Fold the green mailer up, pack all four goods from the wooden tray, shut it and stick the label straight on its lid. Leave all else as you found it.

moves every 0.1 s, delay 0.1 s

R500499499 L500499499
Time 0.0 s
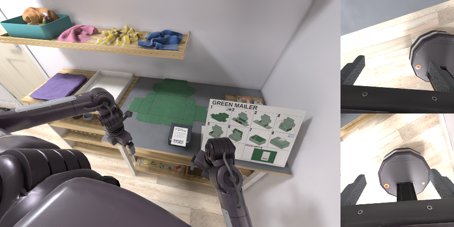C547 R537650303500600500584500446110e550627219 L445655338500600500584500446110e389564296 E533547

B502502502
B508507506
B515515513
B523523519
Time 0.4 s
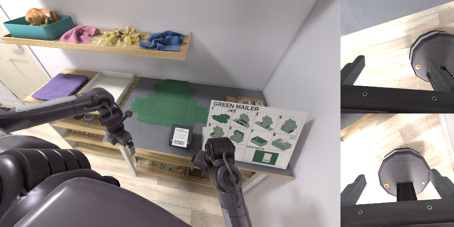C547 R536650304500600500584500446110e550627219 L445654339500600500584500446110e389564298 E533547

R499501502 B529529524
B535534529
B539539533
B542543536
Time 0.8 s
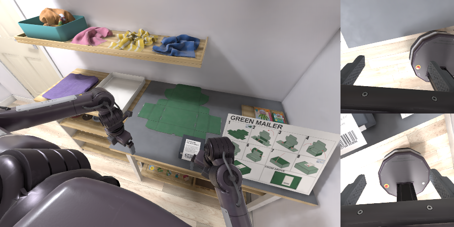C547 R536651303500600500584500446110e550627216 L445655339500600500584500446110e391564296 E533547

B544546538
B545547539
B545546539
B544545538
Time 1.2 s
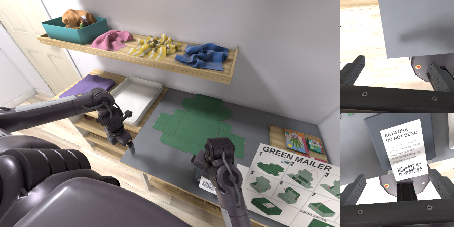C547 R536650303500600500584500446110e551627214 L445655338500600500584500446110e391564294 E533547

L501498497 B542542536
B538538532
B533533528
B528528523
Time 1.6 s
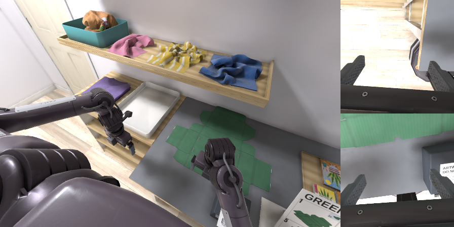C547 R537651302500600499584499446110e551627214 L445655338500600500584500445110e390564294 E533547

B521521518
B514514512
B507506506
hold
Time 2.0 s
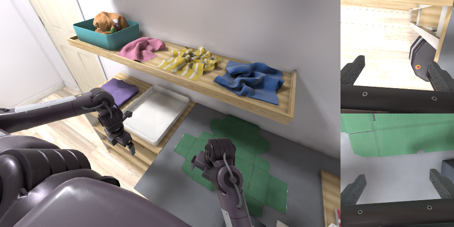C548 R537650302500600499584499446110e551627217 L446655337500600500584500445110e390564295 E533547

hold
hold
hold
hold
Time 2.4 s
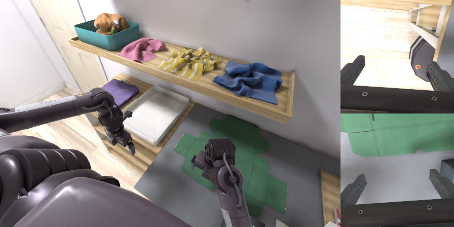C547 R537650303500600500584500446110e550627219 L445655338500600500584500446110e389564297 E533547

hold
hold
hold
E496501
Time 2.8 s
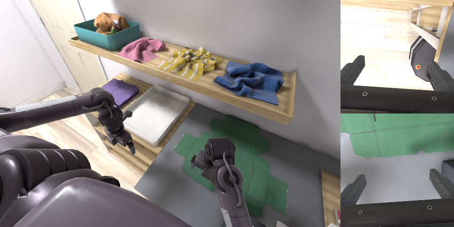C547 R537650303500600500584500446110e550627219 L445655338500600500584500445110e389564296 E533547

R500499499 E477504
E446509
E414514
E391518
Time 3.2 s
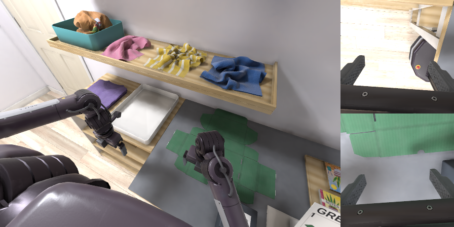C549 R526650307500600500591500458110e551626226 L431654330500600500591500458110e381564281 E525548

E384520
E396518
E424513
hold
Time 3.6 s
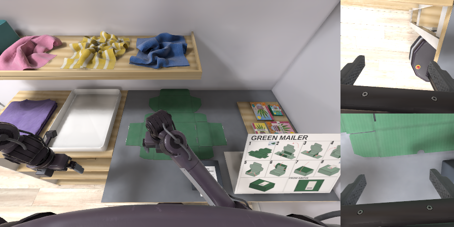C553 R488648312500600500600500504110e548625251 L393653288500600500600500504110e372562221 E498553

hold
hold
hold
hold
hold
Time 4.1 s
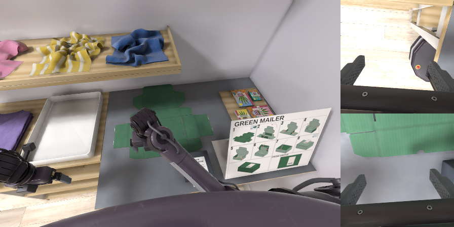C554 R480648310500600500599500514110e546624256 L388653277500600500599500514110e373562209 E492554

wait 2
L502499500
L503500501
L505501502501500499500
L506501503501500498500e500504501
L508502504501500498500e500506502
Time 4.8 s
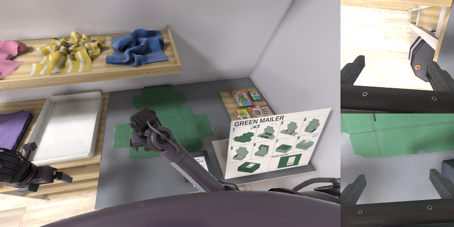C554 R480648310500600500599500514110e546624256 L389653278501600500599499514110e373562210 E492554

L510502505502500498500e500504503
L511502506502499497500e500504504
L513502508502499497500e499504504
L514503509503500497500e500505506
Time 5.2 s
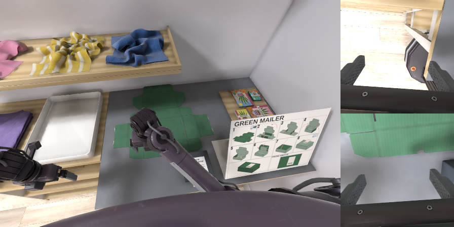C554 R480648310500600500599500514110e546624256 L393654280505600502599495514110e373564210 E492554

L515503509503501496500e500505505
L516503510503500496500e500506506
L518502511503500496500e500506507
L519502513503501495500e499505508
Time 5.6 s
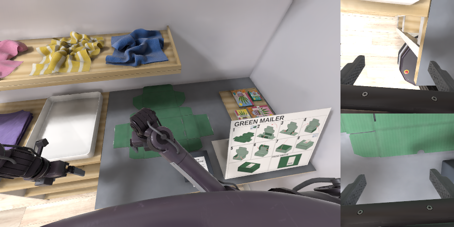C554 R480648310500600500599500514110e546624256 L399656285510599506598489514110e373566213 E492554

L520502513503501495500e499505509
L520501513504501496500e500506509
L521500513504501496500e500505510
L521500514503501495500e500506512
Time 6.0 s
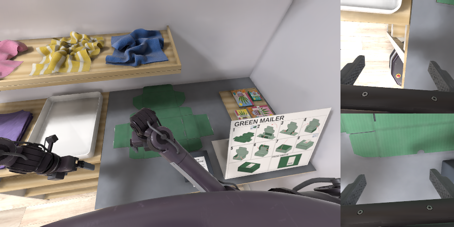C554 R480648310500600500599500514110e546624256 L409657292518598512597481512110e373569218 E492554

L520500514503501496500e499503512
L520499514504502496500e500503512
L520498513503502496500e499502511
L519498512503502497500e500503513
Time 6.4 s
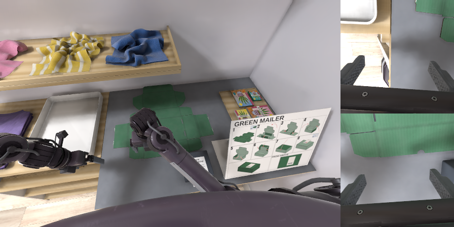C554 R480648310500600500599500514110e546624256 L416658298524596515596475509110e373570222 E492554

L518498512503502497500e499500512
L517497511503502497500e499498513
L515497511503502498500e499498512
L514497510503502498500e500498513
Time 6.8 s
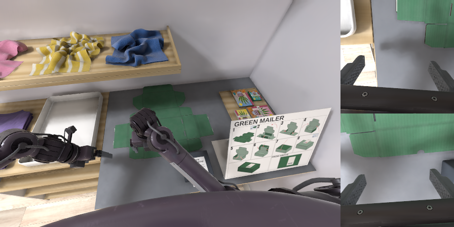C554 R480648310500600500599500514110e546624256 L424657304529594518595470505110e372570227 E492554

L512497510502501498500e499497512
L510497509502501498500e499496510
L509496508502502499500e500496511
L508496507502502500500e500496511
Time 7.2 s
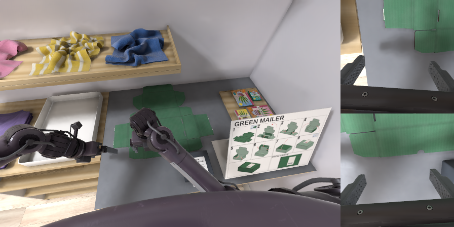C554 R480648310500600500599500514110e546624256 L429656308532592521594467501110e372569232 E492554

L506497507502501500500e499495509
L505497506502501499500e499493508
L503497505502501500500e500494507
L503497504e500495507
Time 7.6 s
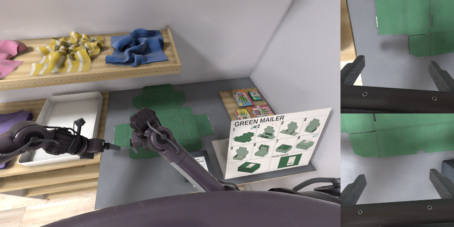C554 R480648310500600500599500514110e546624256 L432655312533592523594466498110e372566236 E492554

L502498503501500500500e500496506
L501498504e499494505
L501498503501500500500e500494506
L501497503e500496504
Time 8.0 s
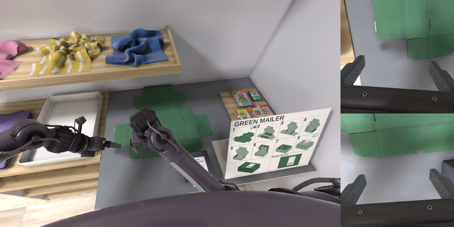C554 R480648310500600500599500514110e546624256 L432654314533591524594467497110e371563238 E492554

L501498501501500501500e500498503
L500499501e500498503
Le500499502
L501499500
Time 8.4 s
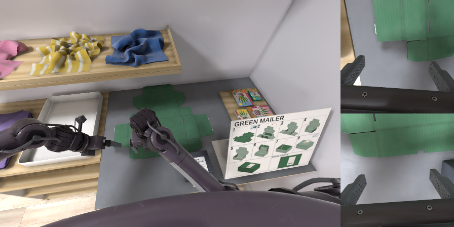C554 R480648310500600500599500514110e546624256 L432654315532591525594467497110e371562240 E492554

hold
hold
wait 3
L502498498
hold
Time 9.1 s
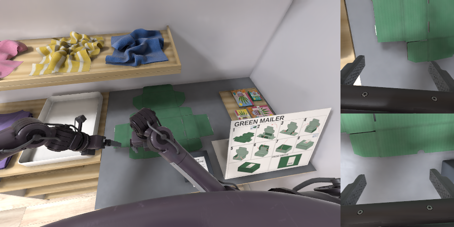C554 R480648310500600500599500514110e546624256 L432654315532591525594467497110e371562240 E492554

hold
hold
R498500500508494501460
R496501501516488501460
R495500502522484501460
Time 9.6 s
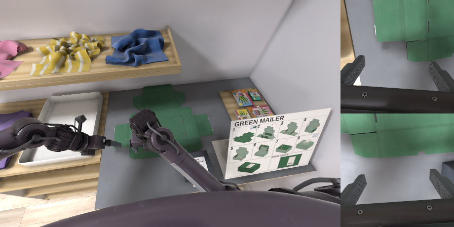C554 R480648310500600505598499518110e548625256 L432654315532591525594467497110e372562240 E492554

R493500502525481501500
R491501502526480501460
R491501503525480501467 L502500500501501500480
R492502503522482500500 L507502505502506500500
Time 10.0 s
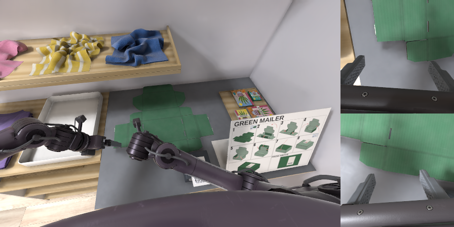C554 R476649312493591540590489542069e565621270 L432654315532591525594467497110e371562240 E492554

R493502502520484500500 L513503509503510501500
R494502502518484500500 L517504513505513501500
R496502502516483501500 L521506516506516501500
R496502501515482501500 L524507517506519502500
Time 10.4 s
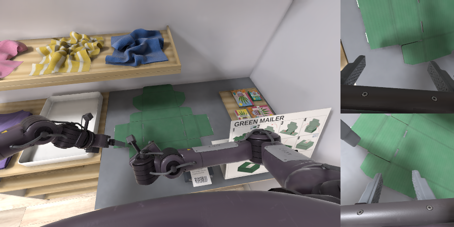C554 R472650313477572565575470559050e571595303 L438656320536590525593469479094e373566247 E492554

R501503504512480500500 L528507520508522502500e512509531
R507506506507474498500e485425532 L532509524509525501500
R518509508498473493500e508438517 L535511527509527502500
R528509508489476486500 L537511528510528502500
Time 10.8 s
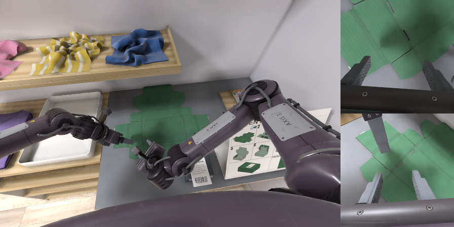C554 R473652315457562566554460574050e563570317 L449659328542588522582474448090e378569258 E492554

R534509505485480481500e546486493 L538509527510528502500
R536508504485484477500e519484497 L536509526510528502500
R533507504486486474500e496482503 L534510527510527502500
R531508505487487472500e481483506 L533512530509527502500
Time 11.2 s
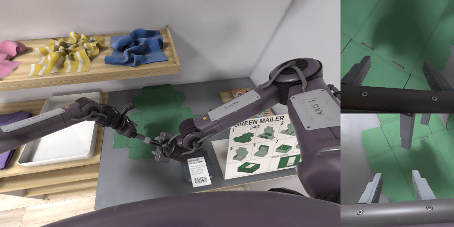C554 R487656318463586535514468594050e575556316 L466665342548587514547488413090e394573279 E492554

R529513505488488473500e473489507 L532513533508524502500
R527523502489490476500e469500506 L528513538507518502500
R522531499492493483500e473512503 L523512538505511501500
R514534496496496492500e485517501 L515509533
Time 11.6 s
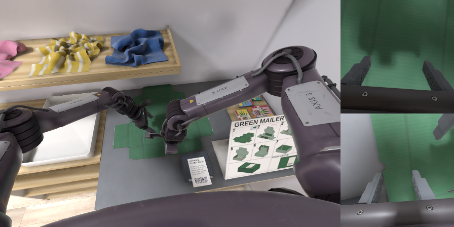C554 R499663320491598516490483598050e567554318 L479671356549587508518498402090e413575291 E492554

R507529495 L507507523
R502517497 L502506509
R500508498 L500507500
R499504498 L498507498500500500500
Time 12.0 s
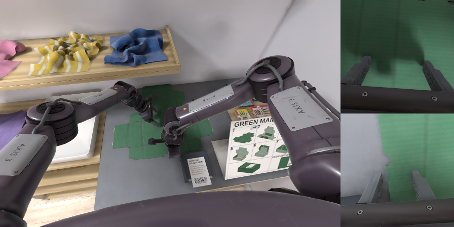C554 R502675318498599512485488598050e562560318 L483674367550586507514500401090e429577296 E492554

L499505498
R500500500 L500504498
L500505498
hold
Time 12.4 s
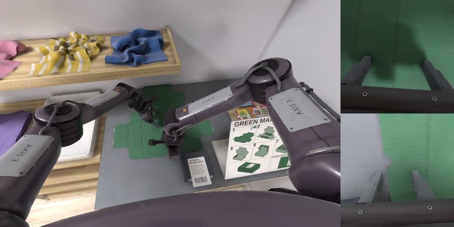C554 R503676319498599512485488598050e562561318 L483676368550586507514500401090e432578297 E492554

hold
R500502502 L500507498
R500504504 L500508497
R499503505 L500509496
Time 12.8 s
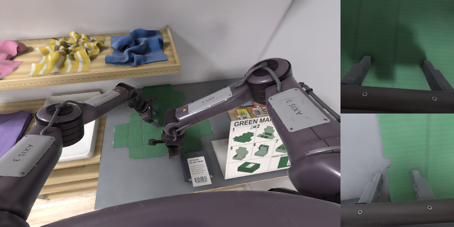C554 R503677320498599512485488598050e562562319 L483676368550586507514500401090e432578298 E492554

R499501507 L501509494
R499501509 L501509493
R499500509 L501509492
R499498507
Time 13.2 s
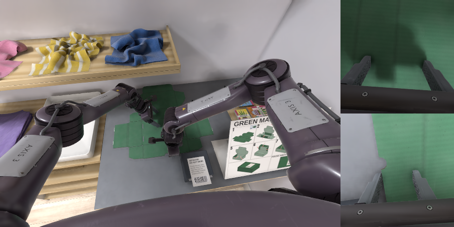C554 R502677321498599511485489598052e562562319 L483676368550586508514500401090e432578298 E492554

R499495507 L501509492
R499490507
R499486508
R499483510
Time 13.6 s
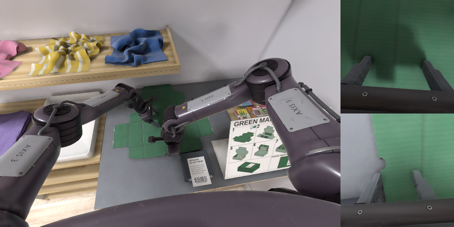C554 R502676322498599510485490598053e562561319 L483676368550586508514500401089e431578297 E492554

R498481512
R498481515e501486501
R499485508501500500500 L501509494
R501491494503500500500 L501509495
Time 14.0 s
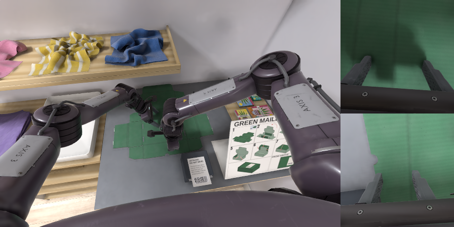C554 R502669326498599512485488598050e563556319 L483677367551586508514500401089e431578297 E492554

R503501481504500500500 L501509496
R504516481505500501500
R502527488506500501500
R500523496505500501500
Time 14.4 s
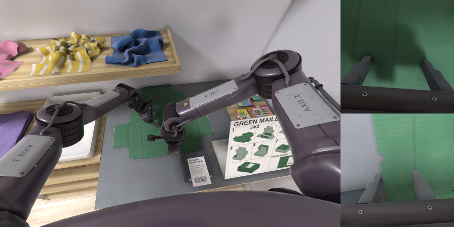C554 R502670321497598517485483597050e564558319 L483677368550586507514500401089e432579298 E492554

R500513502503500501500e496505500
R499503508502500500500
R499495512503500500500 L501509496
R499486511504500501500
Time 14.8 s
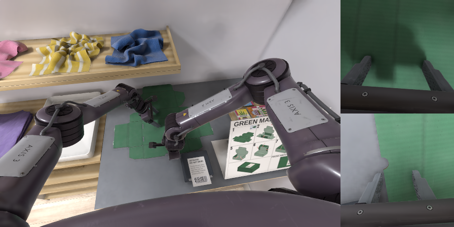C554 R502676321497597523486477596050e561561319 L483677368550586507514500401089e432578298 E492554

R499479508504500501500
R499476510505500501500
R498476515506500501500
R498480523506500501500
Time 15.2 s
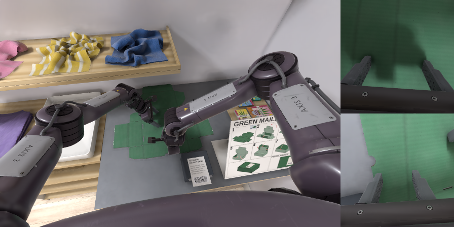C554 R502668326495595529486470594050e563557319 L483677368550586507514500401089e432578298 E492554

R499486528507500501500e501488501
R498493528508500501500
R497500526508500501500
R497505524508500501500
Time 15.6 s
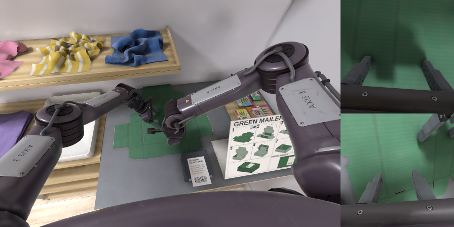C554 R501662337494592540486460591050e564552319 L483677368550586507514500401089e432578298 E492554

R497509522507500501500
R497513519506500501500e498514500
R498516515505500501500e502519499
R499517510504500501500
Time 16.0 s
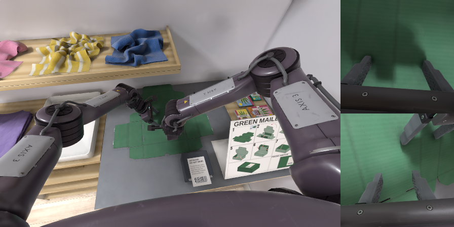C554 R499666347493587549487450586050e562556319 L483677368550586507514500401089e432578298 E492554

R500515506
R500511503
R500508501e501510498
R500504501e504509498
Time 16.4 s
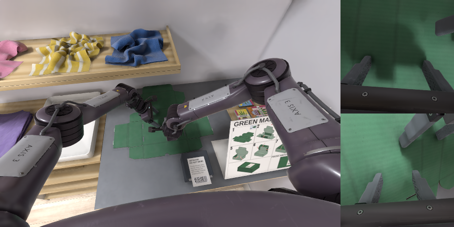C554 R499673351492585552487447584050e562563318 L483677368550586507514500401089e432578298 E492554

Re501504499
R500501500501500500500
hold
hold
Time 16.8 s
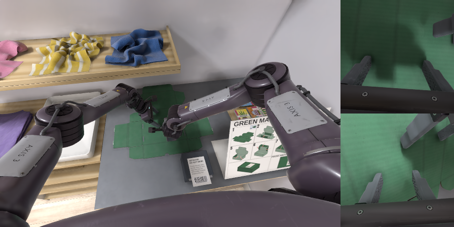C554 R499673351492585552487447584050e563564318 L483677368550586507514500401089e432578298 E492554

R500489497492500499500
R499479491485500498500
R502486474483500498500e504489501
R506501457482500497500e502498500
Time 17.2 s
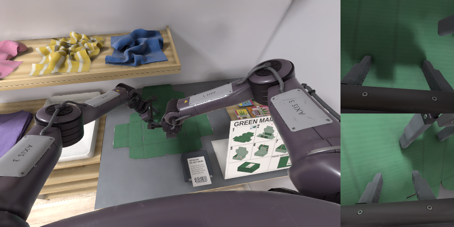C554 R498669349493590543487457589050e564561319 L483677368550586507514500401089e432578298 E492554

R508509450482500497500e503506499
R508513449484500498500e503508499
R507516457489500498500
R505517469494500498500 L501508496
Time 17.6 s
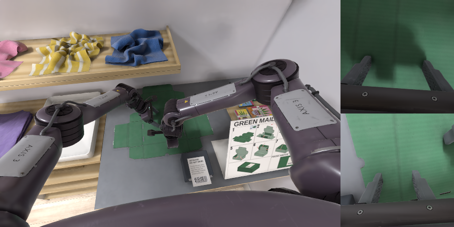C554 R501671328497598518485482597050e566562318 L483676368550586507514500401089e432578298 E492554

R503514485497500500500 L501506496
R501510498 L500505496
R500505506500500500500 L501504496
R498501508 L501504495500500501500
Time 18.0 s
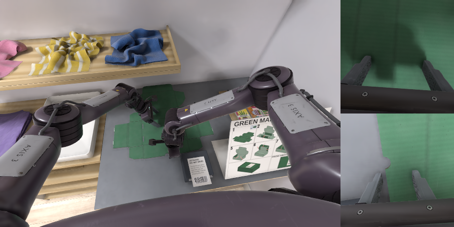C554 R503677320498599512485488598051e565566317 L483676367550586507514500401089e431578297 E492554

R498501510 L501504494
R498501509 L501504494
R498501509 L501504494
hold
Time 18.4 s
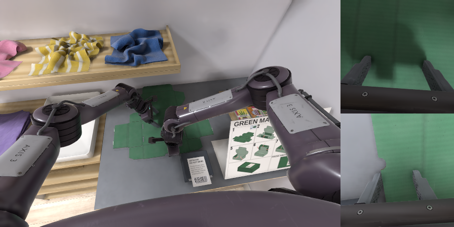C554 R502677322498599510485490598052e564566317 L483676367550586507514500401089e430578297 E492554

hold
hold
R499500508 L500508496
R499500509504500501500 L500511495
R499500511506500501500 L501511494
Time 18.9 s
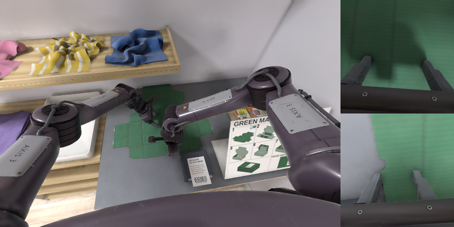C554 R502677322499600510484490598052e564566318 L483676367550586507514500401089e430578297 E492554

R498499514507500501500 L501511493
R498498514 L501511492
R499495514 L501511491
R498492512
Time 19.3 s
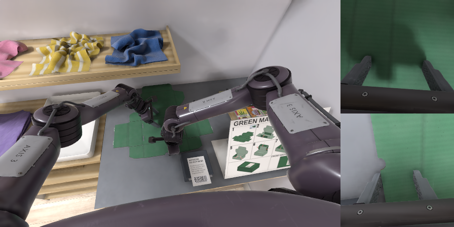C554 R502677324498599513484487598054e564566318 L483676367550586508514500401088e430578298 E492554

R498489513
R498486514504501501506
R498485515
R498485516505501501500
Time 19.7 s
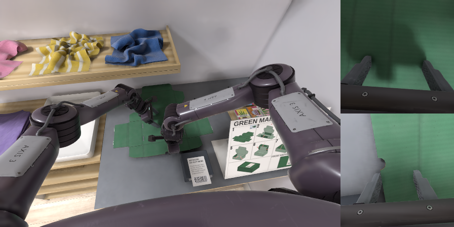C554 R502674324498599512484487598054e565564318 L483676367550586508515501401088e430578298 E492554

R497485517e501487502
R497486518505501501500 L501511493
R498489515 L501511494
R500494501504501501500 L501511496
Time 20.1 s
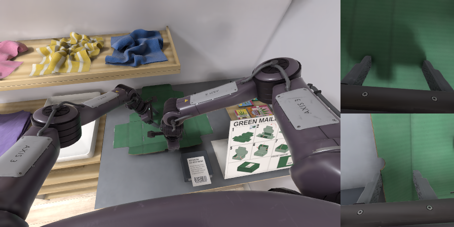C554 R502668326498599513484486598053e566560319 L483677367550586508515500401088e430579298 E492554

R502500488502501501500 L500511498
R502502487 L500511498
R502501495
hold
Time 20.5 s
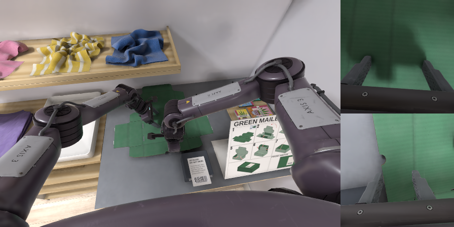C554 R502667323497599515485484598050e567560319 L483677367550586507514500401089e431579298 E492554

R500500500
R500502500
R501515497503499500500
R502527496505499501500
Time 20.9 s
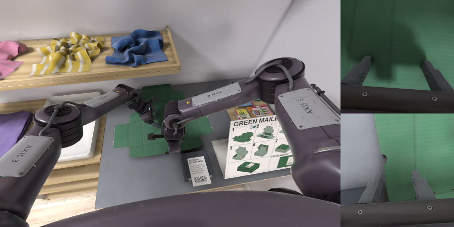C554 R502667323497599516485484598050e567561319 L483677367550586507514500401089e431579298 E492554

R501523499505499501500
R500513504504500501500
R499504509503500501500
R498497513504500501500e498496501
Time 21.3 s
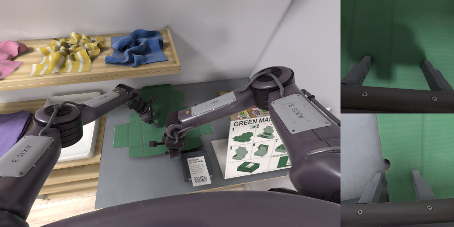C554 R503676322496597523484477596050e566566318 L483677367550586507514500401089e431579298 E492554

R498488513505500501500e499490502
R498480513505500501500 L500510499
R498476517505501501500 L500509499
R497475521506501501500
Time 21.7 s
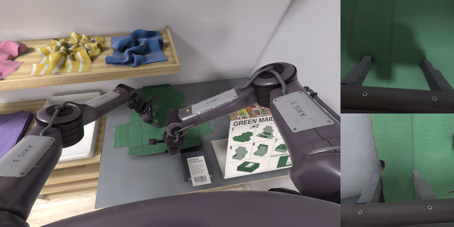C554 R502672326495596527483472595052e566563319 L483677368550586507514500401089e432579299 E492554

R497478527507500501500 L500508500
R498483532508500502500
R498491532509501502500e500492501
R497499530509500501500
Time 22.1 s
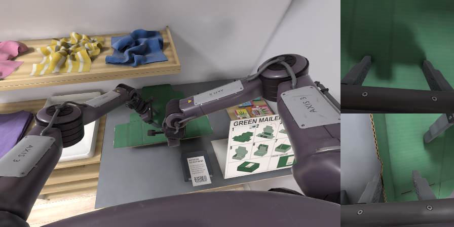C554 R501663336493593536484464592051e569558319 L483677368550586507514500401089e432579298 E492554

R496505528509500501500
R497509526508500501500
R498514522507500501500
R498518517506500501500
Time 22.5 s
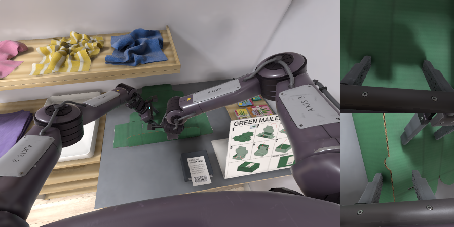C554 R499663347492588546485453587051e567558319 L483676367550586507514500401089e431579298 E492554

R499519511504500501500
R500520508503500501500
R500522508
R500523507e491510499
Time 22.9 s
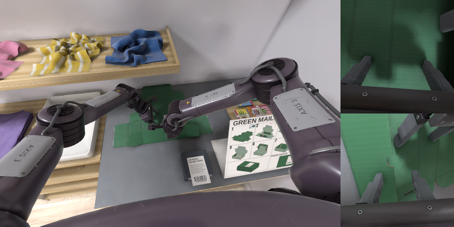C554 R498668352491585552486447584048e565561320 L482677368550586507514500401090e432579299 E492554

R500522507
hold
hold
hold
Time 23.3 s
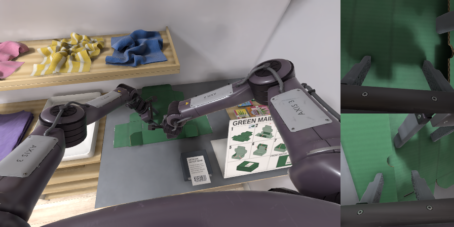C554 R498670353491585551486448584048e563562320 L483677369550586507514500401090e433579300 E492554

hold
hold
hold
hold
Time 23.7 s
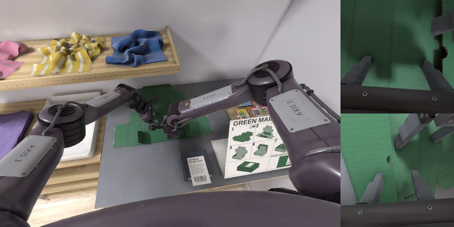C554 R498671353491585552486448584048e563563320 L483677368550586507514500401090e433579299 E492554

hold
R501504499 L500501499500500501480
R501496497 L500494497500500501462
R502489492500500500500 L500488485
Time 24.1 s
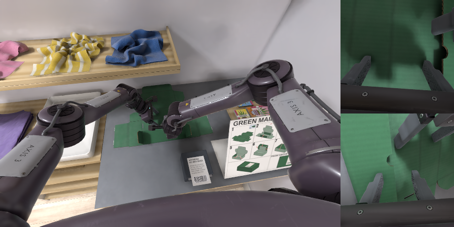C554 R498670352491585552486448584049e564562319 L483677367550587507514500401090e432579298 E492554

R503483486500500500500 L499481471501500500460
R504482479499500500500 L498476459501500500466e451489485
R504486474498500499500e503493500 L498472453e454488482
R505493472495500499500e501496500 L498467452e459487480
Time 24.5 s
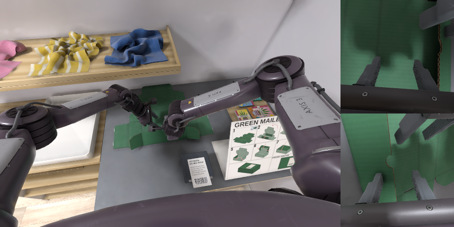C554 R500663344491586550485450585050e568558317 L482668353549587508515501401044e407573289 E492554

R506496474492501499500e503498500 L498465454500500499500e463486478
R510484484492501499500e510490499 L498474452506500500500e463490472
R513471494492503500460 L500487452511499502496
R513475498492511504460 L505510469508499501500
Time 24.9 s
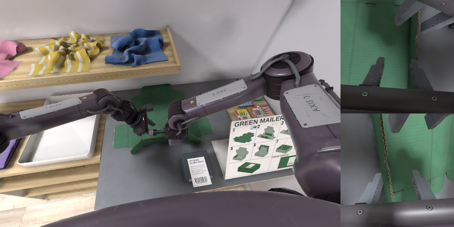C554 R503659336493591542486458589050e571556317 L481655335549586513515506401044e394569280 E492554

R513486499493520508460 L509528493503500500486
R512495501493524509500 L510534505
R511499501494524509460 L509528505499501500474
R510499498495524510500e517504494 L505515501
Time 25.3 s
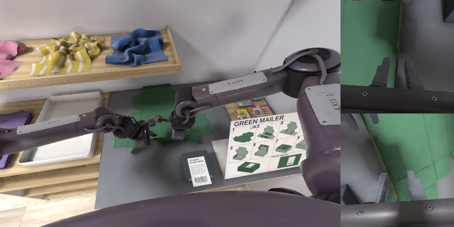C554 R508652336493594533514468594026e580553316 L483664329547586519516513402026e393574278 E492554

R508498494494524510500e516503494
R505501490494523509500e513507495 L493500497
R502505487495523509500e510511495 L485500496
R500507486495524510500e510510495 L478500496
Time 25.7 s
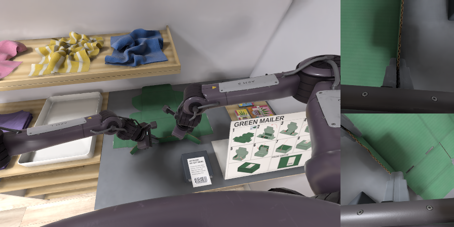C554 R511652334490596528551481584000e586556312 L483669329548586519516512402003e394576278 E492554

R499507485494524510500e510512494 L475500496
R499507484494524509500e509514494 L474500494
R500507484495524509500e509513493 L475500494
R500507484495524510500e511511492 L478500495
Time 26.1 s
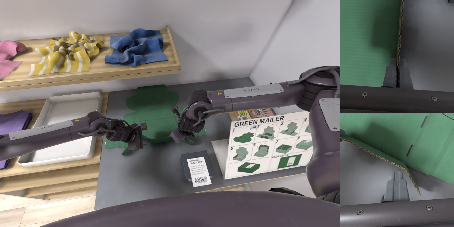C554 R511655328485596524580497560000e591561309 L473668327548586518515512402003e388574272 E492554

R500507484495523510500e511509492 L483500496
R500506486495519508500e509511492 L491500498
R500504489496515506500e507508494
R500503494498509504500 L500500500
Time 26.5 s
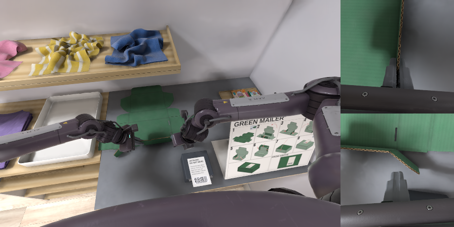C554 R511658321480595522596514526000e596566306 L466668326548586518515512402003e384572268 E492554

hold
hold
R500499499
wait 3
R501499499
hold
hold
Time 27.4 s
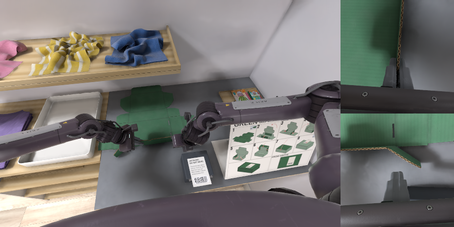C554 R511659320478595522596517521000e597567305 L465668326548586518516512402003e384572268 E492554

hold
R501521499500501500500
R503540499
R508531505
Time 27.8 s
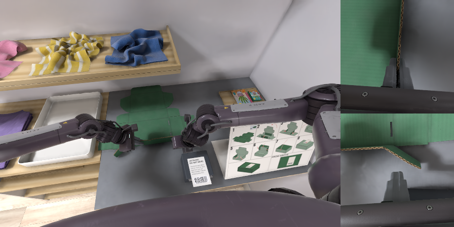C554 R511665320479595522597517520000e597569305 L465668326548586518516512402003e384572269 E492554

R511512513
R512505518e504495499
R512503523e502493501
R512501527499500501500
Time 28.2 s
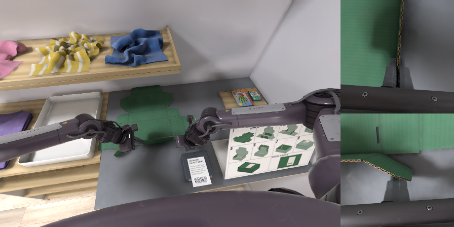C554 R516671327479595523597517520000e598571303 L465668326547586519516513402003e384572269 E492554

R510501528498500501500
R501499526497500501500
R490497522496500502500
R482497517496499502500
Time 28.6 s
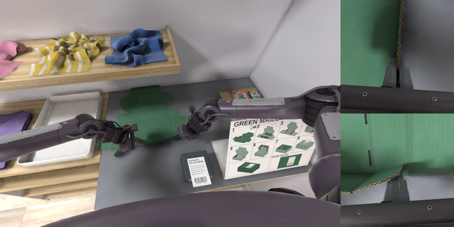C554 R517671338477596519596519519000e597569304 L465668326547586519516512402003e384572268 E492554

R478497513496499502500
R475497512496500502500
R472497511497500502500e473501513
R472497506497500502500
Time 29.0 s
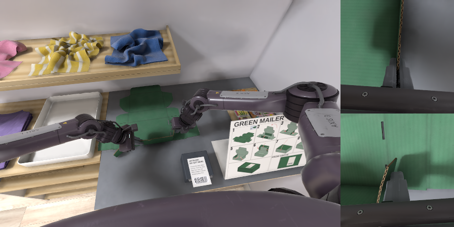C554 R508671345474596512595524519000e589571308 L465668326547586519516513402003e384572268 E492554

R474498500496500502500
R478500491496499502500
R481501483497499502500
R486501480497500502500
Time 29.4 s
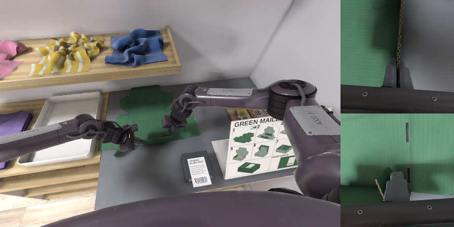C554 R497671343471596506594527518000e579572312 L465668326547586519516513402003e384572268 E492554

R491501480
R493500483
R494500486
R495500489e497499501
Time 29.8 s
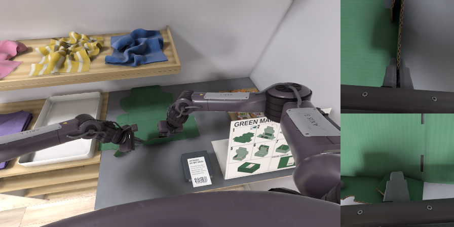C554 R492671336470595504594529517000e578574312 L465668326547586518516512402003e384572268 E492554

R498497493
R501485503499500500500
R506473513498500500540
R514465519500500500540
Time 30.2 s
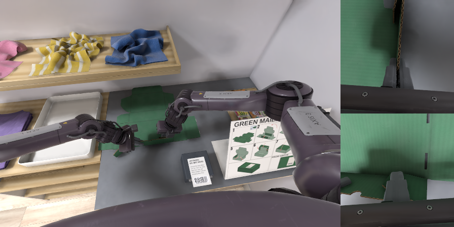C554 R492667336470595503594529517000e578573312 L466669326548586518515512402003e385572268 E492554

R522465520501500499540
R530479524502500498540e513483499
R534496527502500497540e509488499
R529504524501500497540
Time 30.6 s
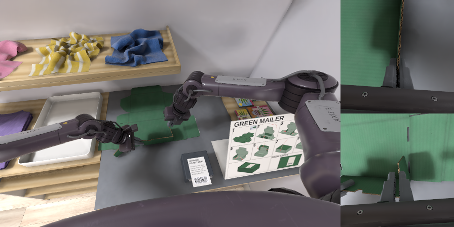C554 R504656348473596505595526517020e585564312 L465669326548586518516512402003e384572268 E492554

R521504518501500498530
R512503508
hold
R500500499
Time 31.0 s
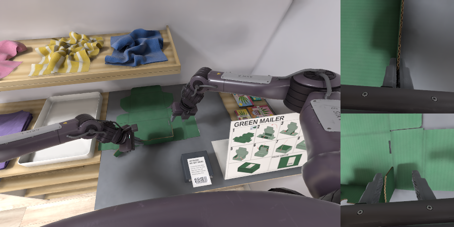C554 R510657353474596506595525518050e587563311 L465669326548586518516512402003e384572268 E492554

hold
B499500500
B490500500
B476499500
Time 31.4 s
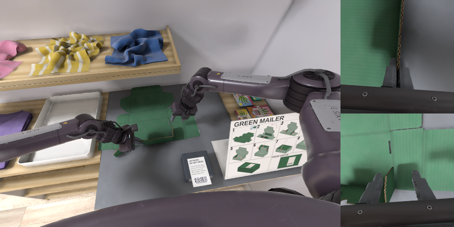C555 R510658352474596506595524517050e587563310 L466668326548586519516512402003e385572267 E492554

B464499500
B461499500
B468500500
B484500500
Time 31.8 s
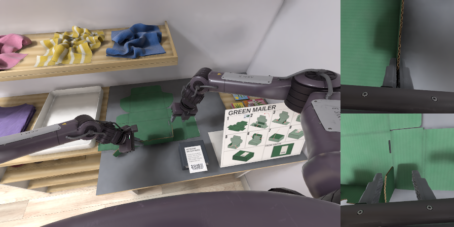C554 R510657353474596507595524518050e587563314 L465668326547586519516513402003e383572271 E492554

hold
hold
R501502503
hold
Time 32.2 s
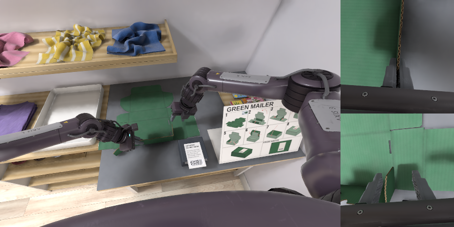C554 R510658353474596506595524517050e586564310 L466669327548586518516512402003e385572267 E492554

hold
hold
hold
hold
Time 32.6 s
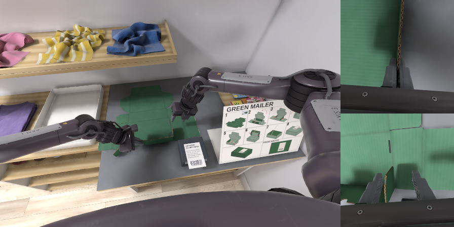C554 R510657353474596506595524518050e587563312 L465669326548586519516513402003e384572269 E492554

hold
R499499491500499500500 L500499491500499500500
R498499483 L500499481
R498499482500499500500 L500499478500499500500
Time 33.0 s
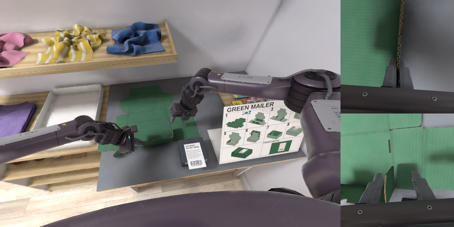C554 R509657350474596506595524518050e587563310 L465668323548586519517512402003e384572266 E492554

R499499484 L499499482500499500500
R500499491500499500500 L500499490
hold
L501500499
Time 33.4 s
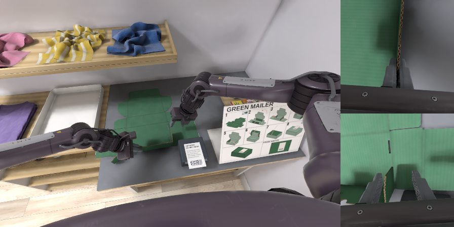C554 R509657346474596505595524520050e589564310 L465668318547586520518512402003e381572263 E492554

hold
hold
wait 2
R500499498 L500500499
hold
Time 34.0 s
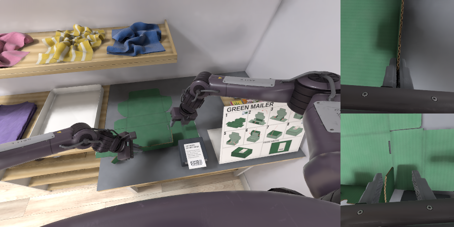C554 R509657346474596505595524520050e589564310 L465669318547586520518512402003e381572263 E492554

hold
hold
L500500499500500500527
hold
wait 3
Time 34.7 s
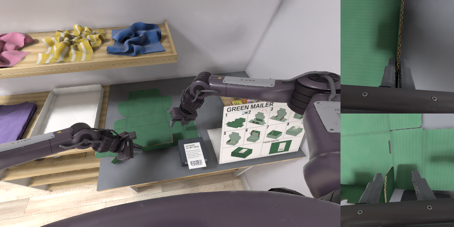C554 R509657346474596505595524520050e589564310 L465669318547586519518512402014e381572263 E492554

R501499499
L496490498500500500520
L489473495
L481465498499495500500
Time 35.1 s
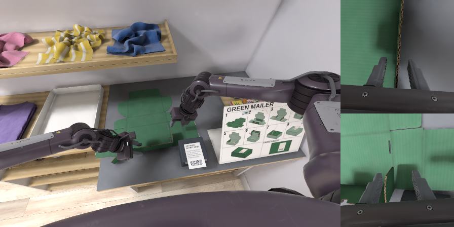C554 R509657345474596505595524520050e589564310 L464667317547586519518512402044e380571262 E492554

L475468506495488501500
L474479516492481501500
L475492523489475502500e503494510
R501502504 L476502526488472502500e507497517
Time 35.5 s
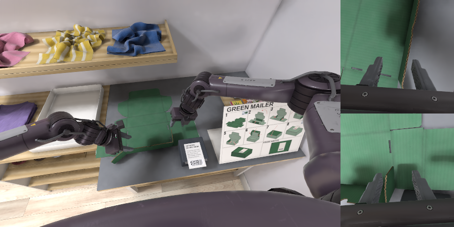C554 R509657346474596505595524520050e589564310 L454654321543588522534506406050e376564256 E492554

R501506511499500498500 L479506527488472502500
R501510516498500496500 L479510525488472503500
R501513520498500496500 L479513523489471503500
R502514522498500496500 L480515523489471502500
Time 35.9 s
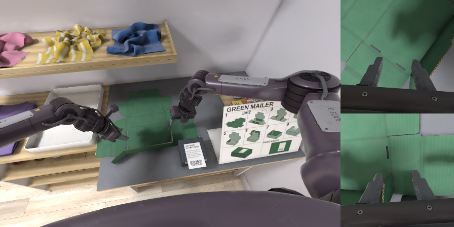C554 R509660350477597504596522519050e584565312 L444657332530593520571492430050e379564263 E492554

R502514523498500495500 L481515523488472502500
R502514524498500495500 L482515523488472503500
R502515523498500495500 L481515523489472503500
R501516520498500496500 L481515522489472502500
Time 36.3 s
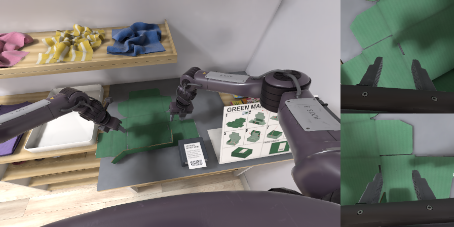C554 R510667361484599500597516519050e571567315 L435664343520597514594485470050e387569273 E492554

R500517515 L481516522489472502500
R500515510500501499500 L485518518491478502500
R501511506 L492519510494486502500
R501506502501500500500 L496515503498493502500
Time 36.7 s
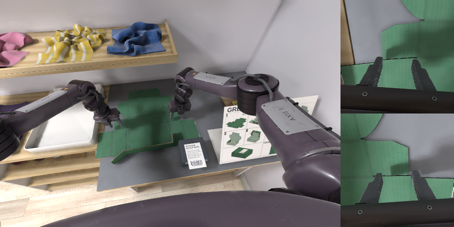C554 R510674368488599497598512518050e558571316 L427672353514599504598486511050e400573284 E492554

R501502499 L499506500500498501500
hold
hold
hold
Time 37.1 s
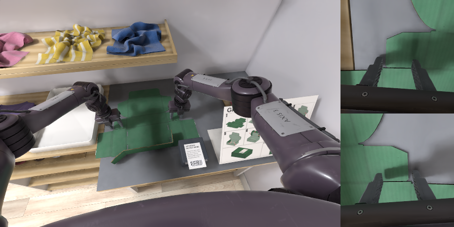C554 R509676369488599498598512518050e555573315 L426676354512599502598488518050e404576286 E492554

hold
hold
L501499499
R502500498
hold
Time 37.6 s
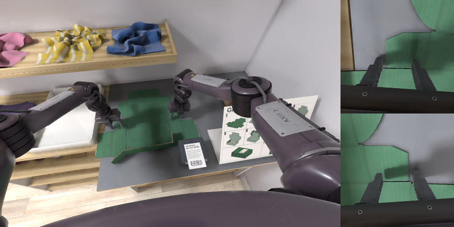C554 R509676369488599498598512518050e555573315 L426677354512599502598488518050e404576286 E492554

R501499498
hold
R500499498
R499502498 L502502500
R497505498 L503505501
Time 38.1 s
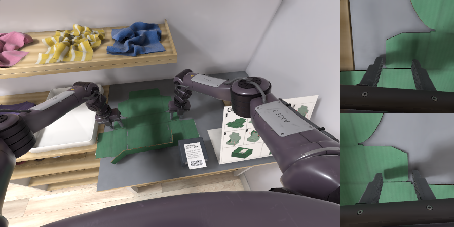C554 R509677370488599498598512518050e555573315 L426677354512599502598488518050e405576286 E492554

R495503498 L506503500
R493501498500500501500 L509501500500500499500
R490501497499500503500 L511501501500500497500
R490500497 L512500501
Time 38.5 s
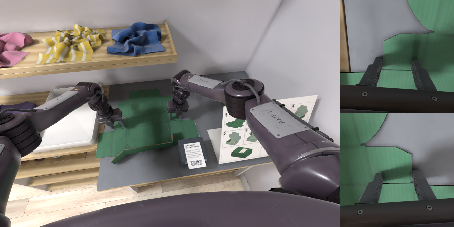C554 R508678370489599498598512517052e551574316 L427678356512599502598488518051e407576288 E492554

R490498496500499504500 L512498501501501497500e504498503
R490496496 L511495501
R489490496 L512490501501501496500
R489485496499499505507e502492502 L513485500502501495507
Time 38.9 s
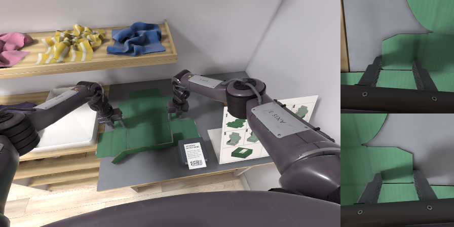C554 R507676369488599498598512517053e553573315 L427676355512599502598488518053e406575287 E492554

R487481495499499508500 L514481500502501493500
R485479494499499510500 L516479501502501490500
R483479494498499511500 L518479502502501490500
R485483494498499510500 L517483501502501491500
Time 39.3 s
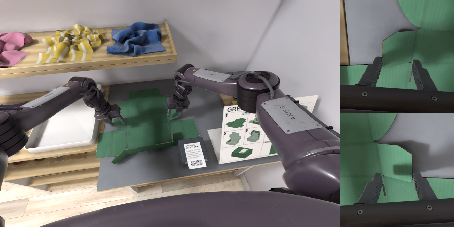C554 R505667370480598497596521518053e560568317 L430667356520598504596480518052e401572286 E492554

R498493496499500505500 L504493499501501495500
R511504499499500500500 L490503496500501500500
R512504500500500498500 L489504496
R506499499
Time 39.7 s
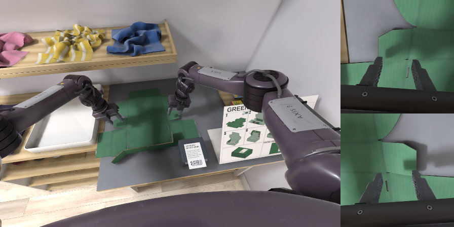C554 R507667369478597496596523517050e562568316 L428667355522597504596477517050e399572284 E492554

R502498498 L500498498500500500500
L500498498
hold
R502502499501500500500 L500502499501500501500
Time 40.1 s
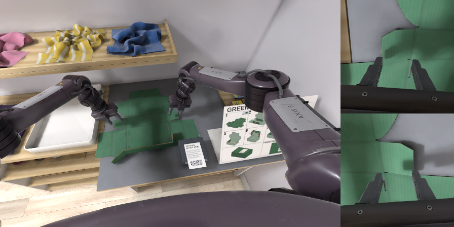C554 R507667369478597496596522518050e563568316 L428667355522597504596477517050e399572284 E492554

R505515501506500500500 L497515500506500502500
R508527503511500501500 L494526501511500503500
R504523501509500502500 L497522500509500502500
R498511499504500502500 L504512500505500500500
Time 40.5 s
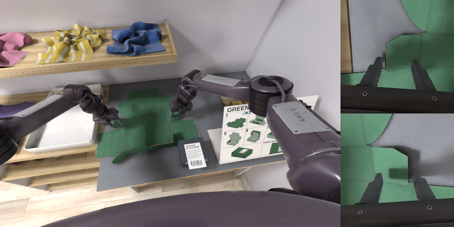C554 R509675370477597506596521520050e567571315 L426674356519597514597479515050e397575280 E492554

R492502498502500503500 L510504501503500497500
R488497497501500505500e498500500 L513497502502500496500e503499503
R489489497501499505500 L513489502502501496500
R488479497501498506500 L514479502503501495500
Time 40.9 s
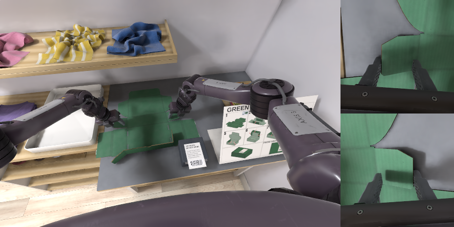C554 R507676371473596509595525520052e569573314 L428676357522596518596475514052e396577279 E492554

R484475495501499506500 L518474502503501494500
R484475495501499505500 L518475501503501495500
R479478494501499506500 L523479502503501496500
R474485492500499505500 L528485502503501496500
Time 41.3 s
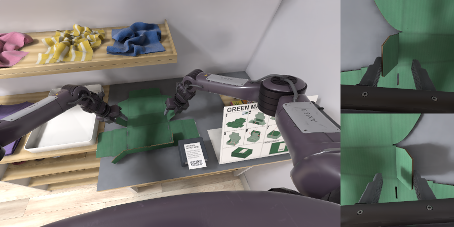C554 R499665369465593510592532522050e573570314 L436665358529593522594468512050e392574276 E492554

R471495491500499505500 L530494503502501495500
R472504493501499505500e485506501 L528504503502501496500
R477511494501499504500 L525510503502501497500
R482514495501499503500 L520514502502501497500
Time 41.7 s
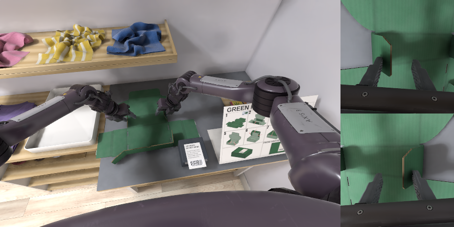C554 R487664366458590511589538524050e570571315 L448664360535590524592462509050e394576278 E492554

R488517496501500503500 L514517501
R493517497 L508517500502500498500
R496514498500500501500 L505514499
R499510499 L502510499
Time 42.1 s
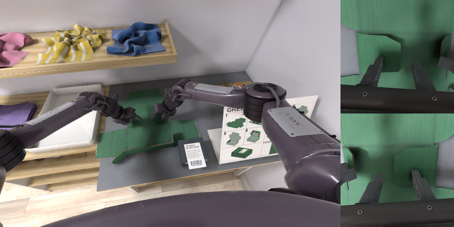C554 R481672365455589511588541525050e565576314 L453672360538589526591459508050e398581279 E492554

R501506499 L501507499
L500503499
R502498499500500498500 L499498499498500502500e504495507
R503491500499501496500 L498491499497499504500
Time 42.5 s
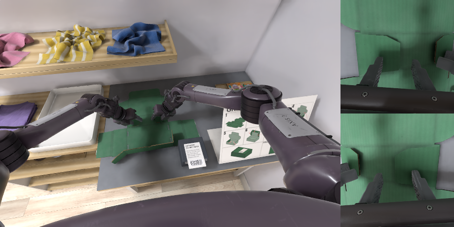C554 R481673366456589511588541525050e563578314 L453673361538589526591459507049e399582280 E492554

R508483502498501493500 L493482497496498507500
R514477504498502490500 L487477494494498509500
R522481505497502486500 L480482490493499511500
R527489507497502484500e477481505 L476489486492499513500
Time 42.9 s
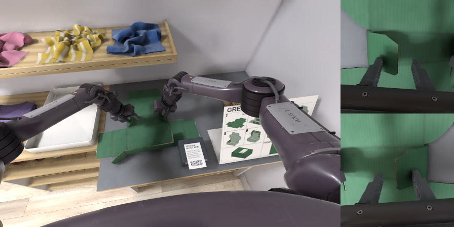C554 R486666367468594510593529522050e562573315 L449666359527594520595471513050e399576281 E492554

R521496508502502486500 L481493487491498513500
R513499508506502488500 L488495490490499512500
R510501507508502489500 L492495491490499512500
R509500508508502490500 L494494491491499511500
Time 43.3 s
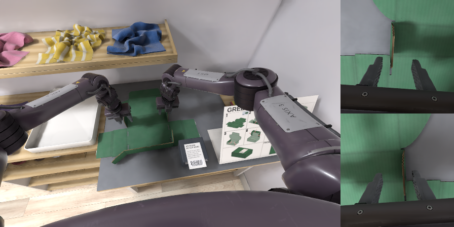C554 R494665371488598514598509519050e556567317 L441664354508599507598491517050e402572286 E492554

R505499504505501494500 L496496493495500506500
L499498497498500502500
hold
hold
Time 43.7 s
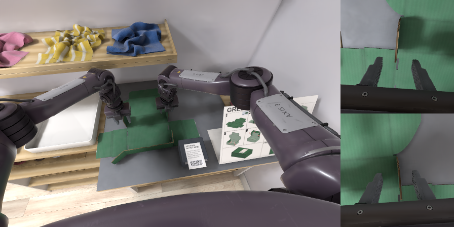C554 R496665373496598520598500518050e553566317 L440662352500600500598500518050e407570290 E492554

R502501500497500499472 L502502498500500500490
R502503501494500499460 L502504498
R500501500496500499460 L501504498
R500499499499500500460
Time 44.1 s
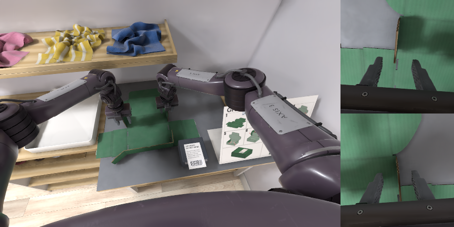C554 R496666374497599515598500518041e549567316 L440664352500600499598500518045e408571290 E492554

R501498499500500500466
R502499498
hold
hold
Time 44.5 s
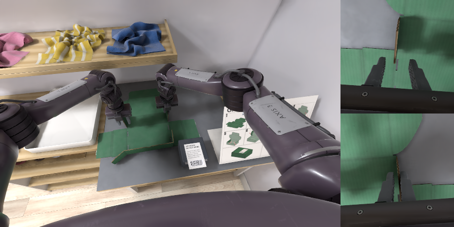C554 R496666373497599515598500518009e547567316 L440664352500600500598500518040e408571290 E492554

hold
R501499498502500500500
R502497496508500501500
R503495493514500503500
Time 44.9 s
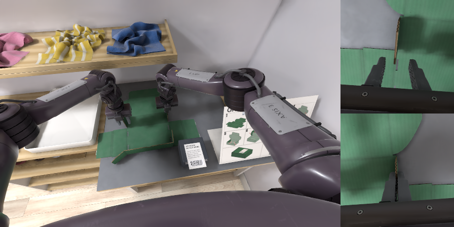C554 R496666373498598517598499518002e548567316 L440664352500600500598500518040e408571290 E492554

R503495490517500504500
R503495489518499504500
R503496489518499504500e523499498
R502496490518500503500
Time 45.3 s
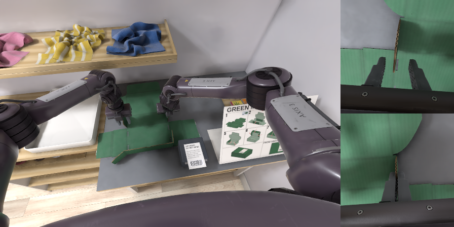C554 R496663370492591542598500518002e563566317 L440664352500600500598500518040e408571290 E492554

R502497490517500503500
R502498489517500504500 L500499499501500500484
R502499488518500504500
R503500489517500503500
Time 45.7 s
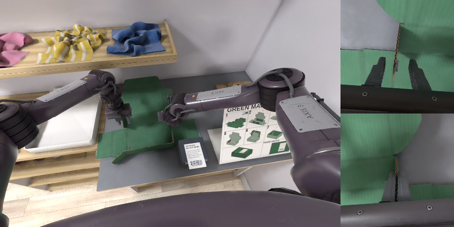C554 R497662366488576564598500518002e571566315 L440664352500600500598500518040e407571290 E492554

R502500492510500502500
hold
hold
hold
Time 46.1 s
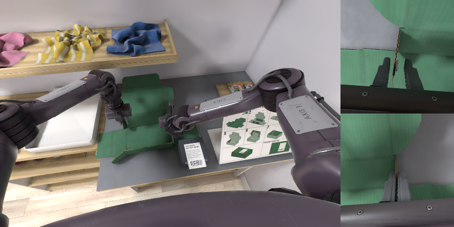C554 R497662364486567573598500518002e572566315 L440664352500600500598500518024e407571290 E492554

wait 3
L501499498500500500476
hold
hold
L500499499
hold
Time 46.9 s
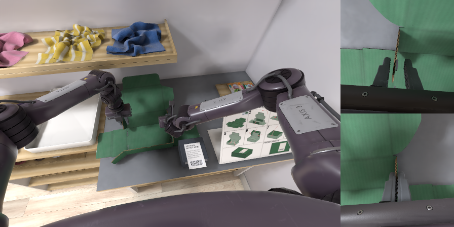C554 R497662363486567573598500518002e572566315 L440664352500600500598500518016e407571290 E492554

hold
R501501497500500499524
hold
hold
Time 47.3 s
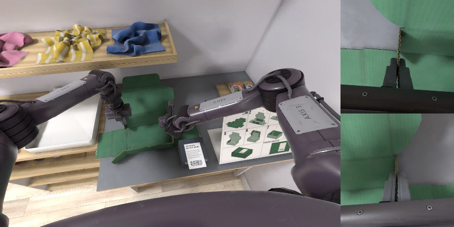C554 R498662363487566574598500518002e572567315 L440664352500600500598500518002e407571290 E492554

R501501497499499500500
hold
hold
hold
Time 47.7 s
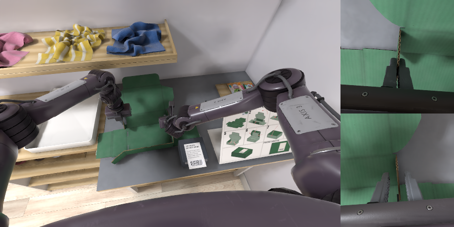C554 R498662363486567573598500519026e572566315 L440664352500600500598500518002e407571290 E492554

L501499499
R501497498e497497501
R504487486499501500500e506496499
R508478475497502501474e520497496
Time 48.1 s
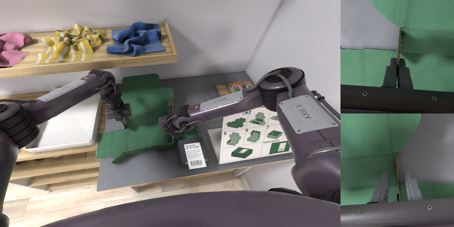C554 R498661362486567573598500518026e572566315 L440664352500600499598500518002e408571290 E492554

R515478476489504504500e530499491
R521483482480507507500e533498489 L501499498502500501500
R524489488475509508500e529497489 L502501495508500502500
R524493492474509508500e523495490 L503502492515500503500
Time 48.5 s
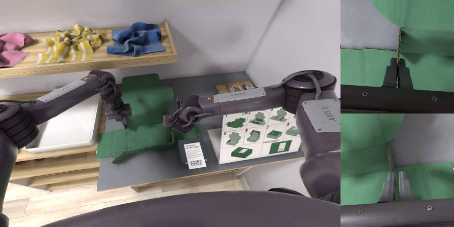C554 R506652352485583554599513507000e587564310 L440664352499600505598500518002e404571288 E492554

R524495494474510509500e520492491 L502501490518501503500
R526496496475512509500e517494491 L501501489519501503500e474501478
R530499500476513508500 L501503490519500503500
R534502504476514508500 L502504491518500503500
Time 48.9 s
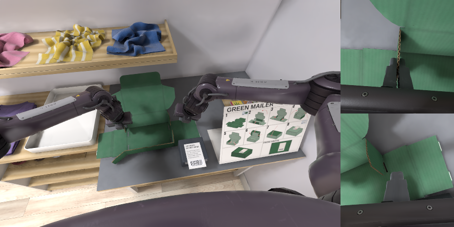C554 R516651351481594527596523486000e595562307 L441665348495596529598500518002e395572281 E492554

R536504507477515509500 L502504492518501504500
R537506509478516509500 L502505492519501504500
R538511507480515509500 L502506492519500503500
R537517505482512509500 L501506492518500503500e495500493
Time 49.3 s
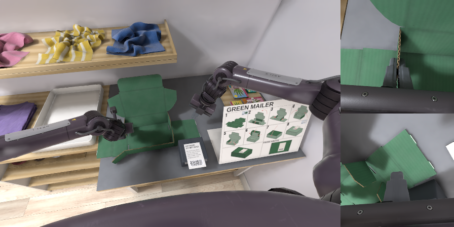C554 R532654355470596499586526456000e600563303 L442667345490583555598500518002e388574272 E492554

R529520502488506508500 L501507492517501503500e501497503
R518519499494502506500 L500507494516501503500e507498510
R509512498 L497502495511500497500
L494496497506500490500
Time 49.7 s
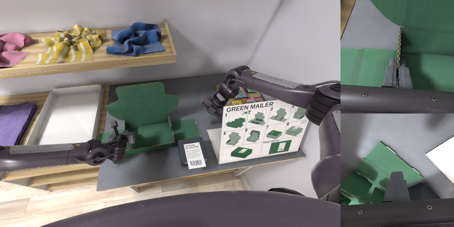C554 R543662356460590486579527444000e599567303 L442669342487567573598499518002e387574271 E492554

R499499499500500500500 L493493499504500486500e486500480
L493494499503500486500
L496496499502500491500
R500499499 L499498500502500496500
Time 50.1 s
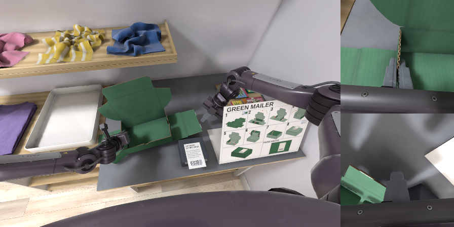C554 R544662356459590486579527444000e600567303 L439667342500565576596479518002e382572265 E492554

hold
hold
hold
hold
R499499499
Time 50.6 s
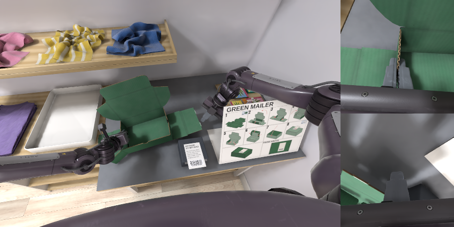C554 R543662356459590486579527444000e599567303 L439667342500564577596478518002e381572264 E492554

R498499499 L500500499
hold
hold
hold
R492501498500501500500 L498500502500502499500
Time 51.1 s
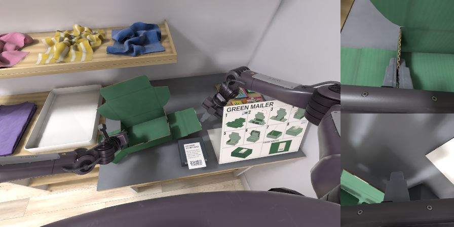C554 R543662356459590486579527444000e599567303 L439667342501564577596478518002e382572264 E492554

R484503497 L496500504500504499500e497500495
R484503496500501500500 L495499505501504500500e497502493
R487501496 L495499503501503500500e498502495
R490493497 L498499501501502501500
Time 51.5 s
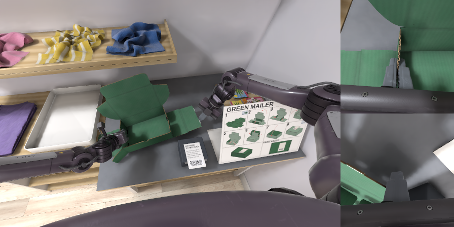C554 R538664355459590487578527443000e598569304 L438667343504565576597478513002e380572261 E492554

R491487498 L503499500500501503500
R489486498 L507500500500501504500
R486490496501499500500e495494506 L507501501500501506500
R480491496503494501500e493494506 L507501500500501507500
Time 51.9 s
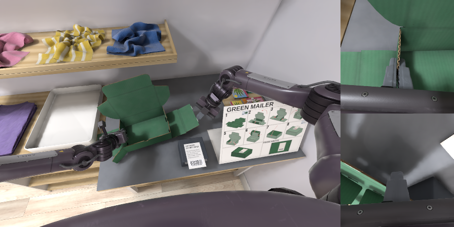C554 R534660355459590487578527443000e598568304 L437668344500566575598484513002e381573263 E492554

R476490496506488502500 L506501500500501506500
R471492494510482503500 L506502500500502506500
R468493494513477504520 L505502500500501507500
R469493493514475505500 L504503499502500505500
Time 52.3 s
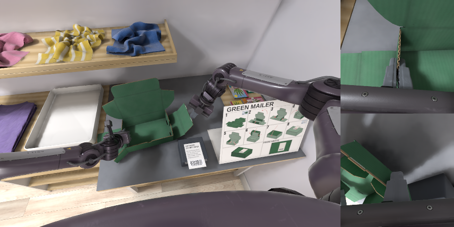C554 R524656353459591488585533460000e596566306 L439669344493567574599496512002e384574266 E492554

R469493492514474505540 L504505497503502501500
R469497492514475501540 L504506497504502501500
R472497496513479497540 L502506497503501501500
R477499496508488493540 L501506497502501500500e503508499
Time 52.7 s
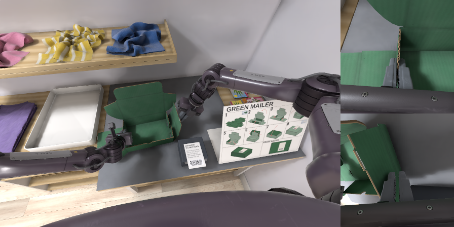C554 R511653351459591492591541503013e591564309 L439670344489561578599500513002e387576270 E492554

R480502496504496490533 L501506497501502500500e502509496
R479507495502500488500 L501506497500501501500e502506498
R477511495503501487504
R484513496506501482500
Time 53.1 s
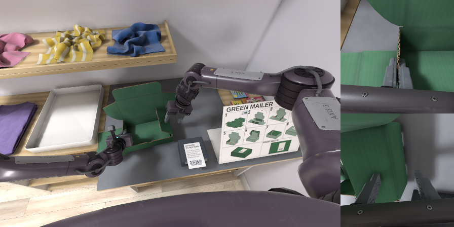C554 R500656349476597496596524517059e574563316 L439670345489558580599500514003e387579269 E492554

R492513497510501479495e449496510
R493514499514501487500 L501506497499502500500
R494516500517501497496
R497518500517501502500
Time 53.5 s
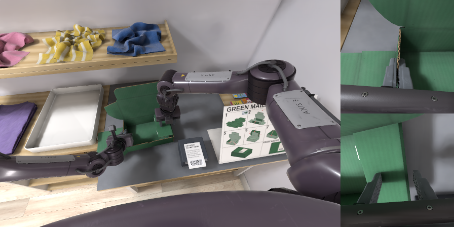C554 R497660348498599510598501518054e563562319 L440670345490558581599500513002e388579269 E492554

R499518501517501504497
R500519501518501504500
R499520501517500504493
R501516500517500504500e509519493
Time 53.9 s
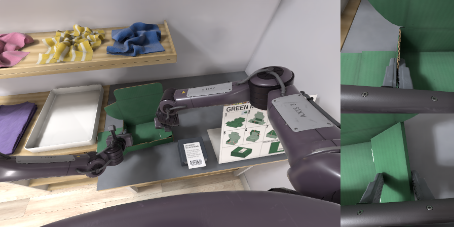C554 R495667350494593537599499517048e565567318 L439670345489558581599500513002e387579270 E492554

R501514499516501504490e512521492
R503511499510501502487e508514495
R504507499504501501490e503505498
R505504499501501501490
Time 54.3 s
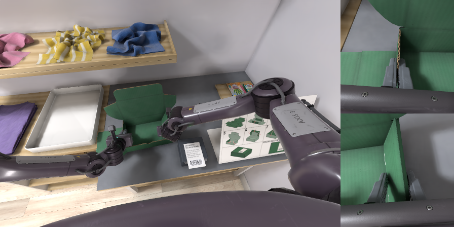C554 R496672350490582556598500517031e569573315 L439670345489558581599500513002e387579270 E492554

R505501500500501500490
R505500501500501499490
R505499501500501499490
R505499501500501499491
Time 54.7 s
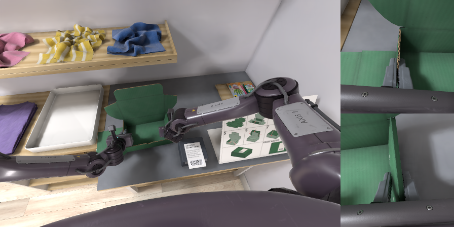C554 R498672350489582556598501518018e572572315 L440670345489558581599500513002e388579269 E492554

R504499501501501499492
R503500501501501499493
R502500501501502499494
R502500501501502499494
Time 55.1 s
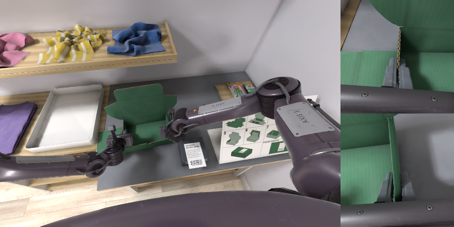C554 R499672350489582556598501518012e573572315 L440670345490558581599500513002e388579269 E492554

R501499502501502500495
R501499502501502500495
R501499502501502499495
R501499502501502499495
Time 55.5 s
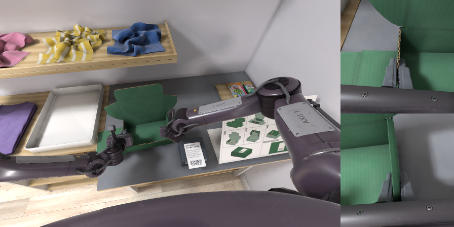C554 R499672350489582556598501518009e573572315 L440670345490558581599500513002e388579269 E492554

hold
hold
hold
hold
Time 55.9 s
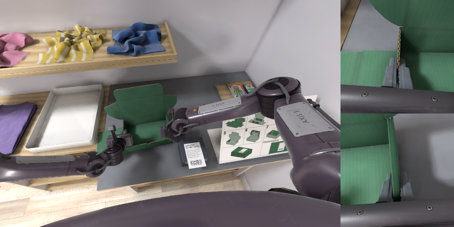C554 R499672350490582556598500519009e573572315 L440670345490558581599500513002e388579269 E492554

hold
L500500500500500500500
hold
L501500499
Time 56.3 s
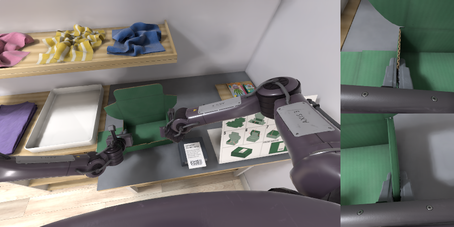C554 R499672350490582556598500519009e573572315 L439670345490558581599500513002e387579269 E492554

hold
hold
L501499499
hold
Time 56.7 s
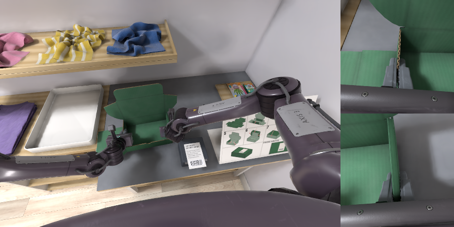C554 R500672350490582556598500519009e573572314 L440670345490558581599499513002e388579269 E492554

hold
R501500500
L501499499500500500500
hold
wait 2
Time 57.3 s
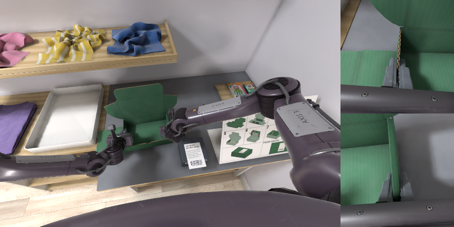C554 R500672350490582556598500518009e573572314 L440670345490558581599499513002e388579269 E492554

hold
R501500500500502500506 L501499498500500500522
R501502500
R500506502497502500500
R500509503493502499500 L502497496
R501514502492502498500 L505489486499501498500
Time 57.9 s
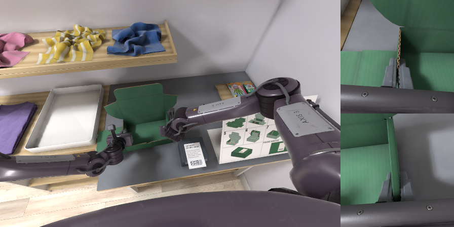C554 R499673351490583555598501518009e573572314 L440670345489558581599500513010e388579269 E492554

R501518500493500498500 L505480477498500496496
R501518499496499499506 L503474471495501493496
R501521499 L499472468491503490500
R501520499 L493477469487505488496
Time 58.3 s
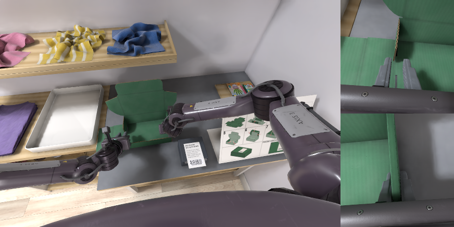C554 R499676353492588548599500517009e570575316 L441659333498565576599490511014e378571258 E492554

L490486470484508487496
L490492470483508487496
L494495469482507487496
L505502467480506488497
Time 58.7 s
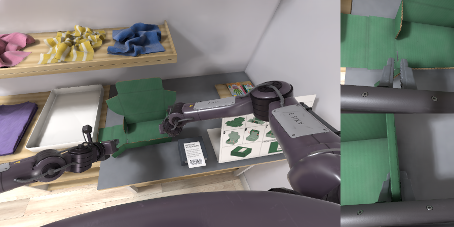C554 R499676353492588547599500517009e570575316 L437654321517578560597475505010e371562243 E492554

L514510466479504489500
L520519468480503490500
L520526474483502491496
L512530487490501495497e504509519
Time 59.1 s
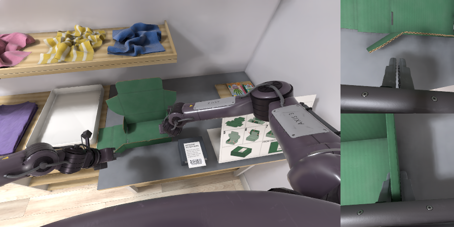C554 R499676353492588547599500517009e570575316 L444660306534588535592461509004e370560240 E492554

L504529498e505509518
L501518502499500500497
L500506501500500500497
L500500501500500500497
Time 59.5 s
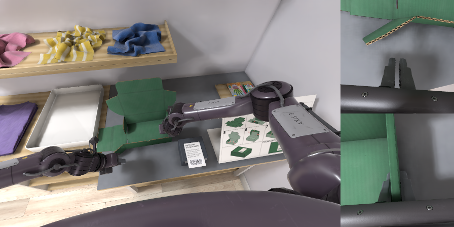C554 R499676353492588547599500517009e570575316 L446670304537588529591459511000e372563247 E492554

hold
hold
hold
hold
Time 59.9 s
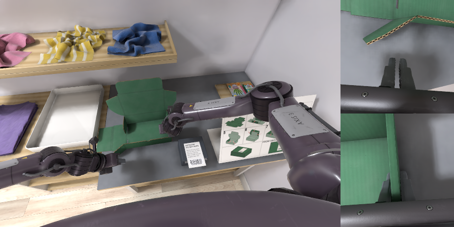C554 R499676353493588547599500517009e570575316 L445670304537588529591459511000e372563247 E492554

hold
hold
hold
hold
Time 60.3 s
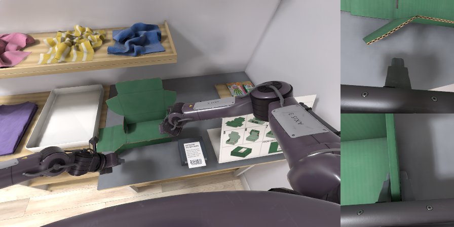C554 R499677353493588547599500517009e570575316 L445670304537588529591459511000e372563247 E492554

L501500503
hold
hold
hold
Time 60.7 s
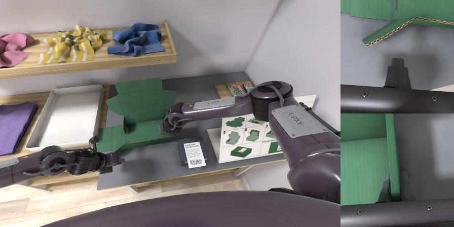C554 R499677353493588546599500517009e570575316 L446670305537588529591459511000e372564247 E492554

R501501501500500500500
hold
R500501501
L501499498
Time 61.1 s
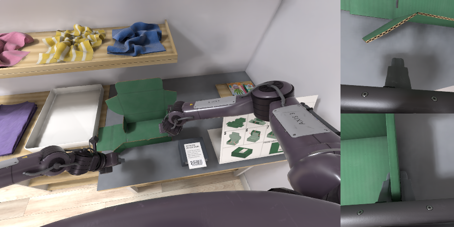C554 R499676352493589545599500517009e570574314 L446669303537588529591459511000e373563245 E492554

hold
hold
hold
hold
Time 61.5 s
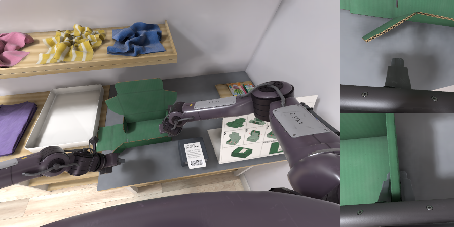C554 R499676352492588546599500516009e570575314 L446669304537588529591459511000e372563245 E492554

R501499499
hold
hold
R501500499
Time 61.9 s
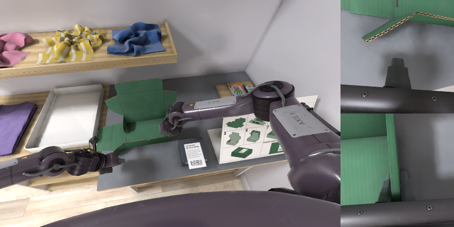C554 R499676352492588546599500517009e571575314 L446670303537588529591459511000e372563245 E492554

R501500499500500500513
hold
hold
hold
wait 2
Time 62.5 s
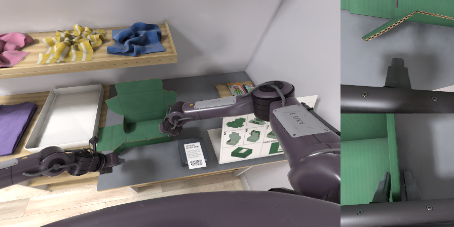C554 R499676352492588546599500517022e571574314 L446670304537588529591459511000e372563245 E492554

hold
R501497499502499501500
R501492499503499501496
R500490503
R498492509
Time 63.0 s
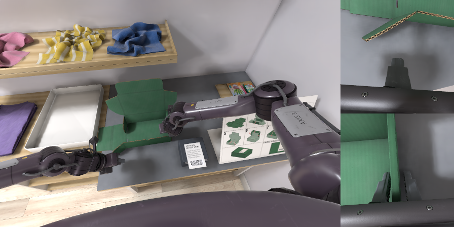C554 R499674352491587548598500517022e572574314 L446670303537588529591459511000e372563245 E492554

R499495509
R500497503
hold
R501499499500500500482
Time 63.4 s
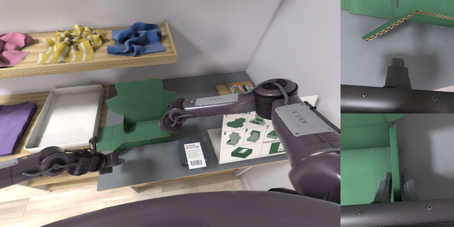C554 R498672355491587548598500517018e571573314 L446670303537588529591459511000e373563245 E492554

hold
hold
hold
hold
R501501499 L492501508500502500500
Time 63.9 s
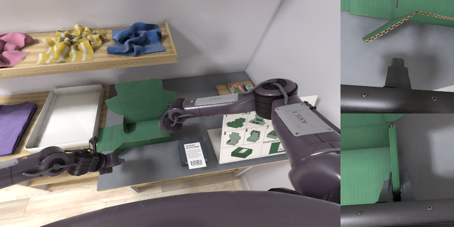C554 R498672355492587548598500517009e571573314 L446670303537588529591459511000e372563245 E492554

R501502499 L479503521500504500500
L475504526500504500500
L479504525
L482503523
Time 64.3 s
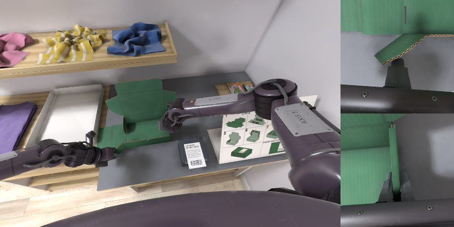C554 R498672355492587548598500517009e571573315 L438671311538588527591459507000e373563247 E492554

L483502522498499501500
L489501523497499502500
L499500525497500503500e510501527
L509498523496500503500e513501531
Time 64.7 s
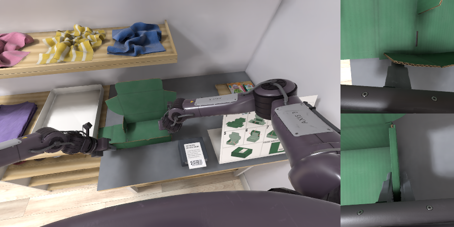C554 R498672355492587548599500517009e571573314 L431673322537589525591460508000e375564253 E492554

L515498520496499503500e514503529
L520498520496499502500e516503529
L522497520496499502500
L523497517496500503500
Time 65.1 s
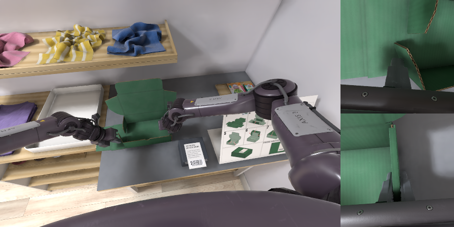C554 R498672355492587548599500517009e571573314 L437672331534592519593464511000e381565265 E492554

L525498511496500503500
L526499502496500503500
L525500492496500502500
L521500486497500501500
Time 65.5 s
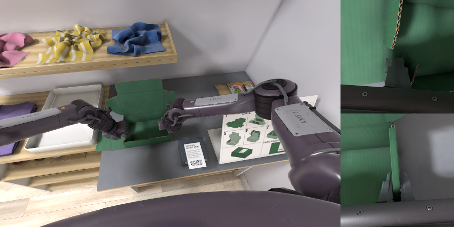C554 R498672355492587548599500517009e571573314 L447672336529595513594469514000e388566275 E492554

L517501484498499501500
L514501485
L511500488e503498504
L509499491e502498503
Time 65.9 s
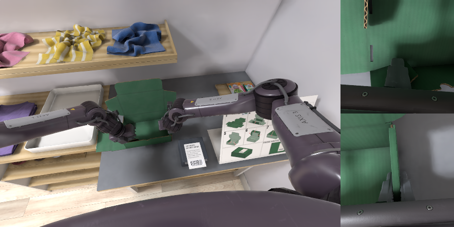C554 R498672355491587548598500518009e571573314 L455672330528595510594470516000e390567277 E492554

L508498493
L501490499
L494476507
R501501500 L485465511500501498500
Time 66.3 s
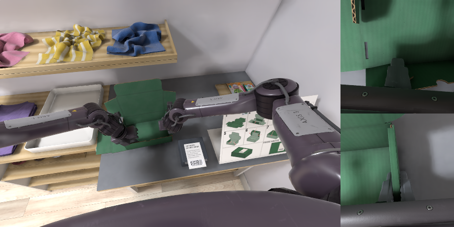C554 R498672355491587548598500519009e571573314 L456669329528595510594471516000e389565277 E492554

R501499499 L479461509499501496500
R502499493 L470469500499500495500
R503499485500499500500e502498500 L462482491499499495500e480489473
R504499479 L457493485499499495500e481492469
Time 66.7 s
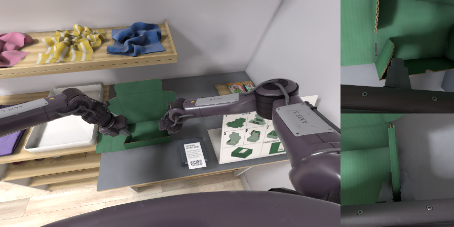C554 R498672353491587548598500517009e572573314 L447655331533594510593466515000e383559270 E492554

R504499477 L456498483500500495500e484495471
R504499478500499500500 L456501482500500495500
R504499480 L456502483500499496500
R503500487500499500500 L456504484499499496500
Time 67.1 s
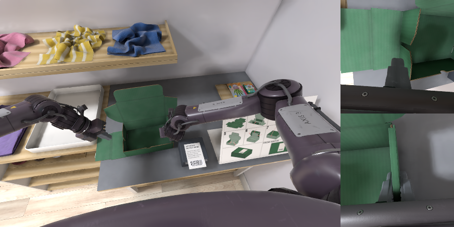C554 R500672345491587548598500519009e574573313 L428654325540591509590459516000e375557256 E492554

R502499495 L458505484499500496500
R502500499499500503500 L463516486500500496500
R503500500498500506500 L471529490501499496500
R503500500498500509500 L480531493
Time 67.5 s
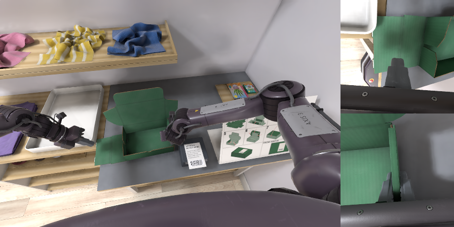C554 R501672341489587547598501520009e577573313 L409659319546588509586453517000e372558247 E492554

R503500500498500509500 L488525496500500499500
R503500500499500507500 L495515498500500499500
hold
hold
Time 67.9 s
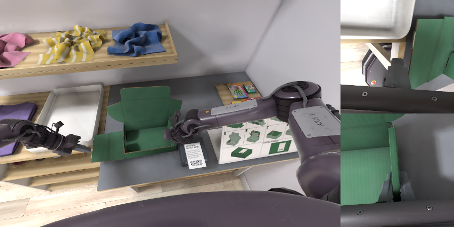C554 R502672342479586546597513520009e584572311 L402670317549586510585450517000e373562249 E492554

hold
hold
hold
hold
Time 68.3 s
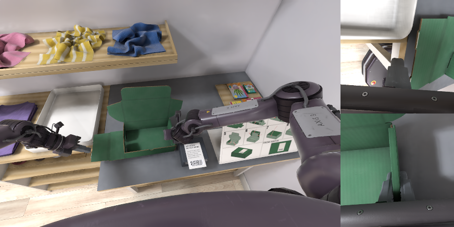C554 R502672342479586546597513520009e584572311 L402670317549587510585450517000e373562249 E492554

L502498498
hold
hold
L502500499
L507507501
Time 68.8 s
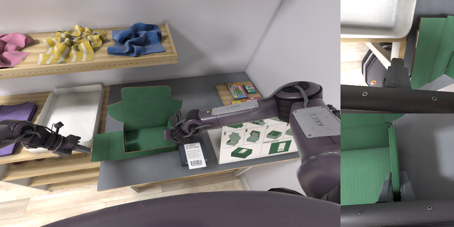C554 R502672342479586546597513520009e584572311 L402670316549587510585450517000e373562249 E492554

R501499499 L512513502500499500500e504505511
L513510501
L513501502
R501499499500500499500 L511489501
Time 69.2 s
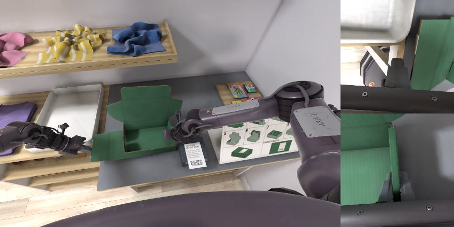C554 R502672341478586545597514520009e584572310 L407673318549586510585450518000e374563251 E492554

R500499499500500498500 L508480500
R499499499500500497500e490499504 L511477501
R499499499501500496500 L516478502
R499500499501500495500 L521478504
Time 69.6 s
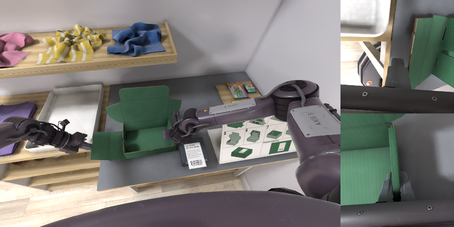C554 R501672342482587546598509520009e582572311 L411666318549587511585450518000e373560249 E492554

R499500499501500495500 L526478504
R499500499501500496500 L531482505500500502500
R499500499501500496500 L533486507499500504520
R500501499 L530487508499500504500
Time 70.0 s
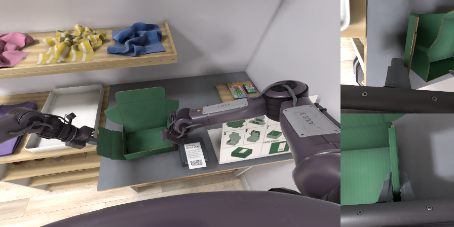C554 R501672342489587548598502520009e578573313 L423657321547588510586452519000e373558249 E492554

R500502499 L526488508499500504540
R501503498 L524492507499500506540e508497523
L524495509499500507540
L522499509499500508540
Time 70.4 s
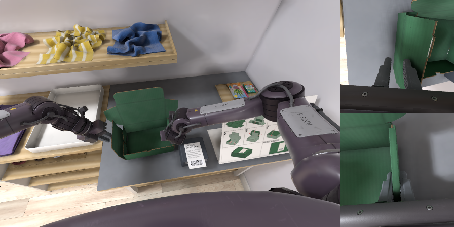C554 R501672342490587548598500520009e576574313 L434653325540591509589459519027e375558257 E492554

L521503508498500510500
L521508508497500512500
L522511508498500514500
L515512506499500519500
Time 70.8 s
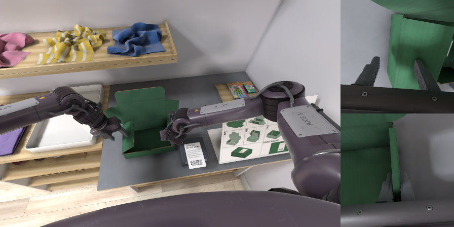C554 R501672342491587548598500519009e576574313 L444656329521598505595478520060e385558274 E492554

L508513502501499523494e534499538
L506514501508499518500
L506516501515500509490
L504517501517500504500
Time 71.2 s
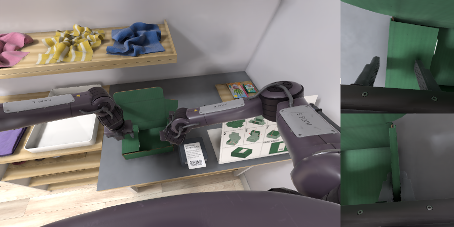C554 R500672341490587548598500519009e575574313 L446661330497599513598500520060e393558283 E492554

L502517501518500504487
L499517501518500504500
L499518500517500503493
L498516500517500503500
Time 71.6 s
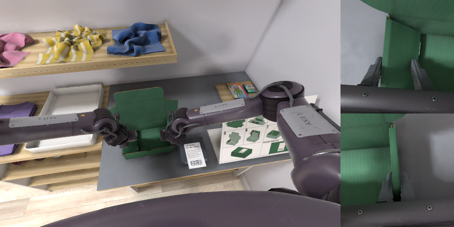C554 R500672342491587548598500519009e575574313 L447668331491591540598501520044e392564281 E492554

L498514499516500502490e496513491
L496510498510500502488e495510492
L497507497504500501484e497505496
L495503498e498500498
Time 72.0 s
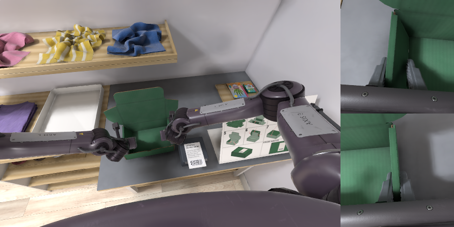C554 R501672342490587548598500520009e576574313 L445672331488582556598500520028e390568277 E492554

L495501498500500500490
L494501498499500501490
L494500498499499502490
L494500498499499502490
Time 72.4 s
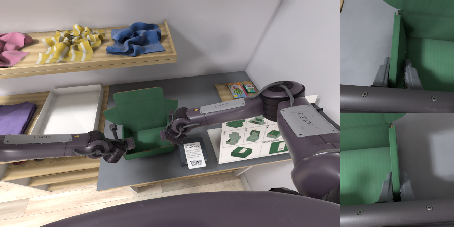C554 R500672342490587548598500520009e575574313 L444672330490582557598498520022e388567275 E492554

L495501499499500502490
L497501499500500503490
L497501499500500503491
L498502499499500502492
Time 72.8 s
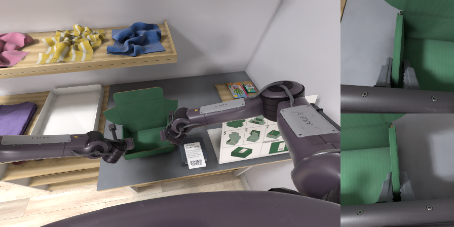C554 R500672342490587548598500520009e575574313 L443671331490581557598498520016e387566275 E492554

L498502499499500502492
L498502499499500502493
L499502499499500502493
L499502499499500502493
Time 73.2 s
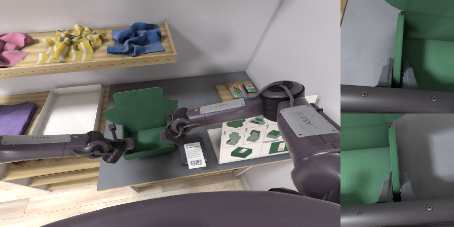C554 R500672342490587548598500520009e575574313 L443671330489582557598499520011e387566275 E492554

L501502499499500501495
L501502499499500500495
L499500499
L498497499
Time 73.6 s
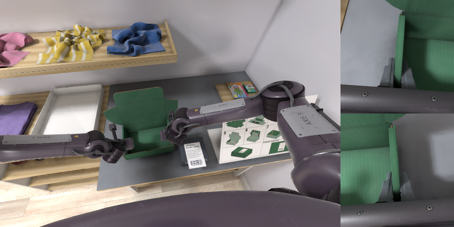C554 R500672342490587548598500520009e575574313 L442671330488582557598500520009e388567275 E492554

L497496499
L498496499
L500497499
L502499499
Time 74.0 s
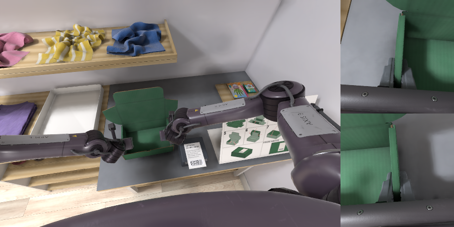C554 R500672341489587548598501520009e576574313 L442670330488582556598501520009e387566274 E492554

hold
hold
R503501499500500499519 L501502500500500499506
R503499499 L501504500
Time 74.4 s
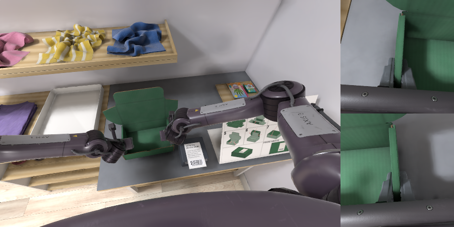C554 R500672341489587548598501520009e576574313 L442671330488582556598501520009e387566274 E492554

L500508499
L500511499
L499516498e506512501
L499518498e504514499
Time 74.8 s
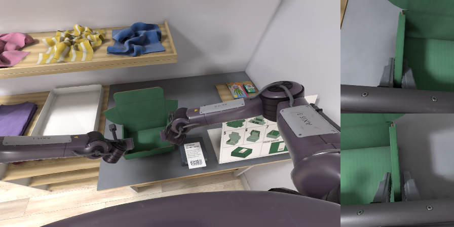C554 R500672342490587548598500520027e575574314 L442673331489581557598500520010e387567275 E492554

L499518498499499500506
L498519498
L498518499
hold
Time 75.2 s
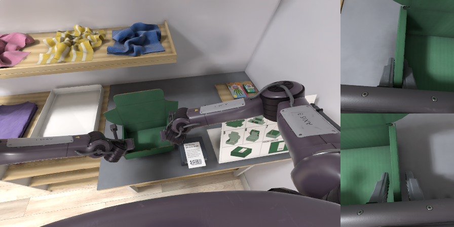C554 R500672342490587548598500520028e575574314 L442675332489583554598500521010e387570275 E492554

L498517500
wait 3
R499500502
R499500503
hold
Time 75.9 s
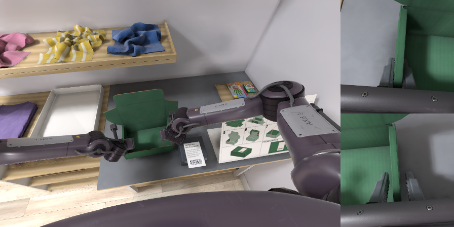C554 R500672343490587548598500520028e575574315 L442675332489583554598500521010e387570275 E492554

hold
L499500500500500500500
hold
hold
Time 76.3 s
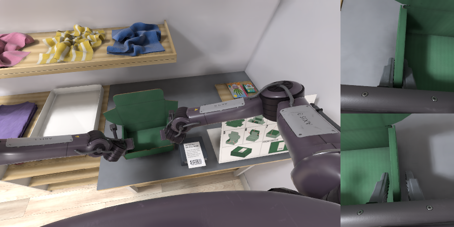C554 R500672343490587548598500520028e575574314 L442674331489584553598500521010e387570274 E492554

L501501498
hold
L501499498500500500500
hold
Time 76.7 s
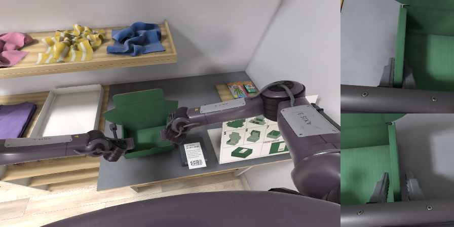C554 R500671342490587548598500520028e576573313 L442674331489584554598500521010e387570273 E492554

hold
hold
R500508505500500500504 L500499499501500500525
R499515511
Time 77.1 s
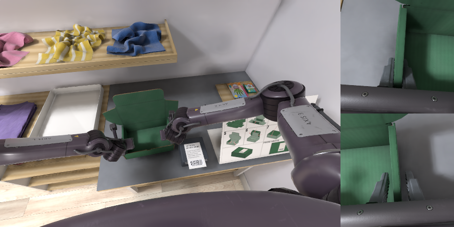C554 R500672342490587548598500520028e575574313 L443674330489584553598499521010e387570273 E492554

R498518509 L499497499503500501500
R499518504 L500492498504500501500
R502517501 L500479496
R503512501 L501465495e489489490
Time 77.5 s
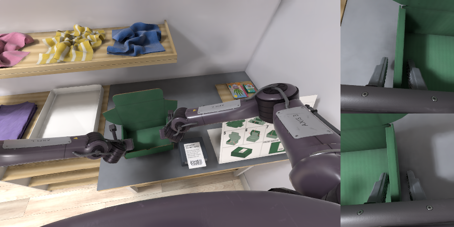C554 R499676346490588547598501520032e573576314 L442673330488582556598500521035e386570273 E492554

R503491497e502495502 L501452493500501501500e488485488
R504465494503501500540e510485503 L500447490499504502466e487482486
R505443494504499500540e516476503 L495457490499514504500
R511436494503495499540e520472500 L489471490499524507500
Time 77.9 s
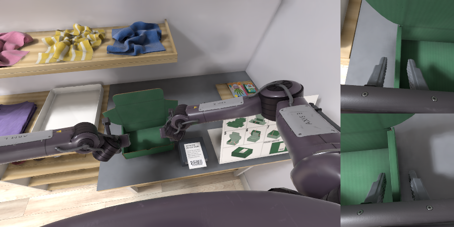C554 R500669344490588546598500520046e576572312 L442653326489582556598501518035e381563266 E492554

R523442505502489498540e534468493 L486481491499529508500
R536451518503484496538e548466485 L486486494499530507500
R543458525503484497500e551470476 L487488497498529507500
R546462527503486499500e550475469 L487488497498529508500
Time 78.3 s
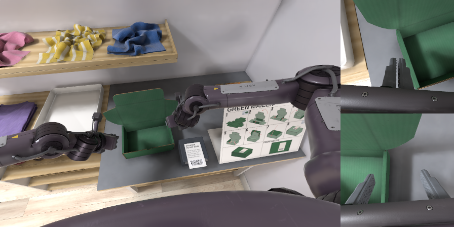C554 R510645347486587548594496535086e591559311 L437644324504583556597511477000e373554249 E492554

R549466526 L486488496499529508500
R551470525499501501500 L485487496499529508500
R554478525495511501500 L484487495498530508500
R557487524491519500500 L484488495498530508500
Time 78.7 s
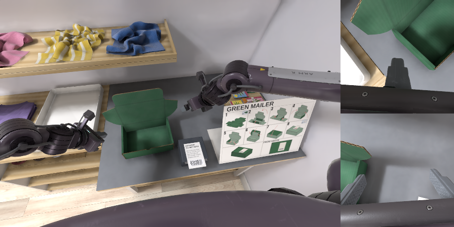C554 R534628361482587547590496543110e612549294 L429637322519586548571522433000e369552234 E492554

R559496523487523500500e500494500 L485489497498529508500
R560502521485524499500e495494505 L486489497498528507500
R560505519487520498500e494495506 L488490497499524506500
R556507516490515499500 L491492496499519505500
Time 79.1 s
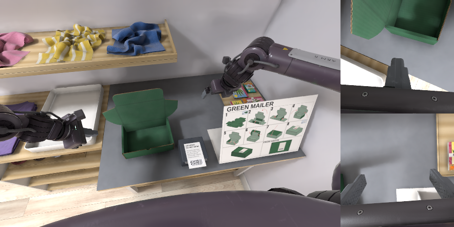C554 R557627370494594535599501515110e612548294 L423633321527589536537525410000e369551232 E492554

R545505511494509499500 L495495497499510503500
R530503507497504499500 L499497499500503501500
R515502503
R504500500
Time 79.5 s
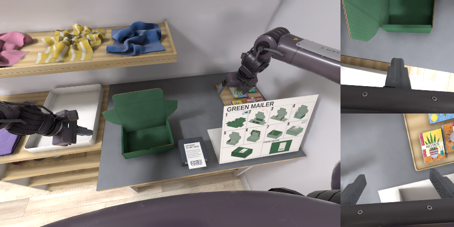C554 R577629375500597524600501499110e611547294 L420630320529591530519526405000e369550232 E492554

hold
hold
hold
hold
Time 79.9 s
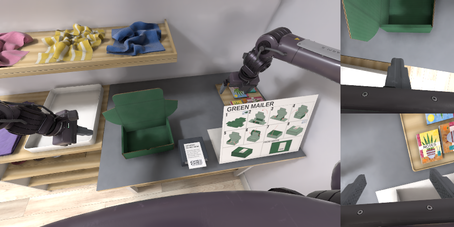C554 R578629376500597524600500499110e611548294 L420630320529591530519526405000e369550233 E492554

R500500498 L500500498
R500499497 L500501498
hold
hold
hold
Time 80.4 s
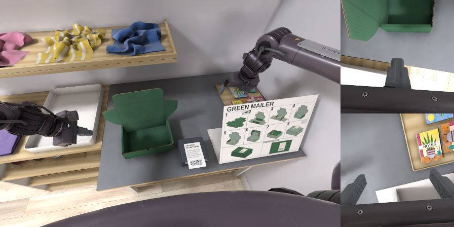C554 R578629375500597524600500499110e612548294 L420631320529591530519526405000e369550232 E492554

B500498503
L500499499 B501491512
R501500499 B501480526
B501470539
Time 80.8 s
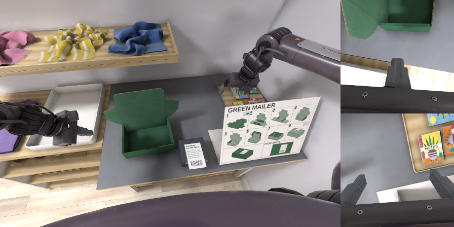C554 R579629375501597524600500499110e613548293 L421631320529591530519526405000e370550234 E492554

B502462550
B503456559
B503451566
B503448570
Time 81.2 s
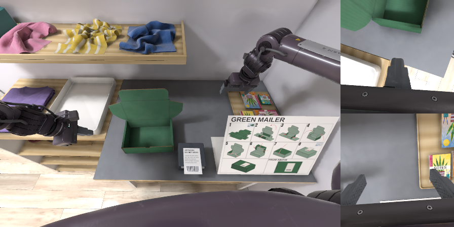C554 R578629376500597524600500499110e612548294 L420630320529591530519526405000e369550233 E492554

B504447572
B504447571
B504450568
B503454562
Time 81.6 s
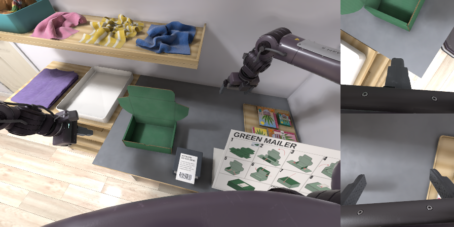C554 R578629376500597524600500499110e611548291 L420631320529591530519526405000e367550236 E492554

B502461553
B502469542
B501477530
B500487518
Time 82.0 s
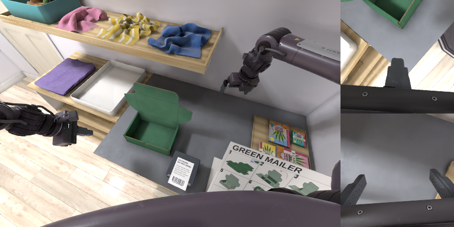C554 R578630375500597524600500499110e610548293 L420630320529591530519526405000e367550234 E492554

hold
hold
hold
hold
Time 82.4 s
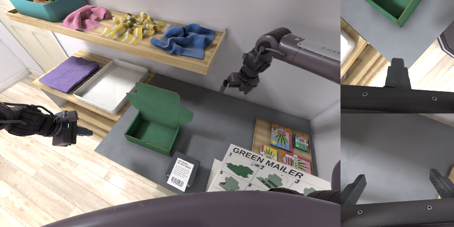C554 R578629375500597524600500499110e612548294 L420631320529591530519526405000e369550232 E492554

hold
R518505491500502500500
R534512483499506500500
R545520479498513501500
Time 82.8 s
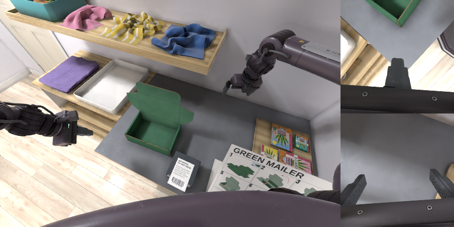C554 R583631373501597524600500496110e614548292 L420631320529591530519526405000e369550232 E492554

R551525478497519501500
R555525476497518501500
R555523475497515501500
R555520472498511500500
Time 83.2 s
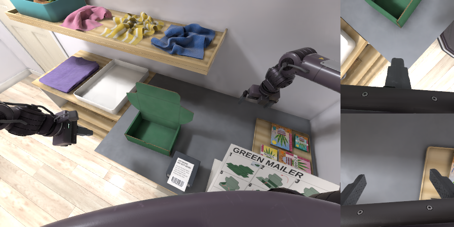C554 R609643362505598518595501469110e621552280 L420631320529591530519526405000e369550233 E492554

R555517470499507500500
R555516468500505500500
R554516468500504500500
R551517469500503500500
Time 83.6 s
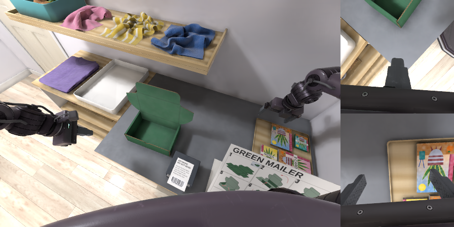C554 R634651349506598516592501460110e626554269 L420630320529591530519526405000e369550233 E492554

R547519471500502500500
R534520478500502500500
R520517487
R509509494
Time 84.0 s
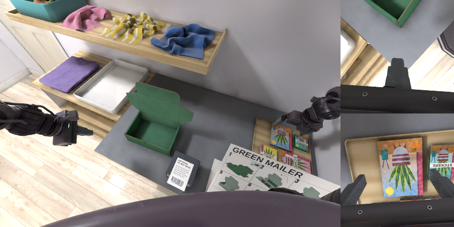C554 R649659340506598516591501458110e627554265 L420631320529591530519526405000e369550233 E492554

R502502497500500499500
hold
hold
hold
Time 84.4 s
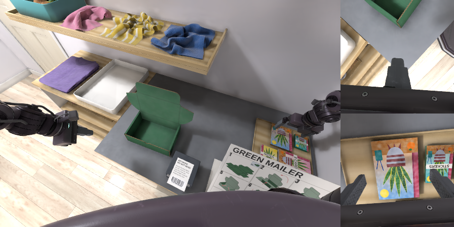C554 R650661339507598516591500458110e628555265 L420631320529591530519526405000e369550233 E492554

hold
R498499499
hold
R498498499
hold
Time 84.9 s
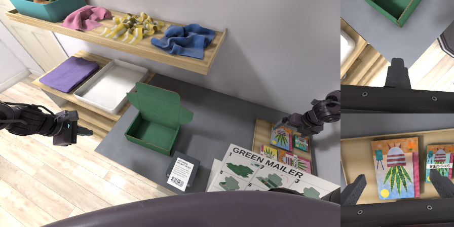C554 R650661339507598516591500458110e627555265 L420631320529591530519526405000e369550233 E492554

hold
hold
R498518498
R497535498e494509520
R498535499e492509520
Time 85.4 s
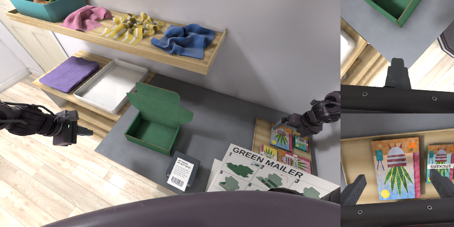C554 R650664339507598516591500458110e627556266 L420631320529591530519526405000e369550233 E492554

R499526500500500500480e492508516
R499514498
R499503498
hold
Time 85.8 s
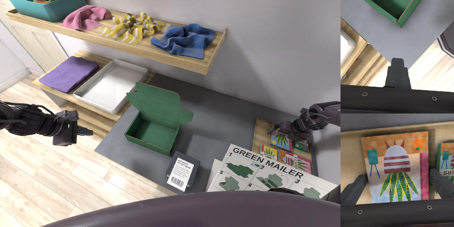C554 R649676338507599515591500458110e624559273 L420631320529591530519526405000e369550233 E492554

hold
hold
R499496499
R499483500501499500500
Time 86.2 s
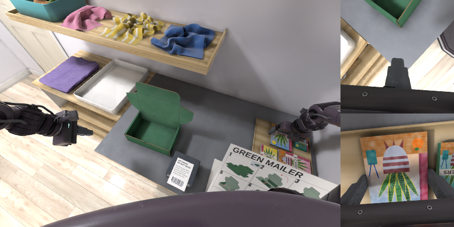C554 R649676338507599515591500458099e624559273 L420631320529591530519526405000e369550233 E492554

R496468501501497500500
R483456501500491502500
R469451502500485503500
R457454502501480503500
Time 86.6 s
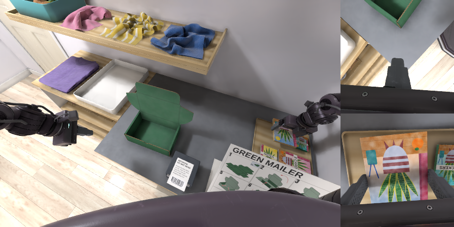C554 R642659339503598517595503470099e628554263 L420630320529591530519526405000e369550233 E492554

R449459502501475503500
R445463500502473504500
R443467498503473504500
R442470495503473504500
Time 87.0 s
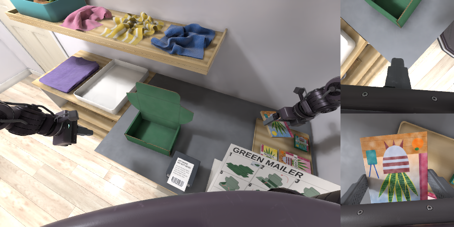C554 R622644340492598519600507504099e630552257 L420631320529591530519526405000e369550233 E492554

R441471493503472504500
R439474491504472503500
R439476490504473502500
R439478488504474502500
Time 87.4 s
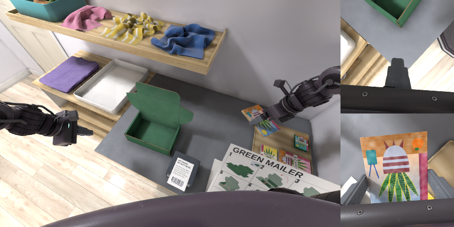C554 R596632337480596519589509545099e630551254 L420631320529591530519526405000e369550233 E492554

R438479487505475502500
R439481485505476502500
R439483484504477501500
R438486484504478501500
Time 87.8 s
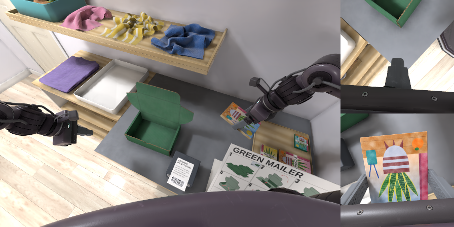C554 R569623331472594516565506576099e630551257 L420631320529591530519526405000e369550233 E492554

R438488485504479500500e491495533
R438491484503481499500e486490541
R438494485503484499500
R438499488503487498500
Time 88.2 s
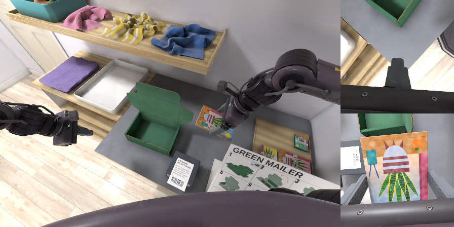C554 R541619325468594512539501592099e625548272 L420631320529591530519526405000e369550233 E492554

R437504490502489497500
R438509495500492497500
R440514501499495497500
R443521508499499496500e436503548
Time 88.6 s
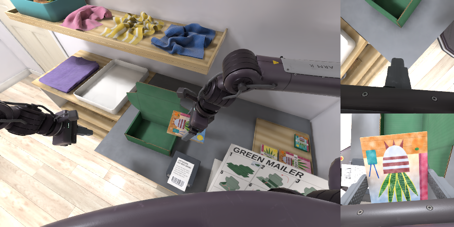C554 R514622322471595509525498597099e608546298 L420630320529591530519526405000e369550233 E492554

R447527514499502496500e435506538
R452532520498504496500
R459536524498506496500
R466539527499507496500
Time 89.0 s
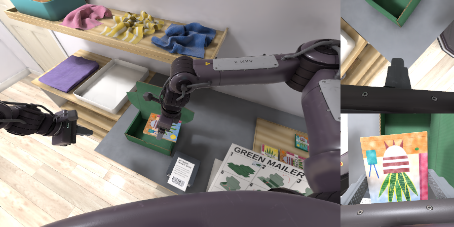C554 R490634329478597507528500596099e580548315 L420630320529591530519526405000e370550232 E492554

R475541526499507497500
R485535519499505498500
R494526510500503499500e480511500
R500514505
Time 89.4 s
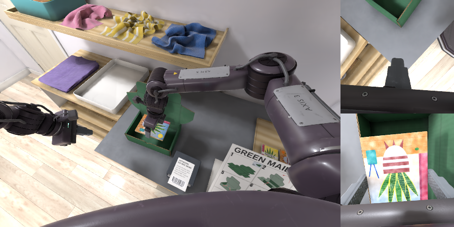C554 R480651339484599506536501593099e560557319 L421630319529591530519526405000e370550232 E492554

hold
hold
hold
hold
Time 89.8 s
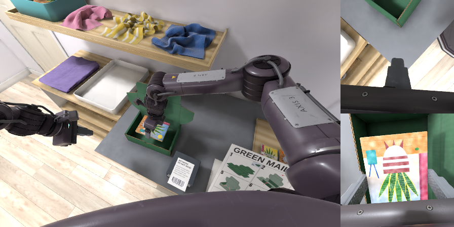C554 R479654340484598507537500593099e558559319 L420630320529591530519526405000e370550232 E492554

R501499499
hold
R503499498
hold
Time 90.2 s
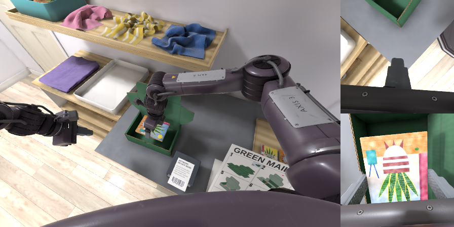C554 R480654340484598506537500593099e558559319 L421630320529591530519526405000e370550232 E492554

hold
hold
R501514499
R501529499
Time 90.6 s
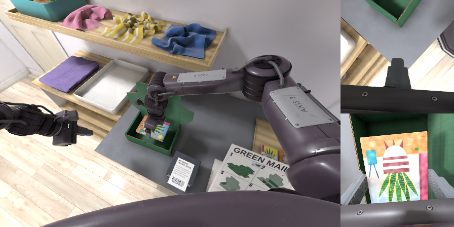C554 R480655340484598507537500593099e559559319 L420630320529591530519526405000e370550232 E492554

R501537499
R500538500
R501532499
R501522499501500500510
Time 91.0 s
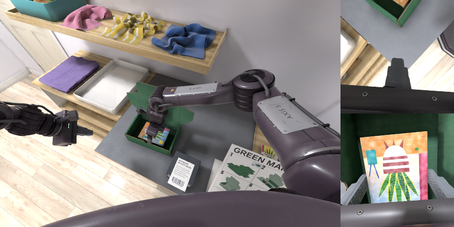C554 R480673339484598506537500593099e555570317 L421630320529591530519526405000e370550232 E492554

R501510499501500500508
R501502499
hold
R502496499
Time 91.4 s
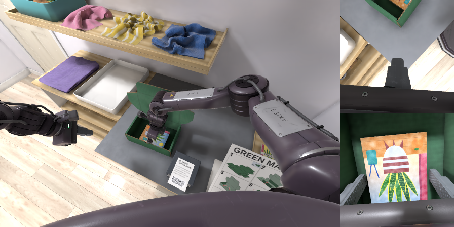C554 R480676340484598507537500593107e554572316 L421630320529591530519526405000e370550232 E492554

R502481499e502488503
R501462500e506478505
R501447499e508471506
R503440496499500500503
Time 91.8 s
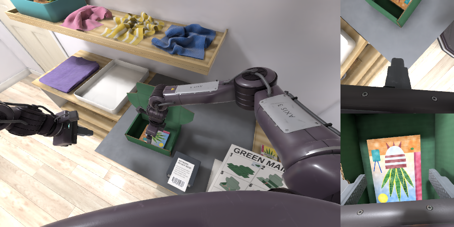C554 R480665340484598507537499593107e556567317 L421631320529591530519526405000e370550232 E492554

R510442485498502500500
R518449472497505500500
R530460463495507499500
R541471460494507498500e537479494
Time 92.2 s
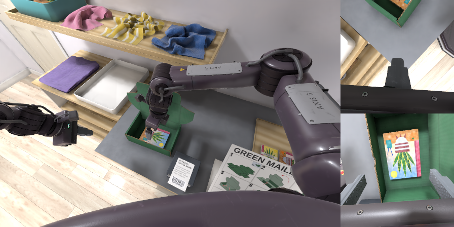C554 R488639329484599504543503590110e570553318 L421631320529591530519526405000e370550232 E492554

R551483466493507498500e542479489
R558492474493507498500e549495483
R563500485493505498500e552505477
R566507495494503497500e550503474
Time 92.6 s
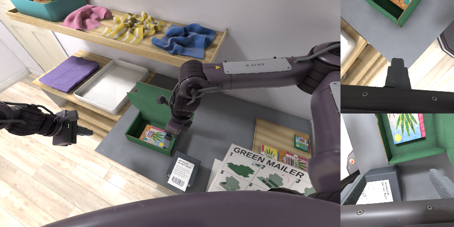C554 R508634319486599498551509586110e586549313 L420631320529591530519526405000e370550233 E492554

R566512501495502497500e544504471
R564513504496501497500e540503471
R564514505498500497500e535502469
R563514506499499497500e529502469
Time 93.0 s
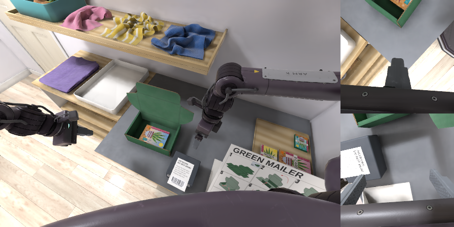C554 R536639320490599492553512584110e606550300 L420631320529591530519526405000e369550233 E492554

R564514505499498497500e526502470
R564513505499498497500
R564513503500498496500
R564512500500498496500
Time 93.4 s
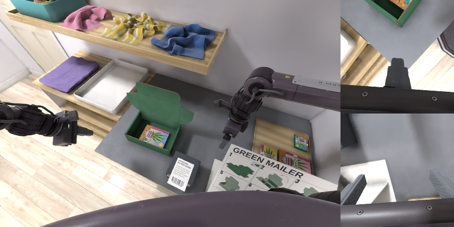C554 R565646323495599490552512585110e619551285 L420631320529591530519526405000e369550233 E492554

R563511497500498497500
R563510495501498497500
R564509492502497496500
R563508489501497496500
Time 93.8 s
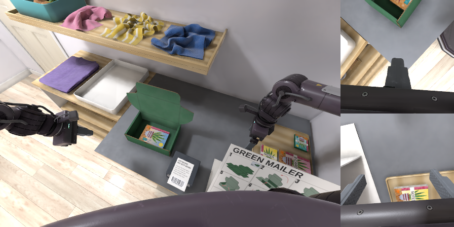C554 R593651322500600490549509587110e626553271 L420631320529591530519526405000e369550233 E492554

R563507486501497497500
R562507484502497497500
R561507481502498497500
R559506479502498497500e502501473
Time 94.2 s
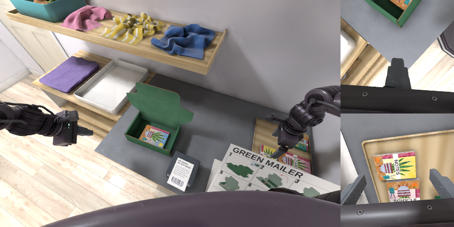C554 R621654315504600492545505589110e629553257 L420631320529591530519526405000e369550233 E492554

R557507476502498497500e501502474
R552508476502498497500e500502479
R539510480
R524511486501499498500
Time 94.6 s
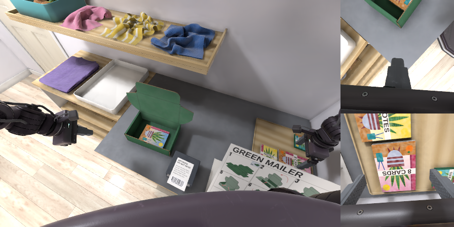C554 R646658305508600495543501590110e630553246 L420630320529591530519526405000e369550233 E492554

R511507493
hold
hold
hold
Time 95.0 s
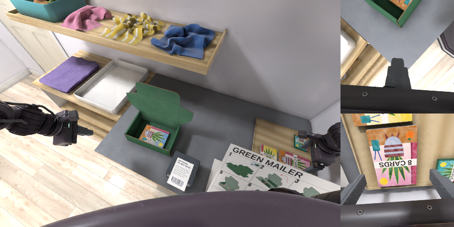C554 R650661303509599496542500591110e630553244 L420631320529591530519526405000e369550233 E492554

hold
hold
R498499499
hold
R498499499
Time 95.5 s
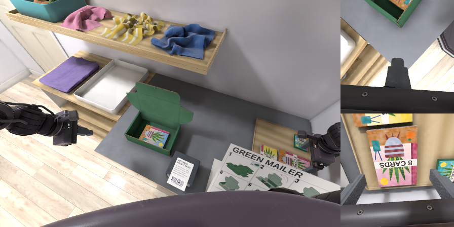C554 R650661303509599496542500591110e630553244 L420631320529591530519526405000e369550233 E492554

hold
hold
hold
R498517499
R497535499
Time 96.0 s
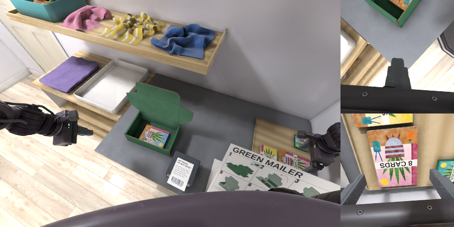C554 R650661303509599496542500591110e630553244 L420631320529591530519526405000e369550233 E492554

R498535500
R498526500500500500475
R498514499
R499503498501500500500
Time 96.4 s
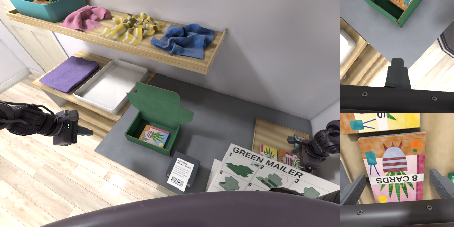C554 R649675303509599495542501591110e630554254 L420631320529591530519526405000e369550233 E492554

hold
hold
hold
R499497500
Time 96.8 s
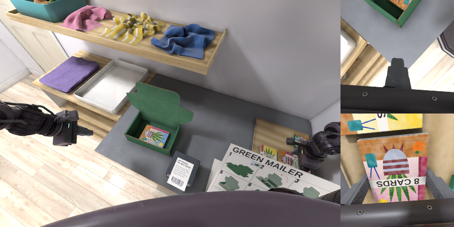C554 R649676303509599496542500591093e630554255 L420631320529591530519526405000e369550233 E492554

R497484502
R492471504500500501500
R475466510500500503500
R456467517500500505500
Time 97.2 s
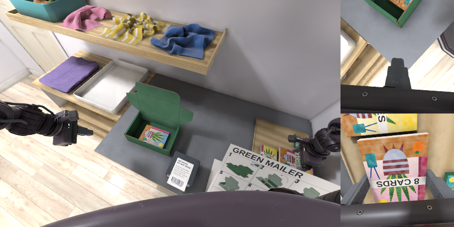C554 R647670304509600496542500591093e630553250 L420631320529591530519526405000e369550233 E492554

R446470521500500507500
R443474522501500507500
R442476520501500507500
R442476518501500508500
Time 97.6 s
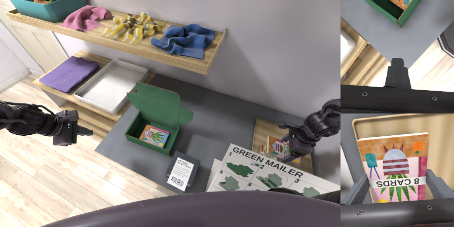C554 R622656314499600497542503591093e630552251 L420631320529591530519526405000e369550233 E492554

R441476515501500509500
R440476513501500508500
R441476512501500508500
R440475511501500508500
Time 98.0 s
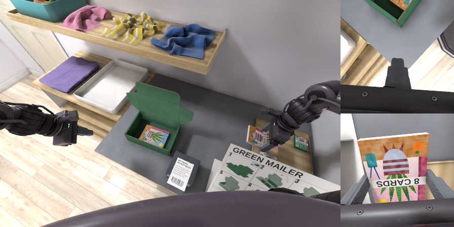C554 R599647321488599499542506591093e630552256 L420631320529591530519526405000e369550233 E492554

R440475509501500508500
R440475507502500508500
R441475504502500508500
R441474501502500508500e493494522 Le500500501
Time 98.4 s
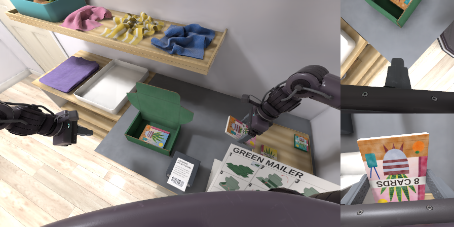C554 R573636325476597501541509591093e628552264 L420631320529591530519526405000e369550233 E492554

R440474499502500507500e491492524
R440475497502500506500e489493528
R440476495502500505500e486493531
R439478493502500504500e481491536
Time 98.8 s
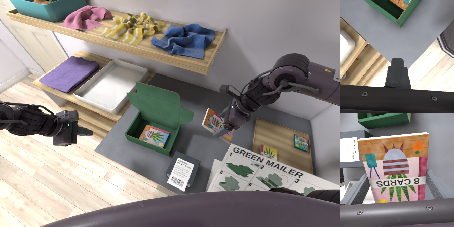C554 R546625325467594504540511591093e624549275 L420631320529591530519526405000e369551233 E492554

R439482491
R439487491501500499500
R439498494501499495500
R441510499500499491500e431490557
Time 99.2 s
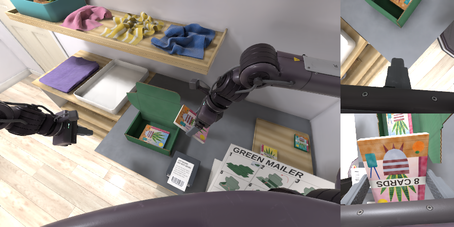C554 R518617322465594506540509591093e612545294 L420630320529591530519526405000e369551233 E492554

R447524506498498487500e417494551 Le500498502
R453534514497498485500e413498539
R461541519497498484500e411497525
R468544524498498485500e416505513
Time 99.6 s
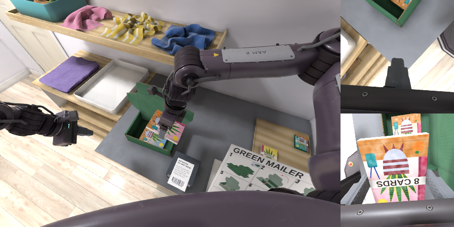C554 R495627325483599502539505592093e578542316 L420631320529591530519526405000e370550232 E492554

R474544526498498487500e422516503
R480544525498498488500e429521496
R487536519499499492500e446520493
R493526511499499496500e465518493
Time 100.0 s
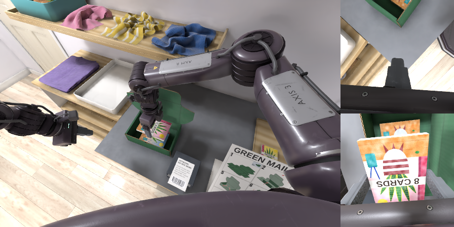C554 R482647336505600497537501593093e543547318 L421630320529591530519526405000e370550232 E492554

R499513505e483510496
R502503501
hold
hold
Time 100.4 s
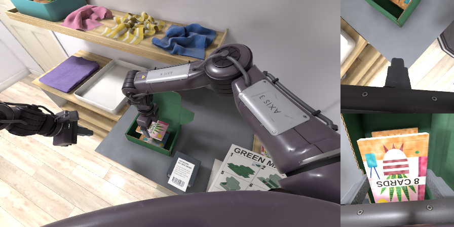C554 R480654340509600496537500593093e535551316 L421631319529591530519526405000e370550232 E492554

hold
hold
R502499499
R503499499
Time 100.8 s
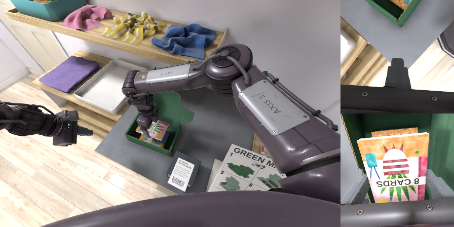C554 R480654340509600496537500593093e534552316 L421631320529591530519526405000e370550232 E492554

R503499499
hold
hold
R501512499
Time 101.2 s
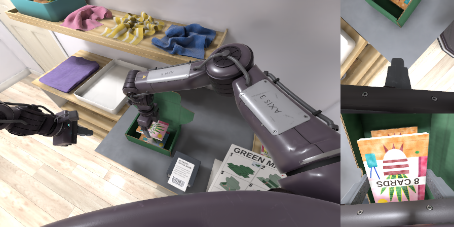C554 R480654340509600496537500593093e535551316 L421631320529591530519526405000e370550232 E492554

R501525499
R501532498
R501533499501500500500
R501527499
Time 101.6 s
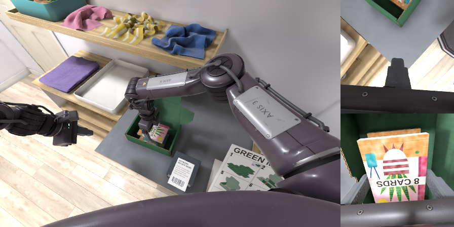C554 R480664340509599496537501593093e532558315 L421631320529591530519526405000e370550232 E492554

R501518499500500500510
R502509499500500500509
hold
hold
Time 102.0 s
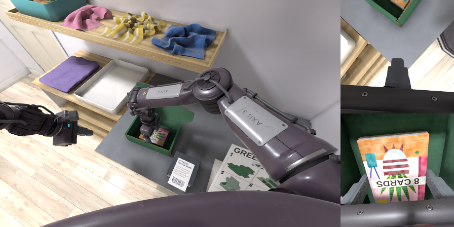C554 R480673340510599496537500593093e529564313 L421631320529591530519526405000e370550232 E492554

R501499499
hold
R501496498
R501481499
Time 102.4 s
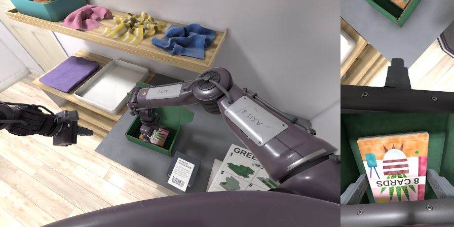C554 R480673340510599496537500593102e529564313 L421631320529591530519526405000e370550232 E492554

R502463499
R503448498
R506442495500501501488
R518452481500502502500
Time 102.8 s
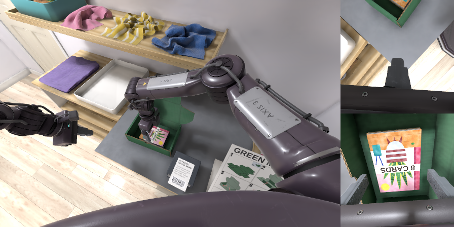C554 R480659339509599496537500593102e534555316 L421631320529591530519526405000e370550232 E492554

R531466468499504503500e546470507
R542475462498507505500e556474503
R548480461498510506500e565486498
R553485466497515506500e571494491
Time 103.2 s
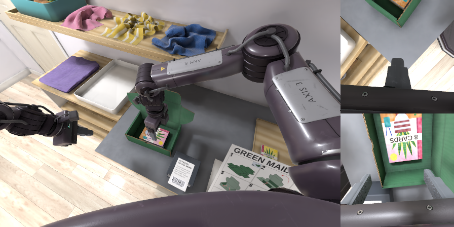C554 R495641326503600496544503590090e564541318 L421631320529591530519526405000e370551232 E492554

R557487474497519505500 Le500499502
R560491484496524505500
R562496494495528504500
R563501503495529503500
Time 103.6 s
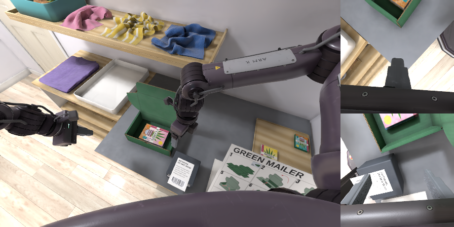C554 R516636318493600493566509575090e589540311 L420631320529591530519526405000e370550232 E492554

R562504509495530502500
R562508512496529500500
R562510513496528498500e531506465
R562511510497526497500
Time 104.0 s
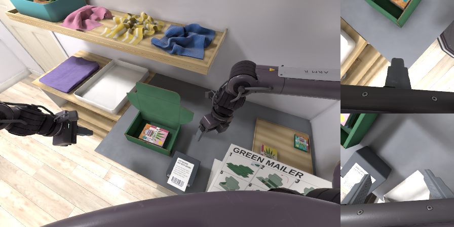C554 R547638322486599491593516532090e616546288 L420631320529591530519526405000e369550233 E492554

R561512508498525497500
R562513503498523496500
R562513499499521495500
R562514495500519495500
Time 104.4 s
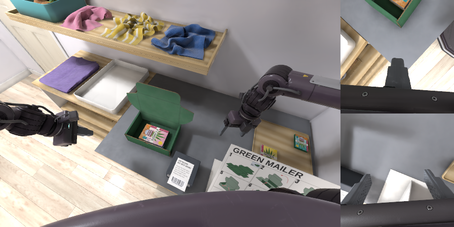C554 R571643325487599492599513498090e623549277 L420631320529591530519526405000e369550233 E492554

R561515490500516496500
R560515486501514495500
R558515483501513495500
R555517481501511495500
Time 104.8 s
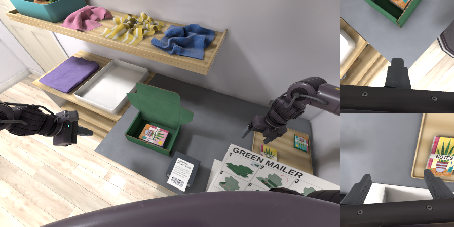C554 R598650321492600495596506472090e629552262 L420631320529591530519526405000e369550233 E492554

R550518479501509496500
R538518482501507497500e501504483
R523516488501504497500e500504493
R510509494
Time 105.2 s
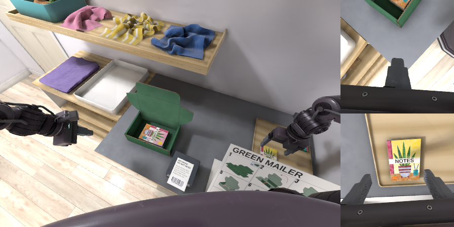C554 R620658313497600497591502459090e630553251 L420631320529591530519526405000e369550233 E492554

hold
R500499499
hold
hold
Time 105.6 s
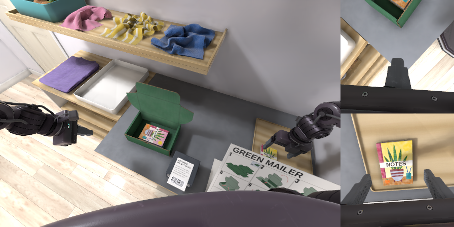C554 R623661312498600497591500458090e630554250 L420631320529591530519526405000e369550233 E492554

hold
R498499499
hold
R498499500
hold
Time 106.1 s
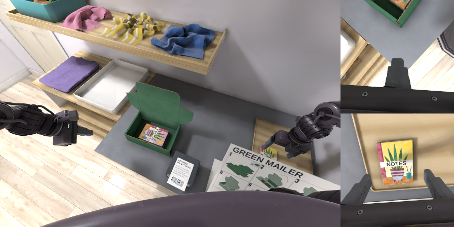C554 R622661312498600497591500458090e630554250 L420631320529591530519526405000e369550233 E492554

hold
hold
R500518498
R500535498
R500535498
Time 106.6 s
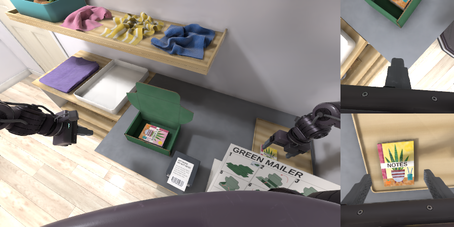C554 R622664312498600497591500458090e630554252 L420631320529591530519526405000e369550233 E492554

R500527499500500500474
R500514499
R499503498
hold
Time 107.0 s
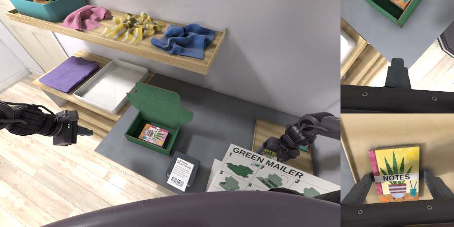C554 R622676311498600497591500458090e629554260 L420631320529591530519526405000e369550233 E492554

hold
hold
hold
hold
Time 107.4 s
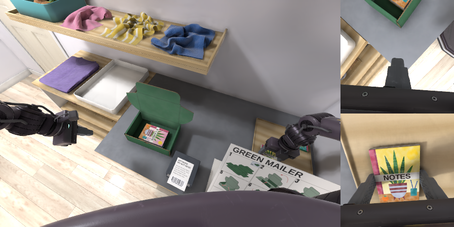C554 R622676311498600497591500458073e629554260 L420631320529591530519526405000e369550233 E492554

R500497500
R499484501
R494469503500499501500
R479459508500497503500
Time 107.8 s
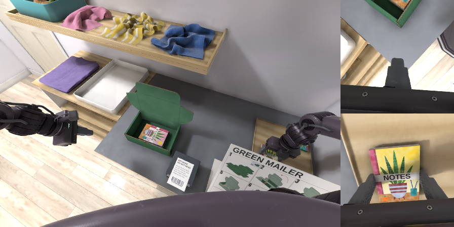C554 R622673312499600497591500458073e629554258 L420631320529591530519526405000e369550233 E492554

R463457514499495503500
R451462517498492504500
R444468518498490505500
R441473517499489505500
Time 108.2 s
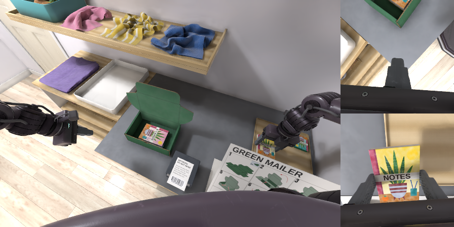C554 R608656318494600496594504465073e629553258 L420631320529591530519526405000e369550233 E492554

R439476513500488505500
R438478509500486505500
R438480506501485504500
R437483503501484504500
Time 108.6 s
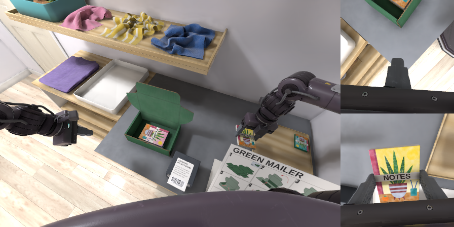C554 R581645324488599493598511484073e626551270 L420631320529591530519526405000e369550233 E492554

R436485500501482504500
R435486497503480503500
R435488493504479502500e471493540
R436490490504477501500
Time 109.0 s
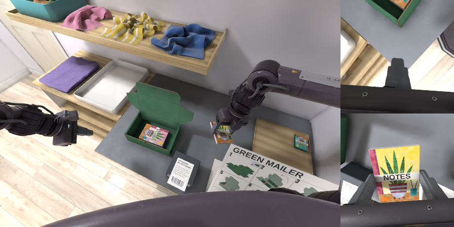C554 R552638325485599492598516511073e618550286 L420631320529591530519526405000e369550233 E492554

R437492488504475500500
R437496487504473499500e447491544
R437500489505471498500e436485542
R438505496505470496500e428489537
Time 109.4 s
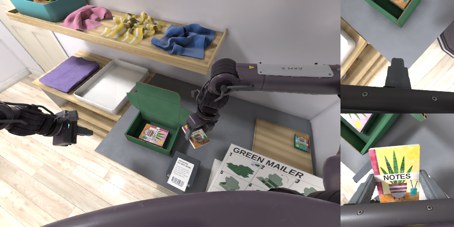C554 R524636320489599493586513549073e599547305 L420631320529591530519526405000e369550233 E492554

R440510503505470495500e424497529
R443515515504473496500e425502519
R449521527503477496500e429507510
R458525535502482497500e437509503
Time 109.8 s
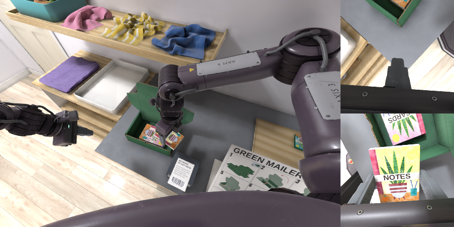C554 R494641324499600497553503585073e559545319 L420631320529591530519526405000e370550233 E492554

R466526538502487498500
R478524531502492499500
R489520519501496500500
R497511509
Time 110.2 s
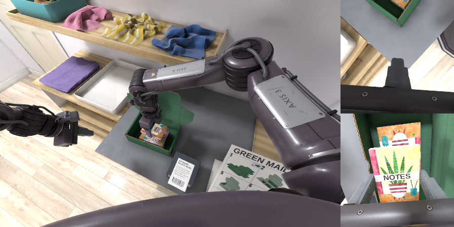C554 R481652337504600498538500593073e542550318 L421632320529591530519526405000e370550232 E492554

hold
hold
hold
hold
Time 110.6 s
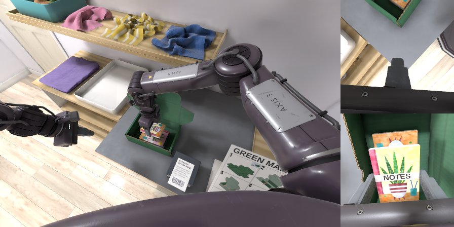C554 R480655340503600499537500593073e540552317 L421631320529591530519526405000e370550233 E492554

hold
R502500499
R503500499
R503499499
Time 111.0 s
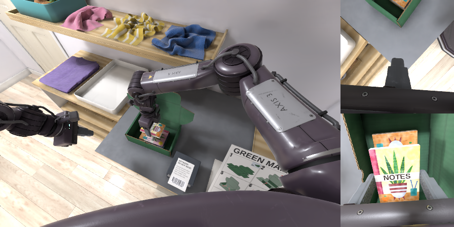C554 R480655340503600499537500593073e540552317 L421631320529591530519526405000e370550232 E492554

hold
hold
hold
R501517499
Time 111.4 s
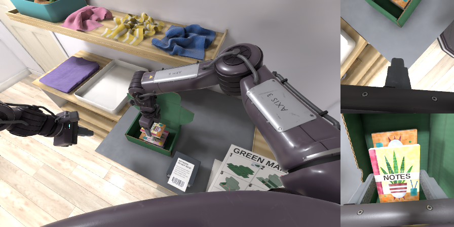C554 R480655340503600499537500593073e540552317 L421631320529591530519526405000e370550233 E492554

R501534499
R502536499
R501528499501500501510
R501515499501500500508
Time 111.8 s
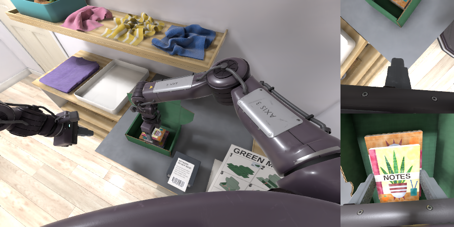C554 R480669340503600498537500593073e537560316 L421631320529591530519526405000e370550232 E492554

R501503498500500500500
hold
R502499499
hold
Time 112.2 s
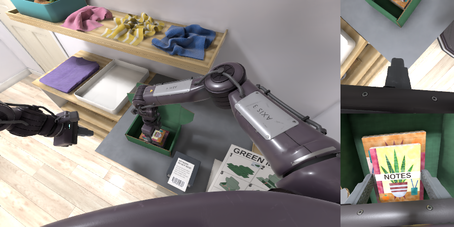C554 R480671340503600499537500593081e536562316 L421631320529591530519526405000e370550233 E492554

R501496500
R501481499
R502463498500500500520e506476505
R503449494e511467506
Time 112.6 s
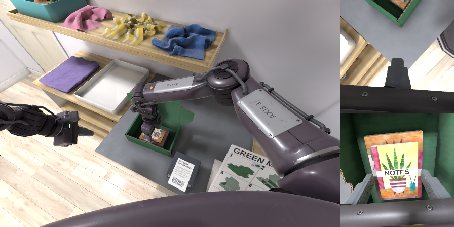C554 R480665340503600499537500593081e538560316 L421631320529591530519526405000e370550232 E492554

R507444488e520467506
R519453474500501501500e532471504
R532466462500502502500
R545477462500503502500
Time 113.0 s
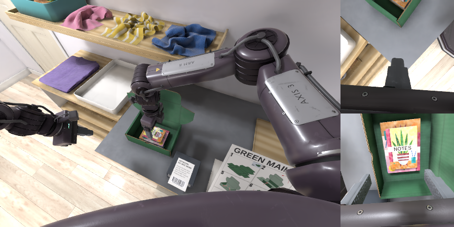C554 R486643332502600499538500593099e549545319 L421631320529591530519526405000e370550232 E492554

R554484469500503502500
R560491480500502502500
R563497490500502502500e563496482
R565502498e559499477
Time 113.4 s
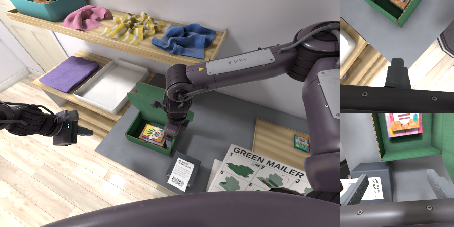C554 R509637321498600501541500591101e575541316 L420630320529591530519526405000e370550233 E492554

R564505504e555501473
R564507508499501499500e550503470
R563508510e544505468
R563508512500501499500e536505468
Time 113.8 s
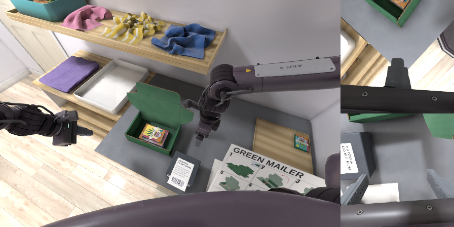C554 R537639323498600500543501590101e601541304 L420631320529591530519526405000e369550232 E492554

R563508513500501498500
R562509512499501497500
R562509513499501497500
R562509513499501497500
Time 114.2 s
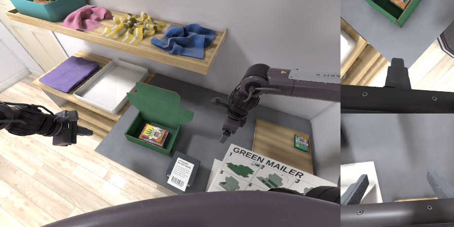C554 R565644329500600499544501590101e616544289 L420630320529591530519526405000e369550233 E492554

R563509512498500496500e509502486
R563509510498500495500e507503489
R562508510499501495500e505507492
R562508508498501495500
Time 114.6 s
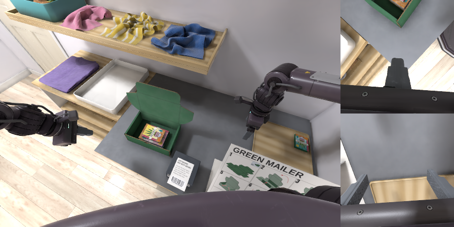C554 R597648335507600495545501589101e622547279 L420630320529591530519526405000e369550233 E492554

R562507506498500494500
R563507504498500494500
R563506503498500493500
R563506500497500492500
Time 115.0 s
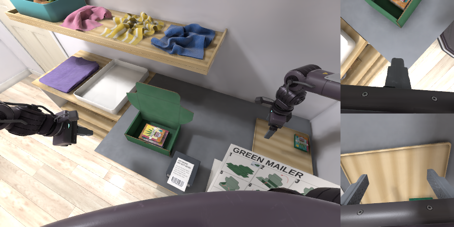C554 R622652338514599492545501589101e622549278 L420631320529591530519526405000e369550233 E492554

R562506497497501492500
R562506495497501492500
R562506492497500492500e493512512
R559506488497500491500e494515512
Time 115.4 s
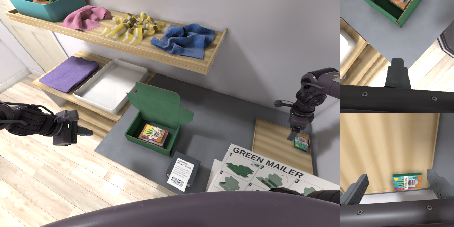C554 R650655336524596486546501589101e620551282 L420631320529591530519526405000e369550233 E492554

R554508486497500491500e492517511
R539511488498500493500
R523512491498500495500
R510506496
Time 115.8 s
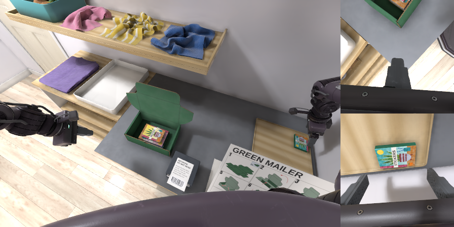C554 R671659330534592482546500589101e617558286 L420631320529591530519526405000e369550233 E492554

R501501499
hold
hold
hold
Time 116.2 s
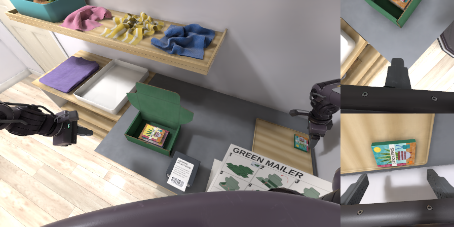C554 R673661330536591481546500589101e616559287 L420631320529591530519526405000e369550233 E492554

hold
R498499499
R497499499
hold
R499498498
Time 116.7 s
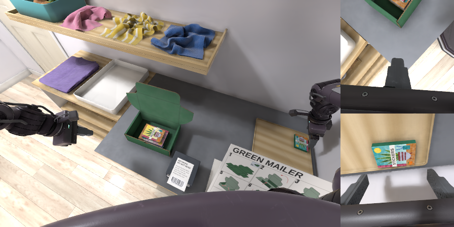C554 R672661330536591481546500589101e617559287 L420631320529591530519526405000e369550233 E492554

hold
hold
R499517499
R498534498
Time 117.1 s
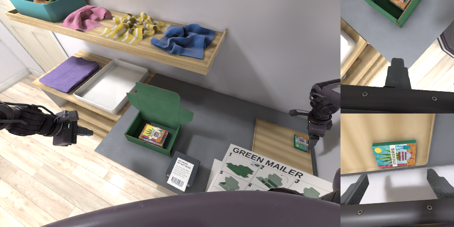C554 R672661330536591481546500589101e617559287 L420631320529591530519526405000e369550233 E492554

R498535498
R499526499500500500474
R499514499
hold
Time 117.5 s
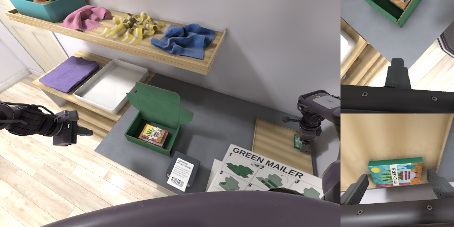C554 R672676330536591481546501589101e609572292 L420631320529591530519526405000e369550232 E492554

hold
hold
hold
R499497498
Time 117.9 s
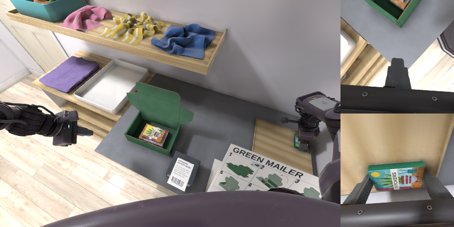C554 R672676330536591481546500589084e609572293 L420631320529591530519526405000e369550233 E492554

R498484499500499501500
R495467502500497501500
R480457507498491503500
R463456512496483505500
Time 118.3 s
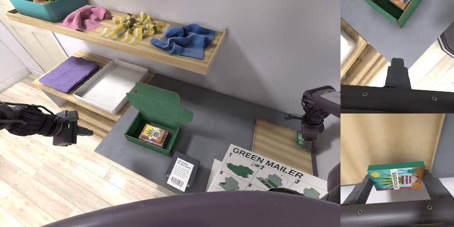C554 R670667331535592482543501590084e613565289 L420631320529591530519526405000e369550232 E492554

R450462515495476506500
R442470515495472508500e507480491 Le500500502
R438476513495470509500
R437480509496469510500
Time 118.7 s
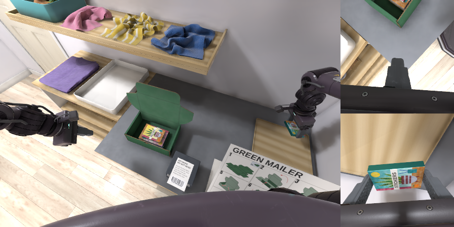C554 R644651339530595490499511599084e621551280 L420631320529591530519526405000e369551233 E492554

R436483504498469511500
R435483501499469511500
R435484498499469511500
R434486495500470511500
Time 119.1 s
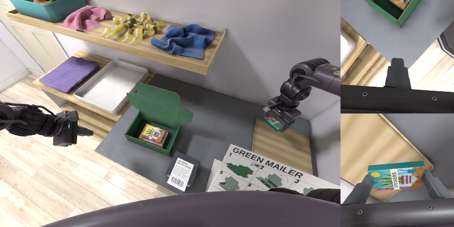C554 R619644340519598498456510589084e624549276 L420631320529591530519526405000e369551233 E492554

R434487493501471510500
R434488491502472510500e500496499
R434489488503474510500e498495501
R434489486503475509500
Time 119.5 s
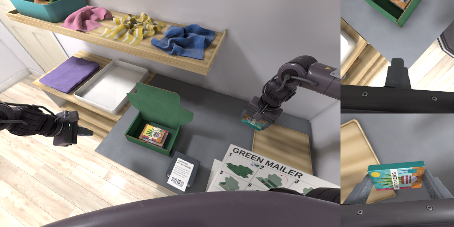C554 R590639337504600506422499562084e625549273 L420631320529591530519526405000e369551233 E492554

R435490486503477507500
R434492486503479507500
R434494485504481505500
R434495486505483504500e481491531
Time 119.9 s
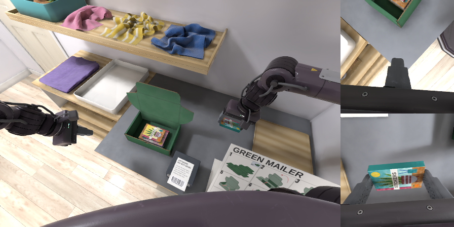C554 R561634332491599511406488532084e623547278 L420630320529591530519526405000e369551233 E492554

R434497487505486502500
R435499489505489500500
R435502492505493498500
R435504496506496497500e438494552
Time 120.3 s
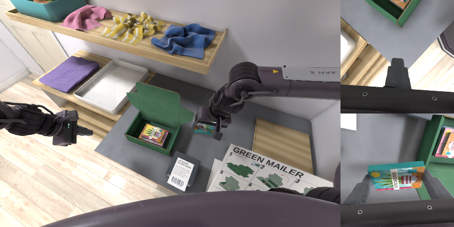C554 R532633327488598516402486511084e611543294 L420630320529591530519526405000e369551233 E492554

R436508501507500496500e424496548
R438511505507504494500e415503540
R440516510508508493500e411508528
R443520515508511493500e409511515 Le500498503
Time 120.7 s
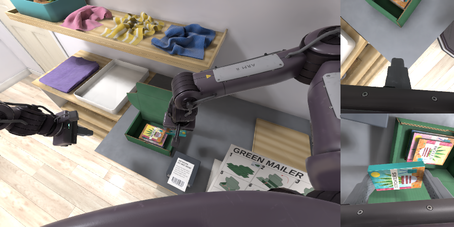C554 R504638328497597526401493513084e579542315 L420631320529591530519526405000e370550232 E492554

R449524519508513494500e411510503
R457527521508514495500e421513493
R471526517507512497500
R485521512505507498500
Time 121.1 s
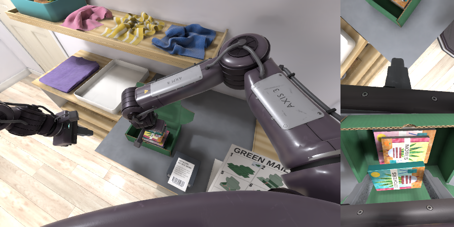C554 R482651338513592537406500534084e536549316 L421631320529591530519526405000e371550233 E492554

R495511506502503499500
R501503502
hold
hold
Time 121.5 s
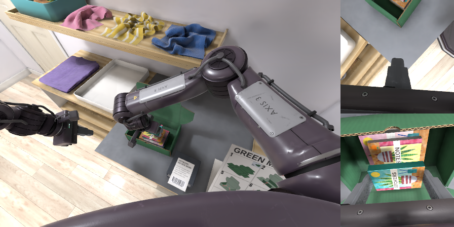C554 R480654340515591538407500537084e532552315 L421631320529591530519526405000e370550233 E492554

hold
hold
R502499499
R503499499
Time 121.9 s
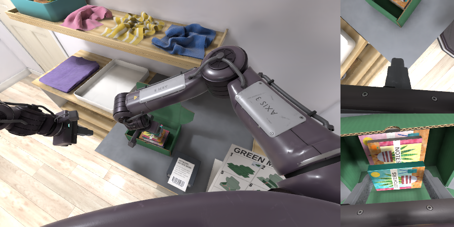C554 R480654340515591538407500537084e532552315 L421631320529591530519526405000e370550233 E492554

hold
hold
hold
R501515499
R501529499
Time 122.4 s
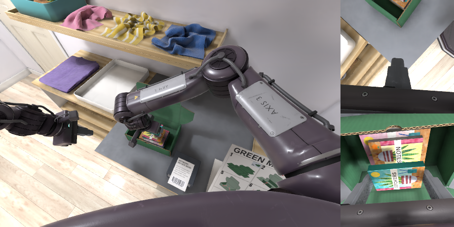C554 R480654340515591538407500537084e532552315 L421631320529591530519526405000e370550233 E492554

R502529499
R502522499500500501510
R501512498500500501508
hold
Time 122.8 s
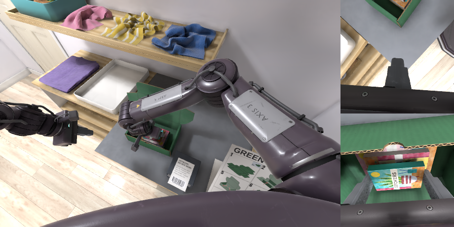C554 R480667340515591538407500537084e530560314 L421631320529591530519526405000e370550233 E492554

hold
hold
hold
R501497500
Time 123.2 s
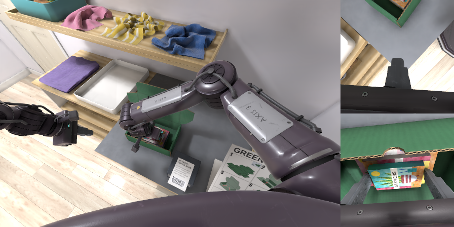C554 R480667340515591538407500537092e530560314 L421631320529591530519526405000e370550233 E492554

R501485500
R502471499500501500460
R503462498500503502460
R505461497500506505462e511470505
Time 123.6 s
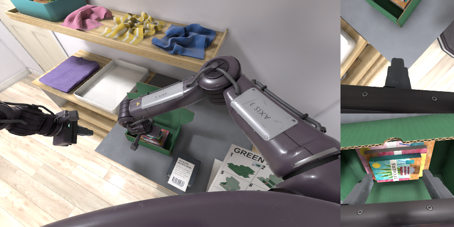C554 R480660340515591538407500537078e532556315 L421631320529591530519526405000e370550232 E492554

R508471495500512509500e516471504
R510483493499517513500
R510490493499518514500
R509493495499515511500
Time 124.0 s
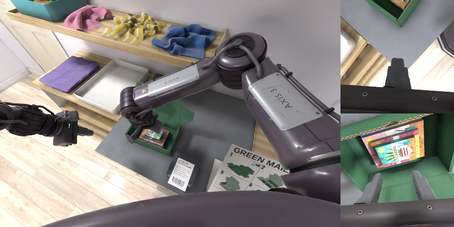C554 R483648338508593535416488553052e541546318 L421631320529591530519526405000e370550233 E492554

R506496496499509506500
R502498498500503502500
R500500499
hold
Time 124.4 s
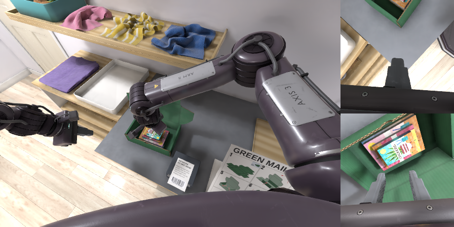C554 R485646337503594534427479565040e547547319 L420631320529591530519526405000e370550232 E492554

hold
hold
hold
hold
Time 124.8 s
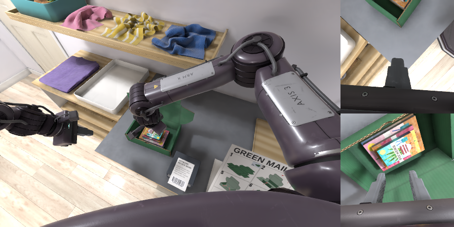C554 R485646337503594534426479564040e547547319 L421631320529591530519526405000e370550233 E492554

B500502498
R501499499 B498508492
B496517483
B494526474
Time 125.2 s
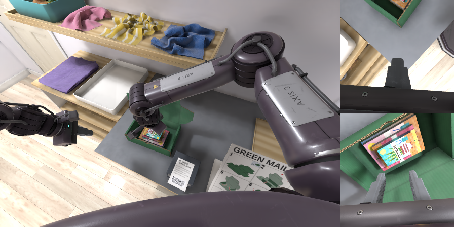C554 R484646336503594534426479564040e546547318 L420631319529591530519526405000e369550232 E492554

B493533466
B491539459
B490545453
B490550448
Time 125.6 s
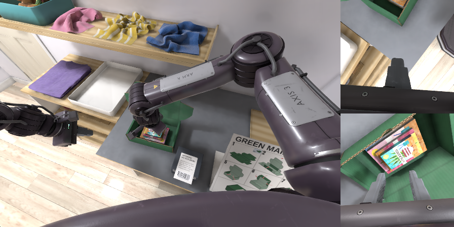C554 R484646336503594534426479564040e547547319 L420631320529591530519526405000e370550232 E492554

B490553446
B490554444
B490554444
B490552445
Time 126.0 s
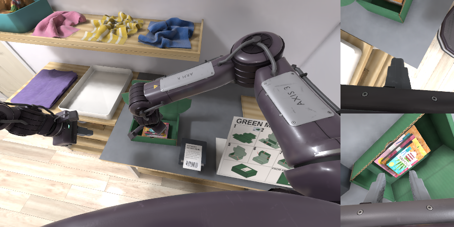C554 R484646337503594534426479564040e547547319 L420631320529591530519526405000e370550233 E492554

B490549449
B490545453
B491540458
B493534465
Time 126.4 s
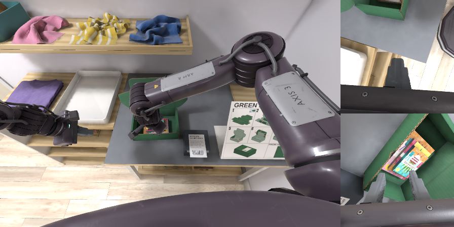C554 R485646337503594534426480564040e548547317 L421631320529591530519526405000e369550234 E492554

B495527473
B496518481
B498509490
hold
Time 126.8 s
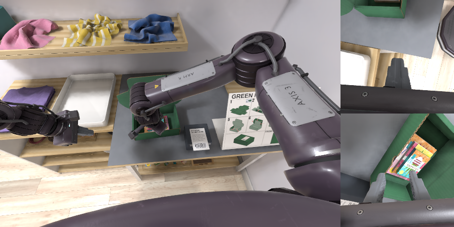C554 R485646337504594534426480564040e549547319 L421631320529591530519526405000e371550233 E492554

hold
hold
hold
hold
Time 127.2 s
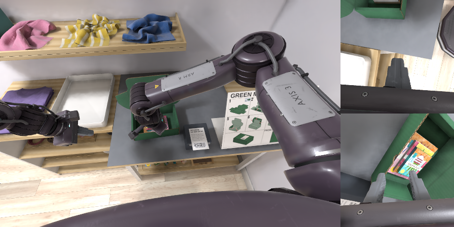C554 R484646337503594534426479564040e547547318 L420631320529591530519526405000e369550232 E492554

hold
hold
hold
R507500503498503505460 L507494515499501492540
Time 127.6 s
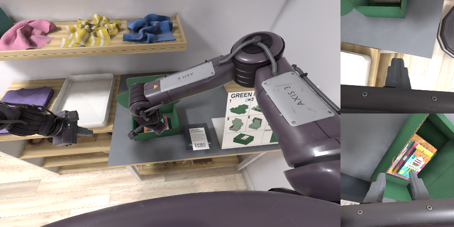C554 R485646337503594534426480564040e548547319 L421631320529591530519526405000e370550233 E492554

R513500507497507511500 L512489531498502483500
R518501510496509514500 L516486542498503478500
R520502512494511516500 L519485547498504475500
R520502512494511518500 L519483549498504473500
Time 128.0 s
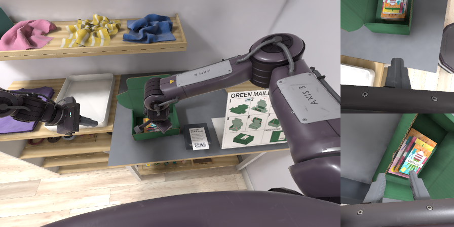C554 R489646340494595530436473572040e561548319 L425627332549583527521519404000e371549242 E492554

R520501511495511518500 L518483548497504473500
R520501510495511517500 L518483548497503473500
R520501511494511517500 L519483548498503473494
R521502512494511517500 L522484546498503474500
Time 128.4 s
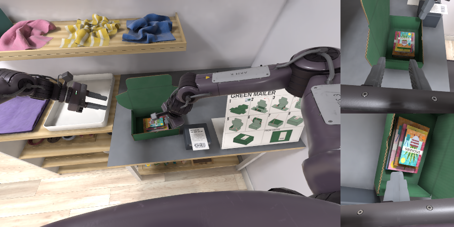C554 R499648345471592524461465585000e589554311 L433619357583552519520504402040e382556269 E492554

R520504512495510517500e535509480 L527486542498502478500
R518511511496509514500 L534491528499501486500
R515517510497507510500 L536496513
R509517506 L528498504
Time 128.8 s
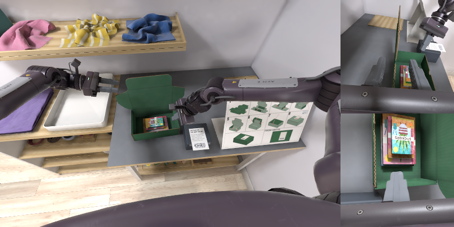C554 R506652351454586523482466592000e600559303 L446615372595528514516496401040e394564282 E492554

R503514503 L520498500500500500483
R500512501500500500500 L511499500
R500510500 L506500500500500500479
R500505499 L504500499
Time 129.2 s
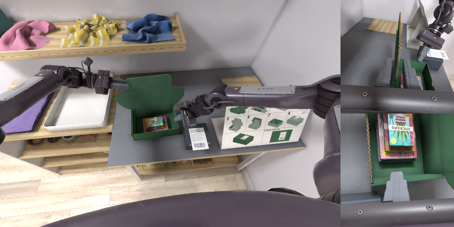C554 R508657353452585523485466593000e599562304 L453614374595528514516496401018e396565284 E492554

R501503499500500500500
hold
L502499499502500500500
L503500496512500502500
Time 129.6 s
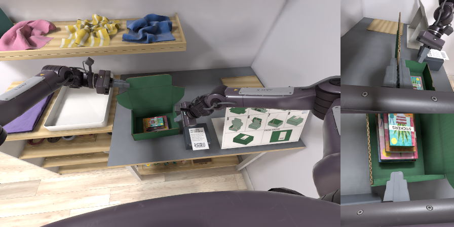C554 R508658353451584523485465593000e599562304 L454615374595528515516496401002e396565284 E492554

L503501493524500504500
L502504490534499505500
L502505488542499507500e477506472
L502508488547499508500e482508474
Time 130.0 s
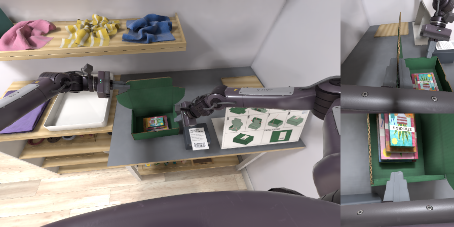C554 R508658353451584523485465593000e599562305 L455615372594526523515529406002e389568276 E492554

L502510489550500508500
L502512492551500509500
L502513493550500509500
L501514495549500509500
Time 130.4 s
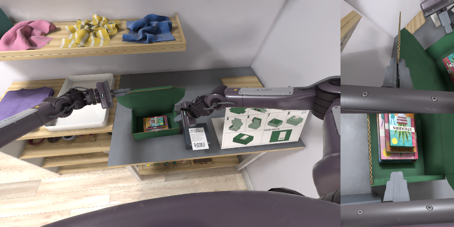C554 R508658354451584523485465593000e599562305 L456618367591513539508587451002e383572267 E492554

L501514498548500509500
L501513500545499508500
L501512501541499508500
L501509502534499507500
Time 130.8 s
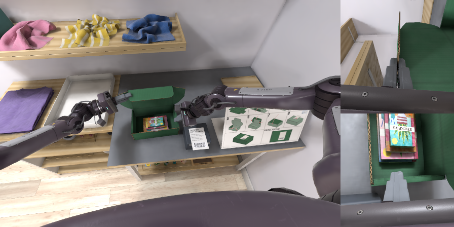C554 R508658354451584523485465593000e599562305 L456624366591491541496595529002e391586268 E492554

L500507503526499505528
L500504502515499503500
hold
hold
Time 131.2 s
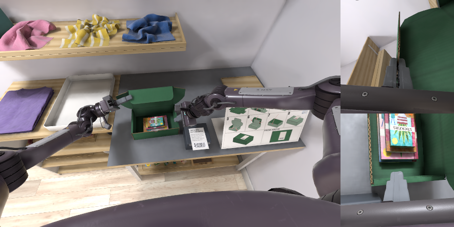C554 R508658353451584523485465593000e599562305 L455627366591483537491581558002e397591271 E492554

hold
hold
hold
hold
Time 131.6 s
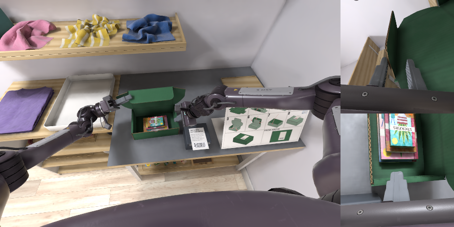C554 R508658354451584523485465593000e599562305 L455627367591483537491581558031e397591271 E492554

L499500498498500500514
L490498493487500499500
R501501499500500499540 L479495487474499497500
R500489501500500499540 L475493485465494497500
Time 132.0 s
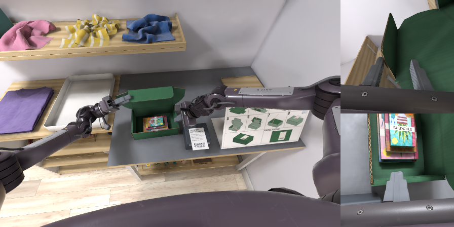C554 R508658353451584523485465593000e599562304 L454626365591486539492586551045e394589269 E492554

R501474504500500499540 L478493487461489499500e463457474
R505460510499500500540 L486493490461485501500
R512457514497500500540e504479499 L491495493461483504500
R519459520495500501535e502477501 L493497494461482506500
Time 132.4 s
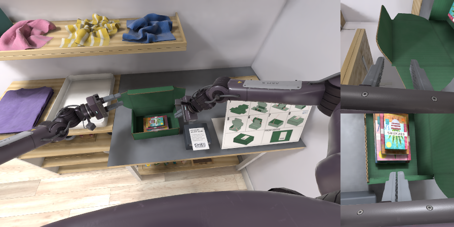C554 R510645357452585522484467593016e602555303 L444624360581515556491599487045e376567253 E492554

R523462524494500501500e500481501 L493497495461482506500e493484493
R523465524494499500500 L493497495461482506500e498480504
R521467523494499500500 L492497495461482506500e503476517
R517473518495500500500 L491496496461482506500e509479531
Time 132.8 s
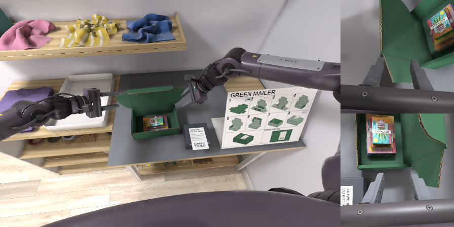C554 R518630366451586515484474595044e602548303 L441623358564551557494577437045e373559250 E492554

R513481512497500500500 L492497496462482506500
R506489506 L494496497468485505500
L497497496475489504500
R500499498500500500500 L499497498486494502500
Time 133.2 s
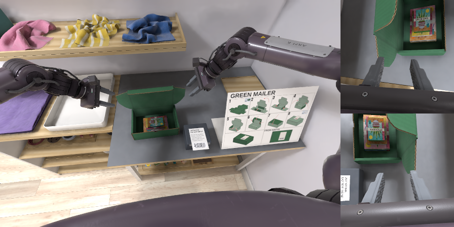C554 R523622372451586511484479596044e601544304 L437622356546582534511533406045e378552263 E492554

L500499499495498501500
R500499498
hold
R500500501 L501500501
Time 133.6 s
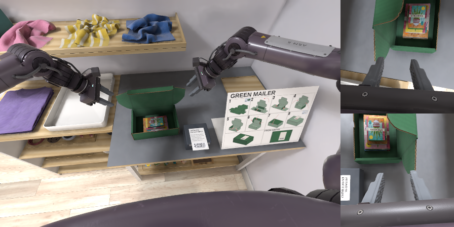C554 R523622372451586511484479596044e601544304 L436621356543587526516521404045e381550268 E492554

R500501509498500499500 L500501511498501500500
R498503519495501498496 L499502522496501500496
R494508525493502497500 L499506530494501500500
R491512523492501496500 L500512531492501501500
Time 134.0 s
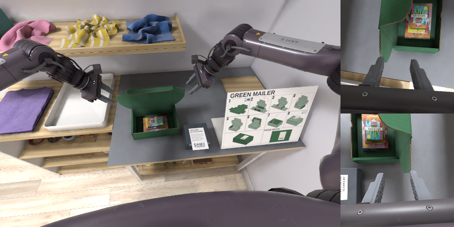C554 R523622377452587508484483597044e595544308 L436622362543587523515518403045e385550275 E492554

R488514512492501496500 L505516520491500501500
R486516501493501497492 L509518507491499501492
R488515495495500498500 L510517499493500501500
R491513494496500498490 L509514498496500501490
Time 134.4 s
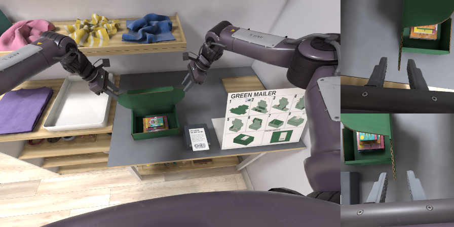C554 R517630382457590496485497599032e575547315 L439630370542590509515502401033e404551290 E492554

R494510496 L506511498
R496507498500500500478 L503508498500500501478
R499504498
L501500498500500500500
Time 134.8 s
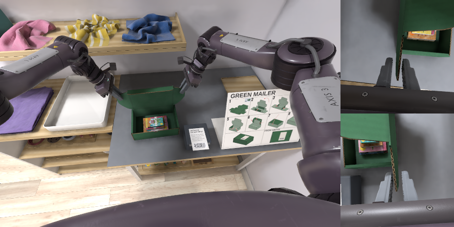C554 R514634382458591494485500599008e572549317 L441634371541591506515500401009e406552292 E492554

hold
R500500498500502500500 L501499497500498500500
R500501494500512500500 L502500494500488500500
R500501490500523500500 L503500491500478500500e473508482
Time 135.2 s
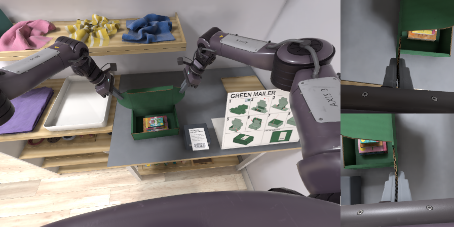C554 R514635382458590494486500599002e572549317 L441635371541591507516500401002e406553292 E492554

R499501487501528500500e534510488 L505500488501472500500e470510477
R498501486502531501500 L506500487502469499500e472512474
R497501486502532502500 L508500487503469499500
R496501486503532502500 L509501488504469499500
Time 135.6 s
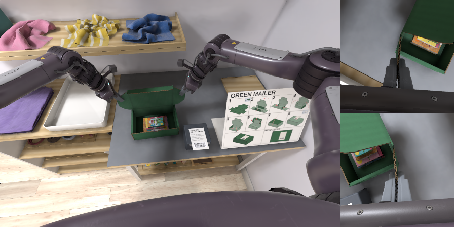C554 R514634378459590513526498596002e588552311 L442634367534591524554502416002e392556281 E492554

R495502487503532503500 L510501489505469498500
R494502487504531503500e506508496 L510501489505469498500
R493502487504530504500e498507500 L511502490506470497500
R493503487505529504500e495508503 L511503490507471497500
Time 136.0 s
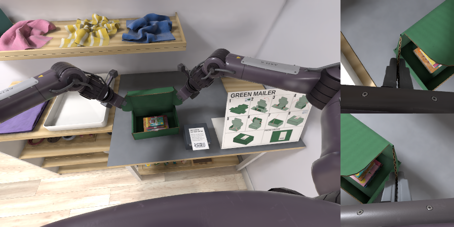C554 R512635372468587537569494572002e596557307 L445635362519588544587506451002e386561274 E492554

R493504488507527505500 L511504490508473497500
R493504488508526506500 L511504491510475497500
R494505488508523507500 L510505491511477496500
R495506489509519507500 L509506491511480496500e509513505
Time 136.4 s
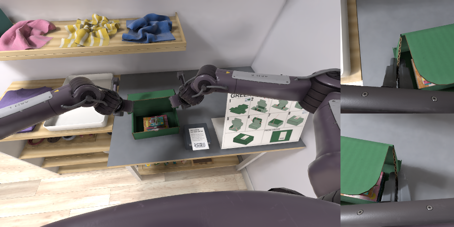C554 R509636367482580557593495535002e593562308 L450636358500580559600505493002e388566275 E492554

R496507489510514506500 L508508491512486497500e505509502
R497508489512509505500 L506508490513491499500e500506498
R498508489512504504500 L505509489513496500500e498497499
R500508489512501503500 L504509489513500501500e501483507
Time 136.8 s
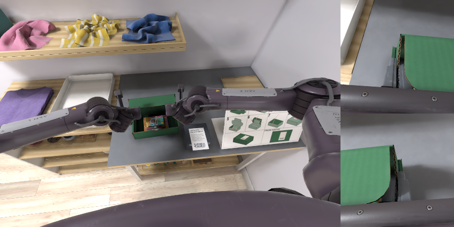C554 R507640363490567573599501513002e590568308 L453640355487568573598499517002e389571275 E492554

R500508490512500502500 L503509491512501502500
R500507492510499501500 L502508492510501502500
R500505495507499501500 L501507495508501502500
R500503497505499500500 L501505496505501501500
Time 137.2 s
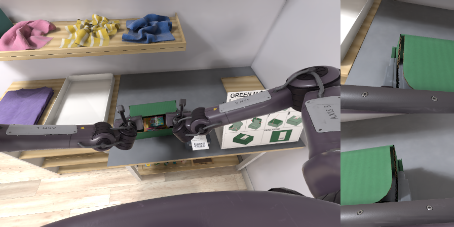C554 R507644359489553584599502511002e585560313 L454644351485553584598498519002e392562281 E492554

R500501498 L500502498502501501500
R500500498500500500500
hold
R500499499
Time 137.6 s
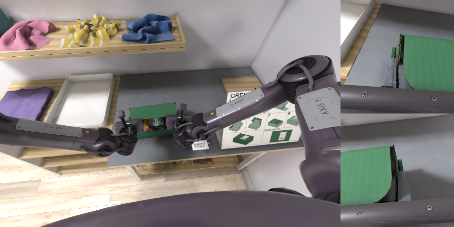C554 R507645358489549587599502512002e580558315 L454645351485549586598498518002e396558285 E492554

L500501499500500500524
hold
hold
hold
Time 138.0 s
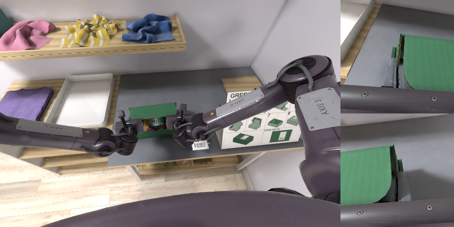C554 R507645359489549587599502512002e580557315 L454645351485549586598498518002e396559286 E492554

hold
hold
L501499496500501500504
L504502481497505496500
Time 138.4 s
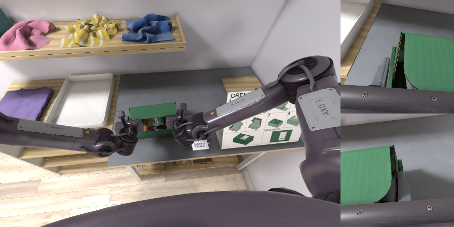C554 R507645359489549586599502512002e581558314 L454645351485549586598498518026e396559285 E492554

L505505468493510492540e486487488
L492502470489515488540e464483466
L477496478487519485540e450478441
L468491488487520485540e452483427
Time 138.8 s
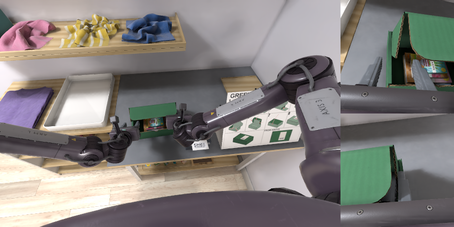C554 R507645358488549586599502512002e580557314 L452646339508560580599485501066e382550271 E492554

L464489497487519485532e464494429
L465489508486519485500e479503449
L473487526485520483500e496505490
L484488540483520483500e510507529
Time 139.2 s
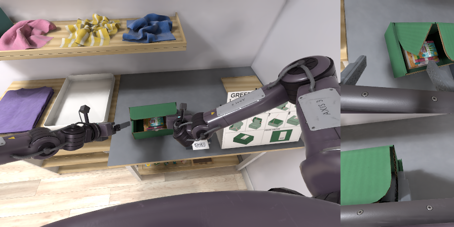C554 R508645359489549586599502512002e582558315 L439642340540567562591464480105e373549251 E492554

L496488546484517485500
L505489546487514487500
L512492540489512489500
L517496534491510491500
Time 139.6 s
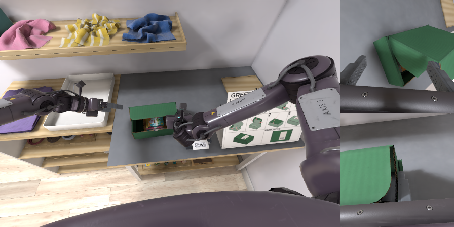C554 R508644358489549586599502512002e582557314 L436637359569565532573438469105e381551267 E492554

L520499531492509492500
L532507522495506494500
L548517512498503497500
L554523505501501499500
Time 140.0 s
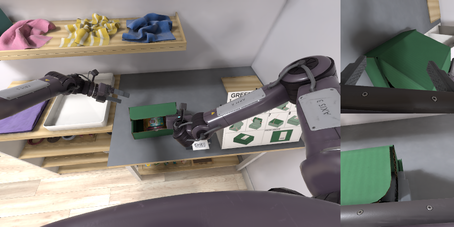C554 R507644358489549586599502512002e582557314 L446638372580558514559426468105e398560286 E492554

L554525501503501500500
L543523498503502501500
L530518496504502501500
L516510497
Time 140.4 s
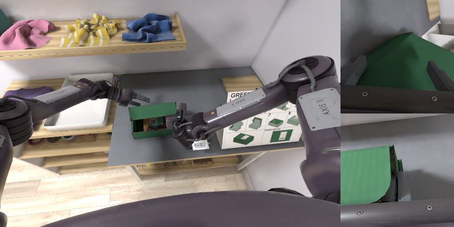C554 R507644358489549586599502512002e581557314 L468649374581557512558426465105e409568292 E492554

L505503498
hold
hold
R500499499501500500524
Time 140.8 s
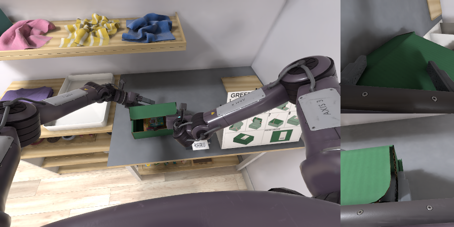C554 R508644358489549587599502512002e581558314 L472652374581557513558427463105e410570292 E492554

hold
R500499499500500501500
hold
hold
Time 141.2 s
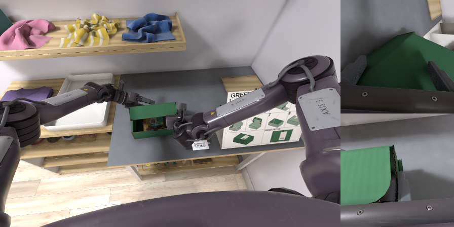C554 R507644358489549587599502512002e581557314 L472652373581557513558427463105e410570292 E492554

hold
R500500499500500500504
R502502489501495496500e489486505
R505505476503489491470e474475509
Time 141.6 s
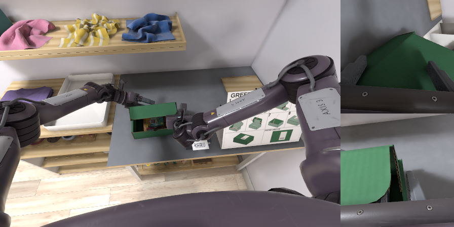C554 R507644358489549587599502512030e581557314 L472652373581557513558427463105e410570292 E492554

R503505475502488491500e488489505
R502503483501492494500e513516494
R504499491502495495500e522528491
R505499493502495495500e518525492
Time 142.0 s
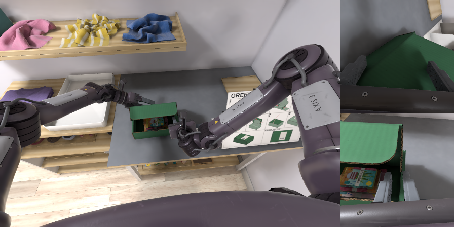C554 R509647350481549585596490526011e578554316 L472652373581557513558427463105e411570292 E492554

R504499492502495496500e513519493
R502499491502495496500e508514495 L500499498
R501499491502495496500e507511495
R502499491502495496500e509510494
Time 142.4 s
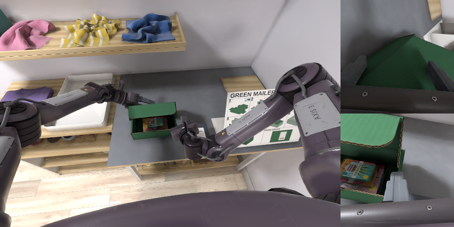C554 R510647346478548585592482534000e583563312 L472652373581557513558427463105e411570292 E492554

R504498487502493493500e512510493
R506493481503486488500e522508488
R506488478504481483500e532503483
R503482481505479481500e537496479
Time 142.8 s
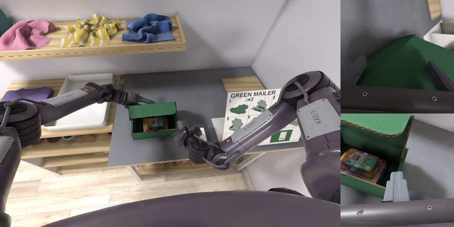C554 R512646341473549583584471545000e589566309 L472652373581557513558427463105e411571292 E492554

R498478487505479481500e540489475
R492473494505479482500e539485472
R487470498505478482500e534485473
R485469500505478481500e522480482
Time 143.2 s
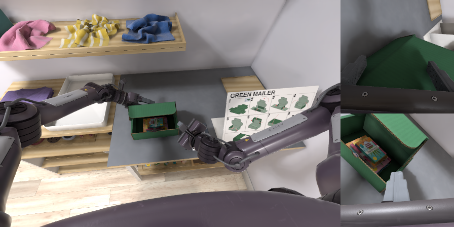C554 R509634336460553575550444566000e608560296 L472652374581557513558427463105e410571292 E492554

R481473502505479481500
R472480505504479482500
R463489510504480482500
R455498514503483483500e450487540
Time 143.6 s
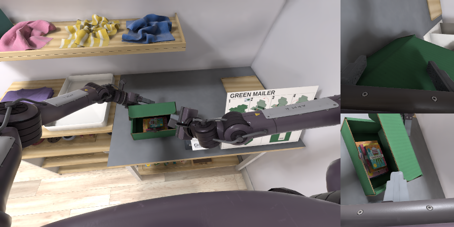C554 R501624338454559566514431571000e608553298 L472652374581557513558427463105e410571292 E492554

R453504514502487486500e444492536
R460505511502490490500e454497526
R473504506502492493500e468498513
R489501501e485499507
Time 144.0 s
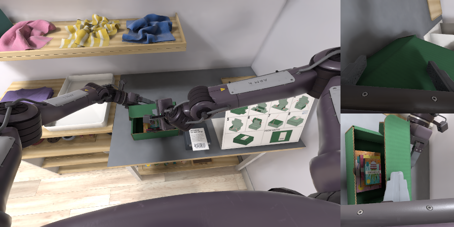C554 R482625344453566559484428568000e587550312 L472653373581557513558427463105e411571292 E492554

hold
R502499499
hold
hold
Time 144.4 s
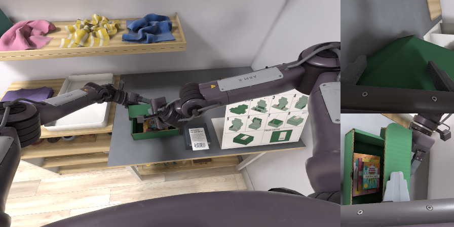C554 R479625345453567558479428566000e583549314 L472652373581557513558427463105e410570292 E492554

R499506496500502500500 L500500496501503501500
R497513491500504500500 L501499494501505501500
R498516488500503500500 L501500493503506500500
R500517487 L500501494506506501500
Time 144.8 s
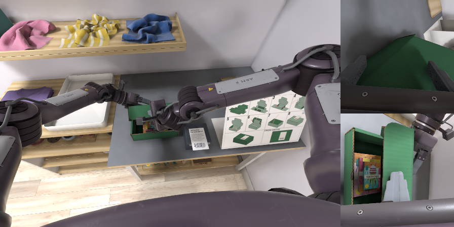C554 R478628343455567559481428567000e581551314 L472652372581558511557428461105e411570293 E492554

R501518487 L500501493507506501500
R501519489e494506502 L500501494508506501500
R501520491 L499502494508505501500
R501520493 L499501495508505501500
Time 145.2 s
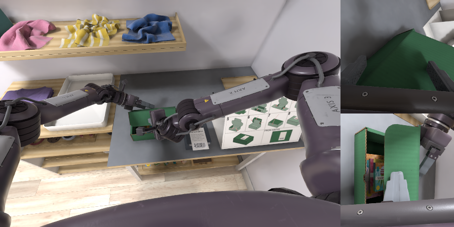C554 R478636338455567560482428567000e579555315 L472653370581558509553433448105e411570292 E492554

R501519496 L499501495507505501500
R501518499 L499501496507505501500
R501518502500501500500 L499501496506504500500
R501515504e491503502 L500501496504503500500
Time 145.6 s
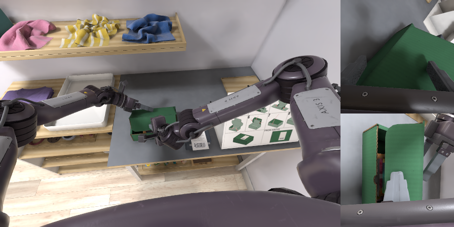C554 R478645337455567560482428567000e577558316 L472654369581558509550440437105e409569292 E492554

R500512506e492502502 L500500497503502501500
R500510508 L500500498503502501500
R500509505 L499501497504502500500
R501508501 L500501497504503500500
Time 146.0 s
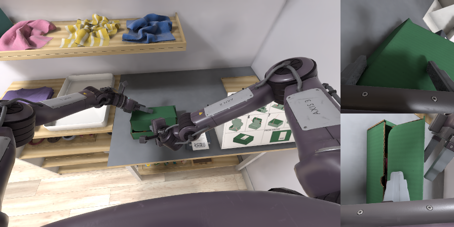C554 R478651339456567560483428567000e574560316 L471654368581558509547444432105e409569292 E492554

R501508498 L499501496504503501500
R501508497 L499501496505503501500
R502507494 L499502496506505501500
R503504490500500500532 L498503495508506501500e504499502
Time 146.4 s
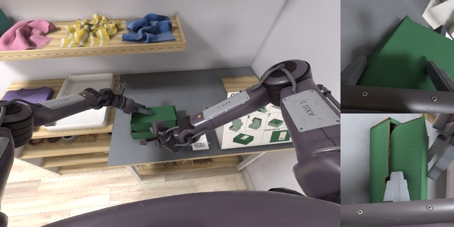C554 R478654338456567560483428567000e573562316 L471655367581557510544450426105e408569291 E492554

R511496486501500500500e510502497 L498504494510507501500
R523488482503500500500e526500493 L498505493510507502500
R535486486506499501500e529493492 L498505493511507502500
R543487493509498502500e527489492 L498505494511507502500
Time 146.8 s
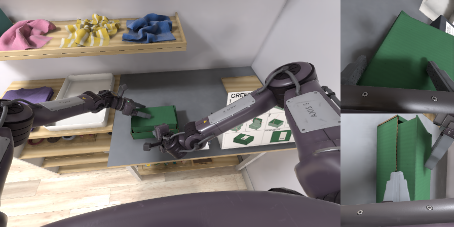C554 R486652332456565562482426565012e581561314 L470657365581557509536463414105e408568291 E492554

R548490501512499502500e532503486 L498506495511508502500
R550494508514499501500e544521474 L497506495511508502500
R545497510513499501500e542524470 L498505495510507502500
R536498508511500501500e530515476 L498504496508505501500
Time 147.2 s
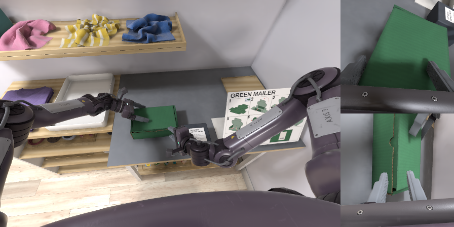C554 R503649333453555570482417553032e594563308 L468659364581557509527477407105e408568291 E492554

R521498504507500501500e516507486 L498503497505504501500
R508499501 L498503498503502501460
L497492499502501500460e496499498
R499499500 L494477502501500500460e489490497
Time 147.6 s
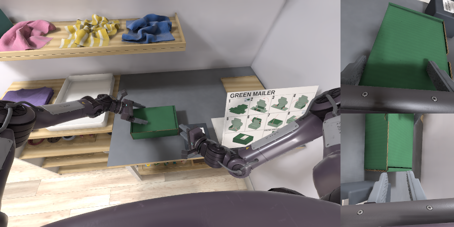C554 R514649335452546575483412544032e602568300 L467660363581557509521485403105e406568291 E492554

R499499499 L486465501501499503500e481474493
L474464493502498508500e473466488
L463470491504496512500e471466481
L455479492505494516460e473473478
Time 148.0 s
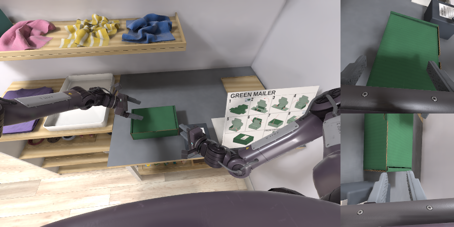C554 R514649335452546575483412544032e602568300 L461648363578562512524489404100e398558286 E492554

L458487494505495516460e480481481
L468491495504496513460e486489485
L481495497502498508460e493494493
L493497499501499503460e500498499
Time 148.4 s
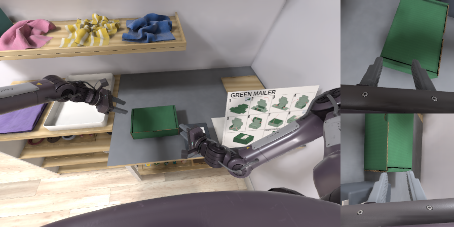C554 R514648335453547575483412544032e603567301 L444641360561576523533502406042e387548277 E492554

L500500499500500501472e502500503
L501500499e501503503
Le501503503
hold
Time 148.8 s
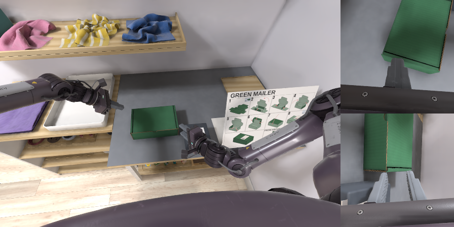C554 R514649335453546575483412544032e602567300 L442640360559577524533504406000e386548276 E492554

hold
B497501495
B490503481
B482506463
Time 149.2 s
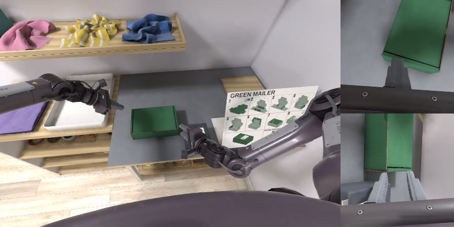C554 R514649335453547575483412544032e602568300 L442641360559577524533504406000e387548276 E492554

B474508449
B470510442
B469510441
B472509445
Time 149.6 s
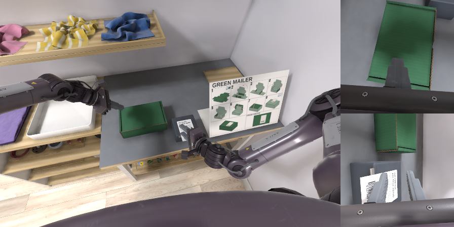C554 R514649335453546575483412544032e602568300 L442641360559577524533504406000e386548275 E492554

B478507456
L499501502 B486505472
hold
hold
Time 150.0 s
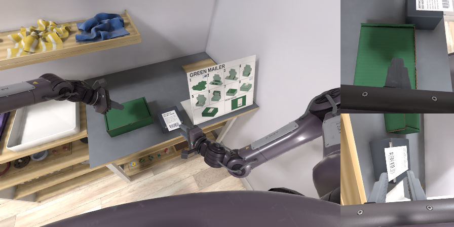C554 R514649336452546575483412544032e602568302 L442641361559577524533504406000e387549278 E492554

hold
hold
hold
hold
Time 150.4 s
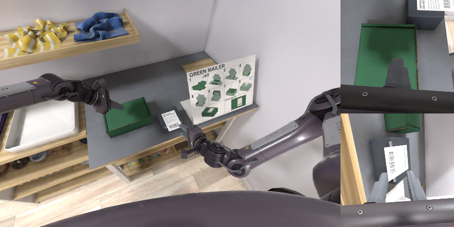C554 R514649335453547575483412544032e602568300 L442641360559577524533504406000e387548275 E492554

hold
hold
hold
hold
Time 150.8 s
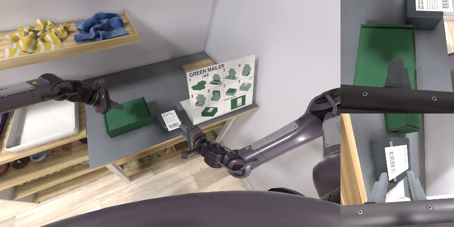C554 R514649335453546575483412544032e602568301 L442641360559577524533504406000e387548276 E492554

R495508503503499501497e494512501
R490517508506499502500e489527499
R488520513507499503500e489532496
R487518516506499502500e491528494
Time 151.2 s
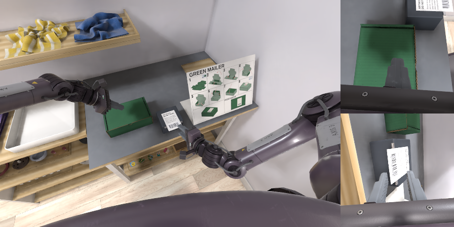C554 R511653338451542576484410540032e600574300 L442641360559577524533504406000e386548276 E492554

R490513516504499501495e495519494
R494507513501500501471e499510495
R498502506500500500500e501504497
hold
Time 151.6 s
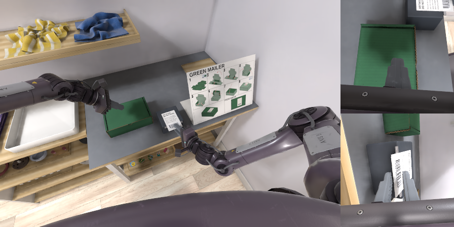C554 R507660344449537578486407535005e598583297 L442641360559577524533504406000e387548276 E492554

hold
R501504500 L499501501
R505498490e510501491 L496501504500499502500
R508489479498500499500e521501481 L492502506501499503500
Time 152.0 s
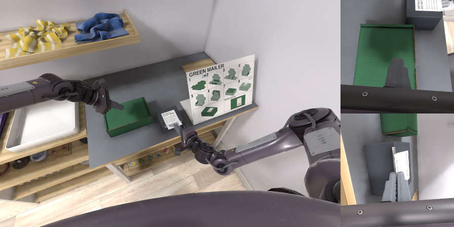C554 R507658346449535579487407533001e598583298 L442641361559577524533504406000e387549277 E492554

R504473470e522497481 L490500505502499504500
R492459475 L488500504502498505500
R469466493 L485501507502498506500
R449480513 L483504510502498506500
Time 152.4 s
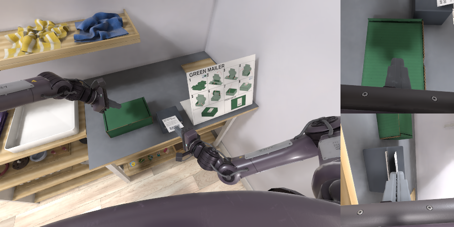C554 R506647335449537578486407535000e605583291 L437642363553580527535508407000e387548277 E492554

R440489522e459511527 L483505511502498506500e503506504
R440492524e456509525 L485505509502498505500
R442495523e456510519 L488502506502498504500
R444498523e455511514 L491499504502499504500
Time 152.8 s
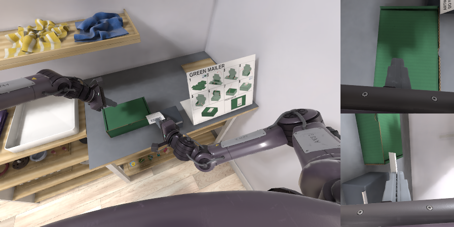C554 R482641344449537578486407535000e589587300 L430644368546584530537513408000e389549277 E492554

R447501524e455511510 L494499503501499504500
R450504525e456511505 L495500503501499503500
R460505521e463509501
R472504514e473505500
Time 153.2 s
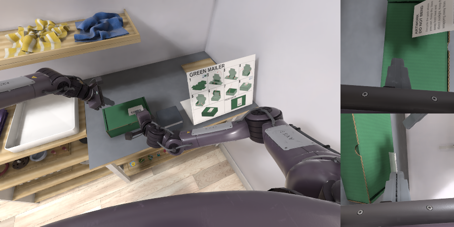C554 R457641356450537578486407534000e568592305 L426644370541585533538517409000e389548279 E492554

R487502506500499500500
R498500500
hold
hold
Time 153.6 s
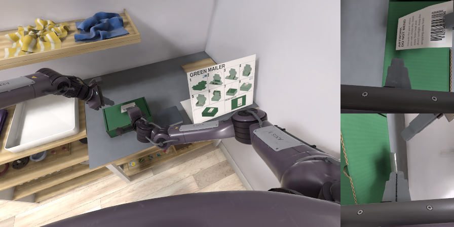C554 R450643359449537578486407534000e561593305 L426644370541585533538517409000e390548278 E492554

hold
hold
R501508499
R502517498500499500500 L503500500
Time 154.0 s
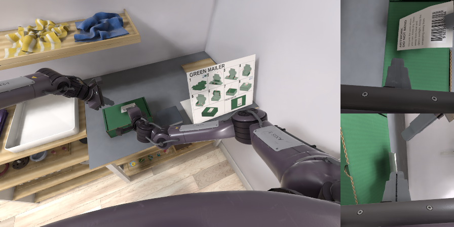C554 R449643359449537578485407535000e561594305 L426644370541585533538517409000e389548279 E492554

R502521498 L515506505
R502520499 L528512511
R502518499500499501500 L536519514
R502515499 L536522514
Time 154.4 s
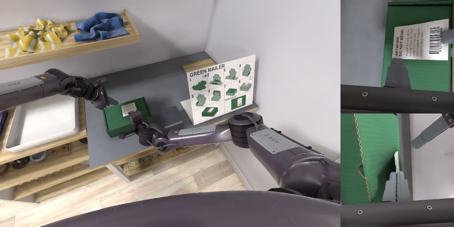C554 R450652359448537577485407534000e559597304 L432648373541585533538517409000e393551283 E492554

R502509498 L523523508
R501501498500500500512 L508520502
R500497498 L501512498
R500495498500500500515
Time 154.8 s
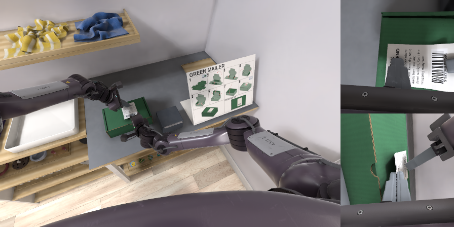C554 R450656359447537577485407534000e558598302 L442658377541585533538517409000e401558288 E492554

hold
hold
R502499500
R503498498500500500525
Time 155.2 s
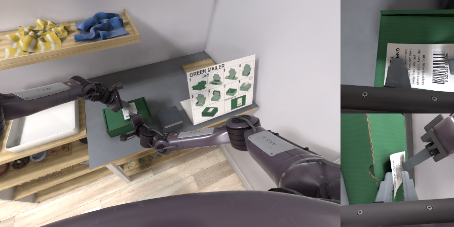C554 R450655359448537577485407534015e558598303 L442658378541585533538518409000e401559289 E492554

R510495486
R519491474500500500540 L501503499
R532486473499500499530e532490504
R543482480497500498500e543483504 L501503498
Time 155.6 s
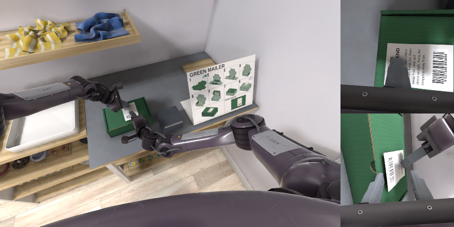C554 R453652354447536577486407534052e563597303 L442658378541585533538517409000e401559289 E492554

R547477494494500497500e551479500 L502497494500499501500
R546477506491500496500e553476495 L504492488
R545477511490500496500e551475491 L505497486
R543477511490500495500 L505505487
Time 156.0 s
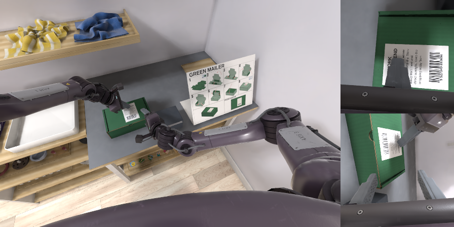C554 R474642351449547573481412544070e589585301 L443657374540585533538517409000e398557286 E492554

R537481510491500496500 L503507491
R529486508493500497500 L502503495
R517493505496500498500 L504497491
L506492485e495492497
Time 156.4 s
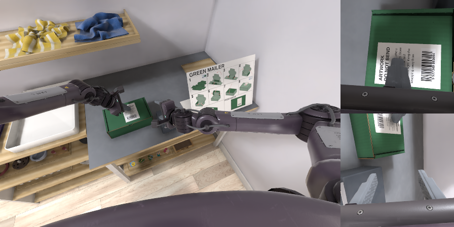C554 R488635355452557567477418553070e599580298 L444658372540585534539518410000e397558286 E492554

L506497486e497493497
L505506486e499502499
L503508491
L501503496
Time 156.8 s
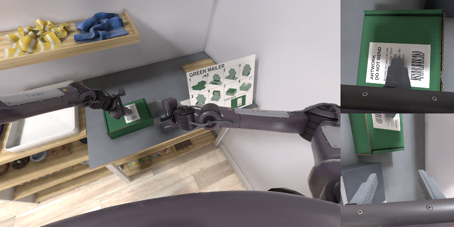C554 R489635356452558566477419554070e600579297 L447658366540585533538518409000e394556284 E492554

L503497492
L506491486
L506496485
L505507486
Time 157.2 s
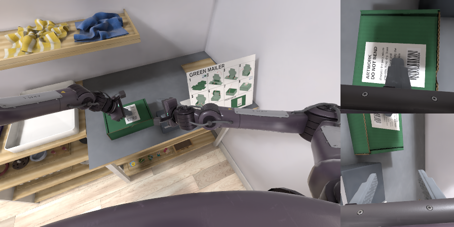C554 R489635356452558566477419554070e600579297 L448656362540585534538518409000e392555281 E492554

L504510491
L501502497
L497488496
L490472492499500500540
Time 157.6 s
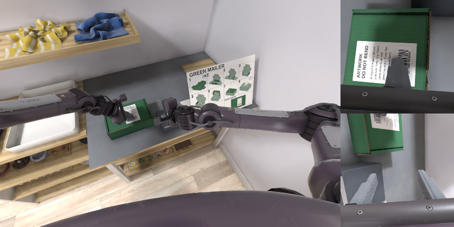C554 R489635356452558566477419554070e600579298 L449659360540585534538518409000e391556281 E492554

L476464485500500500540
L464467476500500500540e476479469
L458472471500500500540
L457476471500501500540e476495458
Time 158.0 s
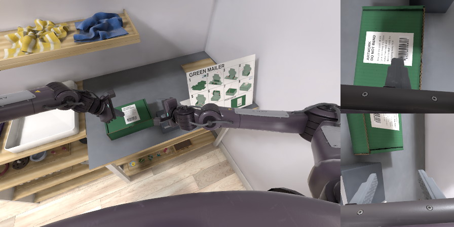C554 R489635356452558566477419554070e600579297 L439646353540585533539517409001e382548270 E492554

L456478471500501500540e478501455
L458478472500500500540e484498458
L467482476e490499467
L476487482e495501478
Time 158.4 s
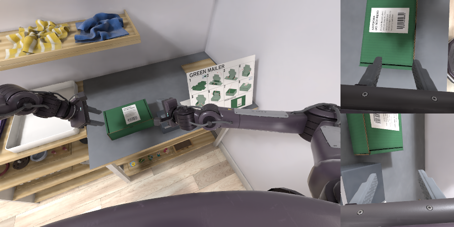C554 R490635356452558566477419554070e600579298 L420636341540585534538518409059e373547250 E492554

L487492491
hold
hold
hold
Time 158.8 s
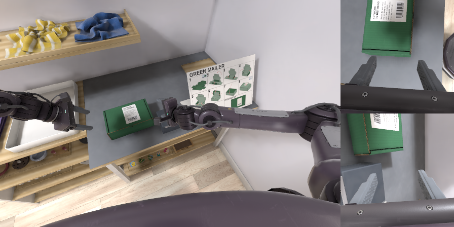C554 R490635356452558566477419554070e600579298 L413632336540585534538518409070e371547243 E492554

hold
hold
hold
hold
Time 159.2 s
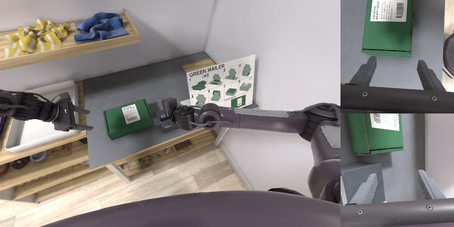C554 R489635356452558566477419554070e600579298 L413632336540585534538518409070e371547243 E492554

hold
hold
hold
hold
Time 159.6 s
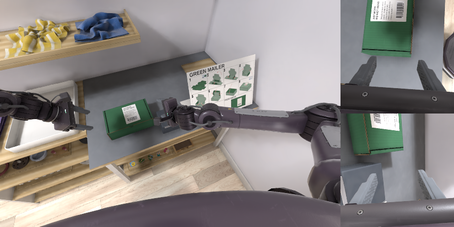C554 R489635356452558566477419554070e600579298 L413632336540585534538518409070e371547243 E492554

hold
hold
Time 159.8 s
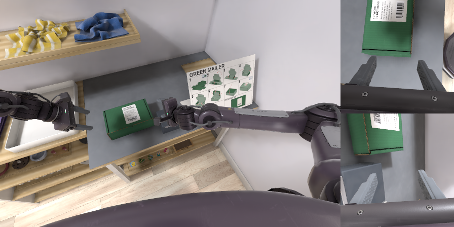C554 R489635356452558566477419554070e600579298 L413632336540585534538518409070e371547243 E492554

hold
R501499499
done
